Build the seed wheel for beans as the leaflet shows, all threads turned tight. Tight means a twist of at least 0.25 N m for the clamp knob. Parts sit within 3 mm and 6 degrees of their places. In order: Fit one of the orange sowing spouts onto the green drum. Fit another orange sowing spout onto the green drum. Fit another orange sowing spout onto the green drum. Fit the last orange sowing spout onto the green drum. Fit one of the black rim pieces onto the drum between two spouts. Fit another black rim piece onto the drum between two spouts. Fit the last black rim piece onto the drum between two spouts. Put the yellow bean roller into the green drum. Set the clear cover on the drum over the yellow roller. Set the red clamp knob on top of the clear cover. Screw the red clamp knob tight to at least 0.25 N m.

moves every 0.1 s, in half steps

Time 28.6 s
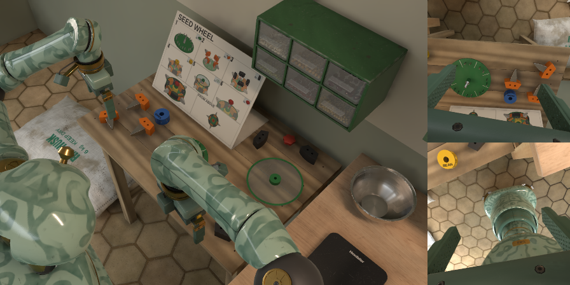C551 R484701359500600500557500418110e524636300 L425699446500600500442500581110e361675432

R499500498500500500486 L499498498500500500486
R517504479 L479492492508500503500
R545510448 L448480481518500507500
R567514419 L434478463525506507500
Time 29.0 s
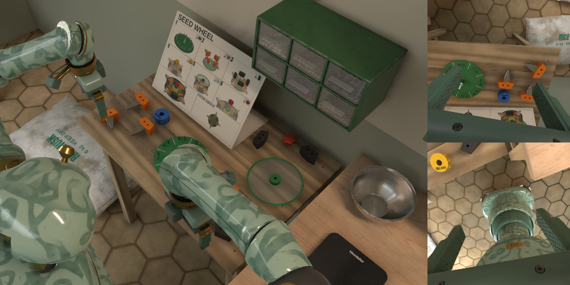C551 R490702353500600500557500418096e528637295 L419697444497600508442492581096e356670429

R578516403 L443490444524516500500
R584518403 L491520443511526480500
R585520405e544538379 L555548450494534455500
R583520405e534546377 L608554458478538444500
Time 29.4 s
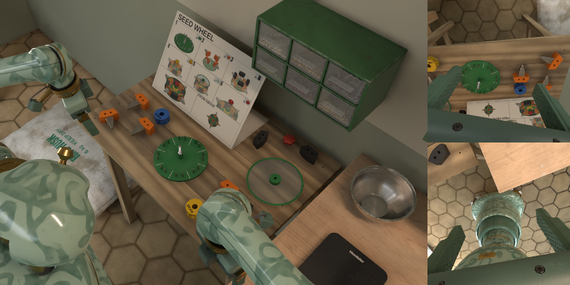C551 R506706333499600501557501418096e538642271 L421703433519597512458497591096e342666417

R585520405e520544374 L638546460471536447500
R586520402e507546371 L647534456472532464500
R586520402 L644530451475530482500
R586520402 L631536446484524509500
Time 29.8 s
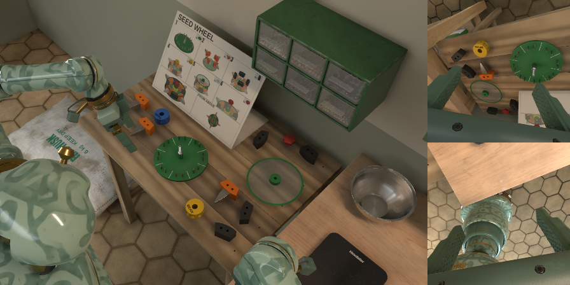C551 R524710313499600501557501418096e540652245 L450710424538592487481521596096e355673428

R585522405 L612544447497514538500e696538592
R578526412499500498500 L578544464514502553500e695518564
R566532426 L537534490527492554500e651486531
R541526448 L509522505527490536500e592480511
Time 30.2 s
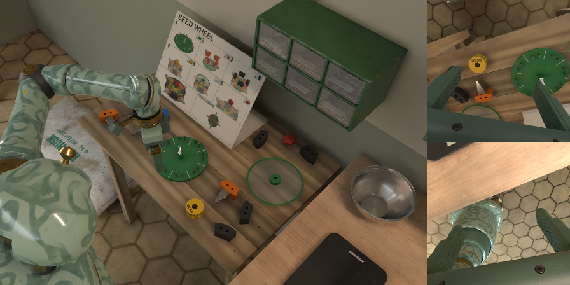C551 R538716296499600501557501418096e534663225 L464719418504600497476504597096e391677441

R518514475 L498508505514494518500e543490503
Le513498501
hold
hold
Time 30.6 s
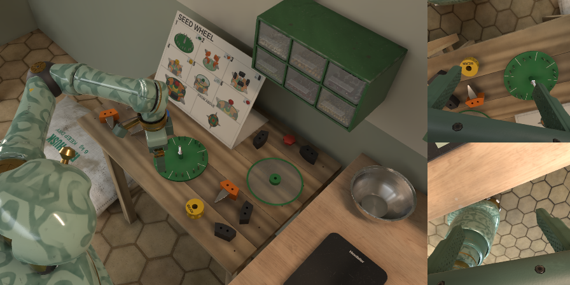C551 R539717294500600500557500418096e533665222 L464720418500600500474500597096e396676442

hold
R500498500
hold
L497500499
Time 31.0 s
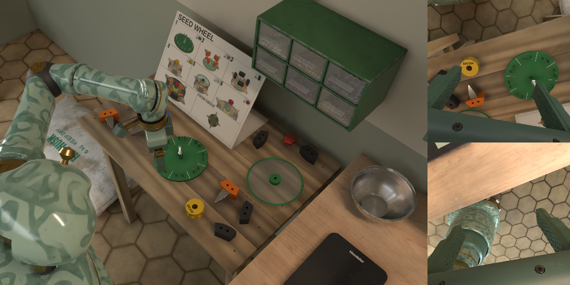C551 R539717294500600500557500418096e533665222 L464720418500600500474500597096e396676441

hold
hold
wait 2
B502503502
B505508506
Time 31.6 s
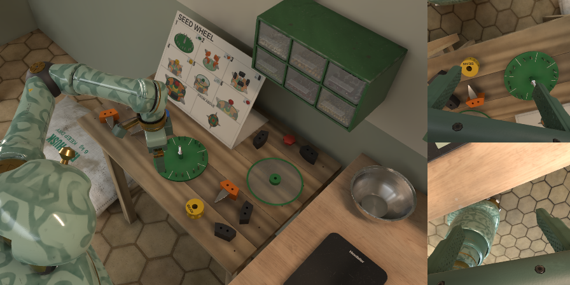C551 R539717294500600500557500418096e533665223 L464720418500600500474500597096e396676442

B510513510
B513518514
B516523518
B519527521
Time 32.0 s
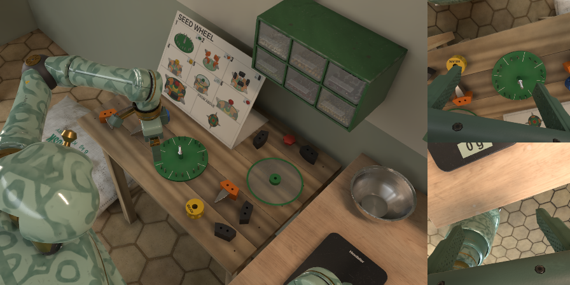C551 R540717308500600500560500420096e536665236 L459720429500600500471500596096e390676450

B522531524
B524534526
B526537528
B527539530
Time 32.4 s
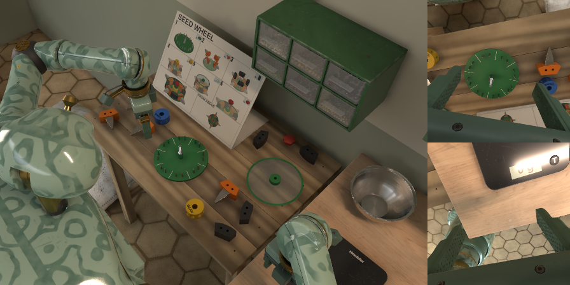C551 R539717334500600500566500424096e540665261 L450720448500600500464500593096e380676464

B528540531
B528541531
B528541531
B527540531
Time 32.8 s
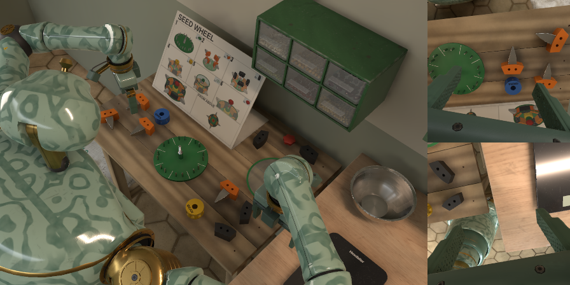C551 R536717361500600500571500430096e543665293 L438720468500600500456500590096e365676480

B526538530
B525535527
B523532524
B520528522
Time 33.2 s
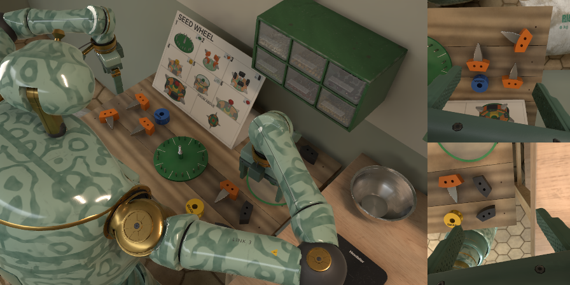C551 R530717390500600500577500436096e543665321 L423720488500600500449500586096e350676494

B517524519
B514519515
B510515511
B507510508
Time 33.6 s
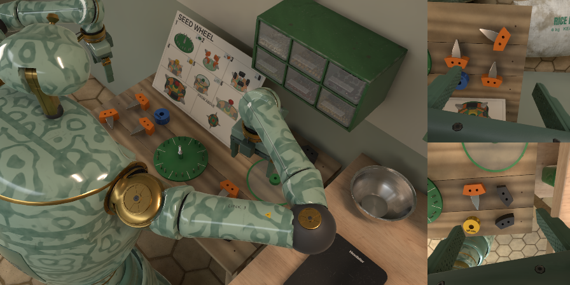C551 R525717408500600500580500440096e542665338 L413720501500600500445500583096e342676501

hold
hold
hold
hold
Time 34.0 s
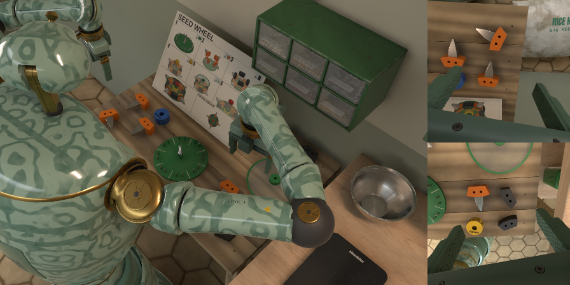C551 R525717410500600500581500441096e542665340 L412720502500600500444500583096e340676502

hold
hold
R500508500e502516502 L500508500e500504502
R500526500e506540506 L500526500e500514504
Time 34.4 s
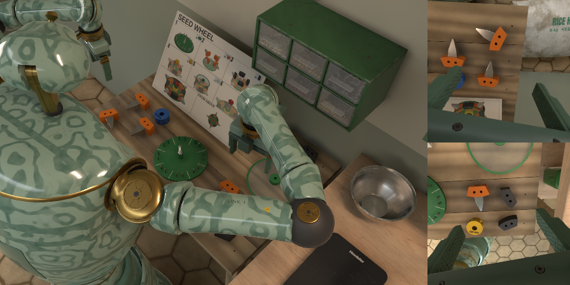C551 R524718410500600500581500441096e542666340 L412720502500600500444500583096e340676502

R500544500e508560505 L500544500e501530508
R502554502498500500500e510568505 L502554500498500500500e501540510
R500558500e510570505 L500558500e501546510
R500550500e508562503 L500548500e501542510
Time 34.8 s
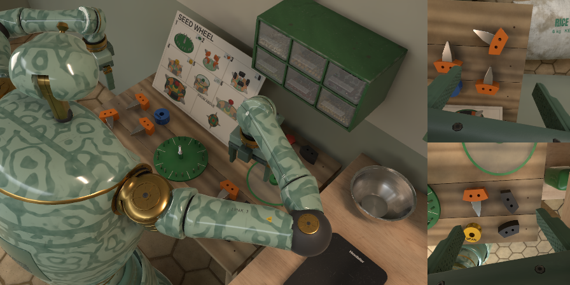C551 R525727410500600499581499441096e544680341 L412730502500600499444500583096e340684504

R500542498e508558501 L498542500e499542508
R498536496e506554502 L498534498e499536508
R498522498502500500500e506546502 L498522498e499528508
R498506498e504528500 L498506496502500500500
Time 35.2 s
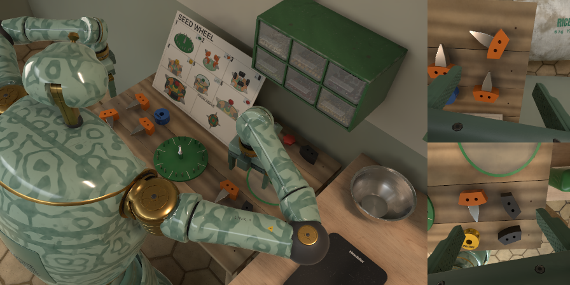C551 R525736410500600500581500441096e546691342 L412738502500600500444500583096e340691505

hold
hold
hold
hold
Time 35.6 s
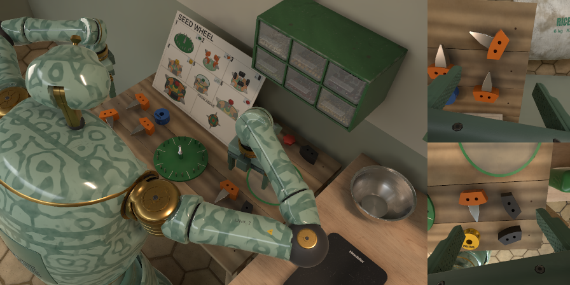C551 R524736410500600500581500441096e546692342 L412738502500600500444500583096e340691505

E493501
E472503
E439506
E405510
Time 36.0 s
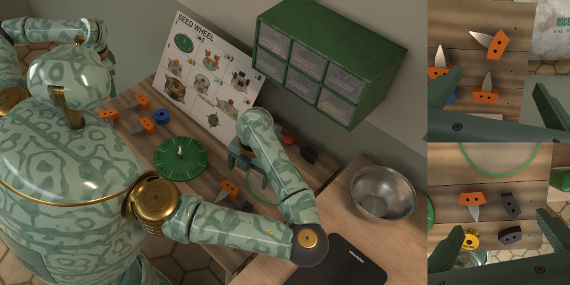C551 R524736410500600500581500441096e546692342 L412738502500600500444500583096e340691505

E379513
E369514
E377513
E402511
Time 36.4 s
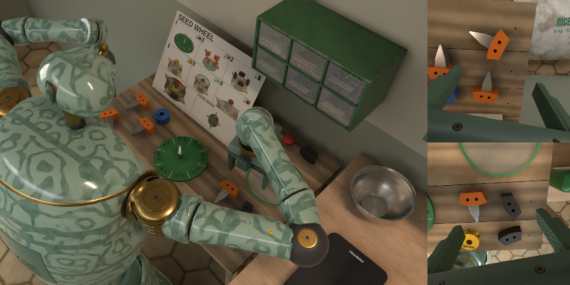C551 R524736410500600500581500441096e546692342 L412738502500600500444500583096e340691505

E438507
hold
hold
hold
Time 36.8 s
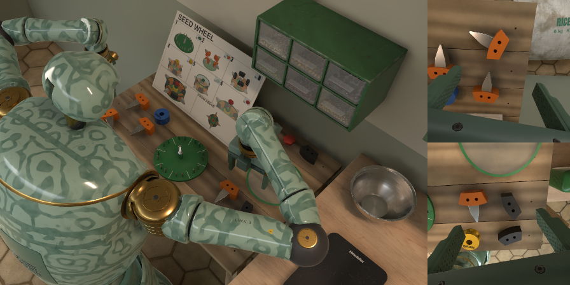C551 R524736410500600500581500441096e546692342 L412738502500600500444500583096e340691505

hold
hold
hold
L499524486500510500503
L500550472498518499500
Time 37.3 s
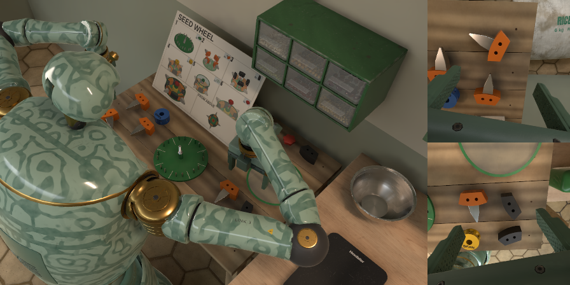C551 R524736410500600500581500441096e546692342 L412740501500600500446500584098e340692505

L500570462498526499500
L499572460498528499500
L498568467500526500500
L499556476500520500500
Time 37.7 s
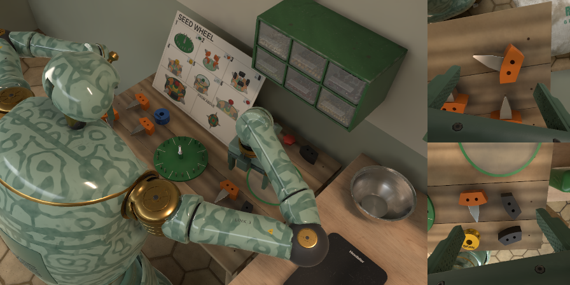C551 R524736410500600500581500441096e546692342 L412756493500600500464500593099e340699506

L500534487498512499500
L499512494
hold
hold
hold
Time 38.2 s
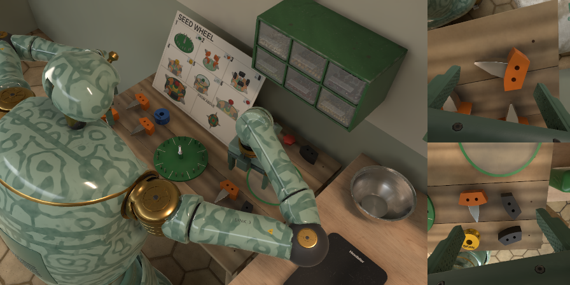C551 R524736410500600500581500441096e546692342 L412759492500600499467501595099e340702505

hold
L500498500
hold
hold
L500498500
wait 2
L498514499495500519500
L494528498488498537500
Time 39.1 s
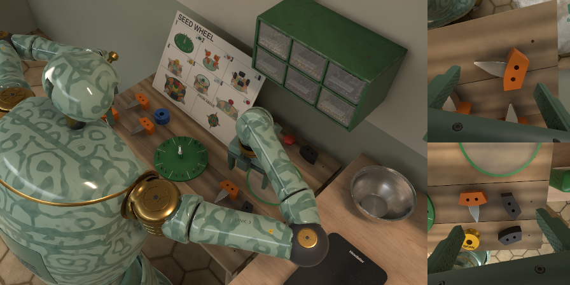C551 R524736410500600500581500441096e546692342 L412760492496600498467501594099e343702507

L493534499485498544500
L491532498486498543500
L493538496490498528500
L497542497
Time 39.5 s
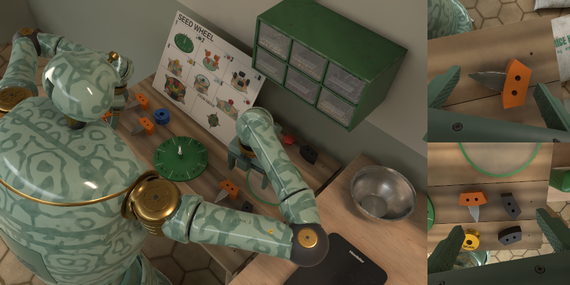C551 R525736410500600500581500441096e546692342 L411768492469594488465501594099e357703511

L498530499500500503500
hold
hold
hold
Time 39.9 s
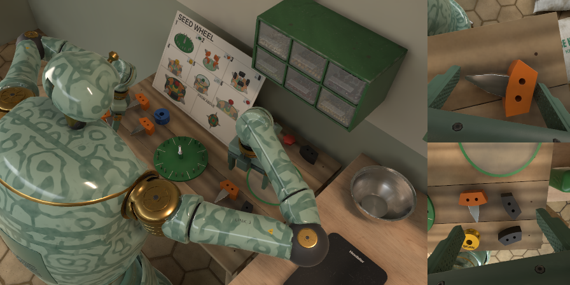C551 R524736410500600500581500441096e546692342 L410772492467594488466500594099e358705511

L498500499498500499460
L498500499498500499460
L500498500500500500460
L500498500500500500490
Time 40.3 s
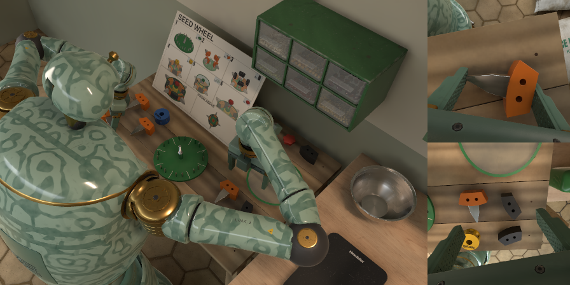C551 R524736410500600500581500441096e546692342 L410772492468594487465501594080e358706511

L500494500500500500490
L501466498500502500490
L506438492500504500500
L532428467502508501500
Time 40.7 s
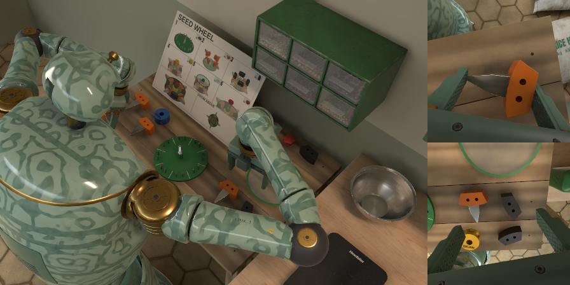C551 R524736410500600500581500441096e546692342 L411765491468594488467501594080e358701511

L559438440502512501500
L579462420502516501500
L588484412500516500500e631494498
L590496408498514499500e635506486
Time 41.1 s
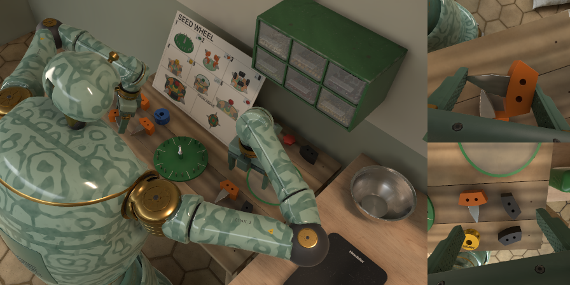C551 R525736410500600500581500441096e546692342 L424757479466594492475499597080e380695512

L593500408498514499500e639506472
L594500407498514499500e637504459
L596500405498516499500e631504447
L594500407500516497500e623506438
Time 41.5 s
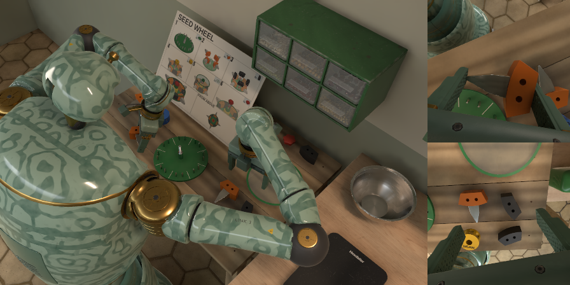C551 R525736410500600500581500441096e546692342 L445756457465594495487500599080e408695504

L594500407500516497500e618506426
L596502405500514497500e610508417
L595504410500514497500e598510409
L580516421498512499500
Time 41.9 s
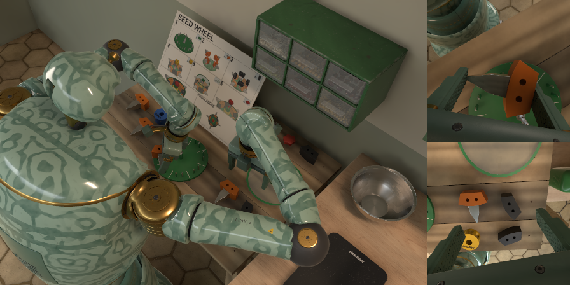C551 R525736410500600500581500441096e546692342 L464757438465594499498500600080e431696487

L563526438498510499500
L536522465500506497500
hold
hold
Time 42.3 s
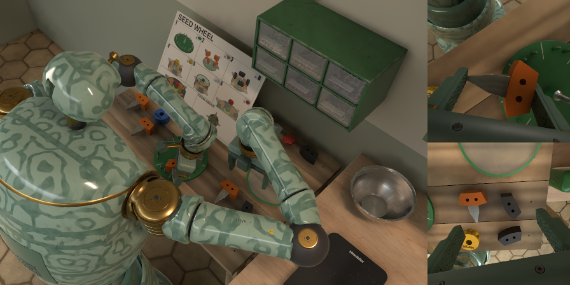C551 R525736410500600500581500441096e546692342 L473760429465594501503500600080e438699477

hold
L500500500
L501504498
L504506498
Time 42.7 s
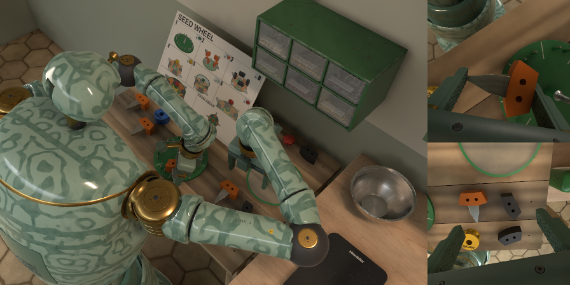C551 R525736410500600500581500441096e546692342 L473761429466594501502500600080e438700477

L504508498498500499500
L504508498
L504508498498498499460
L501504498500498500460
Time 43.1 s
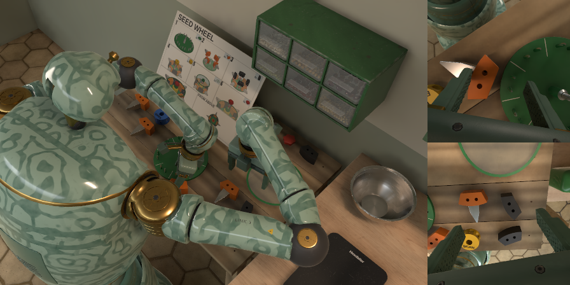C551 R524736410500600500581500441096e546692342 L474762429466594500502501600070e439701477

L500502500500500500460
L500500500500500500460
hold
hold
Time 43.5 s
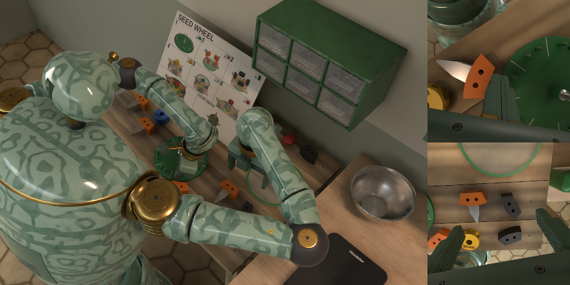C551 R524736410500600500581500441096e546692342 L474763429466594499502501600000e439702477

L498500499500500500540
L498500499500500500540
L500498500500500500540
L500498500500500500540
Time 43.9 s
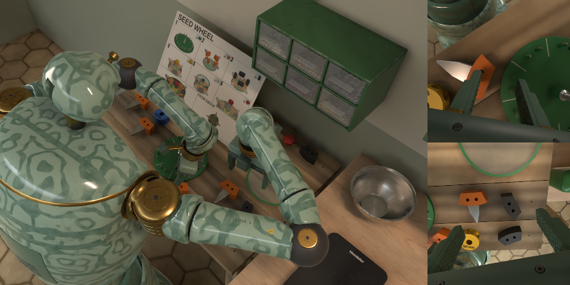C551 R524736410500600500581500441096e546692342 L474763429466594499501501600046e439702477

L500498500500500500540
L498500499500500500517
hold
hold
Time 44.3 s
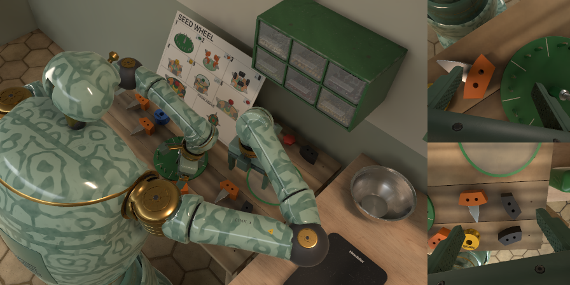C551 R525736410500600500581500441096e546692342 L474763429466594499501501600092e439702477

L500498497501502498500
L498494490501504496500
L498492480499508494500
L496494473499510492500
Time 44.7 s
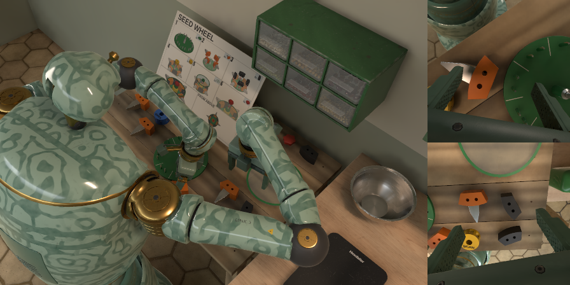C551 R524736410500600500581500441096e546692342 L474762427468595500504501600092e439701476

L497498466500510490500
L496500463500512490500
L498504462500512490500
L496510463499514489500
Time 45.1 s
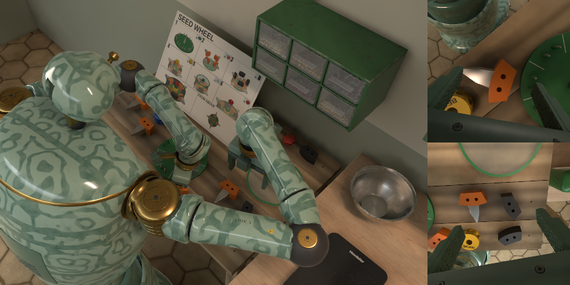C551 R524736410500600500581500441096e546692342 L473762421474597503512500599092e441702473

L497518472499512492500
L498524483498510493500
L499528494
L500528500500502497500e494530501
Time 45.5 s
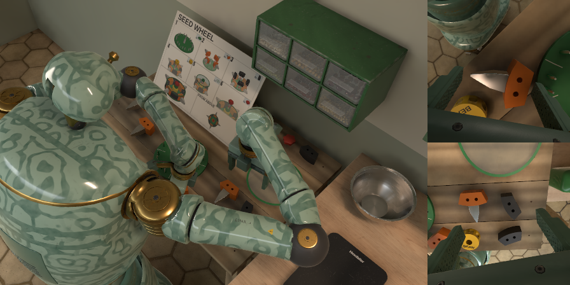C551 R525736410500600500581500441096e546692342 L473766416480598504519500598092e441706472

L500524500
L500518500
L500514500
hold
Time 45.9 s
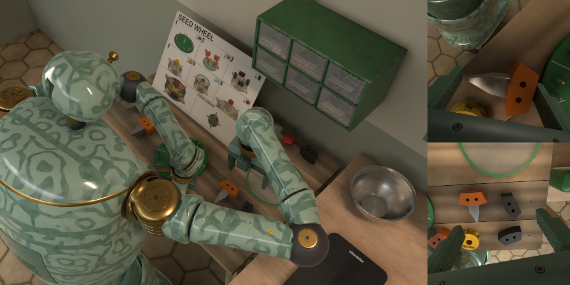C551 R525736410500600500581500441096e546692342 L473771416481598504520500598092e441710471

hold
hold
L498498499500500500460
L497500500500500500460
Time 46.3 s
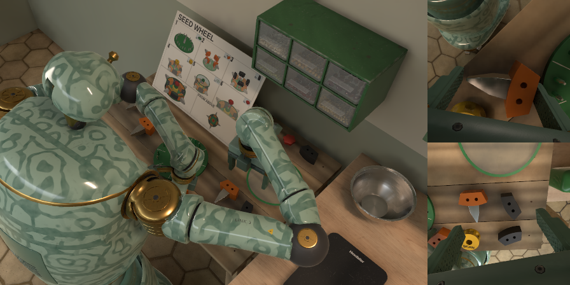C551 R525736410500600500581500441096e546692342 L473772416481598504520500598080e441710471

L499500502500500500460
L500500500500500500490
L500492503500500500490
L505476509500500500490
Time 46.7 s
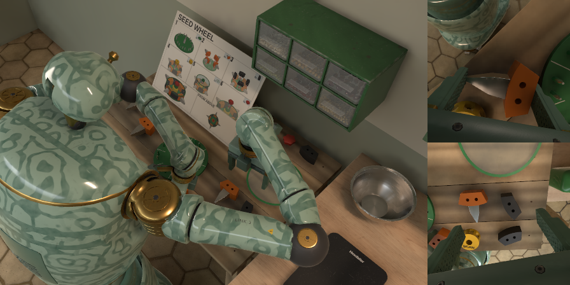C551 R525736410500600500581500441096e546692342 L473771416480598504520500598080e441710471

L508458519500496500500
L505444525500484500500
L499448533500476500500
L499478548500474500500e477484538
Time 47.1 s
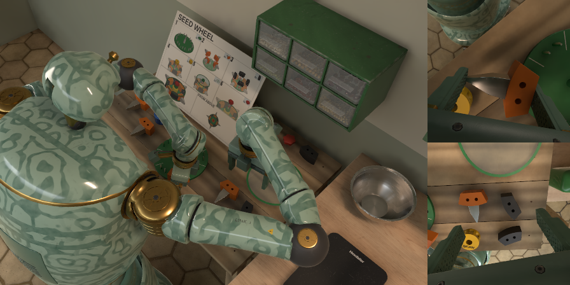C551 R524736410500600500581500441096e546692342 L474761422480598501508500600080e439701476

L498504553500480500500e475506537
L498508534e485510521
L500502510
hold
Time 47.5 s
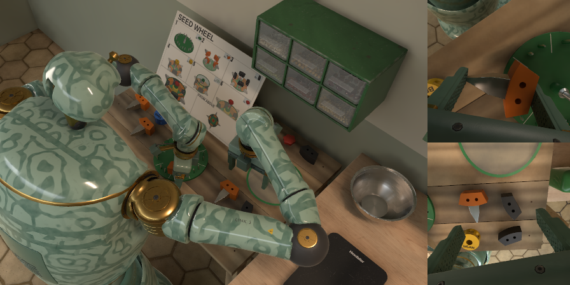C551 R525736410500600500581500441096e546692342 L474762428480598500501500600080e436703481

hold
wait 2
L499500502
L499502502500498500500
L499504502
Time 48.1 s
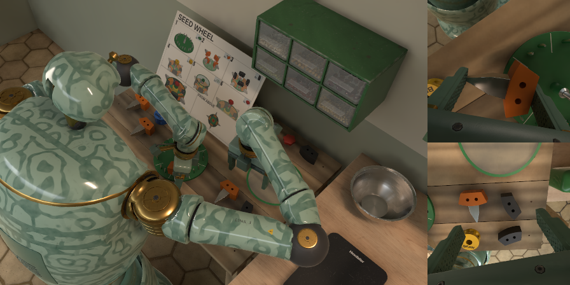C551 R524736410500600500581500441096e546692342 L474762428480598500501500600080e435703481

L499506502
L499506502
L499508502
L500510500
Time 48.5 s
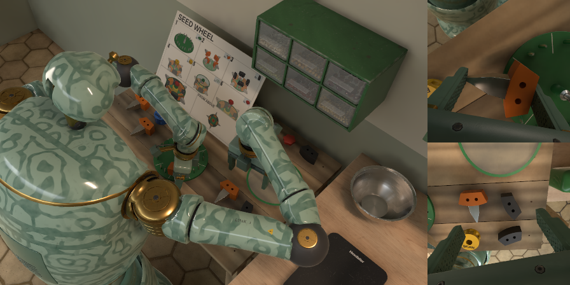C551 R524736410500600500581500441096e546692342 L474764429480598500501500600080e435704481

L500510500
L500508500
L498508499
L498510499
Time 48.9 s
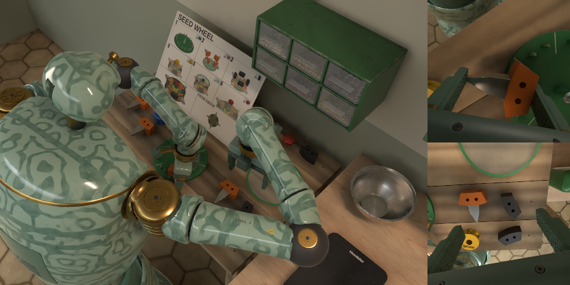C551 R524736410500600500581500441096e546692342 L474766429480598500501500600080e435705481

L500510500
L500510500
L500510500
L498510499
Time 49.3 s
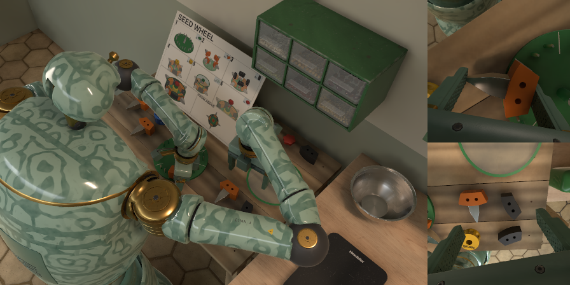C551 R524736410500600500581500441096e546692342 L474769429480598500501500600080e435707481

L498508499
L498506499
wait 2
L500500500
hold
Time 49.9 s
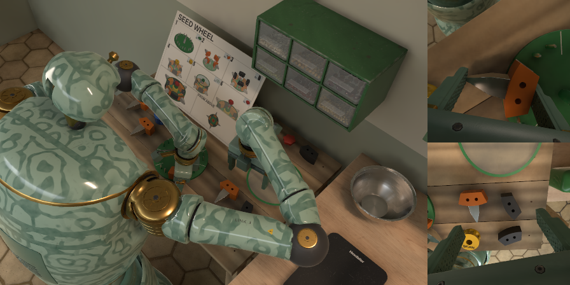C551 R524736410500600500581500441096e546692342 L474770429480598500501500600080e435708481

hold
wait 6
L500500500500500500510
L500500500500500500509
hold
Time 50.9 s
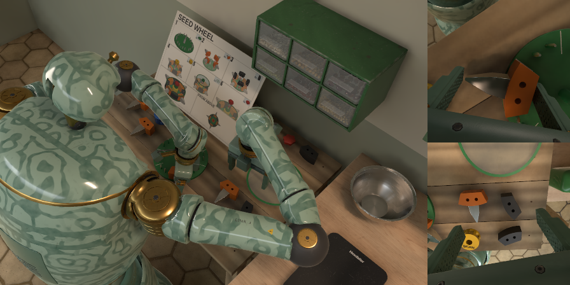C551 R525736410500600500581500441096e546692342 L474770429480598500501500600089e435708481

L498498499
L498486499
L498458499500502500500
L485438509500510497500
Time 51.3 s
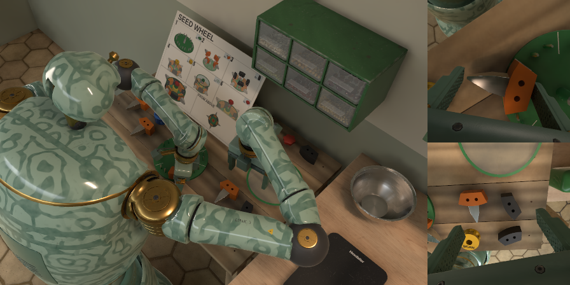C551 R525736410500600500581500441096e546692342 L474768429480598500501500600089e435705481

L456432526501520496500
L427446549499528494500e445468564
L413470568499534494500e421494578
L415492585498534496500e404512579
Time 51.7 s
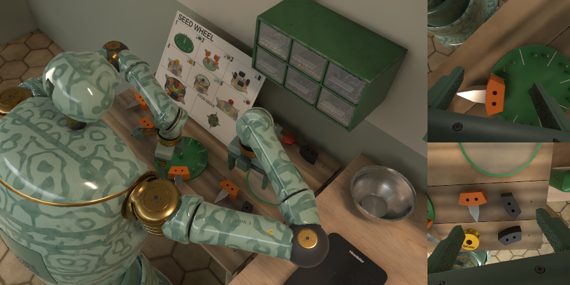C551 R524736410500600500581500441096e546692342 L462755438485599503519500598089e425698493

L427498598498534496500e392520575
L441500610497534495500
L450500614497534495500
L456502617497534495500
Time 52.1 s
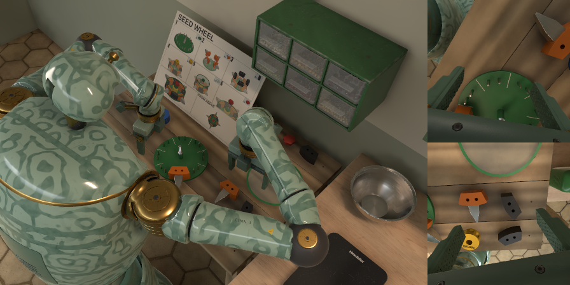C551 R524736410500600500581500441096e546692342 L450755460491599504542501591089e402703507

L459500616499534494500e381536529
L458500618498532496500e385538517
L458502618497532495500
L459502619497534495500
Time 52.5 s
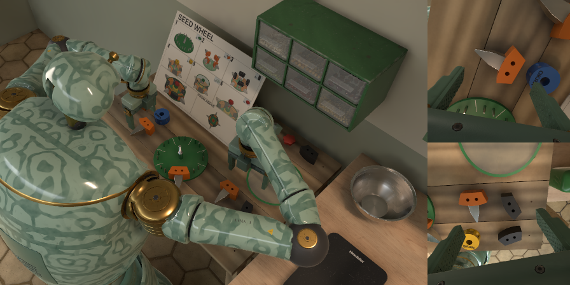C551 R524736410500600500581500441096e546692342 L441755484496600503562501578089e378711511

L461502618497534495500
L461506610498532496500
L467518594498528496500
L476522568498520496500
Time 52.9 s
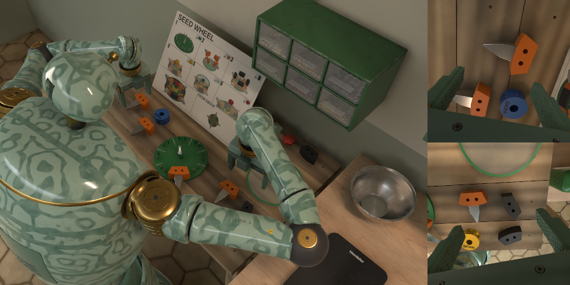C551 R524736410500600500581500441096e546692342 L433757507499600501578500562089e363716510

L487514535498510499500
hold
hold
L498500499
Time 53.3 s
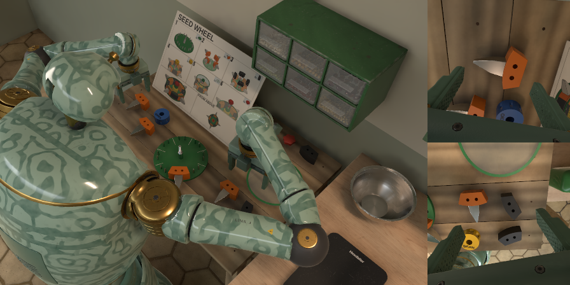C551 R524736410500600500581500441096e546692342 L432758511500600500581500558089e361718509

hold
L498500499500500500510
hold
L500502500
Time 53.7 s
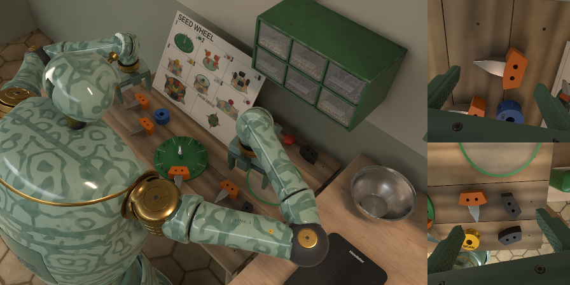C551 R524736410500600500581500441096e546692342 L432759511500600500581500558099e361718509

L496526502500498500500e496524492
L493552502500496500500e491542485
L494562501
L497556500
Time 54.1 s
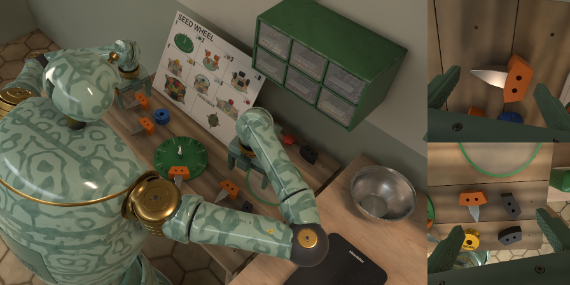C551 R524736410500600500581500441096e546692342 L431766512500600500580501560099e360724507

L498534499501500498500
hold
hold
L500500500
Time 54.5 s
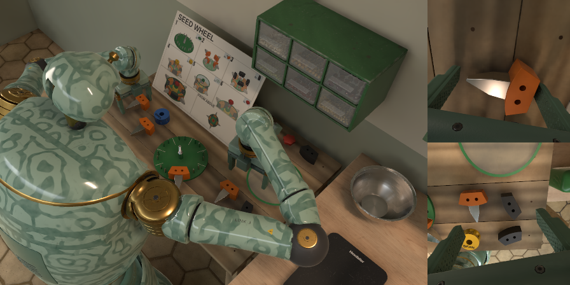C551 R524736410500600500581500441096e546692342 L430772511500600500580500560099e359727505

L500500500500500500460
L500500500500500500460
L498498499500500500460
L500498497500500500490
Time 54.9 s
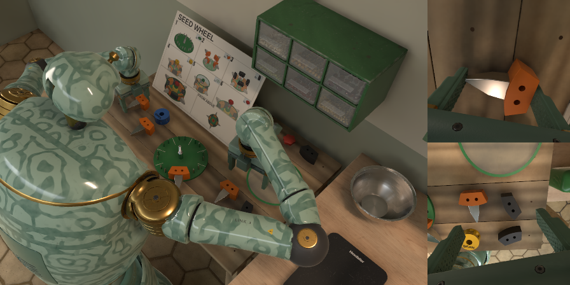C551 R524736410500600500581500441096e546692342 L430772512500600500580500560080e359727505

L500496500500500500490
L500478500500506500490
L501458498500516500500
L508446491500534500500
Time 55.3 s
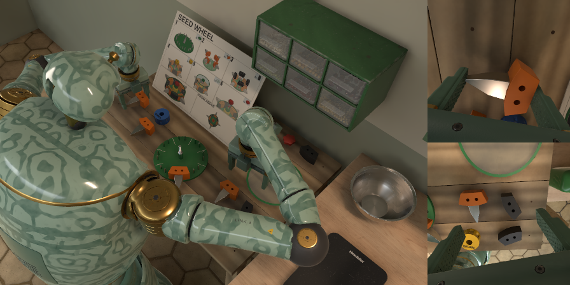C551 R524736410500600500581500441096e546692342 L431767511500600500585500553080e359725506

L517444486502552501500
L530454476502566501500
L542468467500568500500e552500506
L550482461500570500500e560512500
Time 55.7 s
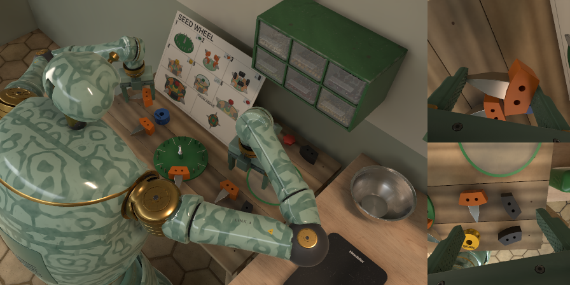C551 R524736410500600500581500441096e546692342 L437759507500600500599500516080e367721508

L554490459500570500500
L554494459500568500500
L554498459500568500500e559506497
L554500459500568500500e559504494
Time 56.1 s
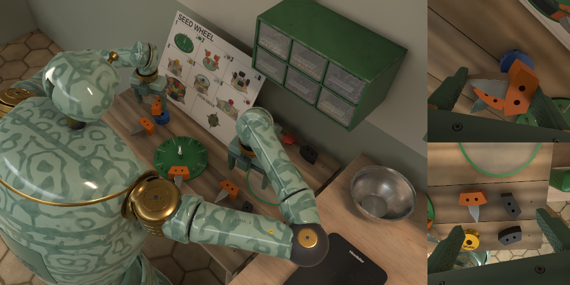C551 R524736410500600500581500441096e546692342 L448757498499600500594501467080e380723508

L554500456500570500500e558498493
L553498458500570497500e557500490
L553498458500570497500e557502487
L554500459500570500500e560502484
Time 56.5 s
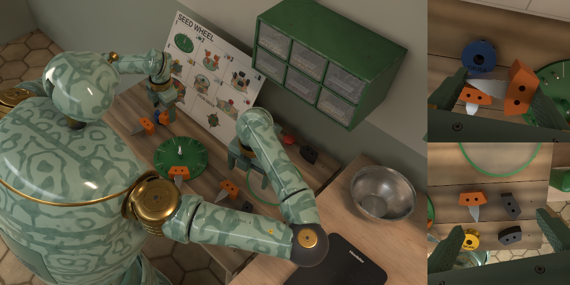C551 R524736410500600500581500441096e546692342 L461758489500600500561500421080e392723506

L554498459500570500500e559498481
L554500459500568500500e556502479
L551504459500568497500e556510473
L543514466500560497500e543514476
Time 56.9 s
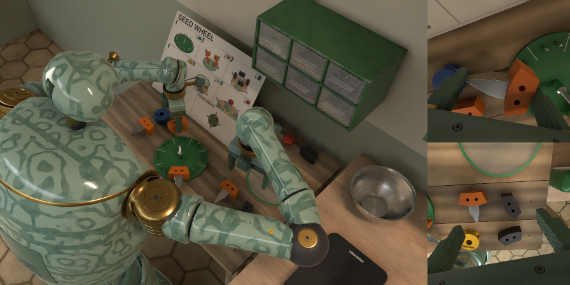C551 R524736410500600500581500441096e546692342 L470758481499600500522500403080e404724501

L532522474500548500500e529518477
L516518487500528500500e515514484
L505506497501512498500e504508495
hold
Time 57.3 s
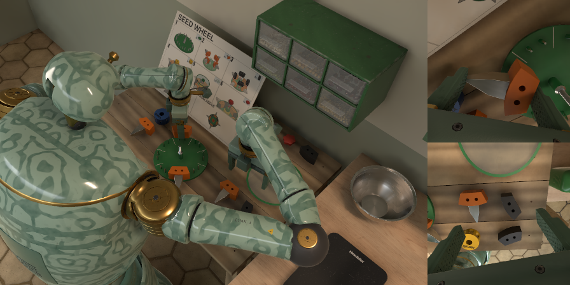C551 R524736410500600500581500441096e546692342 L475762478500600500499500400080e408726498

hold
hold
L498502499
L499506502499498502500
L497508503
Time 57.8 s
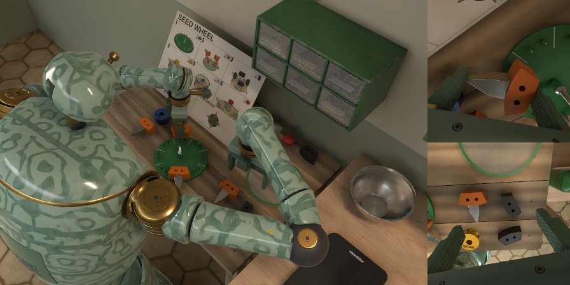C551 R524736410500600500581500441096e546692342 L475762478500600500499500400080e408727498

L497508503
L497508503500498500500
L499508502
L500508500
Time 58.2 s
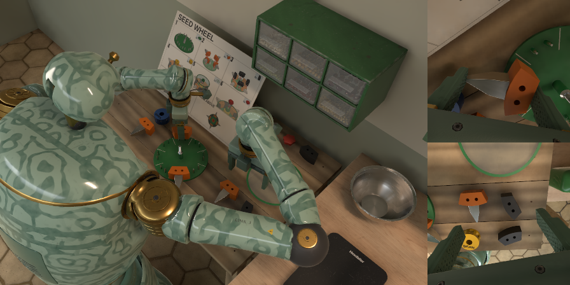C551 R524736410500600500581500441096e546692342 L474764479499600500500500400080e408728497

L498510499
L498510499
L498510499
L500508500
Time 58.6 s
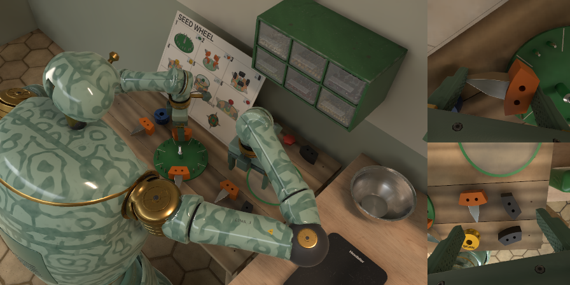C551 R524736410500600500581500441096e546692342 L474766479499600500500500400080e407730496

L500508500
L501508498
L498510499
L498510499
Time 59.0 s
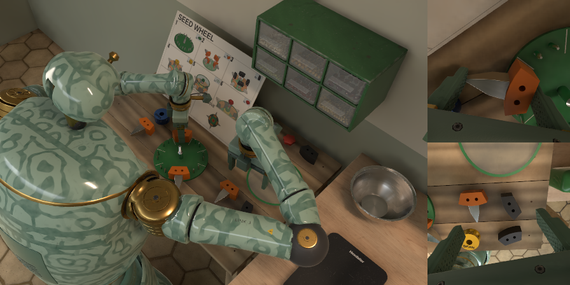C551 R524736410500600500581500441096e546692342 L474769478499600500500500400080e407732496

L500510500
hold
hold
hold
L498500499500500500510
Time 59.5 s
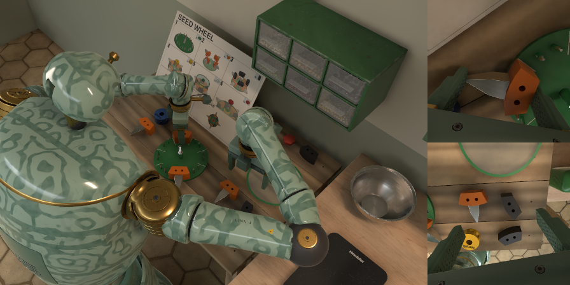C551 R524736410500600500581500441096e546692342 L474770479499600500500500400080e407733495

L498500499500500500509
hold
hold
L500488500
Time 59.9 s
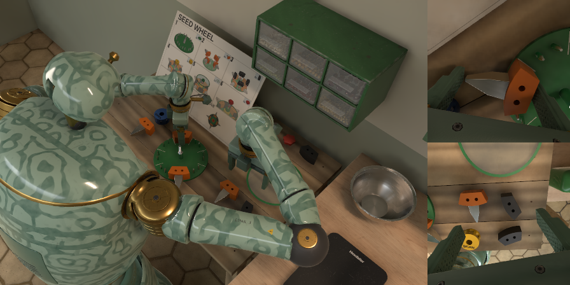C551 R524736410500600500581500441096e546692342 L474770479499600500500500400089e407733495

L500464500
L487444500500490500500
L463436501500474500500
L435444504500460500500
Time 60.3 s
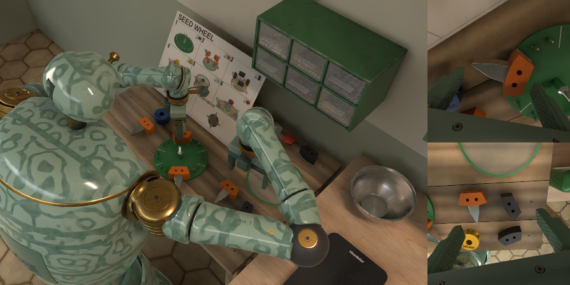C551 R525736410500600500581500441096e546692342 L472761479499600500508500400089e405724500

L408466505500452500500e422460545
L391486504500448500500e403476537
L384498503499448502500
L391506504499450502500
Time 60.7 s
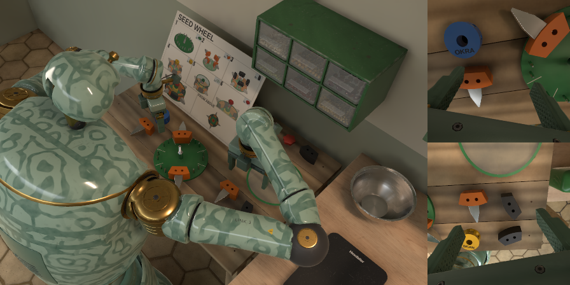C551 R524736410500600500581500441096e546692342 L452756480501600500542500409089e387717508

L407516504499456502500
L433518502499468502500
L466512501499482502500
hold
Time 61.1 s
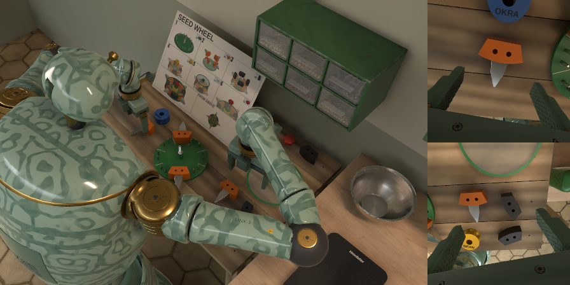C551 R524736410500600500581500441096e546692342 L437759481501600500562500422089e372717510

hold
hold
L500528503500500500460
L502554504500498500460
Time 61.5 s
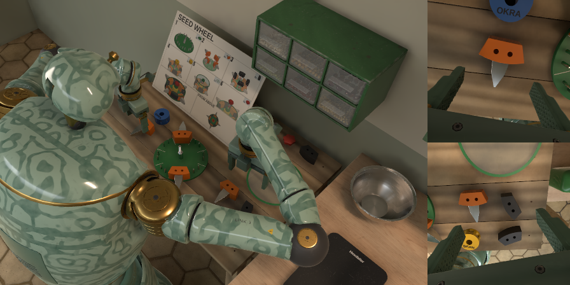C551 R524736410500600500581500441096e546692342 L438761481500600500563500422074e372718509

L502562501500496500468
L501552498e494546482
L500530497
L500510500
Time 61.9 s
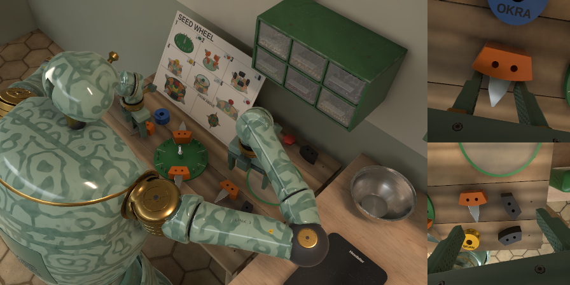C551 R524736410500600500581500441096e546692342 L438771481500600500564500423042e371727506

hold
hold
L498498499500500500460
L498500499500500500460
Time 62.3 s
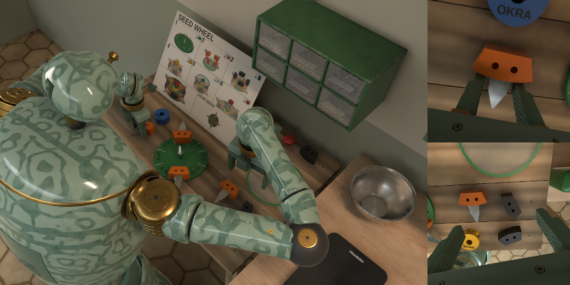C551 R524736410500600500581500441096e546692342 L438772481500600500564500423037e371727506

L500500500500500500476
hold
L500494500500502500500
L498472499500508500500
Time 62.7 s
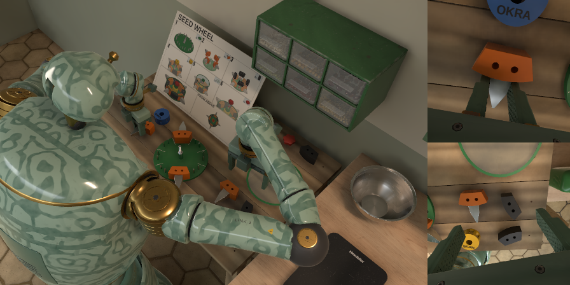C551 R524736410500600500581500441096e546692342 L438771481500600500563500423023e371727506

L501448493500516500500
L511438465500534500500
L523442434502554501500
L535464407502566501500
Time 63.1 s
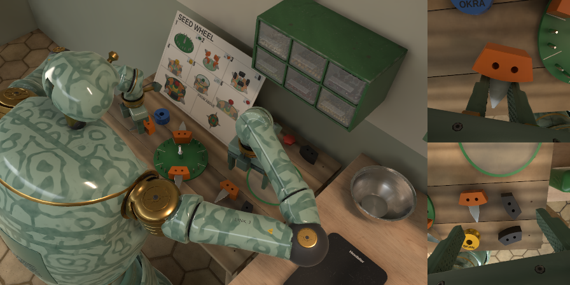C551 R524736410500600500581500441096e546692342 L440760474500600500544500410023e378719509

L540488398500566500500e603510481
L536512408498558499500
L526524431498546499500
L514520460498528499500
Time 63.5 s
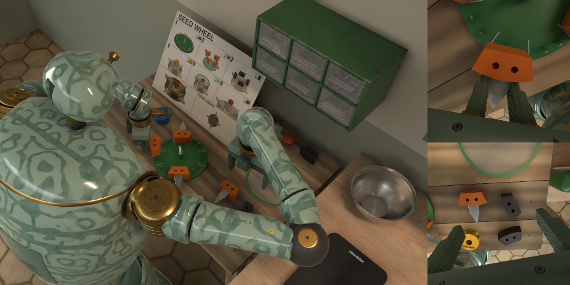C551 R525736410500600500581500441096e546692342 L447761456500600500504500400023e396723504

hold
hold
hold
L500500500
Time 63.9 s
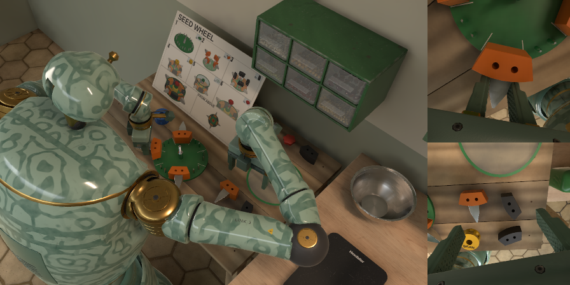C551 R524736410500600500581500441096e546692342 L448762454500600500499500400023e398725503

L503504500499500502500
L504508498
L503510500
L500508500
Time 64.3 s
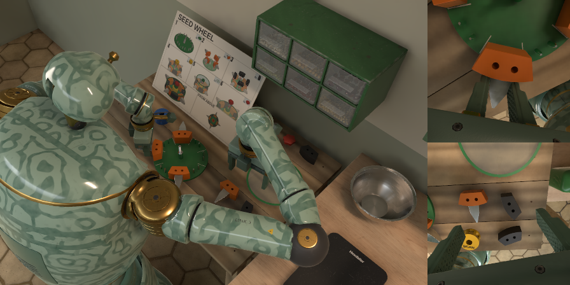C551 R525736410500600500581500441096e546692342 L449764454499600499499499400023e398726502

L500508500
L498510499
L498510499
L498508499
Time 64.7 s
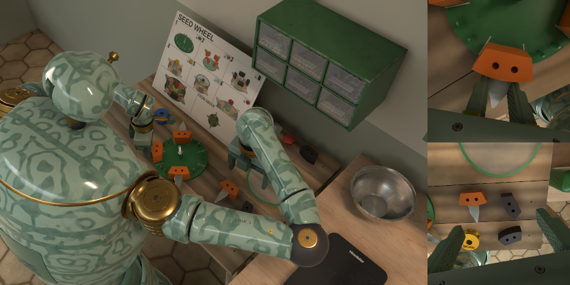C551 R524736410500600500581500441096e546692342 L449766454499600499499499400023e397728502

L500508500
L500510500
L500510500
L498510499
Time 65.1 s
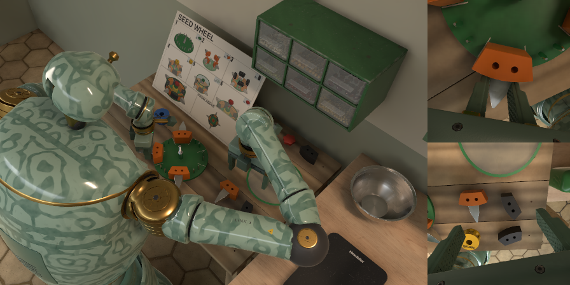C551 R524736410500600500581500441096e546692342 L449769454499600499499499400023e396730501

L498508499
L498506499
hold
L500500500
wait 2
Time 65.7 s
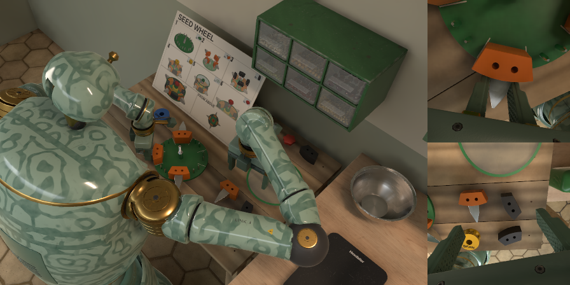C551 R524736410500600500581500441096e546692342 L449770454500600500499500400023e396731501

R500500500500500500503 L501500498500500500510
L501500498500500500508
hold
R498498499
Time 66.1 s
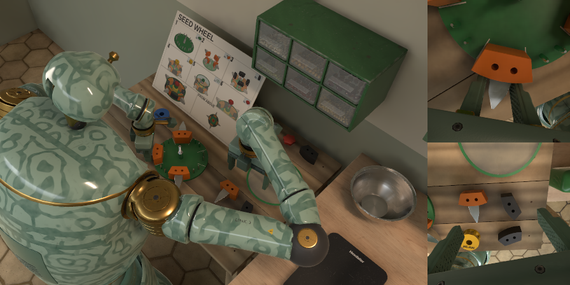C551 R525736410500600500581500441099e546692342 L449770454499600500499500400031e396732500

R494504501500488500500 L497482500
R486516504500466500500 L497452500500498500500
R478528508500448500500 L485430519500490500500e497436529
R473536511500436500500 L462424546502480501500e460428540
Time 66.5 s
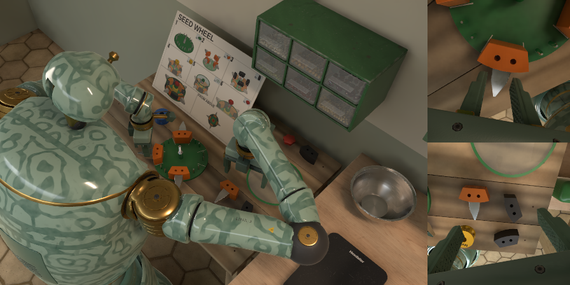C551 R522739411500600500591500459099e547693343 L448761455500600500502500400031e397724504

R471538513500430500500 L439436574500474500500e415438541
R471536513500430500500 L427454590500472500500e383454533
R471538510500430500500 L422468599499472502500e367468520
R471538510501428498500 L419472602500472503500e366474506
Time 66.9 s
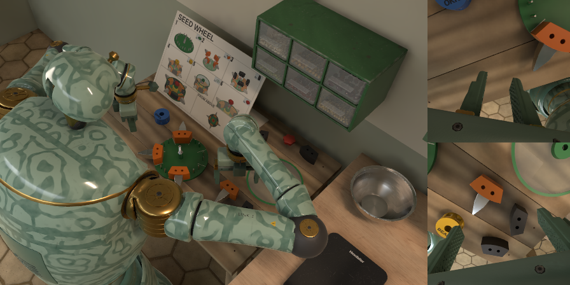C551 R516747413500600499600500508099e548698349 L435751473500600499521499402031e375714511

R473538511500428500500 L419476602502472501500
R476538511500430500500 L421476603502470501500
R478538508500434500500 L425476599502472501500
R482536506502440501500 L431478588502476501500
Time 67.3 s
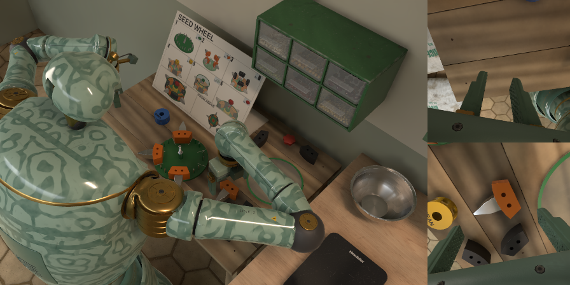C551 R511756416500600499583500555099e548703354 L419746494500600500540500408031e350709508

R489528504502456501500 L449484562502482501500
L475492531
hold
R500498500501500498500
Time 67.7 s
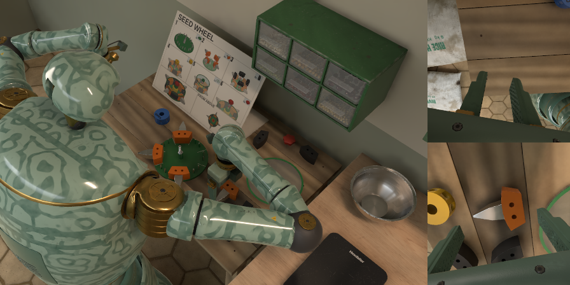C551 R510759416499600500571501570099e548706355 L412744502500600500547500412031e342707506

hold
hold
R497528497
R494558498
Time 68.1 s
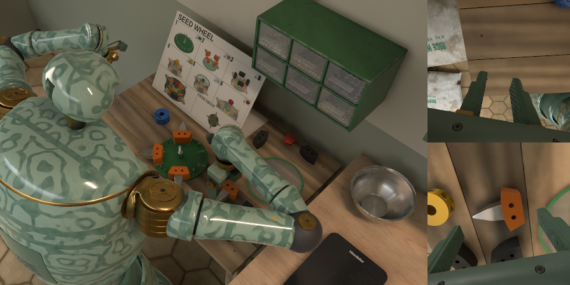C551 R510761416500600500571500570099e548707355 L412744502500600500547500412031e342706506

R496566499499498502500
R498554499
R498530499
hold
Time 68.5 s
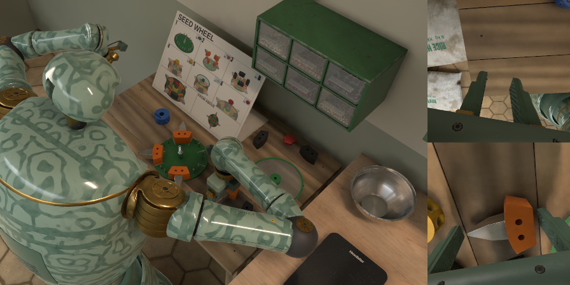C551 R509773416499600499570501571099e547713355 L412744502500600500547500412031e342707506

R500500500
hold
R501500498500500500460
R500498497500500500460
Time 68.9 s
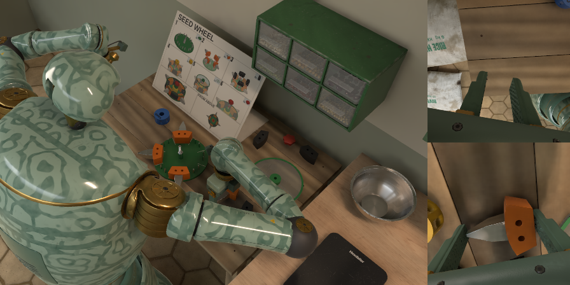C551 R509773416499600499570501571085e547713355 L412744502500600500547500412031e342707506

R498498499500500500460
R500498500501500498490
R500496500501500498490
R498480499500494500490
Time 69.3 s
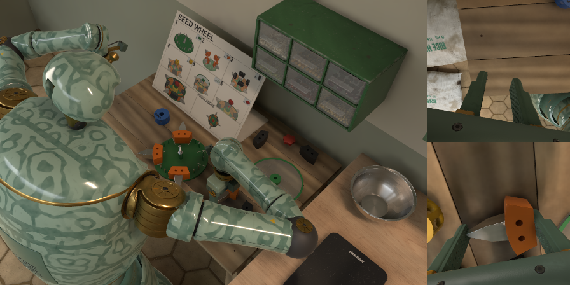C551 R509772416500600500570500571080e547713355 L412744502500600500547500412031e342707506

R500460500500484500500
R499454504500466500500
R496456507500450500500
R493462518500438500500
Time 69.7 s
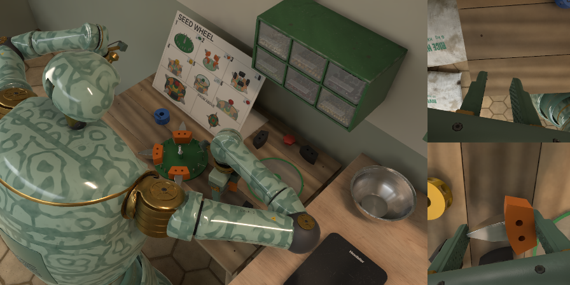C551 R509763417500600500548500588080e548709356 L412744502500600500547500412031e342707506

R493468528500434500500
R489476535500434500500
R490482538501434498500
R487488541501434498500
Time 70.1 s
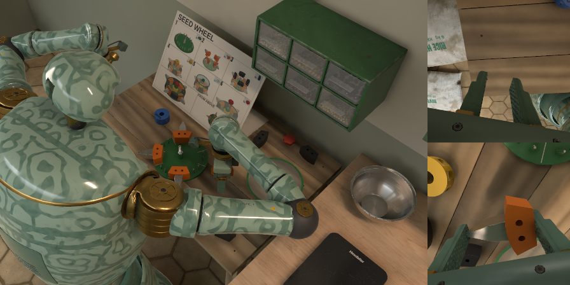C551 R507759425500600500501500600080e548709365 L412744502500600500547500412031e342707506

R487492544500434500500
R487496544500434500500
R489498542501434498500
R487500541503434500500
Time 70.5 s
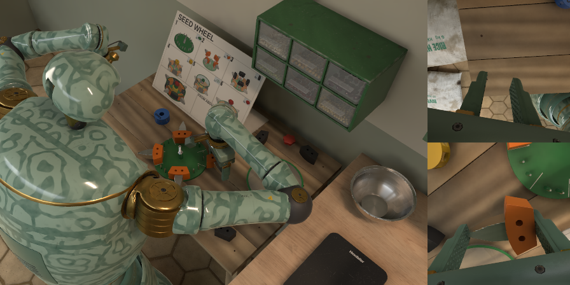C551 R505758434500600499455501589080e547712375 L412744502500600500547500412031e342707506

R486498543502434501500
R486498543500434500500
R487500544501432498500
R487502544503434500500e480528540
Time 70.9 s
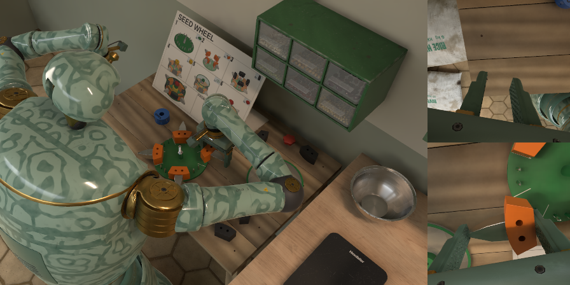C551 R502758443500600499419500558080e544716385 L412744503500600500547500412031e342706506

R489502542503434500500e478530539
R487504541500434500500e476528539
R488506540501436498500e475528537
R490514531501444498500e476532527
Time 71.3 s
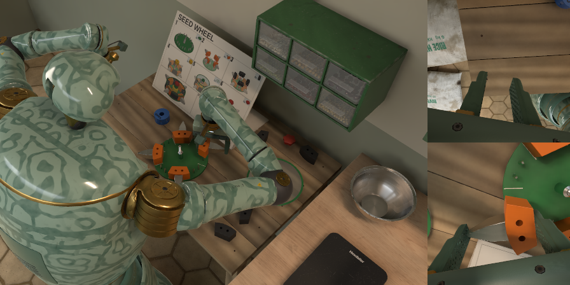C551 R500760452500600499401500516080e539722393 L412744503500600500547500412031e342706506

R494518521503456500500
R497514510502476501500
R499504502500492500500
R500498500
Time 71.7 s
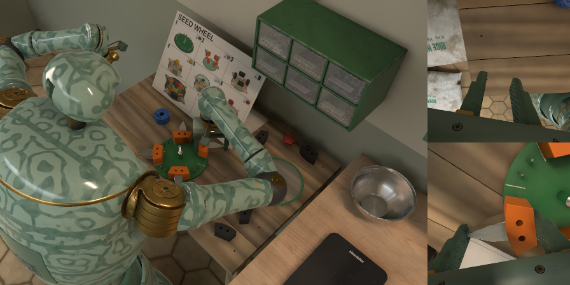C551 R499762454500600500400500500080e536726395 L412744502500600500547500412031e342707506

hold
R498500499
R498502496
R499506494500502500500
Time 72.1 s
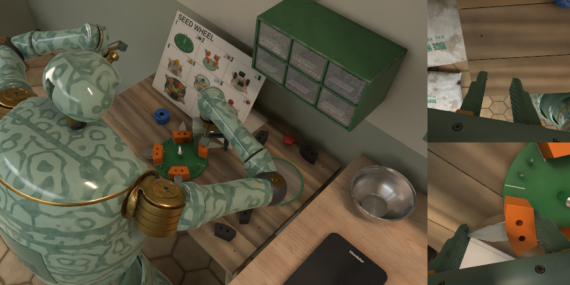C551 R499763454500600500400500501080e536726395 L412744503500600500547500412031e342707506

R499506494
R498506493500502500500
R498506493500502500500
R498508493500504500500
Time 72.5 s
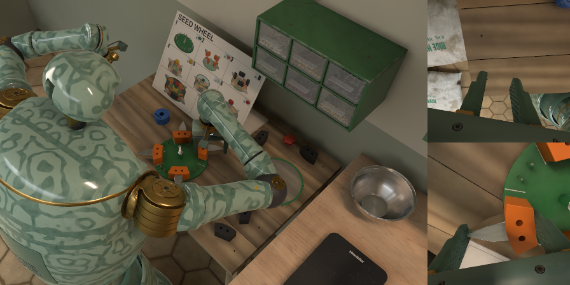C551 R499764452500600500400500502080e536727394 L412744502500600500547500412031e342707506

R498508496
R500510497
R500510500
R500510500
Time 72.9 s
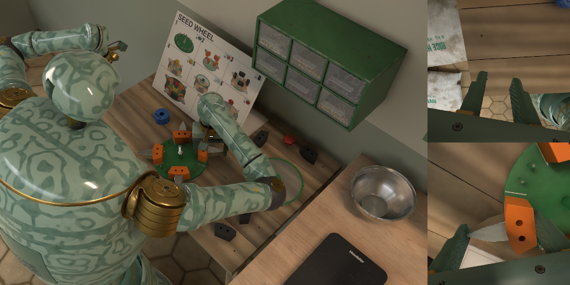C551 R499767452500600499400500503080e536729393 L412744502500600500547500412031e342707506

R498508499
R498508499
R500508500
R500510500
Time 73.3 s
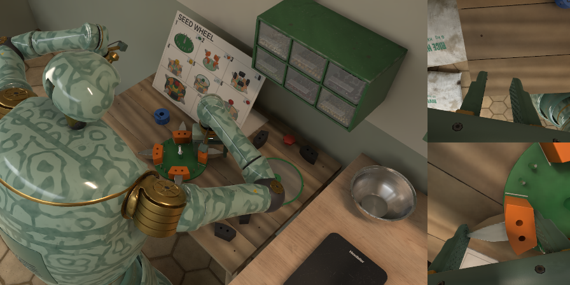C551 R499769452500600499400500503080e535730393 L412744502500600500547500412031e342707506

R500510500
R498510499
R498508499
R498508499
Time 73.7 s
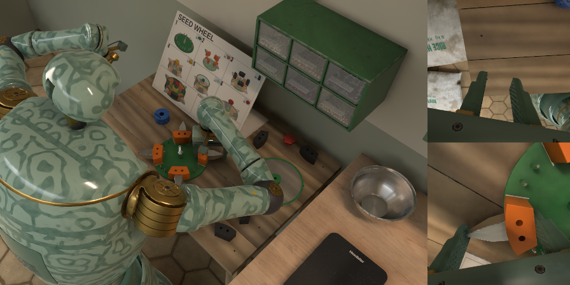C551 R499771452500600499400500503080e535732392 L412744502500600500547500412031e342707506

hold
hold
R500498500
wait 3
R498500499500500500510
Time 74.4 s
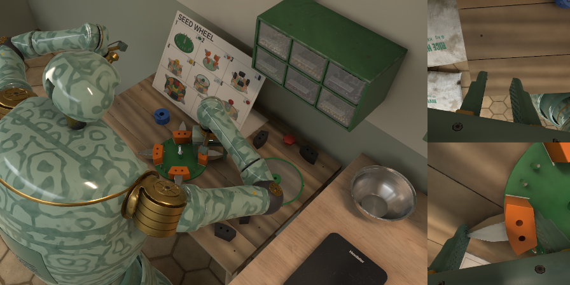C551 R499771452500600499400500503080e534732392 L412744502500600500547500412031e342707506

R498500499500500500509
R498498499
R501476498
R503450497500502500500
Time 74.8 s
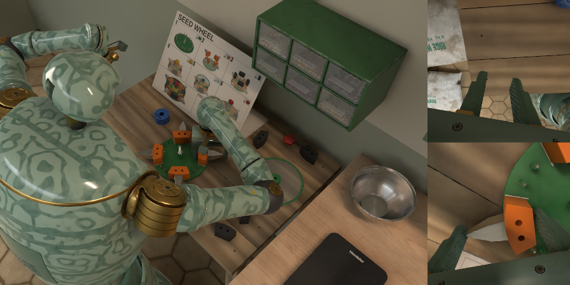C551 R499770452500600499400500503089e535731393 L412744502500600500547500412031e342707506

R516436471500508500500
R531438437500514500500
R548456407500516500500
R556480393499518502500
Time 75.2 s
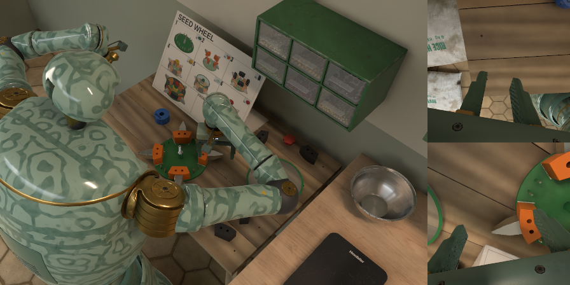C551 R504758441500600500401500511089e543720383 L412744502500600500547500412031e342707506

R558496388499518502500e525488365
R560500386499518502500
R558502385497518500500
R560502386498518499500
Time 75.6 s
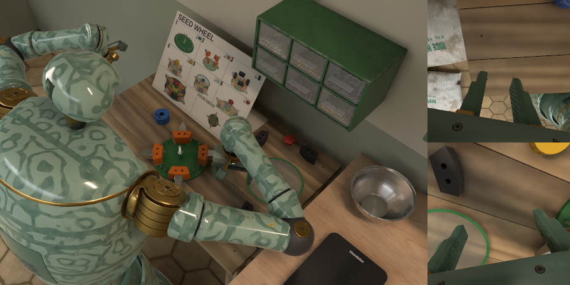C551 R515757421499600500403499522089e546716354 L412744502500600500547500412031e342707506

R554506397498516499500
R547512411500514500500
R530510444499510502500
R513504477
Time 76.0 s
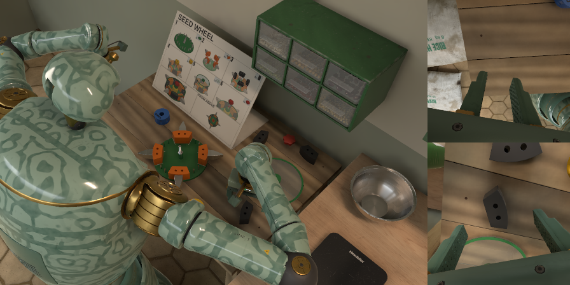C551 R525759401500600500406500533089e541704330 L412744502500600500547500412031e342707506

hold
hold
hold
hold
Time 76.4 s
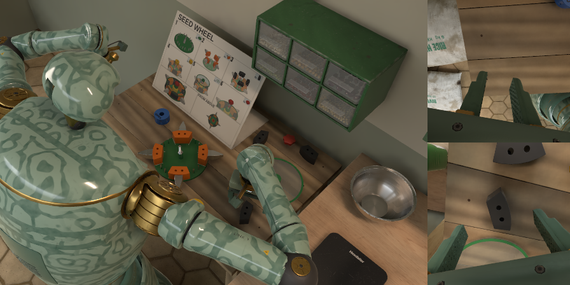C551 R526759400499600500406499534089e541703330 L412744502500600500547500412031e342706506

R497530500500500500461
R494558501
R496566499
R497552500
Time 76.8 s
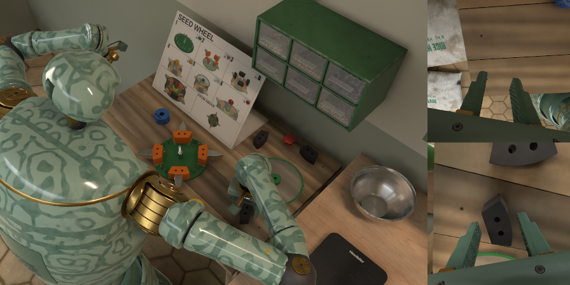C551 R525770400499600499406499534050e541707330 L412744502500600500547500412031e342707506

R498530499
R500510500501502498500
hold
hold
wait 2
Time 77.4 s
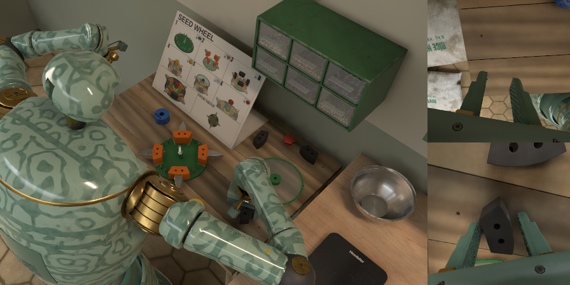C551 R525772400500600500406500535050e541708330 L412744502500600500547500412031e342706506

R498498499500500500460
R498498499500500500460
R500500500500500500460
R500500500500500500490
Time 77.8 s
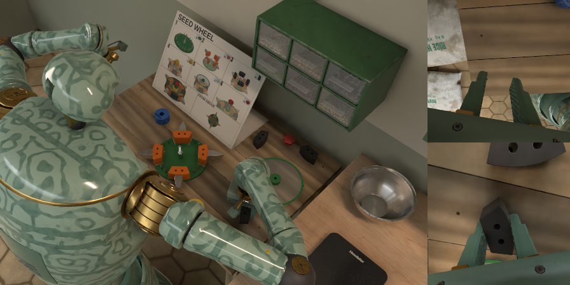C551 R525772400500600500406500535031e541708330 L412744502500600500547500412031e342706506

R500486500500504500490
R500460500500512500490
R493438512500528500500
R479432532500548500500
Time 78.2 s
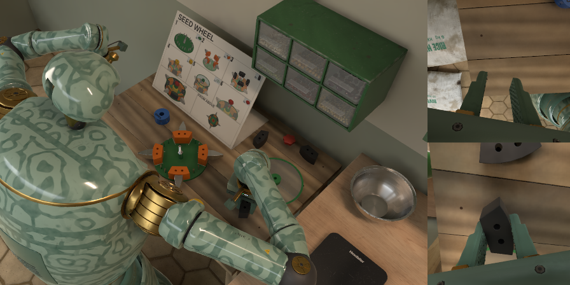C551 R524765401500600500410500544030e541706331 L412744502500600500547500412031e342706506

R467446556499562502500
R458468574497570500500
R452486584497572500500
R449494588500572500500
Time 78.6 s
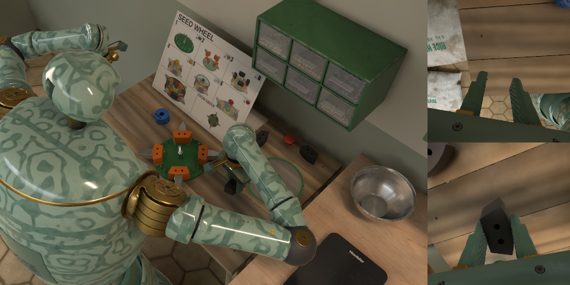C551 R517758415500600499440501580030e546715351 L412744502500600500547501412031e342706506

R448496586500572500500
R448498586501574498500
R449498588501574498500
R449498588502572501500
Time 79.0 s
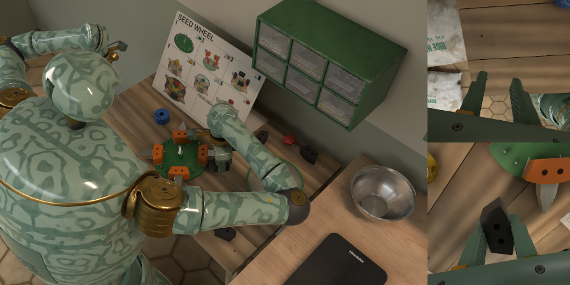C551 R505758436500600499494501600030e546715376 L412744502500600500547501412031e342706506

R449498588502572501500
R448500586502572501500
R448500586502574501500
R449502588502574501500e459488588
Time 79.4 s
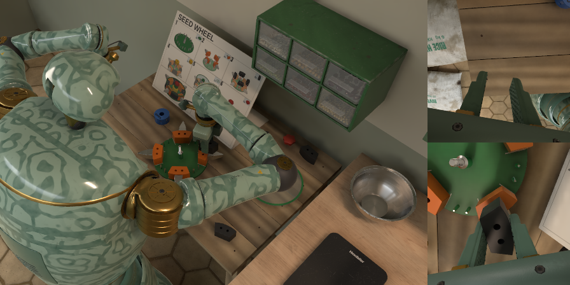C551 R495758454500600499544501590030e541711397 L412744503500600500547501412031e342706506

R454508579503568500500e458496574
R462522562503556500500
R476522539502538501500
R489514517502520501500
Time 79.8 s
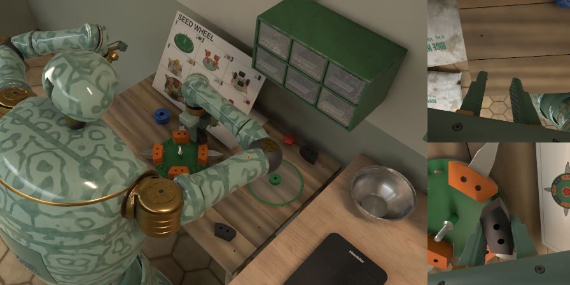C551 R488761465501600499571500571030e533710410 L412744503500600500547500412031e342706506

hold
hold
hold
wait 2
R498500499
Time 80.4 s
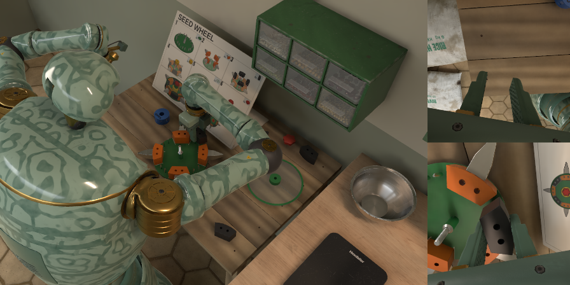C551 R488762466500600500573500569030e533711410 L412744503500600500547500412031e342706506

R497502500499500502500
R497504500
R498506499
R498506499
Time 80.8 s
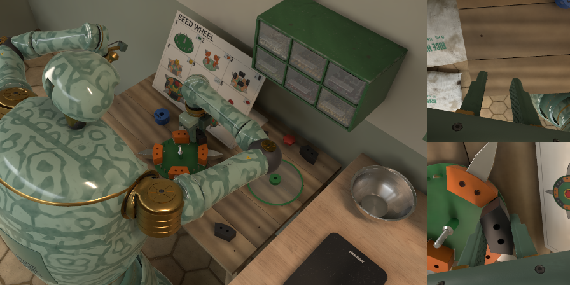C551 R488763466500600499573501569030e532712410 L412744503500600500547500412031e342706506

R497506497
R497506497
R498506496
R500508497
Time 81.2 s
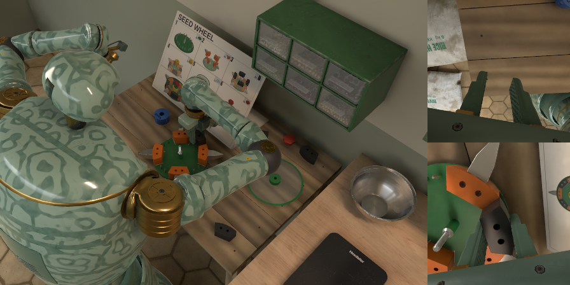C551 R487764466500600499573501569030e532713410 L412744503500600500547500412031e342706506

R498510499
R498510499
R498508499
R500508500
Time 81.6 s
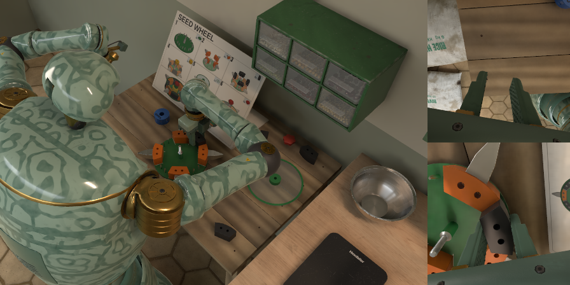C551 R487766466500600499573501569030e532714409 L412744503500600500547500412031e342706506

R500508500
R498510499
R498510499
R498510499
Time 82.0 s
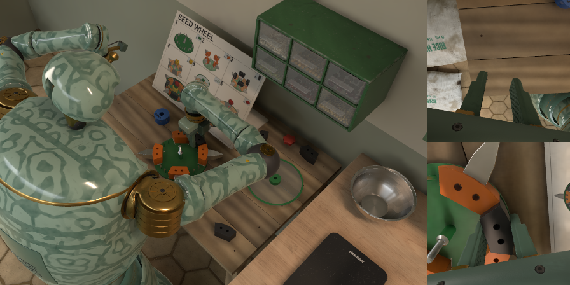C551 R487769466500600499573501569030e532716409 L412744502500600500547500412031e342706506

R500508500
R500508500
R500508500
hold
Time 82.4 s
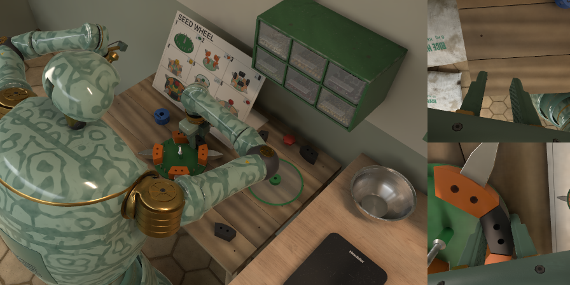C551 R487771466500600499573501569030e531717409 L412744502500600500547500412031e342706506

hold
R498502499502500501520
hold
hold
hold
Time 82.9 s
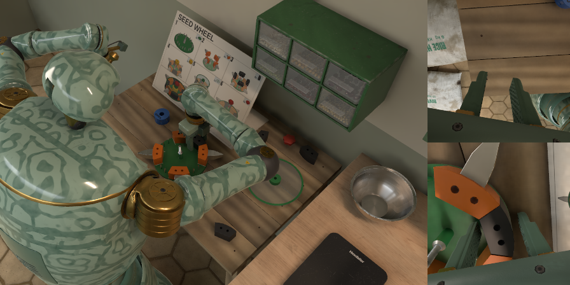C551 R487771466499600499573501569050e531717409 L412744503500600500547500412031e342706506

R501494498
R501472498498504499500
R501450496498510499500
R504442485497528497500
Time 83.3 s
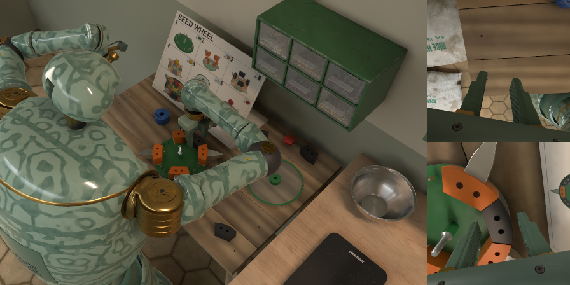C551 R488764465500600499576501565050e532713409 L412744503500600500547500412031e342706506

R508450471494546495500
R512464453491556495500e520452485
R517478441490558497500
R520488434490560497500
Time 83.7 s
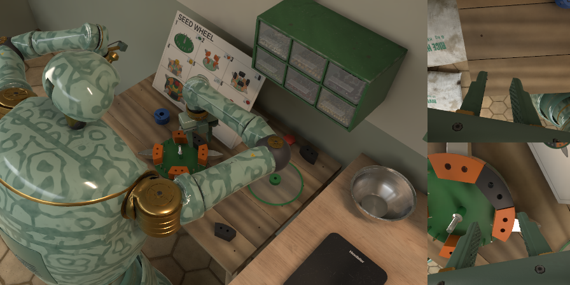C551 R490758455502600493595501531050e537703406 L412744503500600500547500412031e342707506

R520494431490560497500
R517498431488560498500
R516498430489560501500
R517498431489562501500
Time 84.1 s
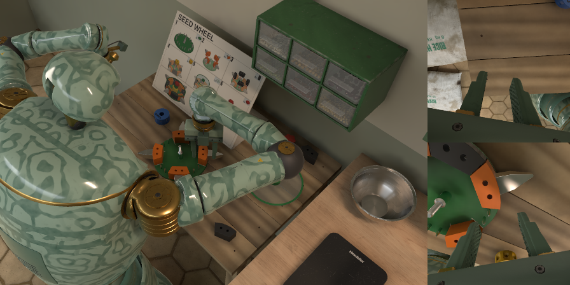C551 R494757441498599486599501488050e542697397 L412744503500600500547500412031e342707506

R517500431489560501500
R516500433489560504500
R516498433491560505500e522498425
R516498433491560505500e519502420
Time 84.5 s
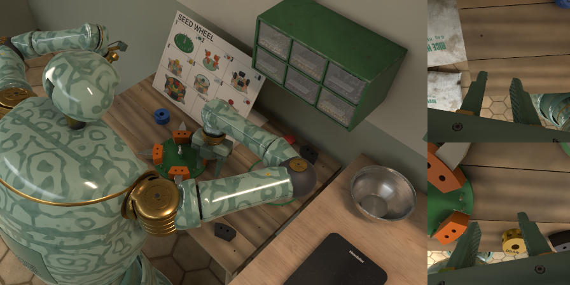C551 R497757427488598482585500447050e547694382 L412744503500600500547500412031e342707506

R515498435491560505500
R513498436491560508500
R513498436492560509500
R515498437494560508500
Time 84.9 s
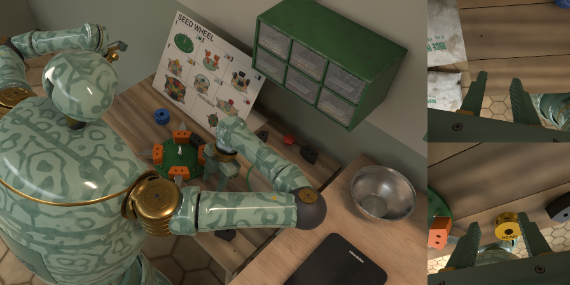C551 R500757414475596485554500416050e549695363 L412744502500600500547500412031e342706506

R514498439494558508500
R514500439495558509500
R515500440497560510500
R515498440497560510500
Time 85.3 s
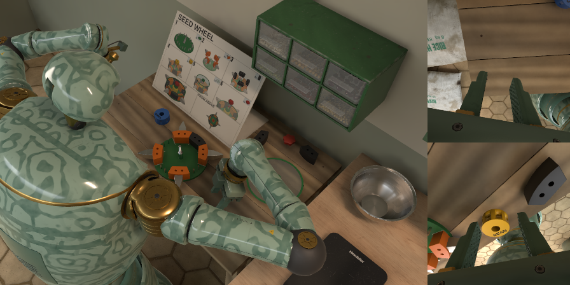C551 R503757401465593495513500401050e545696339 L412744502500600500547500412031e342706506

R517498441498558512500
R517500441500558510500
R517504444501558508500
R516508451501554508500e422510405
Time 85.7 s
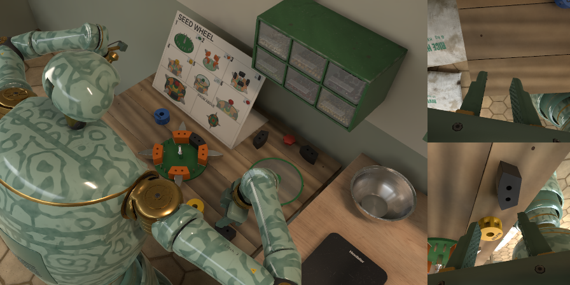C551 R506757391460591510477500403050e531698314 L412744502500600500547500412031e342706506

R513512462502544507500
R508508478502526504500
hold
R500500500
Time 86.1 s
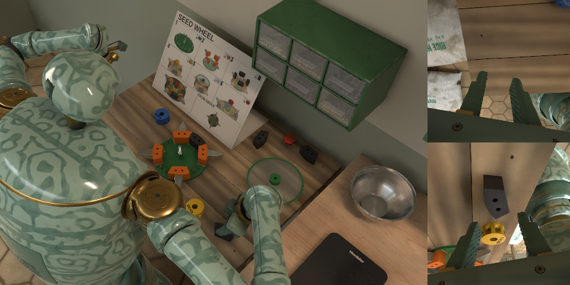C551 R508758386460590519457500410050e521699304 L412744502500600500547500412031e342707506

hold
R500504500
R498528499
R498554499
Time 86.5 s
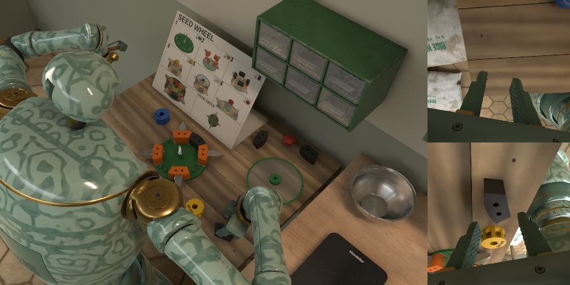C551 R508762386460590519457500410050e522699305 L412744502500600500547500412031e342707506

R498562499
R498554499
R498532499e506510508
Re500506500
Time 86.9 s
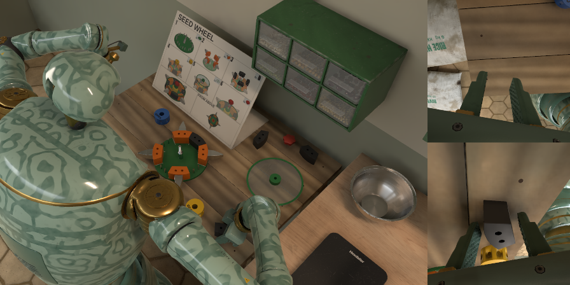C551 R507772385460590519457500410050e525699307 L412744502500600500547500412031e342707506

hold
hold
R500498500
hold
R500500500500500500460
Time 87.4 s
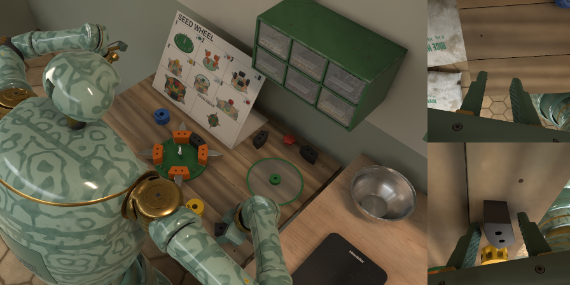C551 R508772385460590519457500410050e524700307 L412744502500600500547500412031e342707506

R500500500500500500460
R500500500500500500464
hold
R498482499500496500500
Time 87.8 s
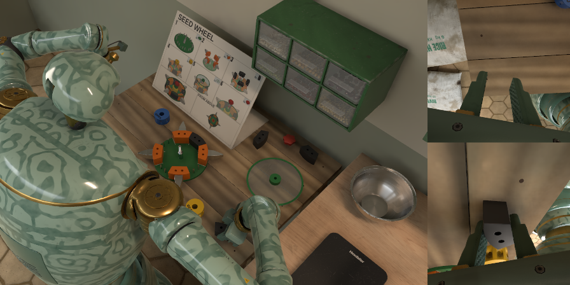C551 R508772385460590519457500410031e525700307 L412744502500600500547500412031e342707506

R498452499500492500500
R494422508500484500500
R484402520500474500500
R470408543500464500500
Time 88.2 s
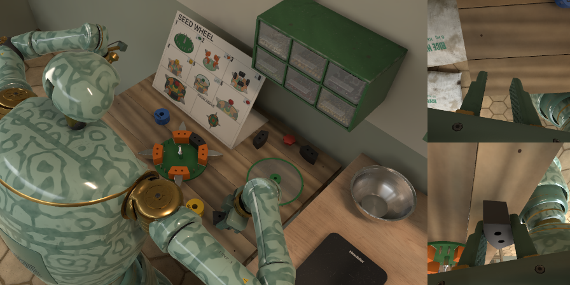C551 R506755388458590513470500405031e526698308 L412744502500600500547500412031e342707506

R453434570499462502500
R441462591499462502500
R436484600499462502500e586482673
R435496602502462501500e562482680
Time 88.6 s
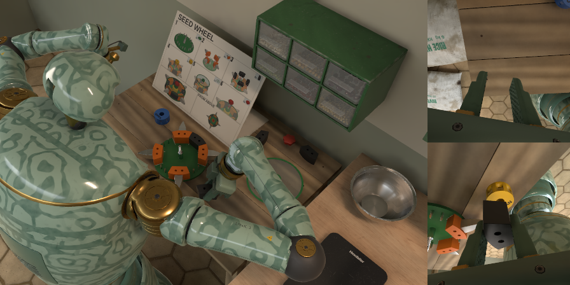C551 R494748407456590500497498400031e544696336 L412744502500600500547501412031e342707506

R435498605503462500500
R432498605502464501500
R435498605502464501500
R435500605503464500500
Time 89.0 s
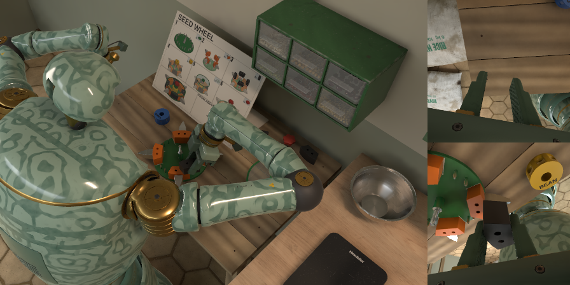C551 R483748426456589490521499402031e549693373 L412744503500600500547501412031e342707506

R435500605503464500500
R435500605502464501500
R437500606502462501500
R438508604503462500500
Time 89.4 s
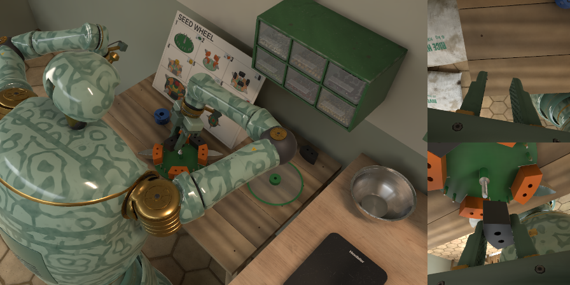C551 R469749451461589477549499413031e538693404 L412744503500600500547501412031e342707506

R439520603503462500500
R449542585503466500500
R467564553503472500500
R485562524503480500500
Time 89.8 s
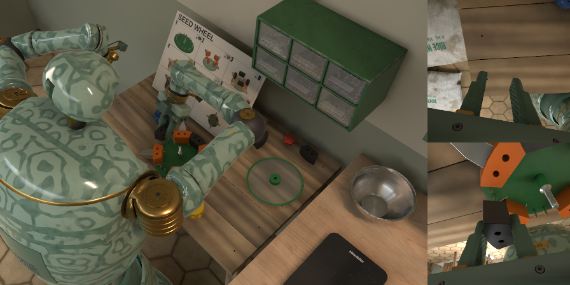C551 R460758465467589469567500426031e522698424 L412744503500600500547500412031e342707506

R496534507
hold
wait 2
R500500500
R498502499
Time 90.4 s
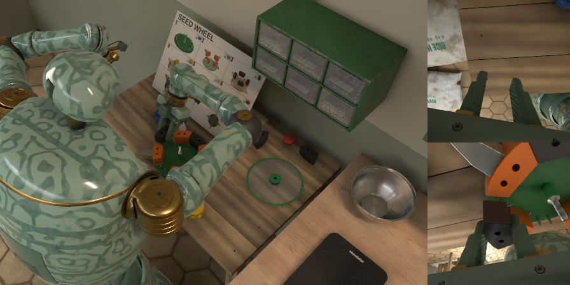C551 R460761466468589469569500428031e520701425 L412744503500600500547500412031e342707506

R498504499
R498504499
R500506500
R501506498
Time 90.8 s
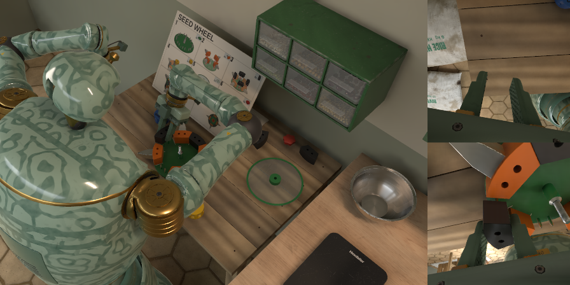C551 R460762466468589469569500428031e520702425 L412744503500600500547500412031e342707506

R503508497
R504506495
R503508497
R500508497
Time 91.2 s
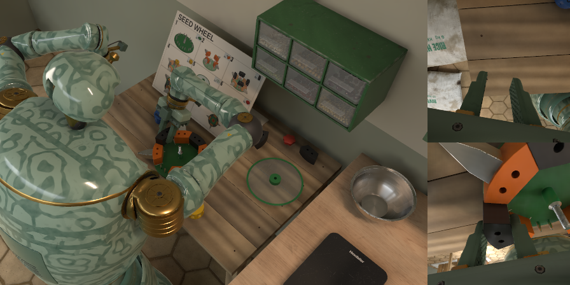C551 R461764465467589469569500428031e520703424 L412744502500600500547500412031e342707506

R498508499
R498508499
R500510500
R500510500
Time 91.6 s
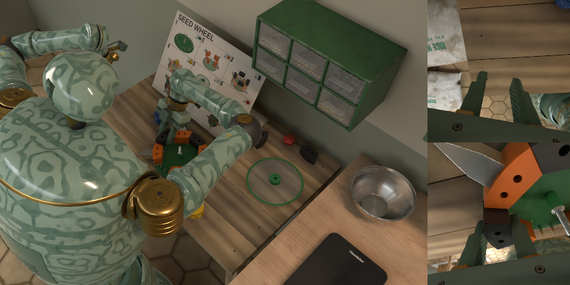C551 R460766465468589469569500428031e520704425 L412744502500600500547500412031e342707506

R500510500
R498510499
R498508499
R500508500
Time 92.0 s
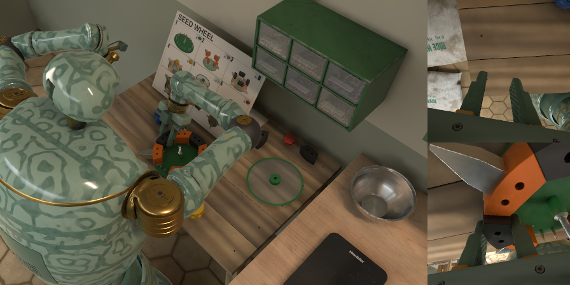C551 R460768465468589469569500428031e520706425 L412744502500600500547500412031e342707506

R500508500
R498510499
R498508499
hold
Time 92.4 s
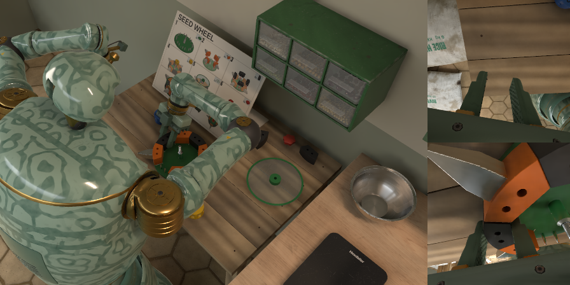C551 R460770465468589469569500428031e520707424 L412744502500600500547500412031e342707506

hold
R500500500501500498535
hold
hold
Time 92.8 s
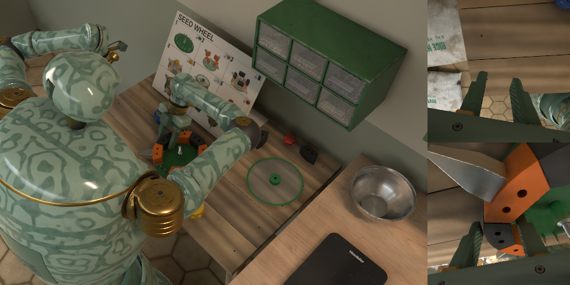C551 R460770465468590469569500428060e520707425 L412744502500600500547500412031e342707506

hold
R500494497
R501466498500498500500
R507436501500494500500
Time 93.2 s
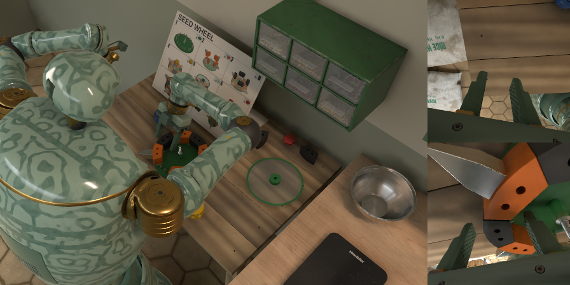C551 R460769465468590469569500428066e520705425 L412744503500600500547500412031e342707506

R533418504501478498500
R560414505503458497500
R585414507503446497500
R600422504503442497500
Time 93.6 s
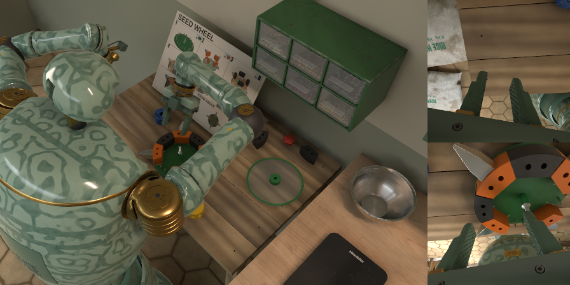C551 R472751466478591464585500447066e521693424 L412744503500600500547500412031e342707506

R615450488504440498500e525474476
R622482468504438498500e542498462
R620516451503438500500e555520449
R613538440503438500500
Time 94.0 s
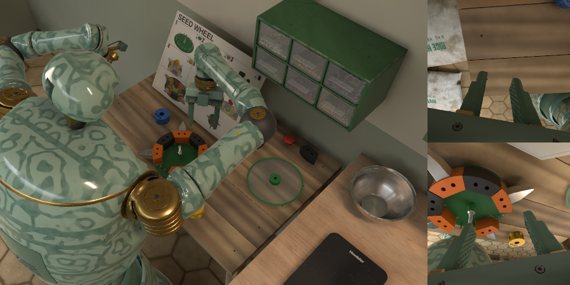C551 R492744462492592461598501482066e529691417 L412744502500600500547500412031e342707506

R606554434504440498500e560538430
R603558431504440498500e555542423
R600558432503440500500e550542417
R599558436503440500500
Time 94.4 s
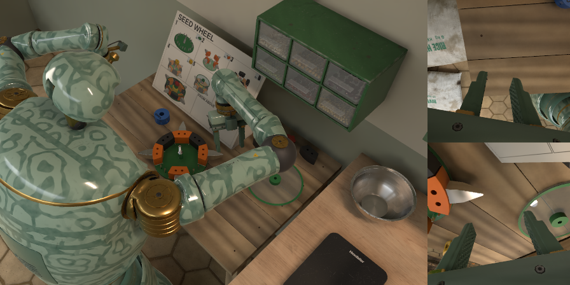C551 R514755449508593464597501524066e540700401 L412744502500600500547500412031e342707506

R597554442503444500500
R593546452503452500500
R604534471503470500500
R615522488
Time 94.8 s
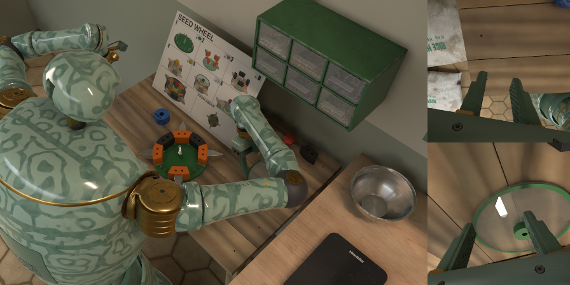C551 R537766437520594472581500559066e546711383 L412744502500600500547500412031e342707506

R621504513
R619488538e488516524
R615476555
R608472560
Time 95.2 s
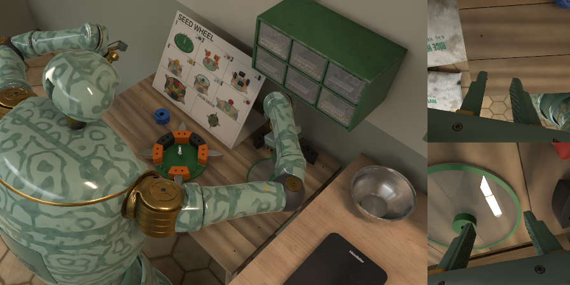C551 R562765443519594472580501560066e544714386 L412744503500600500547501412031e342706506

R597478559
R579486549503498497500
R546494530
hold
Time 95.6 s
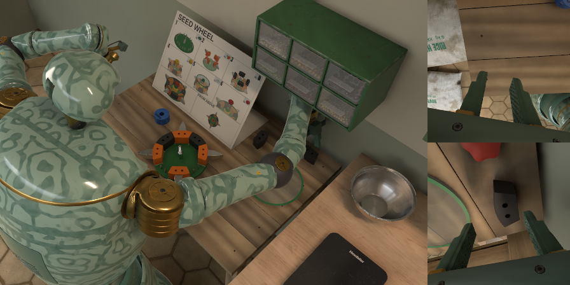C551 R578763451519594472580502560066e538713401 L412744503500600500547500412031e342706506

hold
R499498502
R499502502
R497520500
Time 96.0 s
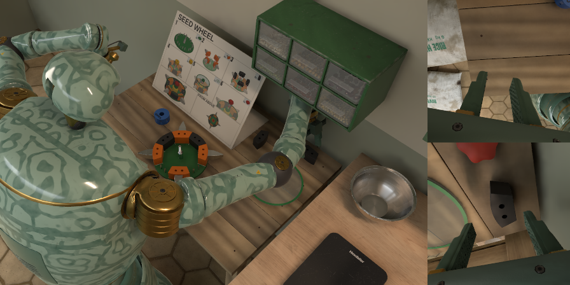C551 R578763452520594472580500560066e538713401 L412744502500600500547500412031e342706506

R494540498500498500500
R495548496
R498542499
R500524500
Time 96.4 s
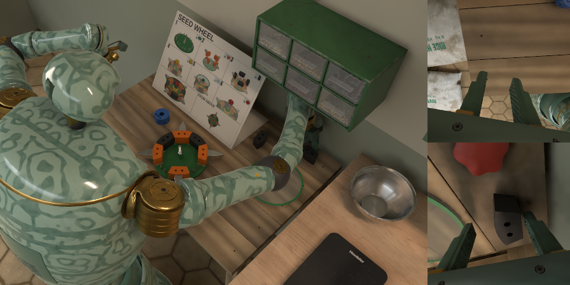C551 R578772451521594472579501561066e537717401 L412744502500600500547500412031e342707506

hold
hold
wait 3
R498496499
hold
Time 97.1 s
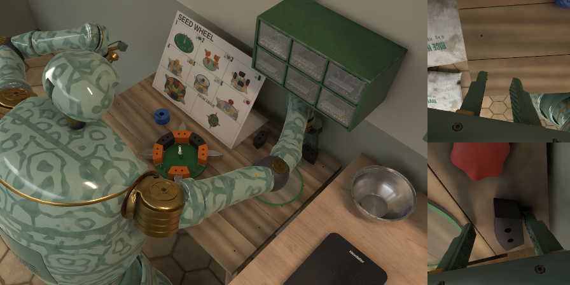C551 R577773451521594472579500561066e537717401 L412744503500600500547500412031e342706506

hold
hold
R498500499500500500460
R498500499500500500460
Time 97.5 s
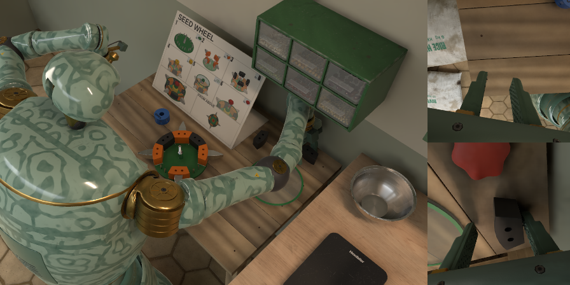C551 R577772451521594472579500561045e537717400 L412744503500600500547500412031e342706506

R500498500500500500460
R500498500500500500490
R500498500500500500490
R498500499500500500490
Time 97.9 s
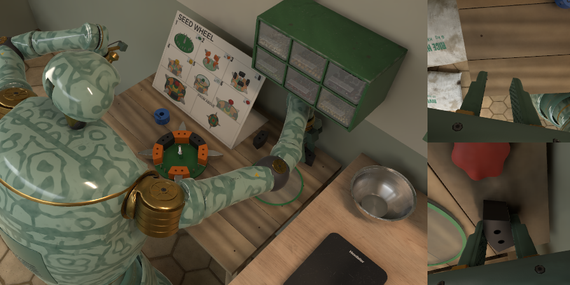C551 R577773451521594472579501561031e537717401 L412744502500600500547500412031e342706506

R494486495
R485466487
R463458472
R431468451
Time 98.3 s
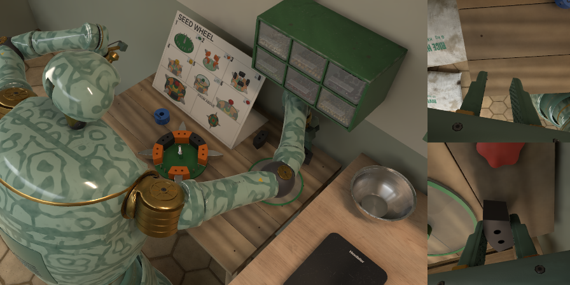C551 R572767448521594473579499561031e540716395 L412744503500600500547500412031e342706506

R407480434
R397488426
R394490431497500503500
R389490440497498503500
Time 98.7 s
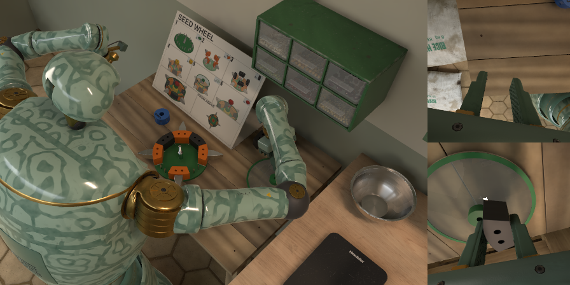C551 R551764435522594474579499562031e546713379 L412744502500600500547500412031e342707506

R386488453497496503500
R383486466497496503500
R379486484497496503500
R379486499499496502500
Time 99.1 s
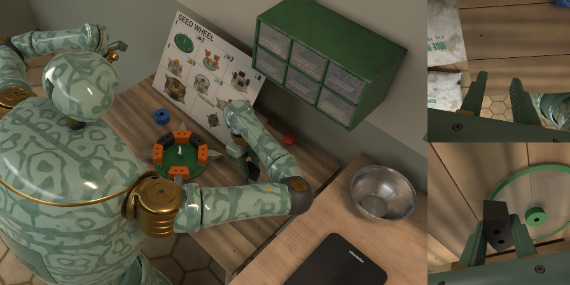C551 R530761430522594474577500564031e547708378 L412744502500600500547500412031e342706506

R377486511499496502500
R378486516499496502500e473482587
R378488516499496502500
R376490515499494502500
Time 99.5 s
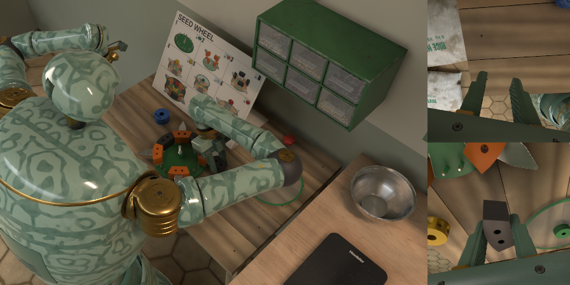C551 R502759434523594474574500567031e542703395 L412744502500600500547500412031e342706506

R378492514
R376494512500496500500e436488597
R376496512e426494594
R375496511e419494589
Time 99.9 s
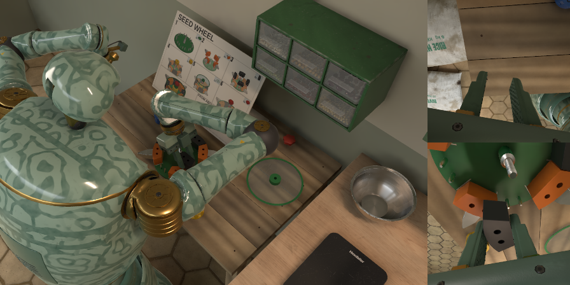C551 R477758437524594475572500569031e530700415 L412744503500600500547500412031e342707506

R387502508e421500575
R407514506e430512557
R437518505
R467510502
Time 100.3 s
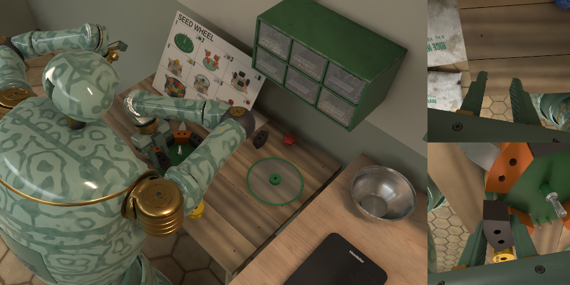C551 R461760439524594475572500569031e516701428 L412744503500600500547500412031e342707506

hold
hold
hold
R500502500
R502504501
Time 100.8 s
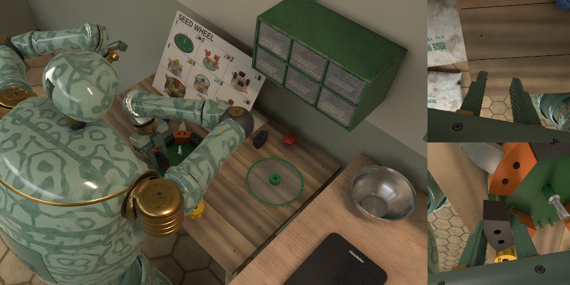C551 R460760439523594475573500569031e515701428 L412744503500600500547500412031e342707506

R504504501502500501500
R503504500
R503506500
R500508500
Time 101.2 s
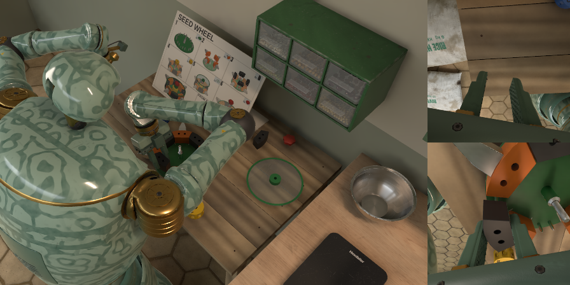C551 R461762439523594475573500569031e516703428 L412744502500600500547500412031e342707506

R502508501
R502506501
R502506501
R502506501
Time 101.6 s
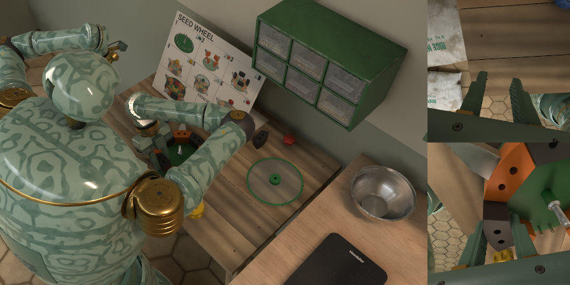C551 R461763439523594475573500569031e516704428 L412744502500600500547500412031e342707506

R502508501
R500508500
R500510500
R500510500
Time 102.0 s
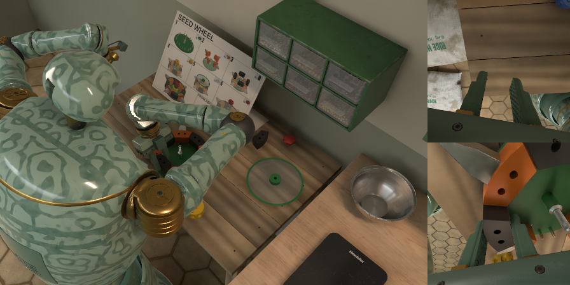C551 R461765440523594475573500569031e516706427 L412744503500600500547500412031e342707506

R500510500
R500510500
R500510500
R500508500
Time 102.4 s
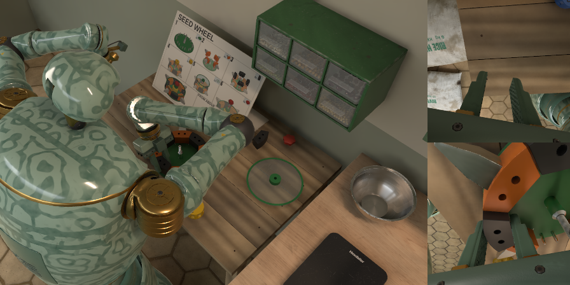C551 R461767440523594475573500569031e516707427 L412744502500600500547500412031e342707506

R500508500
R500510500
R500510500e501518496
R500510500
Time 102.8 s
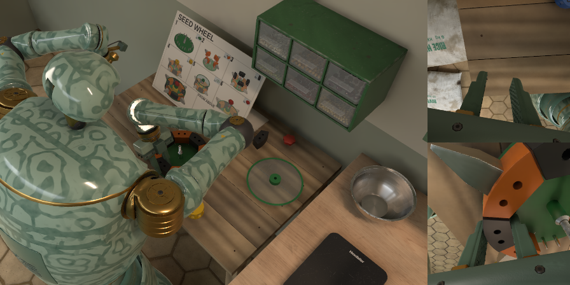C551 R461770440523594475573500569031e515710427 L412744502500600500547500412031e342707506

R501508498
hold
R500500500
hold
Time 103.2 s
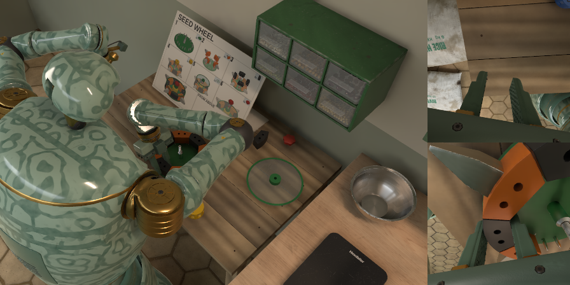C551 R461770440523594475573500569031e515711427 L412744502500600500547500412031e342707506

hold
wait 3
R500500500500500500535
R501500498
hold
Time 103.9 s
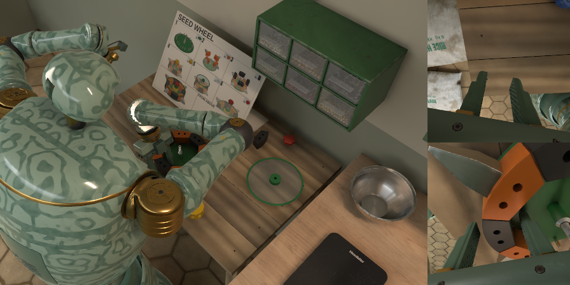C551 R461770440523594475573500569066e515711427 L412744503500600500547500412031e342707506

hold
hold
R500478500
R503448497
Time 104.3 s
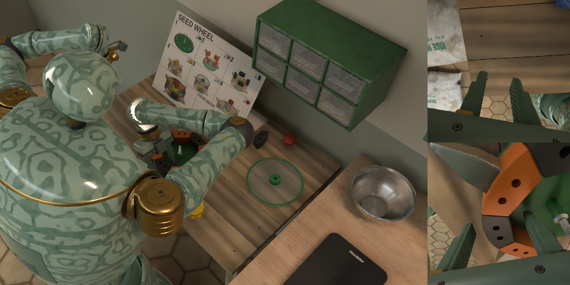C551 R462767440523594475573500569066e516709427 L412744503500600500547500412031e342707506

R523440485500490500500
R553456466498476499500e545466470
R586476462497460497500e564488447
R608488472498446496500e570490433
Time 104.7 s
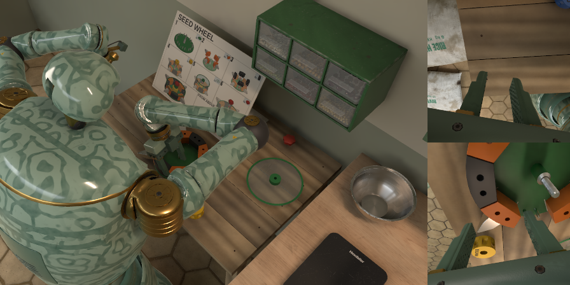C551 R474759434528594480557500582066e524702421 L412744503500600500547500412031e342707506

R617492495498436496500e570494423
R620492521497434495500e566498419
R619490538498432493500e557510418
R616490548499432494500e548526416
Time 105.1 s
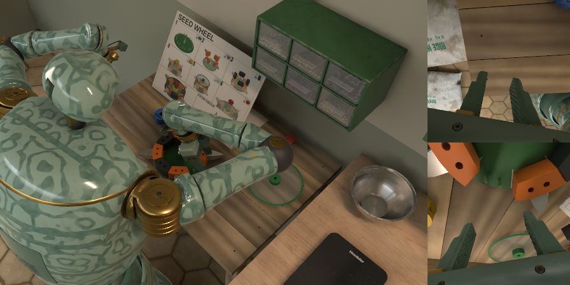C551 R495758437536593493519500598066e538702404 L412744503500600500547500412031e342706506

R615488555502432494500e541544412
R615488558502432494500e530554413
R612490558504432493500
R611492563504432493500
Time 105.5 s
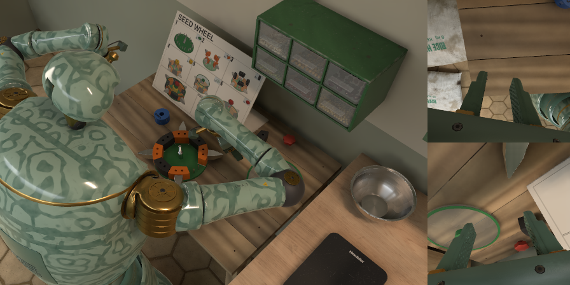C551 R522755450537592514466500594066e544712387 L412744502500600500547500412031e342706506

R606498569504434493500
R599504578506434492500
R582512580506440492500
R563518575505450494500
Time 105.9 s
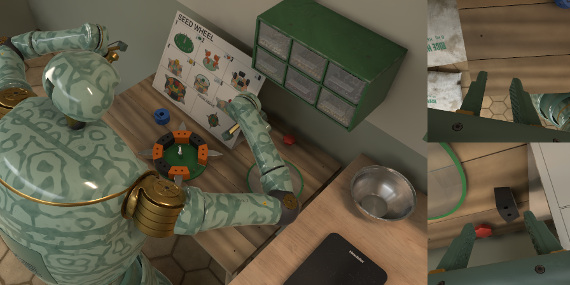C551 R540757465530590530430500571066e542725380 L412744502500600500547500412031e342706506

R539514553504466495500
R518508525
hold
hold
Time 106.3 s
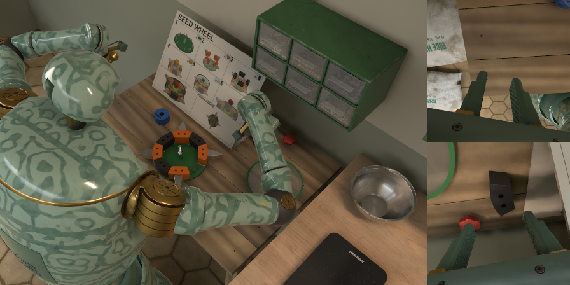C551 R544758469528590534422500563066e541727382 L412744502500600500547500412031e342706506

hold
hold
R501530498491496508500
R501560498483494514500
R501570498486496511500
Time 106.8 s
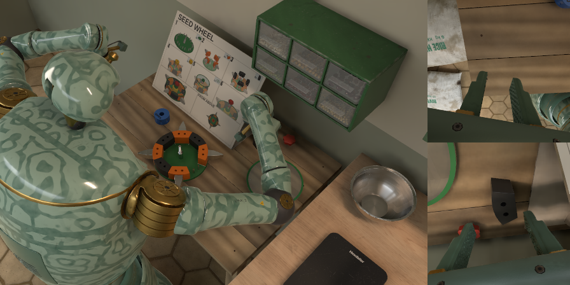C551 R544765469522593530421500561066e540728383 L412744502500600500547500412031e342706506

R500556500
R500532500
R498510499
hold
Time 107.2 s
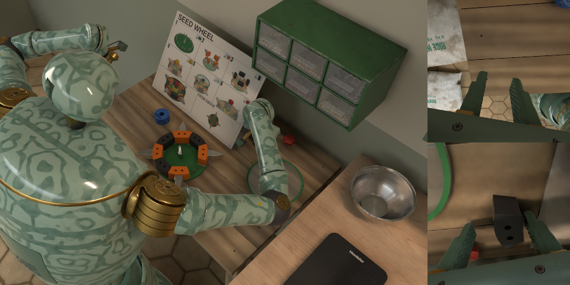C551 R544773469521594527421500561066e538731383 L412744502500600500547500412031e342706506

hold
R500498500500500500460
R500498500500500500460
R500500500500500500460
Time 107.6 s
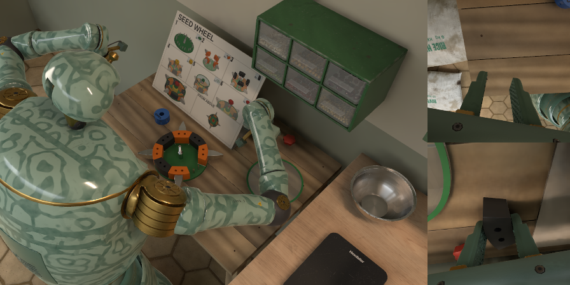C551 R544772469521594527421500561031e538731383 L412744502500600500547500412031e342706506

R500500497500500500490
R498496496500500500490
R493482484500500500490
R484470466
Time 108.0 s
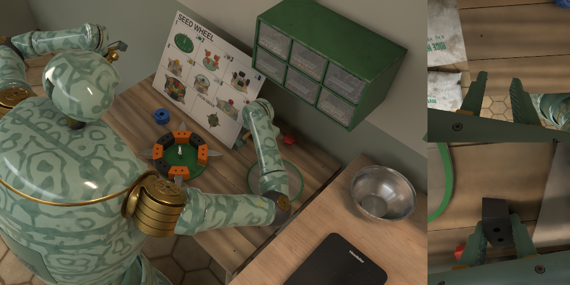C551 R544772469521594527421500561031e539731382 L412744503500600500547500412031e342706506

R458474440
R430484422
R404476431499508502500
R389462453497516503500
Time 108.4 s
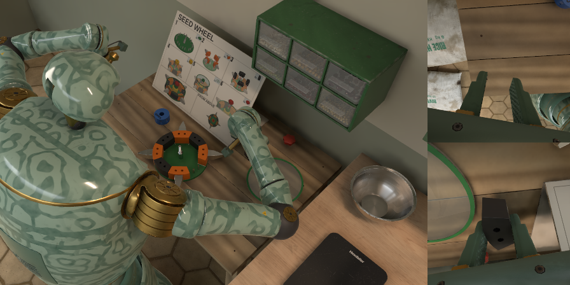C551 R534767457521594528421500561031e542728373 L412744502500600500547500412031e342706506

R383460466497520500500
R378468462497520500500
R377480454
R383492448499506502500
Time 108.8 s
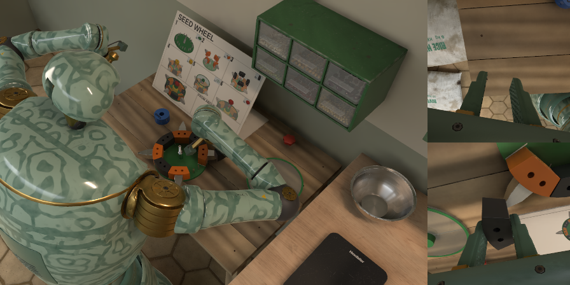C551 R506759448525594525430500571031e542722384 L412744503500600500547500412031e342706506

R395504448
R415510456497500500500e482488557
R449508474e485498537
Re493500515
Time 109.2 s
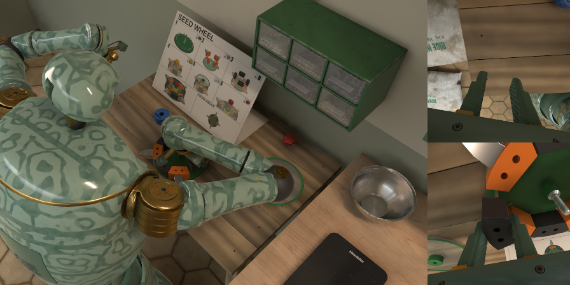C551 R489760440525594524430500572031e539719395 L412744503500600500547500412031e342706506

R497500497
hold
hold
R498502499500502500500
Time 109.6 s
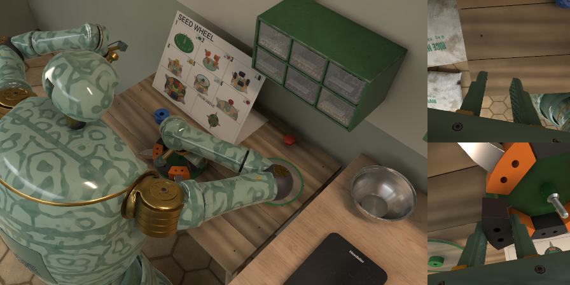C551 R489760440525594524430500572031e539719395 L412744502500600500547500412031e342706506

R498504499500506500500
R498506499
R498506499
R498508499
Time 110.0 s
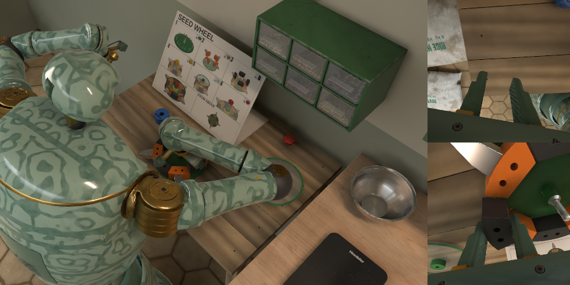C551 R489762440525594523432500574031e539719395 L412744502500600500547500412031e342706506

R499506502
R497506503
R496506502
R497508500
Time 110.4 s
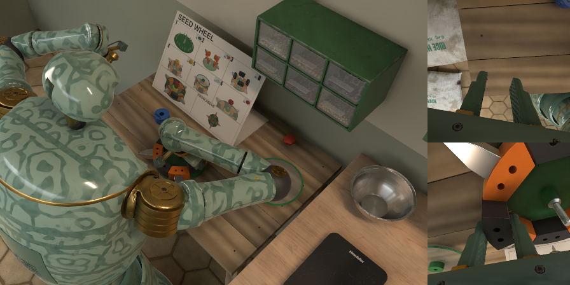C551 R488763441525594523432500574031e538721396 L412744503500600500547500412031e342706506

R498510499
R500510500
R500508500
R498508499
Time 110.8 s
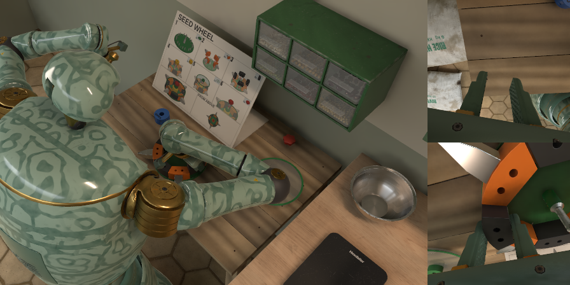C551 R488766441525594523432500574031e538723395 L412744502500600500547500412031e342706506

R498510499
R498510499
R500510500
R500510500
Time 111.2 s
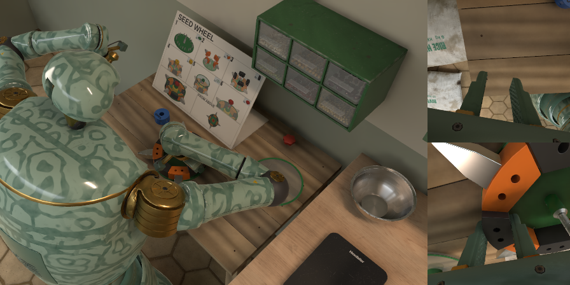C551 R488768441525594523432500574031e537725394 L412744502500600500547500412031e342706506

R500508500
R500508497
R500508497
R500506500
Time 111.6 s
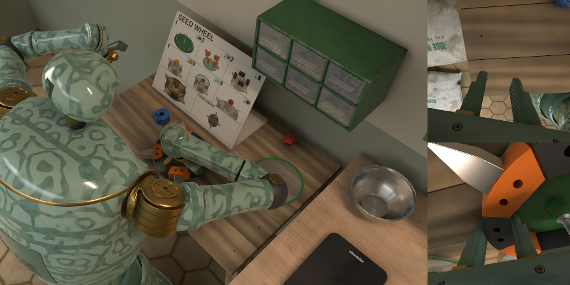C551 R488770441525594523432500574031e537727393 L412744502500600500547500412031e342706506

R500502500
hold
hold
R500500500
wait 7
R500500500500500500540
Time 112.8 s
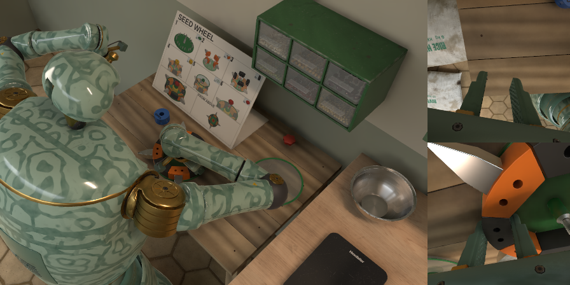C551 R488770441525594523432500574031e537727393 L412744502500600500547500412031e342706506

R500500500500500500540
R500500500500500500537
R498498499
R498492499
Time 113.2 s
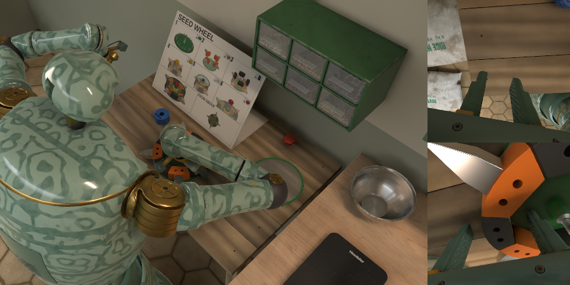C551 R488770441525594523432500574073e537727393 L412744502500600500547500412031e342706506

R500474497499500502500
R501454493495500506500
R499444473485504516500
R496448448476506527500
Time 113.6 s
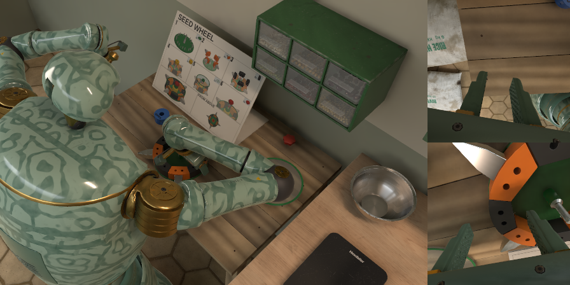C551 R488761437518597516433500575073e540719394 L412744503500600500547500412031e342706506

R497464418468508536500
R498482398464510541500e533490409
R497494387463510542500e529504389
R497502389466508542500e518510380
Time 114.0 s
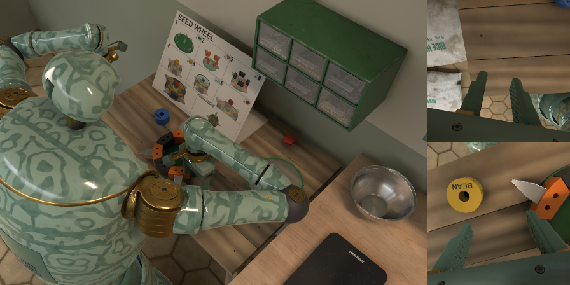C551 R487757420494600496438500578073e546715377 L412744502500600500547500412031e342706506

R498510405470508537500e509512388
R497514425475506531500
R499510458485504519500
R498504483
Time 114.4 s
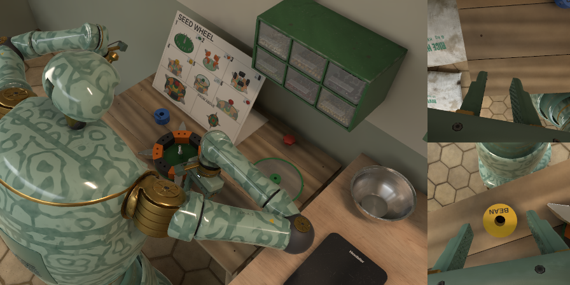C551 R487759404472594480442500581073e546717359 L412744502500600500547500412031e342706506

hold
hold
hold
R500504500
R500528500
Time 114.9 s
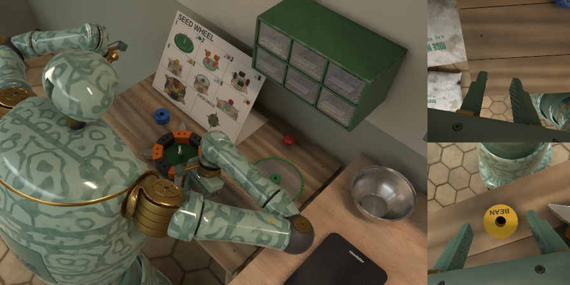C551 R487760404472594480442500581073e546717359 L412744502500600500547500412031e342706506

R500554500
R500562497
R500552497
R498530499
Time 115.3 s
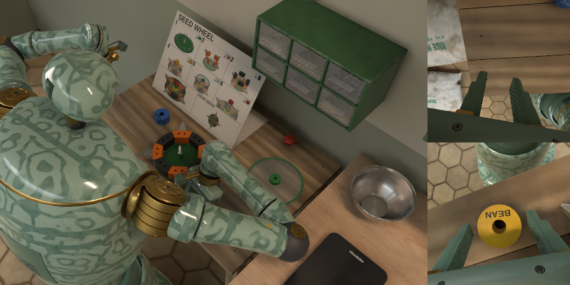C551 R487771404472594480441500581073e544723356 L412744502500600500547500412031e342706506

hold
hold
hold
R500498500500500500460
R500500500500500500460
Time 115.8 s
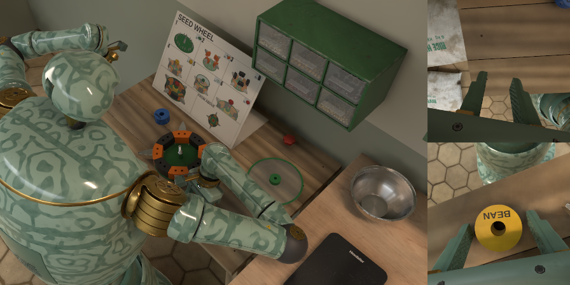C551 R487772404472594480442500581064e544724356 L412744502500600500547500412031e342706506

R500500500500500500460
R498500499500500500490
R500484500500500500490
R500456500500500500490
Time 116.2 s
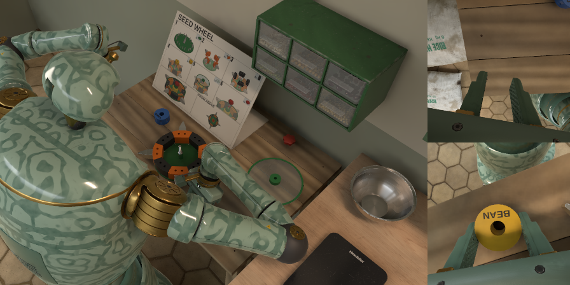C551 R487771404472594480442500581053e544723356 L412744502500600500547500412031e342706506

R498424509
R491402524
R484408551
R476434583
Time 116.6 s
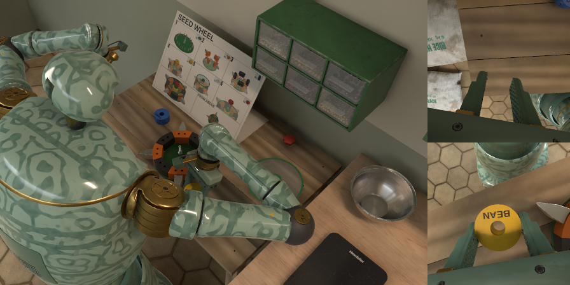C551 R486756407472594481442500581053e547714366 L412744502500600500547500412031e342706506

R471464608
R468484618
R465496621
R465500621e451510610
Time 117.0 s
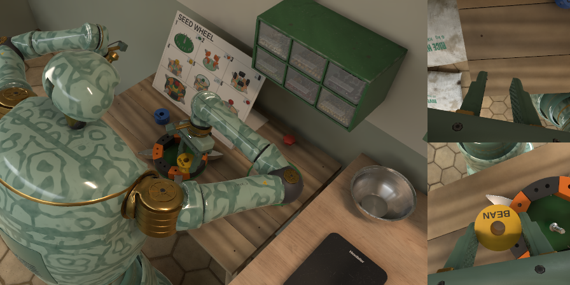C551 R479749433472594479441501581053e542712392 L412744503500600500547501412031e342706506

R467508613
R472522594
R482526563
R493516528
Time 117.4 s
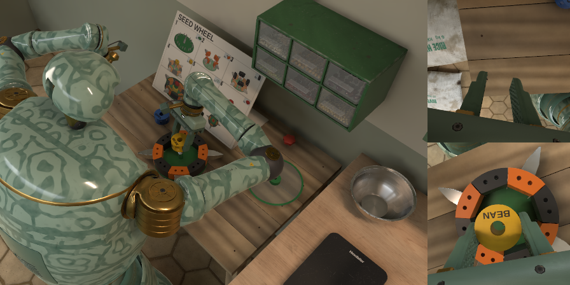C551 R474753452472594479441500581053e533715408 L412744503500600500547500412031e342706506

hold
hold
hold
R498504499
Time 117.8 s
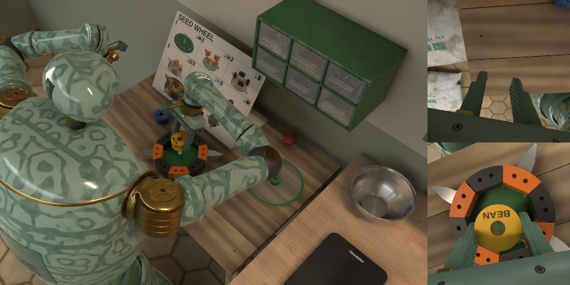C551 R474753453472594480442500581053e533716408 L412744502500600500547500412031e342707506

R498508496
R498518496
R498528499
R500536500
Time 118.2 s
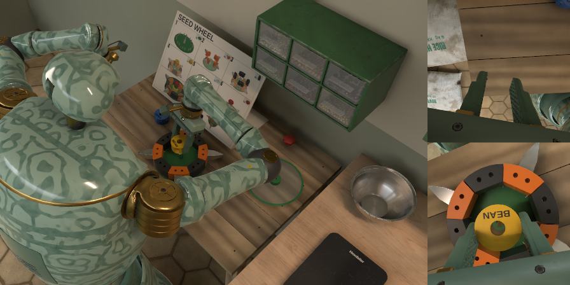C551 R474757452472594480442500581053e532719407 L412744502500600500547500412031e342707506

R500536500
R500530500
R498524499
R498522499501500498500
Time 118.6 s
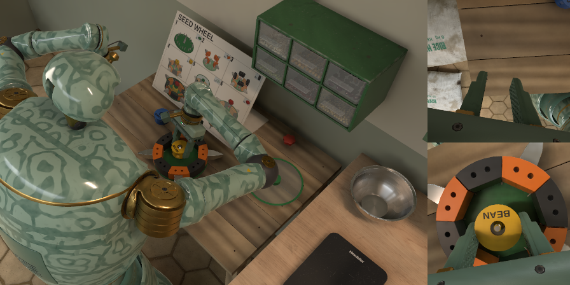C551 R474764453472594480442500581053e531723406 L412744503500600500547500412031e342707506

R500522500
R500520500
R500520500
R500516500
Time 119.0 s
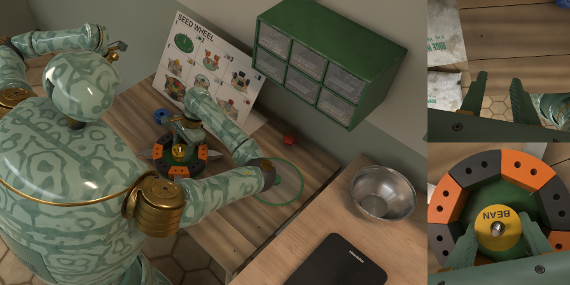C551 R474768453472594480441500581053e530726405 L412744503500600500547500412031e342707506

R500512500
R500506500
R500506500
hold
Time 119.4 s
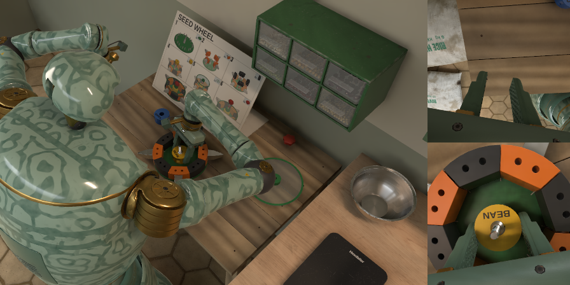C551 R474770453472594480441500581053e530728405 L412744502500600500547500412031e342707506

hold
R500500500500500500510
hold
hold
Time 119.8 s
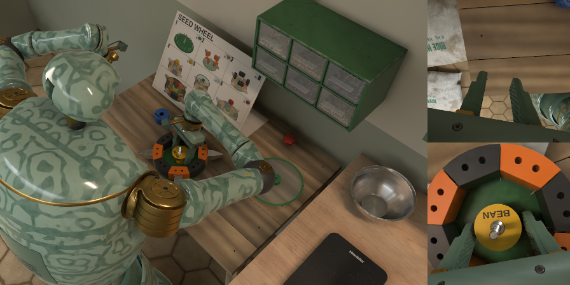C551 R474771453472594480441500581063e530728405 L412744502500600500547500412031e342707506

hold
R500494497
R500472497e504488501
R506448499501504498500
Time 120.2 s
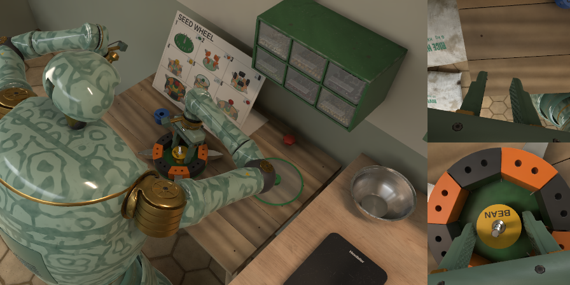C551 R474767452472594480442500581063e530727405 L412744503500600500547500412031e342707506

R536440506504514495500
R574450514508526491500
R602470514507532488500
R613488510506532487500
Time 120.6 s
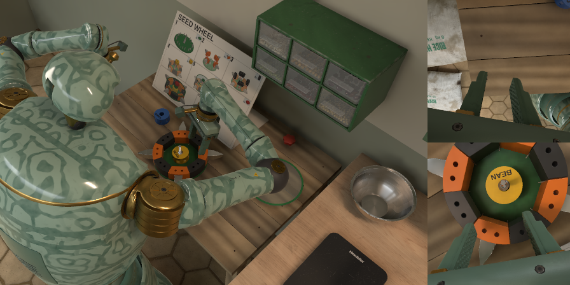C551 R487759455475596488455499589063e537718400 L412744502500600500547500412031e342706506

R617498495504532488500
R619500478506532487500
R617502461504532485500e531494417
R612500452504532485500e526496415
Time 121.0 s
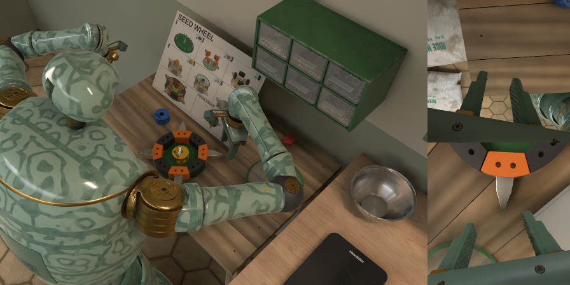C551 R514759449483599497479500598063e544716385 L412744502500600500547500412031e342706506

R608500446501532486500
R607500442501532486500
R607500442500532484500
R604502443500532484500
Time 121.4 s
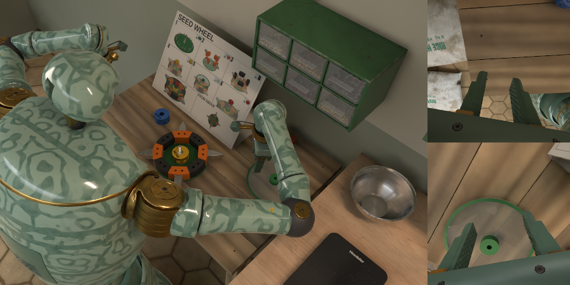C551 R537759437493600500502500600063e547713368 L412744502500600500547500412031e342706506

R593504447499528486500
R577506457499522489500
R544504474499514494500
R516500490
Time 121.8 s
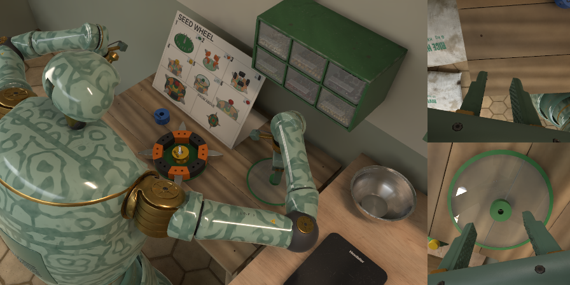C551 R549760429499600500516500599063e548711358 L412744502500600500547500412031e342706506

hold
hold
R499530502498500499492
R500558503
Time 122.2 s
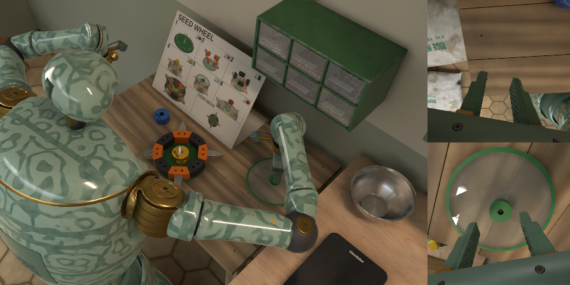C551 R550764430500600500516500599055e547712358 L412744502500600500547500412031e342706506

R500568500500500500500
R500552500
R498530499
hold
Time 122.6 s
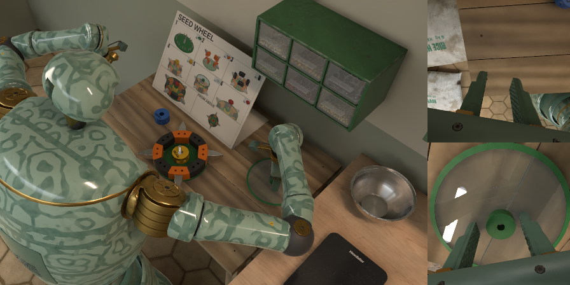C551 R550773430500600500516500599055e546717358 L412744502500600500547500412031e342706506

hold
R500498500
R500498500500500500460
R500498500500500500460
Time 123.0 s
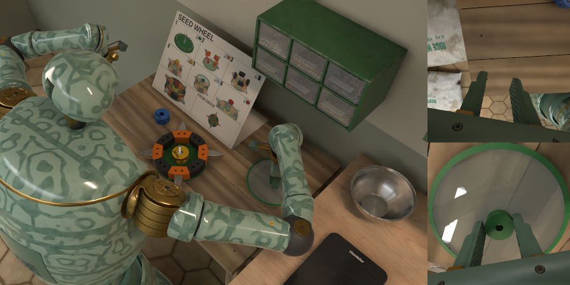C551 R550773430500600500516500599035e546717358 L412744502500600500547500412031e342706506

R498500499500500500463
hold
R498494499
R498468499
R497436500
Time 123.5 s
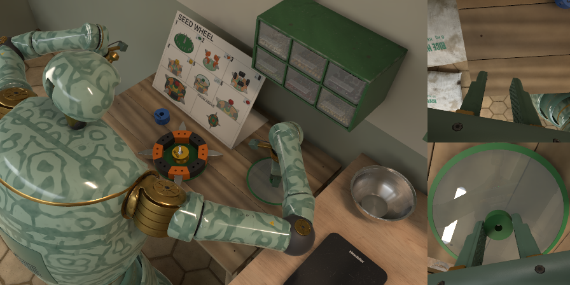C551 R550769430500600500516500599035e546716358 L412744503500600500547500412031e342706506

R479406504
R456398510
R424420520
R398452530
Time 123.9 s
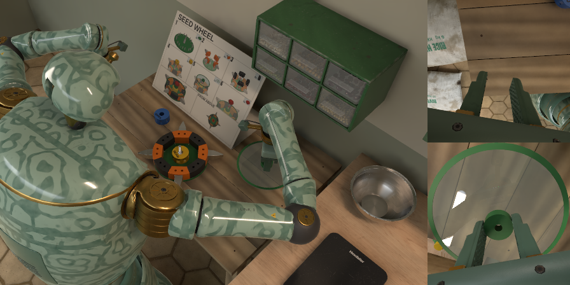C551 R539752433500600500516500599035e548708361 L412744502500600500547500412031e342706506

R383480533
R377492534
R374498534
R376498535
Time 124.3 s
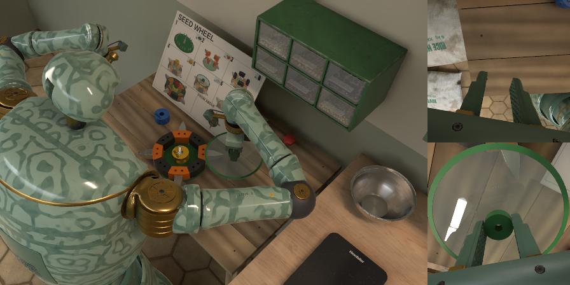C551 R514750441500600500516500599035e548706376 L412744502500600500547500412031e342706506

R376500535
R376500535e466498604
R376500535e457498607
R380502533e446496603
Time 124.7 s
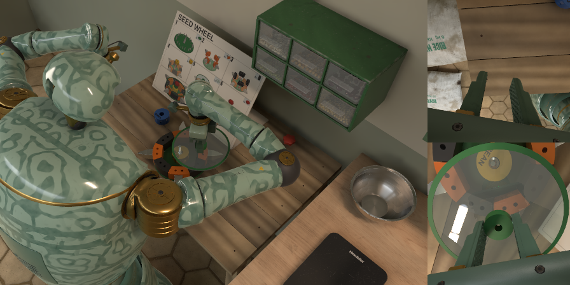C551 R492751448500600500516500599035e541705397 L412744502500600500547500412031e342707506

R396512529e449504585
R418524521
R454520512
R483508505
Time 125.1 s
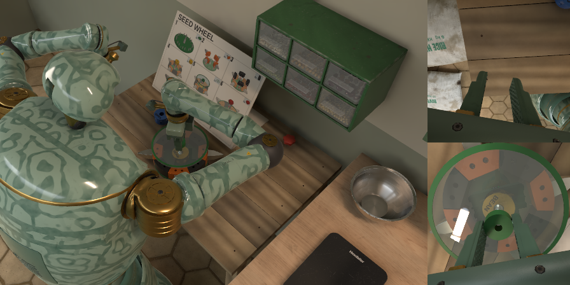C551 R475754453500600500516500599035e533707411 L412744503500600500547500412031e342707506

hold
hold
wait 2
R500500500
R500504500
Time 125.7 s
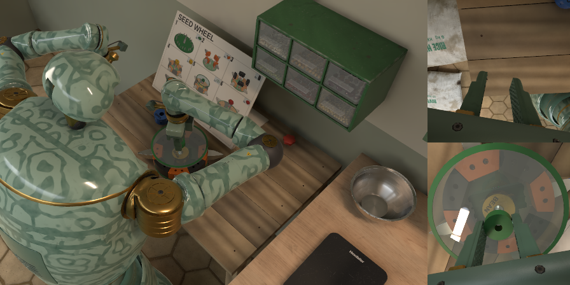C551 R475754453500600501516499599035e533707411 L412744502500600500547500412031e342706506

R500510500
R501510498
R501510498
R498510499
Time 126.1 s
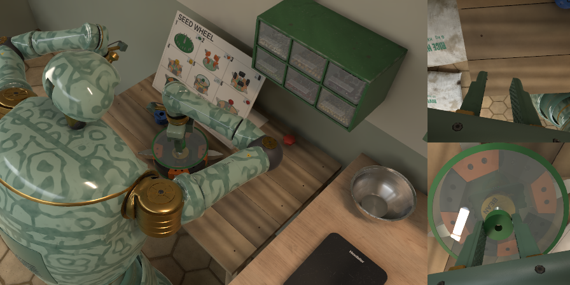C551 R475757453500600501516500599035e533709410 L412744502500600500547500412031e342706506

R498510499
R498510499
R500510500
R500510500
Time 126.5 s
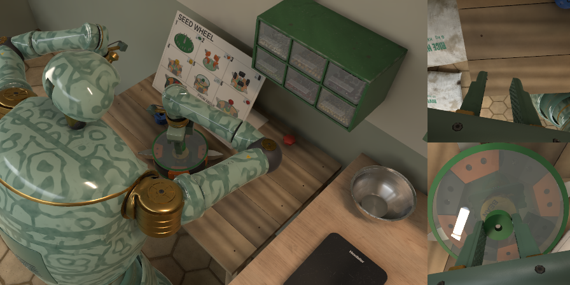C551 R475759453500600500516500599035e532711410 L412744502500600500547500412031e342706506

R498510499
R498510499
R500510500
R500508500
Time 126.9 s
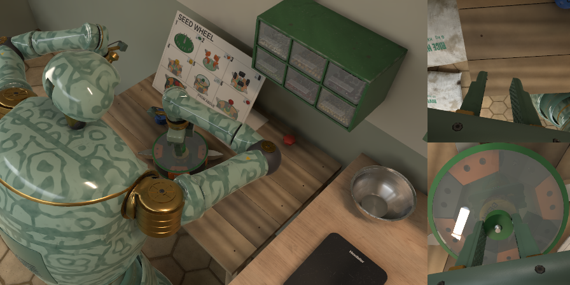C551 R475762453500600500516500599035e532713410 L412744503500600500547500412031e342706506

R501508498
hold
R498502499
hold
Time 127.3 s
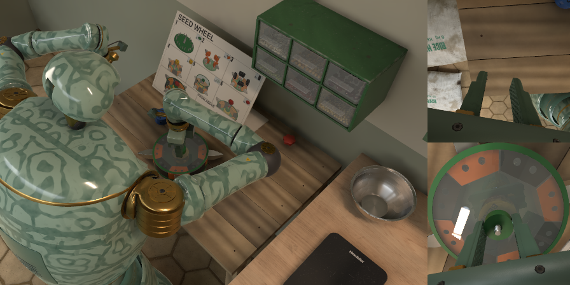C551 R475763453500600500516500599035e532714409 L412744502500600500547500412031e342706506

hold
R500500500500500500525
hold
hold
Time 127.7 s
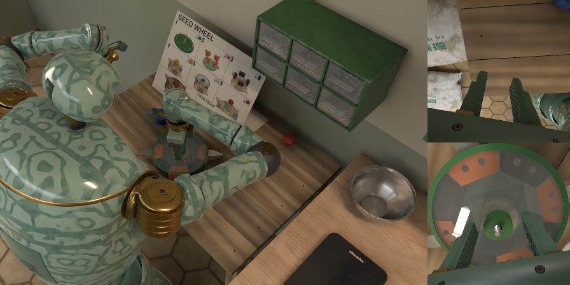C551 R475763453500600500516500599060e532714409 L412744502500600500547500412031e342707506

hold
R503496500
R515484497
R537472496
R569476494e532490454
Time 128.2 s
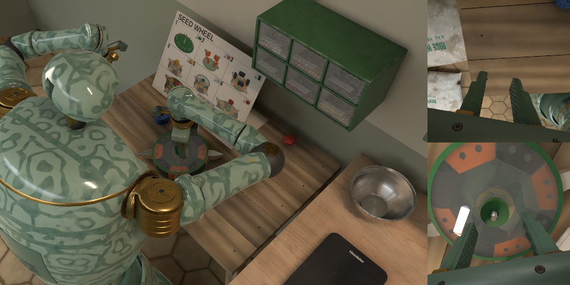C551 R478760453500600500516500599060e534712407 L412744503500600500547500412031e342706506

R600488494e539502434
R613498494500496497500e538508428
R612504496499490494500e529508436
R609508499500480487500e521510450
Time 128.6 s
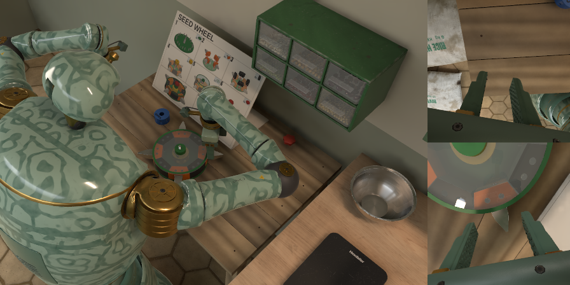C551 R503760451502600500512500599060e541713394 L412744503500600500547500412031e342706506

R610514502500470482500
R612520509501462477500
R614524516503460474500
R615520524504458473500
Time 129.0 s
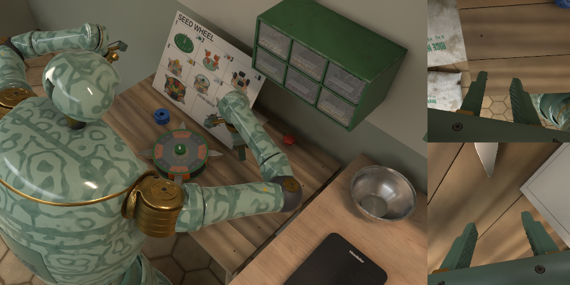C551 R526764453517598503485500599060e543717386 L412744502500600500547500412031e342707506

R616514535506458474500
R611504547509458474500
R609496553510458475500
R604490556512460476500
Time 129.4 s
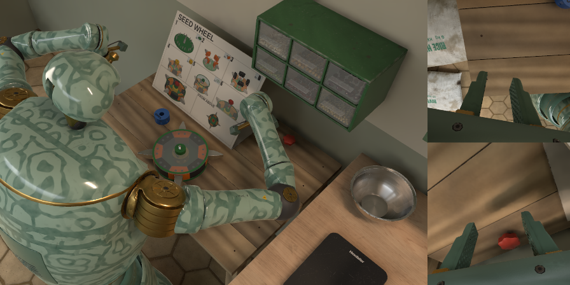C551 R550765462530594514456500590060e542722383 L412744502500600500547500412031e342707506

R597488556513464477500
R580488550511474483500
R565490540508484491500
R537492525507492495500
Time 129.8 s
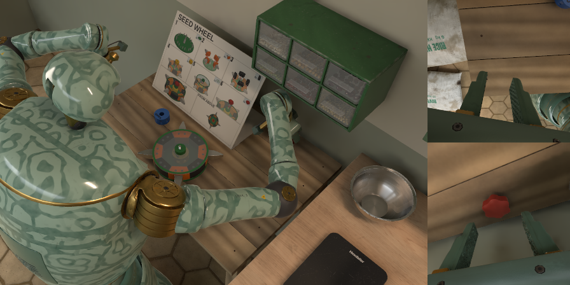C551 R566763470535590524443500582060e541723385 L412744503500600500547500412031e342707506

hold
hold
hold
hold
hold
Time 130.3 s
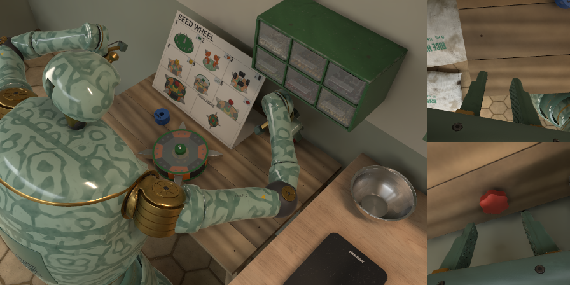C551 R566763471536590526442500581060e541723385 L412744502500600500547500412031e342707506

hold
R499498502
hold
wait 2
R500522500
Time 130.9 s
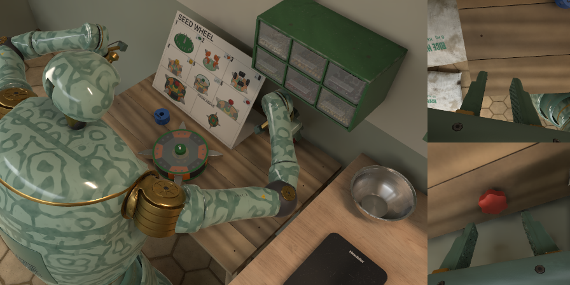C551 R566763471536590526442499581060e541723386 L412744502500600500547500412031e342707506

R502542501
R503550500
R501538498
R498522499
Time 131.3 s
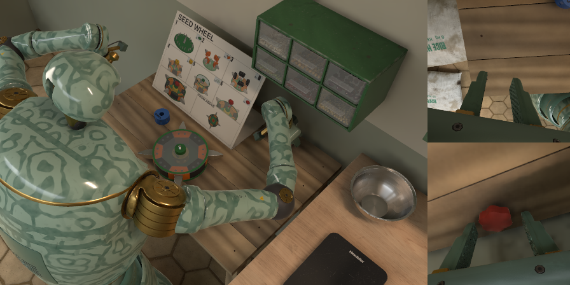C551 R566772471536590526442500581060e540727385 L412744503500600500547500412031e342707506

hold
hold
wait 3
R501498498
hold
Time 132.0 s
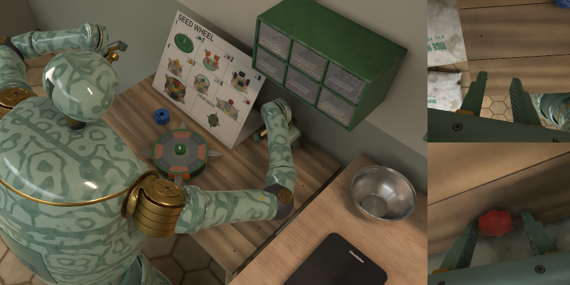C551 R566773471536590526442500581060e540727385 L412744502500600500547500412031e342707506

hold
hold
R498498499500500500460
R498498499500500500460
R498500499500500500460
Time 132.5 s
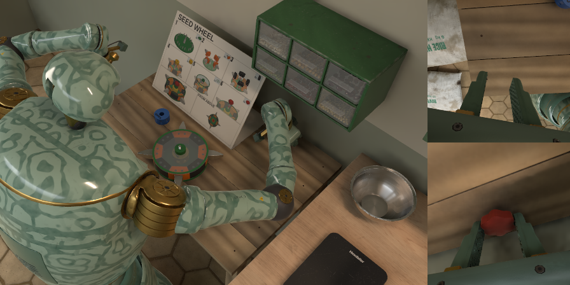C551 R566773471536590526442500581041e540727385 L412744502500600500547500412031e342707506

R500500500500500500490
R491488495500500500490
R476468488500500500490
R449458474
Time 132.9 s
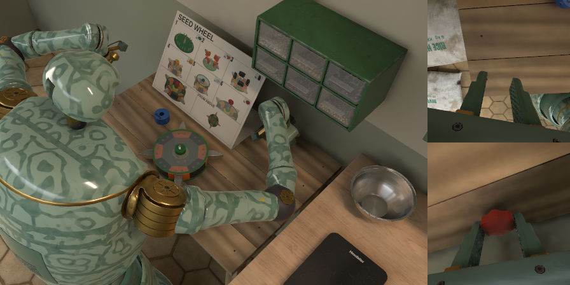C551 R564770470536590526442499581041e540727384 L412744503500600500547500412031e342707506

R415466459
R388476450
R378478450
R376474456
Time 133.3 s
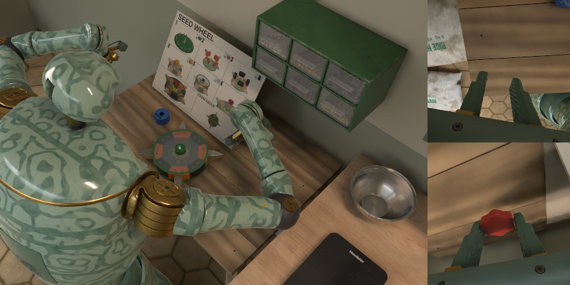C551 R541763461537589527442499581041e542726378 L412744502500600500547500412031e342707506

R376468466496500502500
R373464471
R374462477
R373466479
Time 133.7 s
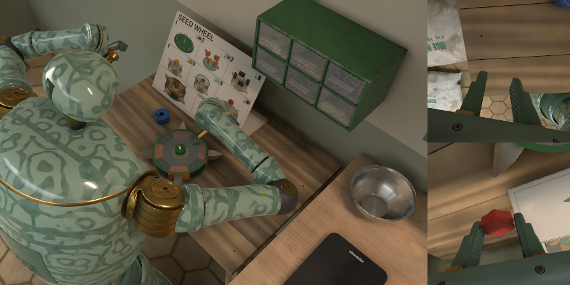C551 R518757457536589526442500581041e542721386 L412744502500600500547500412031e342707506

R372470483
R369478486
R368486490
R377496492
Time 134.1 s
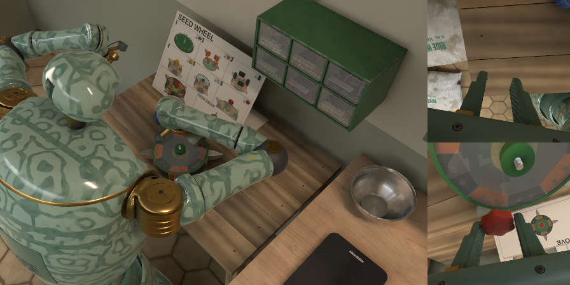C551 R488752454536589527442499581041e536708406 L412744502500600500547500412031e342707506

R394506494e433466588
R426510496e448486558
Re473496527
R491500498500500500500
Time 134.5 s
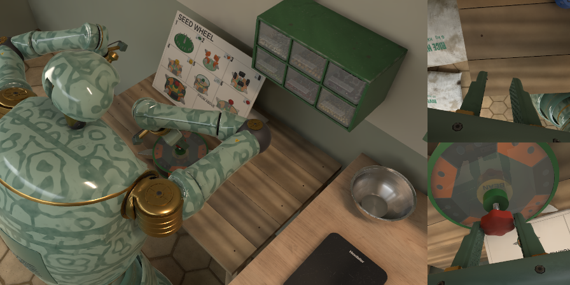C551 R476753454536590526442500581041e526703419 L412744502500600500547500412031e342706506

hold
hold
R497500500
R497500500
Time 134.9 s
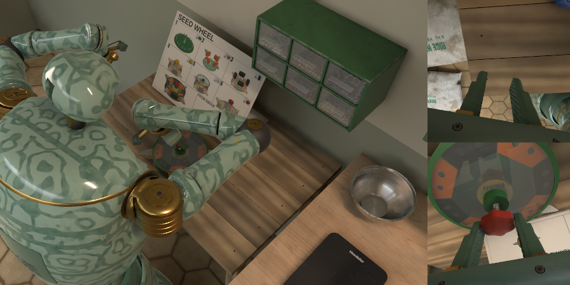C551 R476753454536590526442500581041e525703420 L412744502500600500547500412031e342707506

R497502500
R498506499499500502500
R498510499
R500510500500500500500
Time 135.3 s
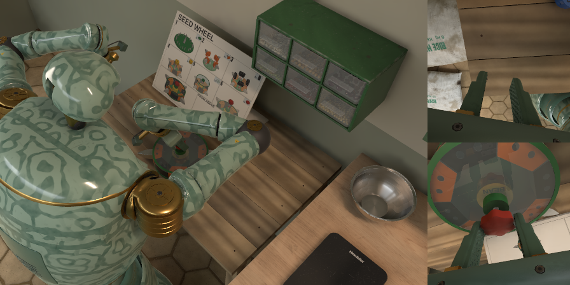C551 R476755454535590525442500581041e525704420 L412744502500600500547500412031e342707506

R500510500
R498510499
R498508499
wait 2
R500500500
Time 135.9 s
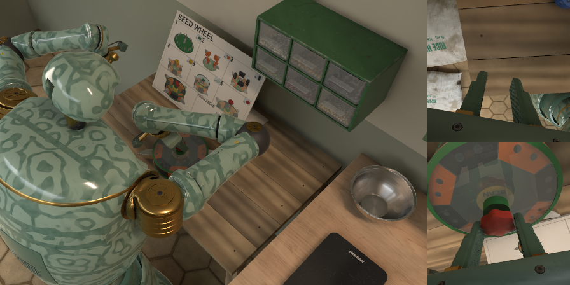C551 R476756454536590526442500581041e525706420 L412744502500600500547500412031e342707506

hold
hold
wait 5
R500500500500500500515
hold
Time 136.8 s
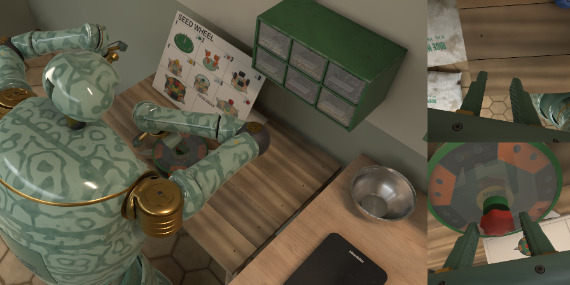C551 R476756454536590526442500581056e525706420 L412744502500600500547500412031e342707506

hold
hold
R498498499500494500500
R498500499495476503500
R496502499492454506500
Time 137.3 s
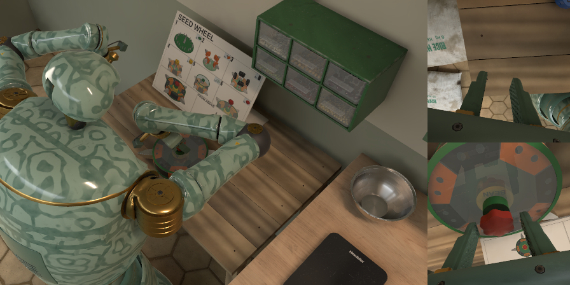C551 R475756454533590527436500577056e526708418 L412744503500600500547500412031e342707506

R496500499488432511500e524590442
R496496499486418511500
R497496497484412507500e507586444
R496498499482410503500
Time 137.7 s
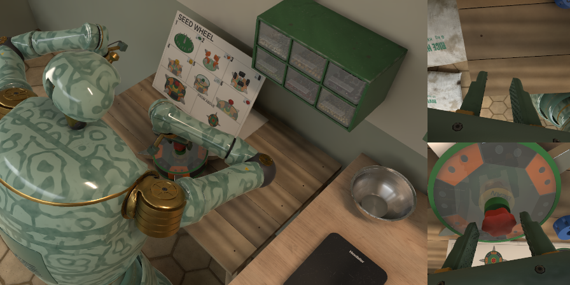C551 R475756454513595530409500541056e530726406 L412744502500600500547500412031e342707506

R496498499480408502500
R497498497480410499500e489528491
R498500496481410495500e493504505
R498500496481410492500
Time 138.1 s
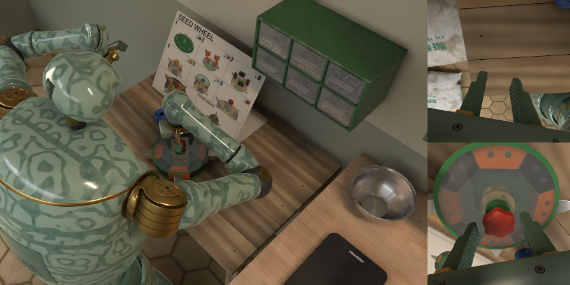C551 R474756454495599516405500470056e528732404 L412744502500600500547500412031e342707506

R500500497483410489500e501468524
R498500496485414487500e501460527
R500500497489428488500
R501500498492444491500e498472519
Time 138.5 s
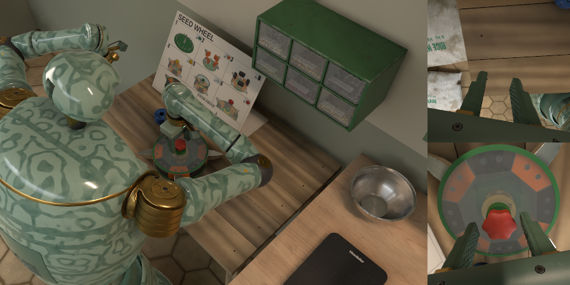C551 R474756453497600502438500421056e528725409 L412744503500600500547500412031e342707506

R500500497495468493500
hold
hold
R500500500
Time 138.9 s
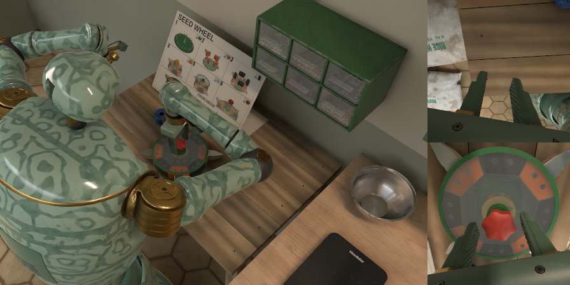C551 R474757453500600500450500413056e528722411 L412744502500600500547500412031e342707506

R500500500502500501460
R498500499500500500460
R498500499500508500460
R499502502500534500490
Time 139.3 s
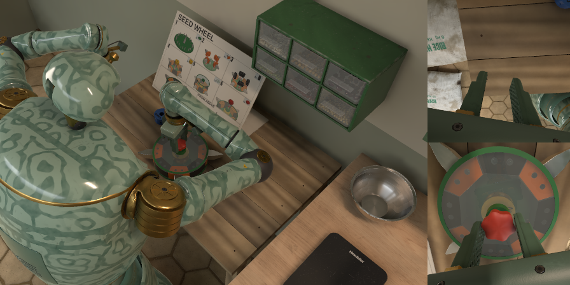C551 R474757453500600500449500414041e528723411 L412744502500600500547500412031e342707506

R500502500500564500490
R500502500500592500490
R498502499500608500500e512466502
R498502499500616500500
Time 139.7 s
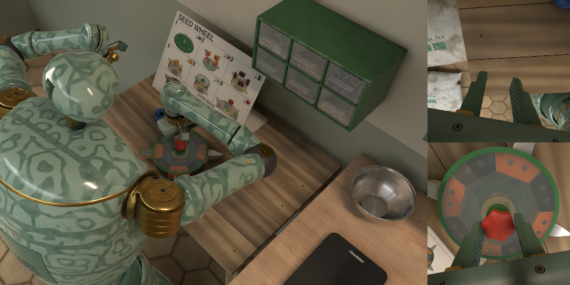C551 R474757453500600500410500457041e530716411 L412744502500600500547500412031e342707506

R498502499500618500500
R498502499499618502500e509462502
R498502499499618502500
R498502499499618502500
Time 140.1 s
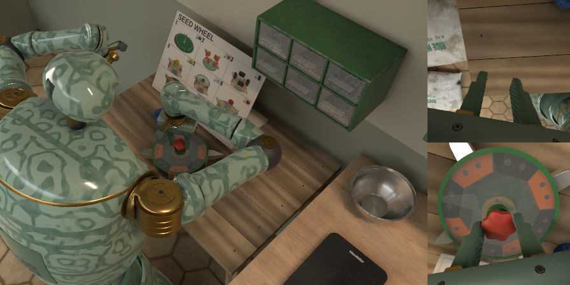C551 R474757453500600500408500539041e532708411 L412744502500600500547500412031e342707506

R498502499502618501500e502466501
R497502500502618501500
R497502500500620503500
R497502500500618503500
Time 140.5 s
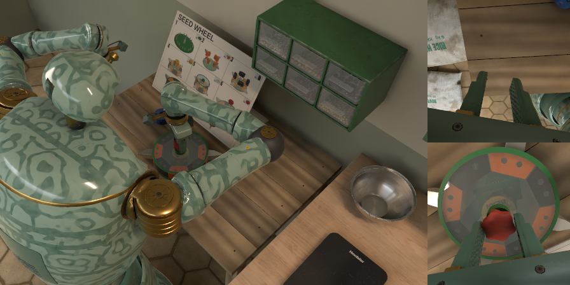C551 R474757453500600500468500595041e533699412 L412744502500600500547500412031e342707506

R497502500500618503500
R497502500500618500500e497468503
R497502500500616500500
R497502500502616501500
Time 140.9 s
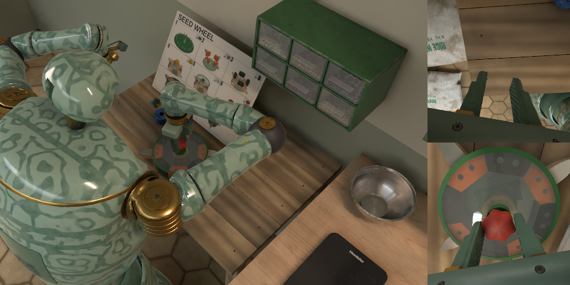C551 R474757453500600500541500591041e533692412 L412744502500600500547500412031e342706506

R497502500502618501500
R497502500499618502500
R497502500499618502500
R497502500500618500500e493468502
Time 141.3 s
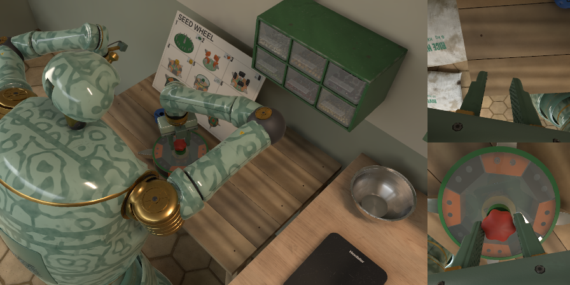C551 R474757453500600500595500531041e531683413 L412744502500600500547500412031e342706506

R499502502502618501500
R499502502502618501500
R500502500502614501500
R500502500500600500500
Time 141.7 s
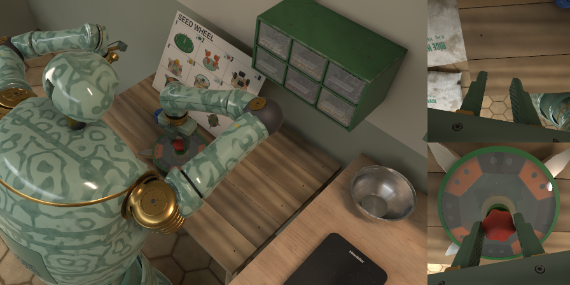C551 R474757453500600500581500441041e528675413 L412743502500600500547500412031e342707506

R500502500500578500500
R500502500502544501500
hold
R500502500500502500500
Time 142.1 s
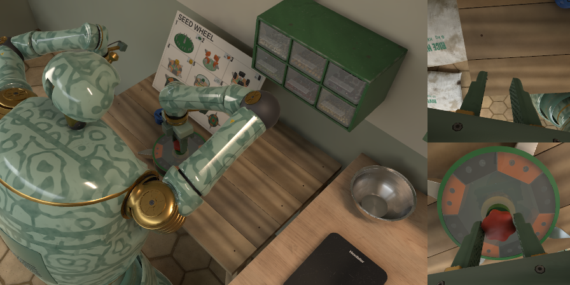C551 R474757453500600500555500416041e527672413 L412744502500600500547500412031e342707506

hold
hold
R500500500500500500500
hold
hold
hold
R500500500500500500500
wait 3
R500500500500498500511
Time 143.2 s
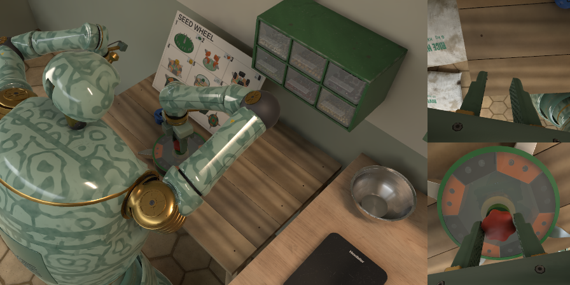C551 R474757453500600500554500416041e526671413 L412744502500600500547500412031e342707506

R500502500500490500500
R500502500500468500500
R500500500500440500500
R498500499500412500500
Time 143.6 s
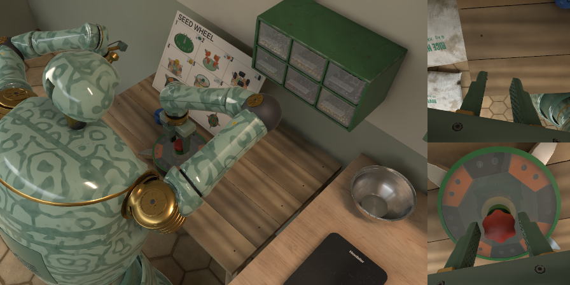C551 R474757453500600500577500436052e528674413 L412744502500600500547500412031e342707506

R498500499500394500500
R500500497500384500500
R501500498500382500500
R500500500500382500500
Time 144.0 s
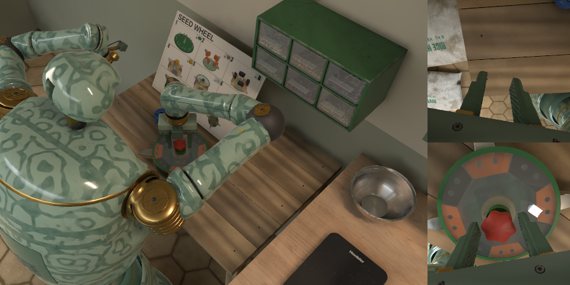C551 R474757453500600500599500512052e531682413 L412744502500600500547500412031e342707506

R498500499501382498500
R498498499501382498500
R498498499500382500500e507544498
R500500500500382500500
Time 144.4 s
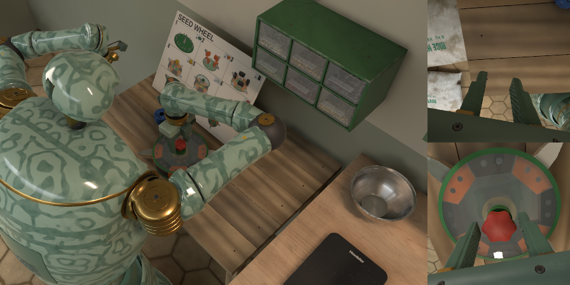C551 R474757453500600500557500582052e532690412 L412744502500600500547500412031e342707506

R500500500500382500500
R498500499501384498500
R498500499501384498500
R498500499500382500500e501542498
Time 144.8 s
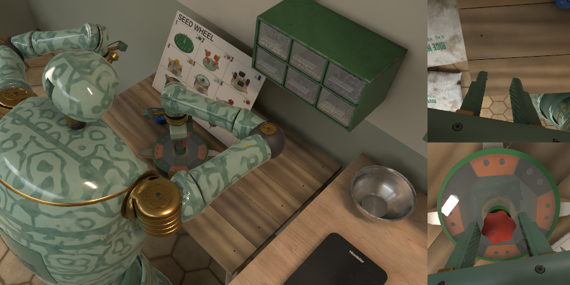C551 R474757453500600500477500597052e533698412 L412744502500600500547500412031e342707506

R500498500500382500500
R500500500501382498500
R500498500501382498500
R498500499500382500500e494544498
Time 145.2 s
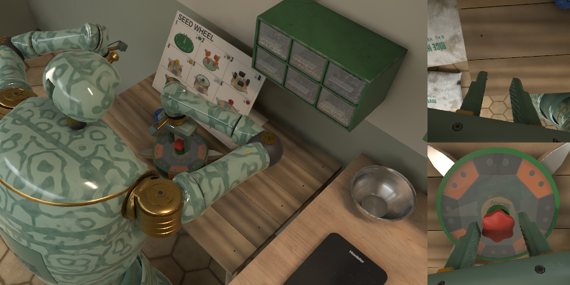C551 R474757453500600500412500547052e533706411 L412744502500600500547500412031e342707506

R498500499500382500500
R498500499501382498500
R500498500501382498500e490542497
R498500499500384500500
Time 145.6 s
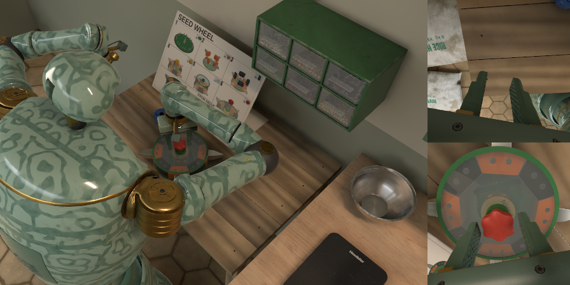C551 R474757453500600500406500465052e531714411 L412744503500600500547500412031e342707506

R498500499500386500500
R501500498501398498500
R500500500501420498500
R498500499500454500500e492520501
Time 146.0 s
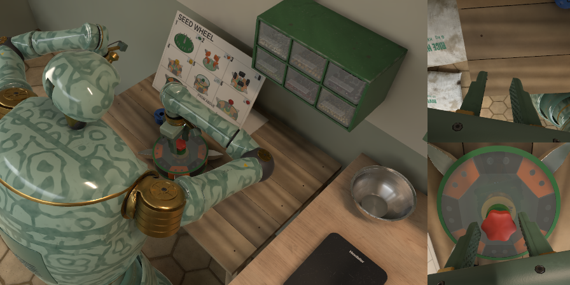C551 R474757453500600500447500415052e529721410 L412744502500600500547500412031e342707506

R498498499500482500500
hold
hold
R500500500500502500460
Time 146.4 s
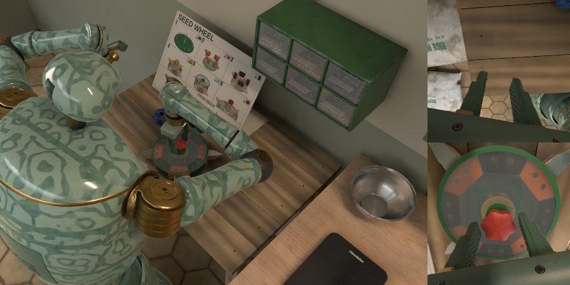C551 R474757453500600500450500413052e528723410 L412744502500600500547500412031e342707506

R501500498500502500460
R501500498500500500460
R501498498500500500490
R501500498500506500490
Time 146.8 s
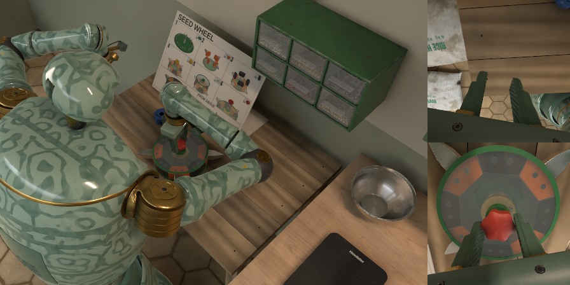C551 R474757453499600500450500413041e528723410 L412744503500600500547500412031e342707506

R501500498500530500490
R501500498500560500500
R501500498500590500500
R501500498500610500500e512464502
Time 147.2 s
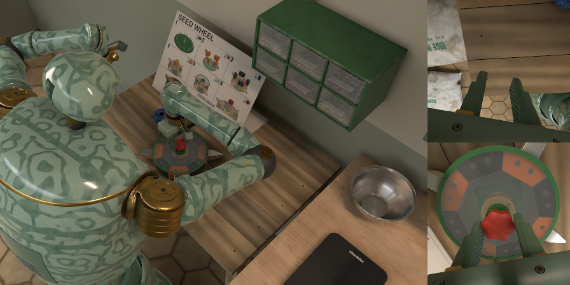C551 R474757453500600501416500446041e530718410 L412744502500600500547500412031e342707506

R501500498497618500500
R500500497499618502500
R500500497499620502500e509460502
R500500497499620502500
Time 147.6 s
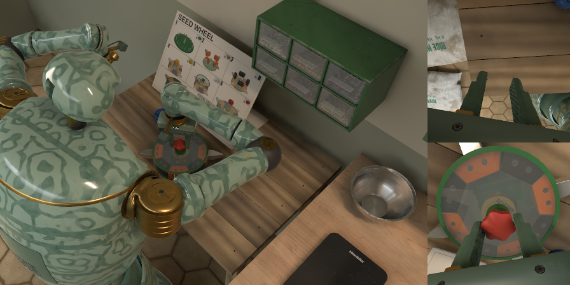C551 R474757453500600501404500528041e532710411 L412744502500600500547500412031e342707506

R498500496499618502500
R498500496499618502500
R497500497499618502500e503466503
R497500497499618502500
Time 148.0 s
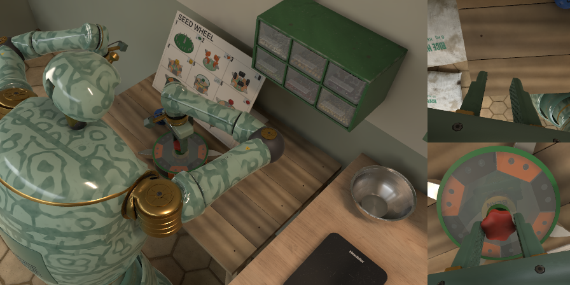C551 R474757453501600500457500590041e533702411 L412744502500600500547500412031e342707506

R497500497500618503500
R497500497500618503500
R496500499500618503500
R497500500500618500500
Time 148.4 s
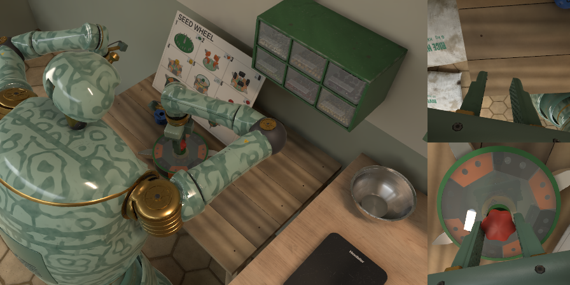C551 R474757453500600500539500592041e533693412 L412744502500600500547500412031e342707506

R497500500500618500500e495468503
R497500500502618501500
R497500500502618501500
R499500502502616501500
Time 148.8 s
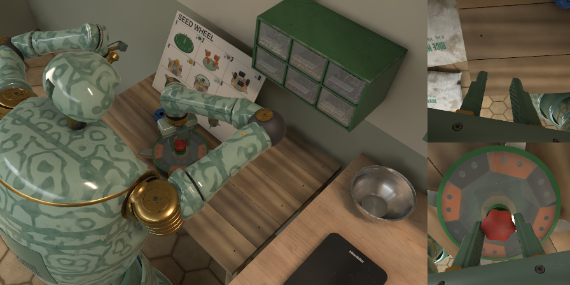C551 R474757453500600500595500533041e532686412 L412744502500600500547500412031e342707506

R499500502500616500500
R499500502500618500500
R499500502502618501500
R502500501502616501500
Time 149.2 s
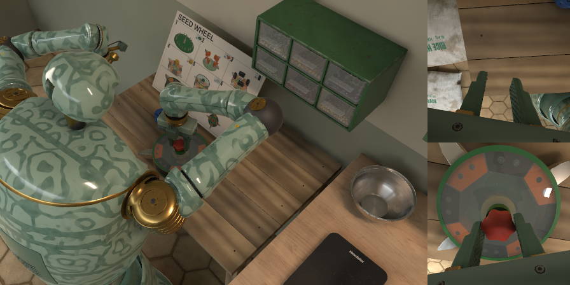C551 R474757453500600500592500461041e529677413 L412744502500600500547500412031e342707506

R502502501502602501500e489474501
R502502501500582500500
R502500501500548500500
hold
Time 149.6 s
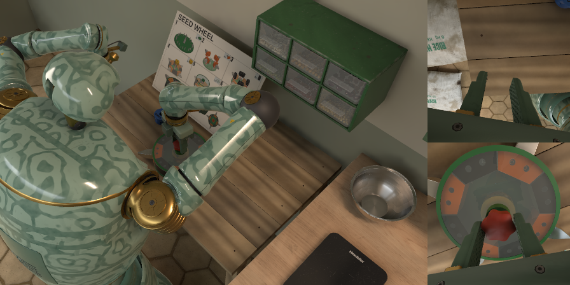C551 R474757453500600500554500416041e526672414 L412744502500600500547500412031e342707506

hold
hold
R502500501502498501512
R502500501502492501500
R502500501500468500500
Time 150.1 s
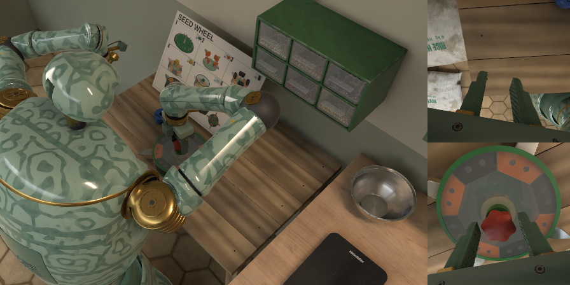C551 R474757453499600500556500417053e527672413 L412744502500600500547500412031e342707506

R500500500501440498500
R498500499501412498500
R500500497500392500500
R500500497500384500500
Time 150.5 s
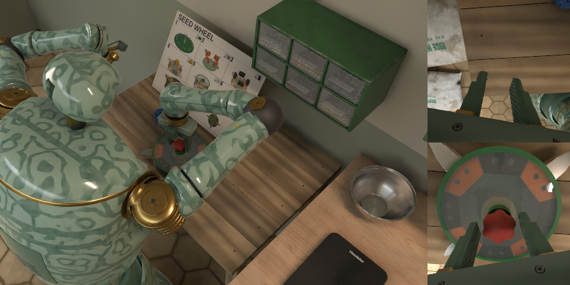C551 R474757453500600500587500451053e529678413 L412744502500600500547500412031e342707506

R500498500500384500500
R500498500501382498500
R500500500501382498500e510544498
R498500499500382500500
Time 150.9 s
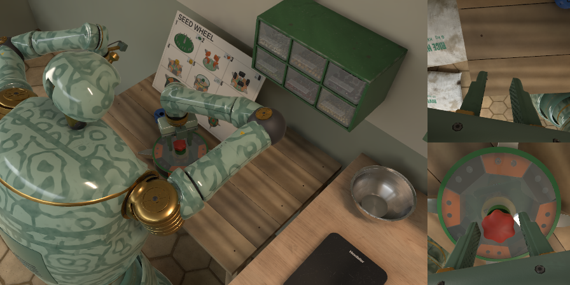C551 R474757453500600500591500542053e532686412 L412744503500600500547500412031e342707506

R498500499500382500500
R498500499501382498500
R500500500501382498500
R500498500501382498500e503542500
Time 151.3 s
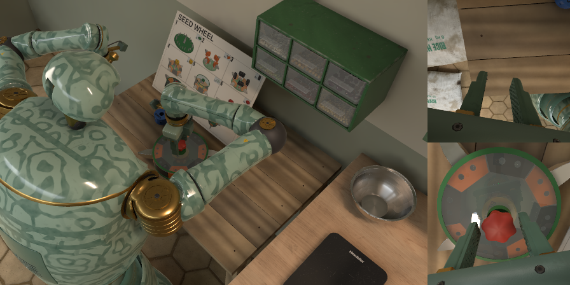C551 R474758453500600500528500596053e533694412 L412744503500600500547500412031e342707506

R500498500500384500500
R498500499500382500500
R498500499501382498500
R498500499501382498500e496540499
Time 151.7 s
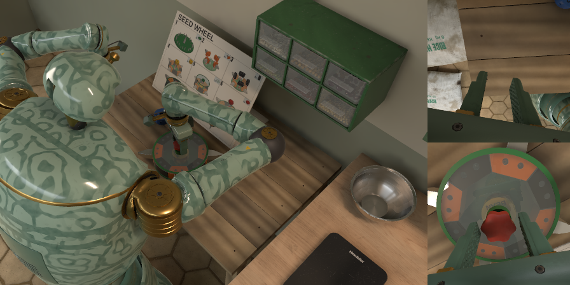C551 R474757453499600500456500590053e533702411 L412744503500600500547500412031e342707506

R500498500501382498500
R500500500501384498500
R498500499501384498500e494542498
R498500499500384500500
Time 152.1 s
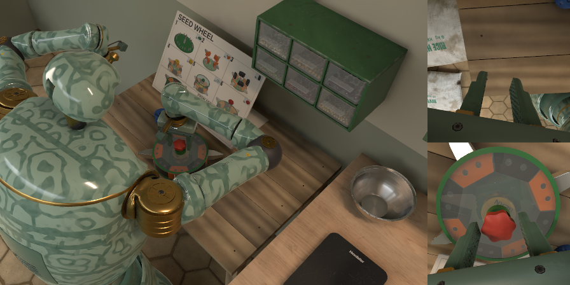C551 R474758453500600500404500527053e532710411 L412744502500600500547500412031e342707506

R500500500500382500500
R500500500501382498500e488542498
R500498497501386498500
R500498497501398498500
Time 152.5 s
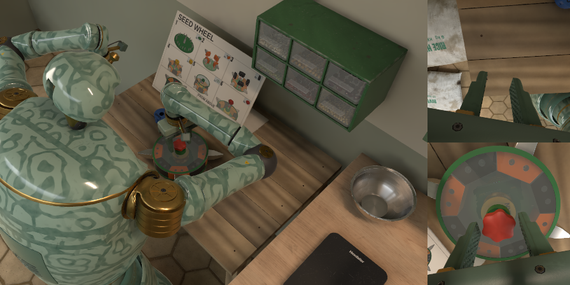C551 R474758453500600500416500446053e530719410 L412744502500600500547500412031e342707506

R498500499498420499500
R498500499498454499500
hold
hold
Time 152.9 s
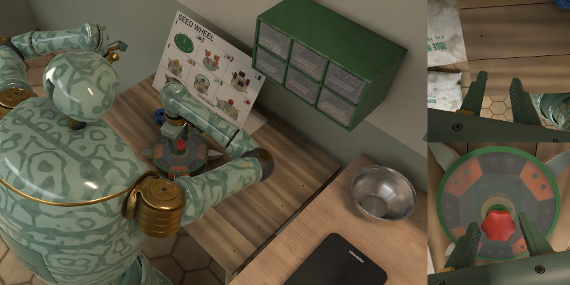C551 R474757453500600500450500413053e529722411 L412744503500600500547500412031e342707506

R500500500
R500500500500500500460
R500500500500500500460e497508497
R500498500502500501460
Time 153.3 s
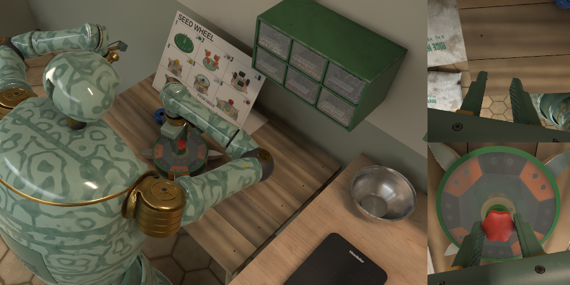C551 R474758453500600500450500413040e529722411 L412744503500600500547500412031e342707506

hold
R500498500500506500500
R500498500501530498500
R500498500500560500500
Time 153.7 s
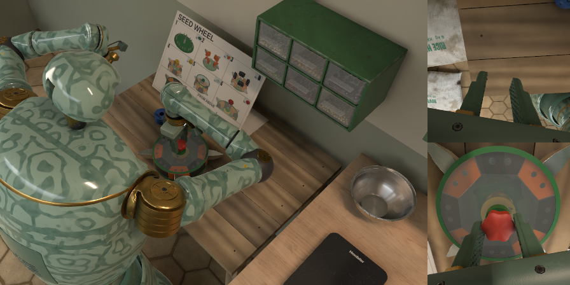C551 R474758453499600500447499415040e529722410 L412744502500600500547500412031e342707506

R500498500500590500500
R500500500500608500500e512464502
R500500500500614500500
R500500500500616500500
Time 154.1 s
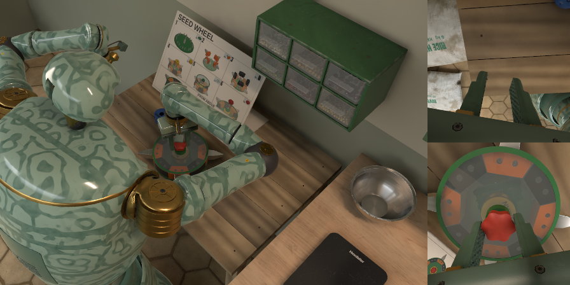C551 R474758453500600500403500475040e531714411 L412744502500600500547500412031e342707506

R498500499500618500500e509462502
R498500499500618500500
R498500499499618502500
R498500499499618502500
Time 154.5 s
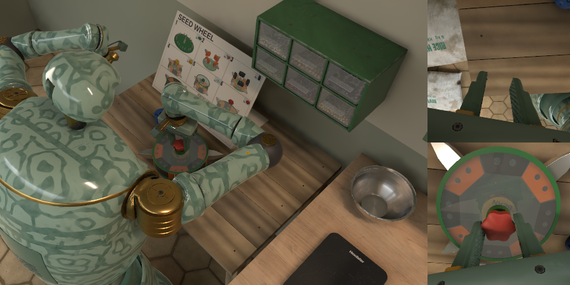C551 R474758453500600500417500556040e533706411 L412744502500600500547500412031e342707506

R498500499500618500500e503466503
R498500499502618501500
R498500499500618503500
R497500500500618503500
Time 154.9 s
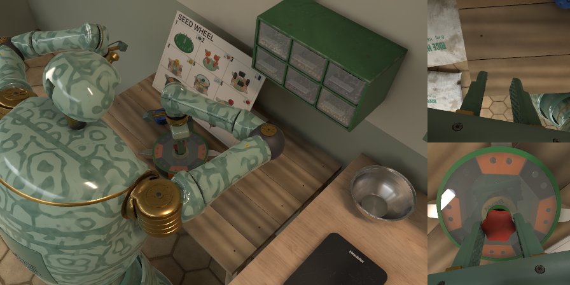C551 R474758453500600500487500599040e533698412 L412744502500600500547500412031e342707506

R497500500502618501500
R497500500502618501500
R497500500502618501500e496470502
R497500500502618501500
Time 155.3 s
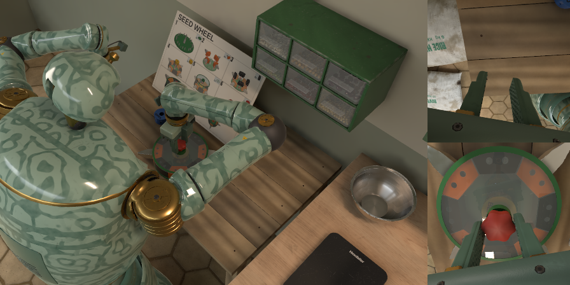C551 R474758453500600500565500576040e532690412 L412744502500600500547500412031e342707506

R499500502502618501500
R499500502500618500500
R499500502500618500500
R499500502500618500500
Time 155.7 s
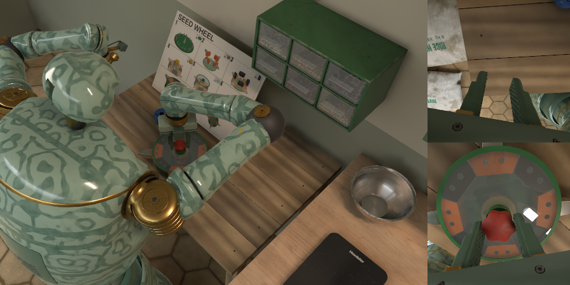C551 R474758453500600500600500502040e530682413 L412744502500600500547500412031e342707506

R500500500500618500500
R500500500500614500500e489468501
R500500500500600500500
R502500501500582500500
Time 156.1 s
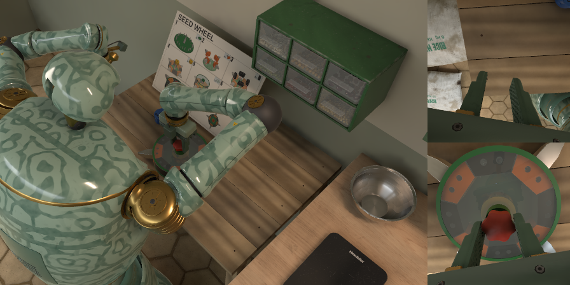C551 R474758453500600500577500436040e528674413 L412744502500600500547500412031e342707506

R502500501500548500500
hold
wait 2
R500500500500500500500
hold
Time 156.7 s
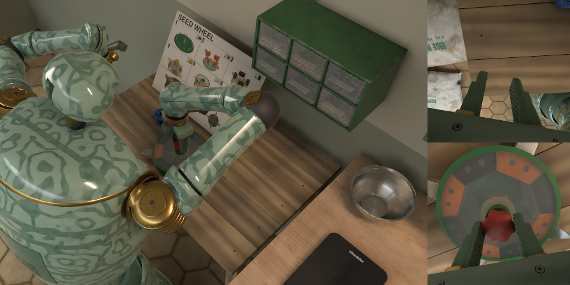C551 R474758453500600500554500416040e526672414 L412744502500600500547500412031e342707506

hold
hold
R500500500500500500500
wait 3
R500500500500498500512
R502500501502492501500
R500500500502468501500
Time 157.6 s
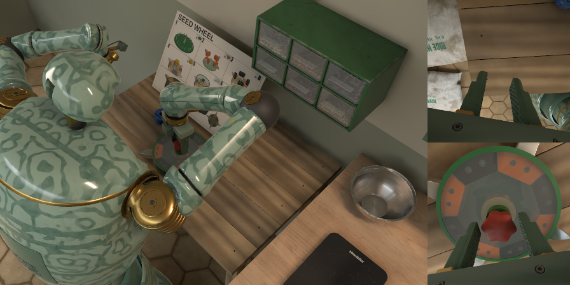C551 R474758453500600500556500417052e527672413 L412744503500600500547500412031e342707506

R500500497500440500500
R500500497501412498500
R500500500501394498500
R498500499500386500500
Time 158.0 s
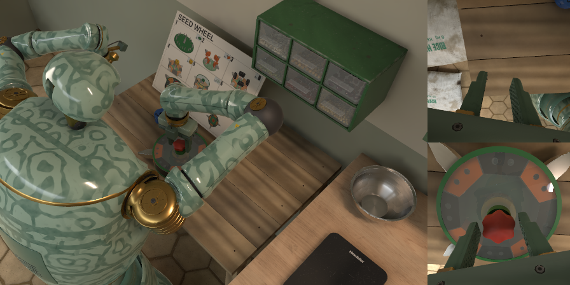C551 R474758453500600500592500461052e529678413 L412744503500600500547500412031e342707506

R498498499500382500500
R500498500500382500500
R500500500501382498500
R500500500501382498500
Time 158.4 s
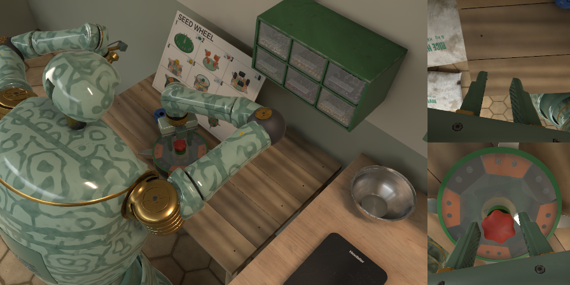C551 R474758453499600500595501533052e532686412 L412744502500600500547500412031e342707506

R498500499501382498500e507544498
R498500499500382500500
R498500499500382500500
R500498500501382498500
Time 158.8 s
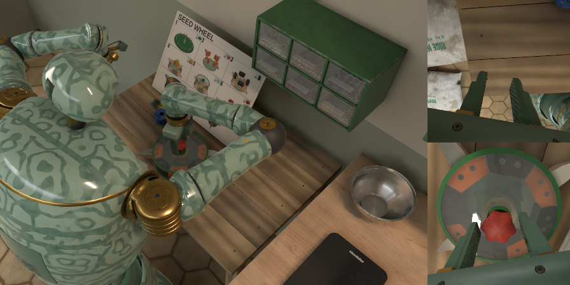C551 R474758453499600500529500596052e533694412 L412744502500600500547500412031e342707506

R500498500501382498500
R498500499501384498500e501542498
R498500499501382498500
R501500498500382500500
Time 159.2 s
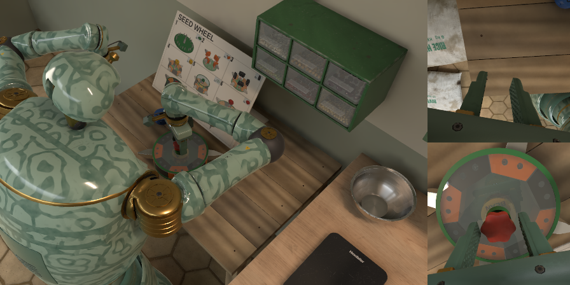C551 R474758453500600500448499585052e533702411 L412744502500600500547500412031e342707506

R500498500500382500500
R498500499501382498500e494542498
R498500499501382498500
R498500499501382498500
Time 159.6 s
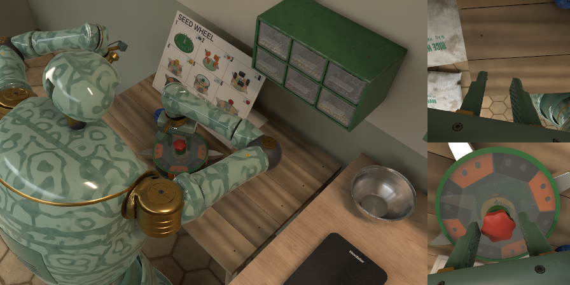C551 R474758453500600500401500517052e532710411 L412744503500600500547500412031e342707506

R500500500501382498500e488544498
R500500500501382498500
R498500499500386500500
R498498499500400500500
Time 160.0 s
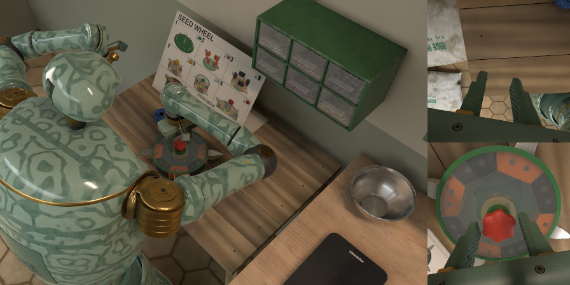C551 R474758453500600500416500446052e530719410 L412744503500600500547500412031e342707506

R501498498501420498500
R501500498501454498500
R500500500500482500500
hold
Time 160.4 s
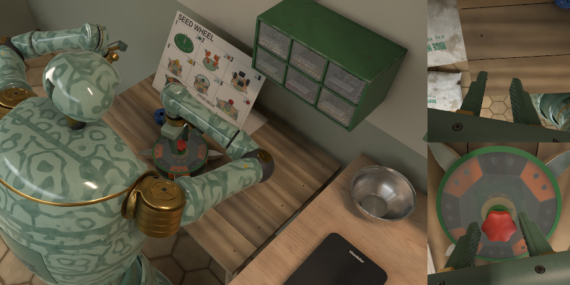C551 R474758453500600500450500413052e529722410 L412744502500600500547500412031e342707506

hold
R498498499500502500460
R498498499500500500460
R500500497500500500460
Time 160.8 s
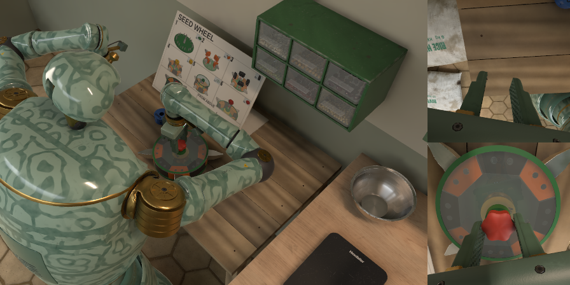C551 R474758453499600500450500414040e529722410 L412744502500600500547500412031e342707506

R500500497501500498490
R500500497501506498490e497504500
R498500499500530500490e500496503
R498500499500560500500
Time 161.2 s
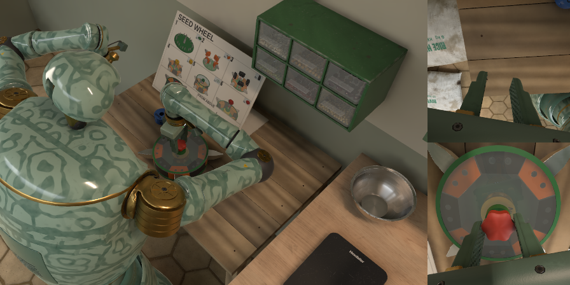C551 R474758453499600500443500418040e529722410 L412744503500600500547500412031e342707506

R500500497500588500500
R500500497500608500500e512464502
R500500497500616500500
R500500497499618502500
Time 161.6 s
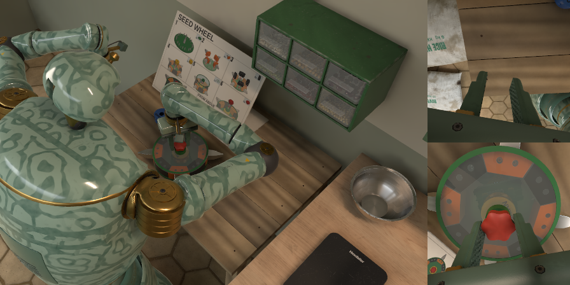C551 R474758453500600500403500475040e531714411 L412744503500600500547500412031e342707506

R500500497499618502500
R498500496499620502500e506464502
R497500497499618502500
R497500497500618503500
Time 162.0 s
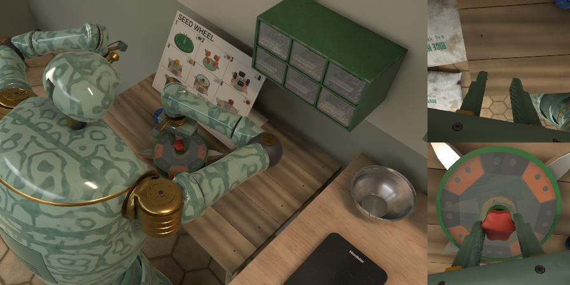C551 R474758453500600500412500547040e533706411 L412744503500600500547500412031e342707506

R497500497500620503500
R497500497500620503500
R497500497500618503500e500468500
R497500497500618503500
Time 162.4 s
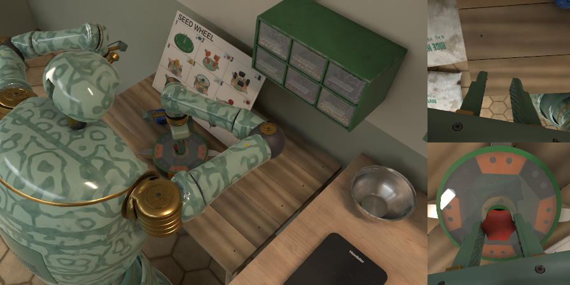C551 R474758453501600500477500597040e533697412 L412744502500600500547500412031e342707506

R496500499502618501500
R496502499502618501500
R496502499502618501500
R497502500502618501500e496470502
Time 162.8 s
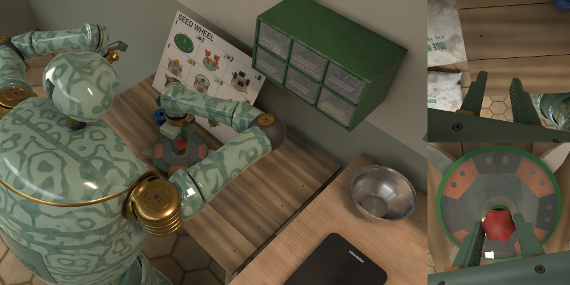C551 R474758453500600499565500576040e532689412 L412744502500600500547500412031e342707506

R497502500502618501500
R497502500502618501500
R497502500502618501500
R497502500502618501500
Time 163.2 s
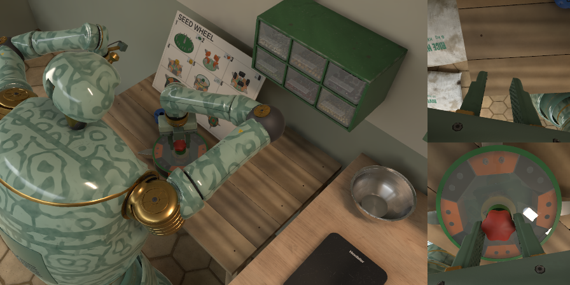C551 R474758453500600500600500501040e530682413 L412744502500600500547500412031e342707506

R500502500502618501500
R500502500502616501500
R500502500500600500500e489472501
R500502500500580500500
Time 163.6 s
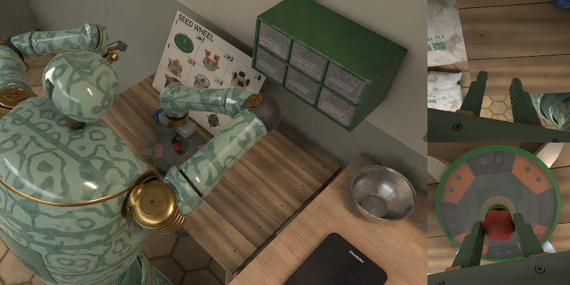C551 R474758453500600500571500430040e527674413 L412744502500600500547500412031e342707506

R500502500500548500500
hold
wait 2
R500500500500500500500
hold
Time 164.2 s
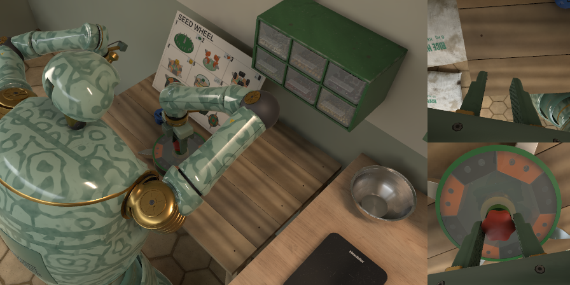C551 R474758453500600500554500416040e526672414 L412744502500600500547500412031e342707506

hold
hold
R501500498500498500512
R501502498500492500500
R500502500500468500500
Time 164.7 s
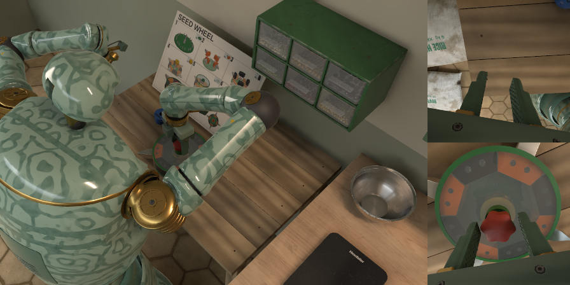C551 R474758453500600500558500419052e526672414 L412744503500600500547500412031e342706506

R500500500500440500500
R500498500500412500500
R498498499502394501500
R498500499502386501500
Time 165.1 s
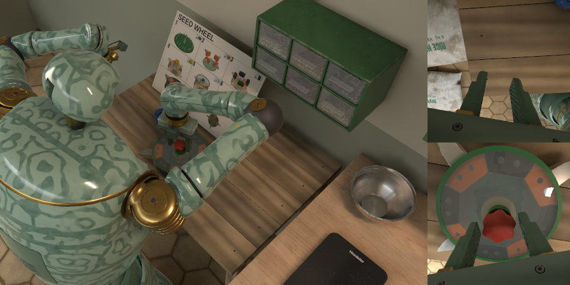C551 R474758453499600500596501470052e529678413 L412744503500600500547500412031e342706506

R498500499501382498500
R500500500501382498500
R500500500501382498500
R500500500500382500500
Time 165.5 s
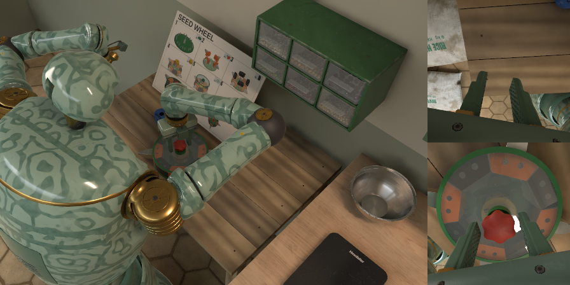C551 R474758453500600500586500552052e531686412 L412744502500600500547500412031e342706506

R498498499500382500500e507542498
R498498499501382498500
R500500497501382498500
R498500499501384498500
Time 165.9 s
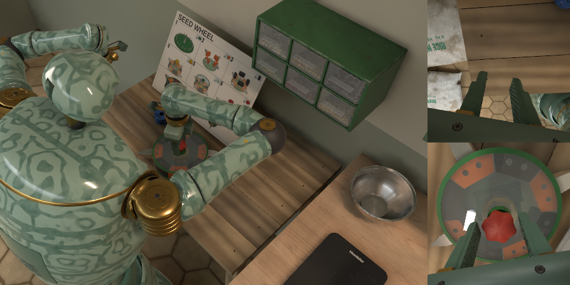C551 R474758453500600500528500596052e533694412 L412744502500600500547500412031e342706506

R500500500500384500500
R500500500500382500500e500542497
R500500500501382498500
R498498499501384498500
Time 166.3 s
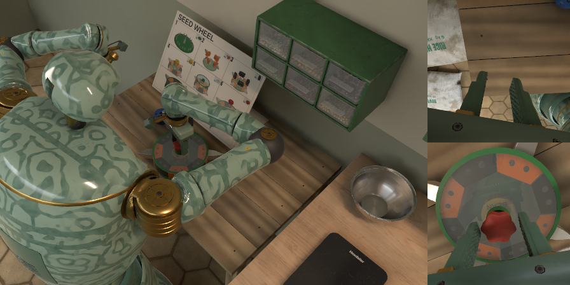C551 R474758453500600500439500579052e533702411 L412744502500600500547500412031e342706506

R498498499501382498500e496540499
R500500500501382498500
R500500500500382500500
R498498499500382500500
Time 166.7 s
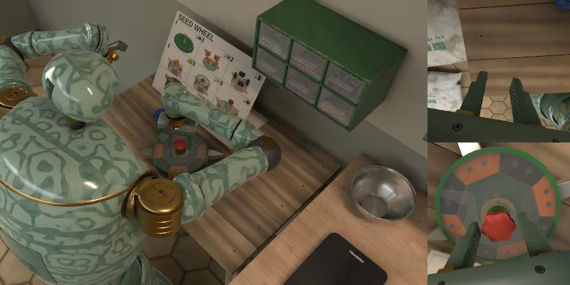C551 R474758453499600500400499506052e532710411 L412744502500600500547500412031e342706506

R498498499501384498500e491542498
R498500499501384498500
R500500500501384498500
R500500500500398500500
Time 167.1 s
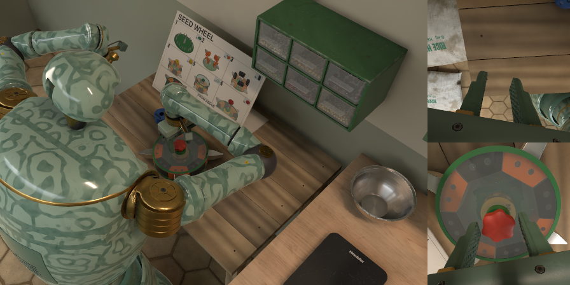C551 R474758453500600500422500438052e530718410 L412744503500600500547500412031e342707506

R500500497500420500500
R500500497500454500500e493520499
hold
R500500500500498500500
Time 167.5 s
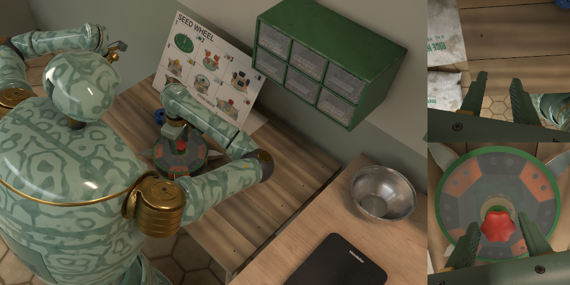C551 R474758453499600500450500413052e529722410 L412744503500600500547500412031e342707506

R500498500
hold
R498498499500500500460
R500500500500500500460
R500498500500500500460
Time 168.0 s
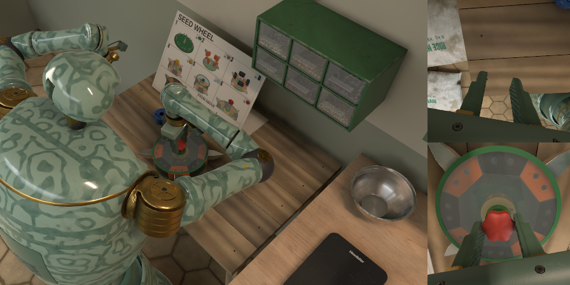C551 R474758453499600500450500413040e529722410 L412744502500600500547500412031e342707506

R500500500500500500490
R500500500500500500490
R500504500500500500490
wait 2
R500506500500506500500
R500506500500530500500
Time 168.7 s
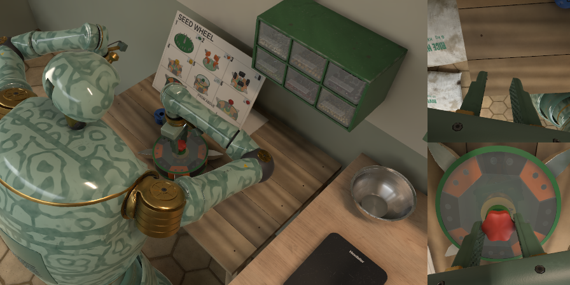C551 R474758453500600500447500415040e529722410 L412744502500600500547500412031e342707506

R500504500500560500500
R500506500500586500500
R500506500500600500500
R498506499499606502500
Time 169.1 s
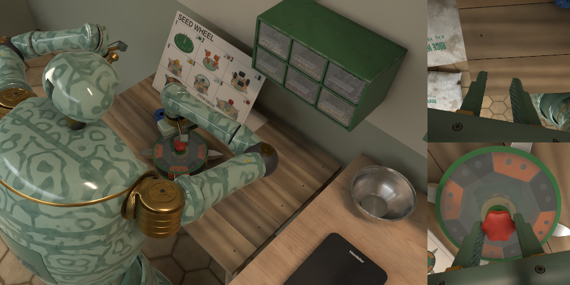C551 R474758453500600500408500461040e531716411 L412744502500600500547500412031e342707506

R498504499499608502500
R498506499499606502500
R498504499499606502500
R498506499499608502500
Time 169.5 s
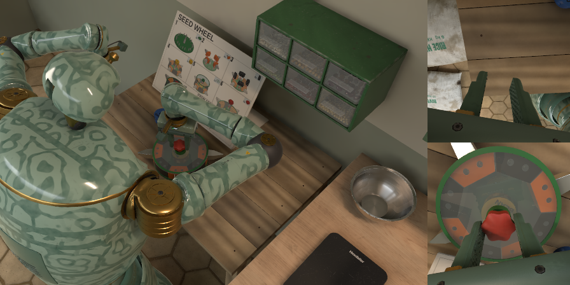C551 R474758453500600500406500534040e532707411 L412744502500600500547500412031e342707506

R498506499500608503500
R498504499500608503500
R498506499500608503500
R498506499500608503500
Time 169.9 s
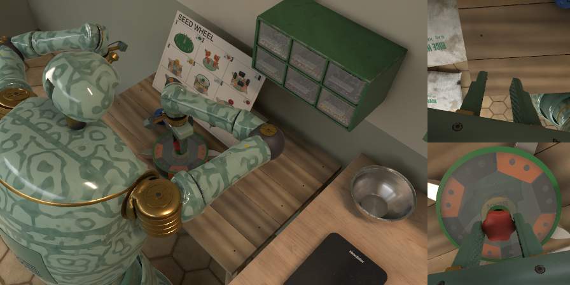C551 R474758453500600500455500590040e533699412 L412744502500600500547500412031e342707506

R498504499500606503500
R497504500502606501500
R497506500502608501500
R497506500502608501500
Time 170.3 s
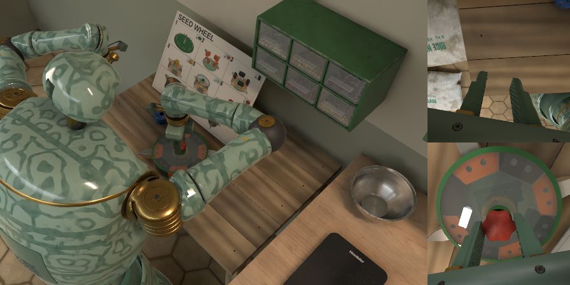C551 R474758453500600500519500598040e532692412 L412744502500600500547500412031e342707506

R497504500502608501500
R497506500500608500500
R497506500500608500500
R497504500500608500500
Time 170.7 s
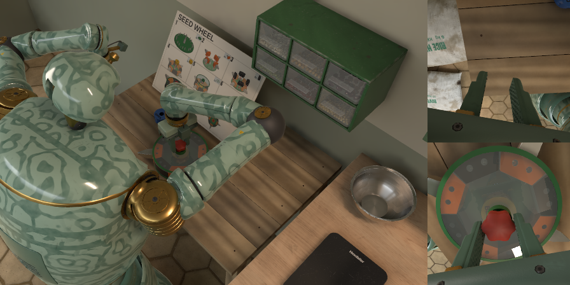C551 R474758453500600500587500550040e531684413 L412744502500600500547500412031e342707506

R499504502500606500500
R500506500502604501500
R500506500502600501500
R500506500500588500500
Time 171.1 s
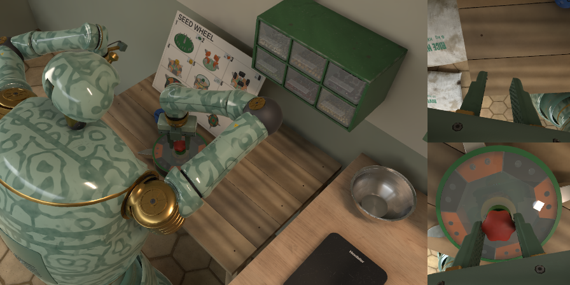C551 R474758453500600500598500481040e529677413 L412744502500600500547500412031e342707506

R500506500500576500500
R500506500500562500500
R500506500500550500500
R500506500500532500500
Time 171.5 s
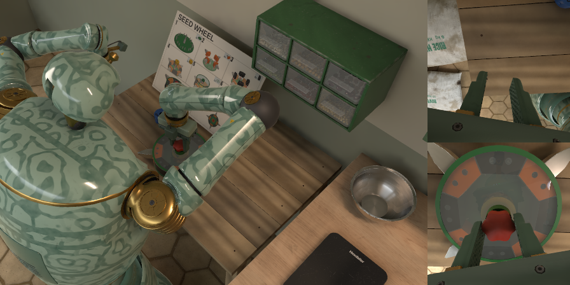C551 R474758453500600500584500446040e526672414 L412744502500600500547500412031e342707506

hold
hold
R500500500500500500510
hold
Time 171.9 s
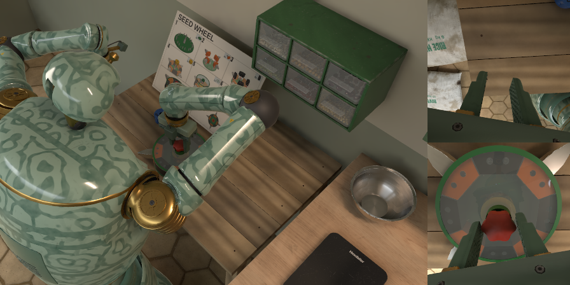C551 R474758453500600500583500444045e526672414 L412744502500600500547500412031e342707506

hold
hold
R498494499500502500500
R501476498500504500500
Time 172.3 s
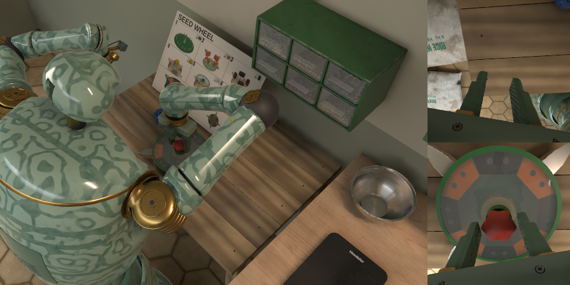C551 R474758453500600500583500444050e526671414 L412744502500600500547500412031e342707506

R505456494
R526440475
R549438452
R568448436
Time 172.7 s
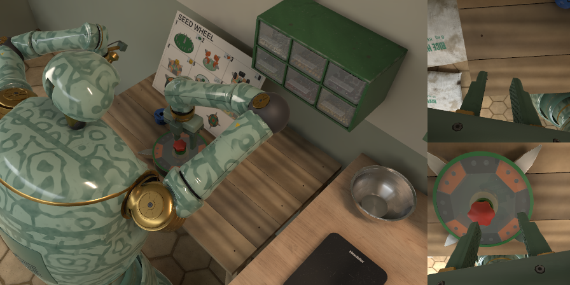C551 R479747449500600500582500443050e530664404 L412744503500600500547500412031e342707506

R575464427
R579472422
R579474422
R573476430500500500500
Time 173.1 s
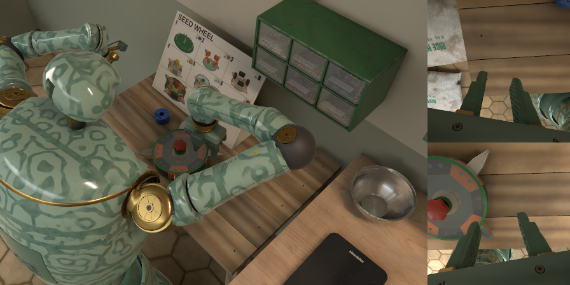C551 R497739431500600501582501443050e540663380 L412744502500600500547500412031e342707506

R561482441
R536490465
R514496486
hold
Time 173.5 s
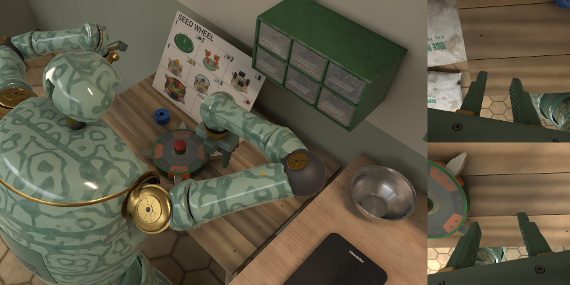C551 R503738425499600501582501443050e543666367 L412744502500600500547500412031e342707506

hold
hold
hold
R498500499
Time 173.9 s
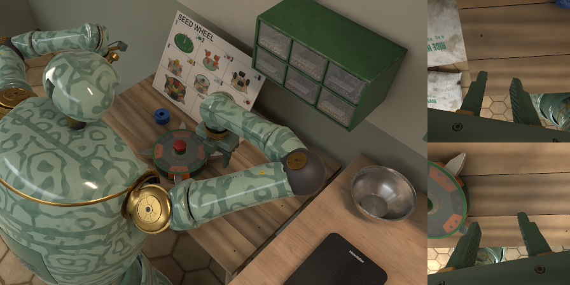C551 R503738425500600501582500443050e543666367 L412744502500600500547500412031e342707506

hold
hold
hold
hold
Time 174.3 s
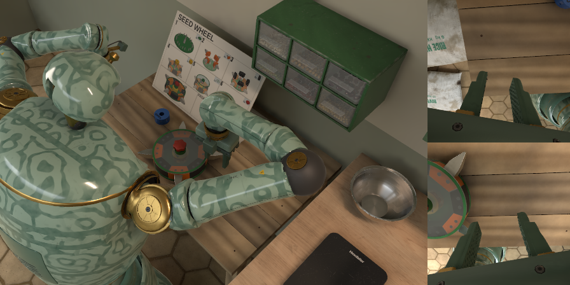C551 R503738425500600501582500443050e543666367 L412744502500600500547500412031e342707506

hold
hold
hold
hold
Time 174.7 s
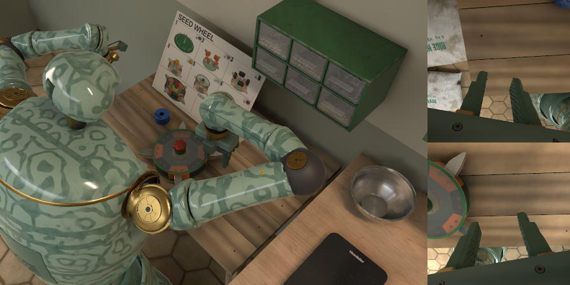C551 R503738425500600501582500443050e543666367 L412744502500600500547500412031e342707506

done
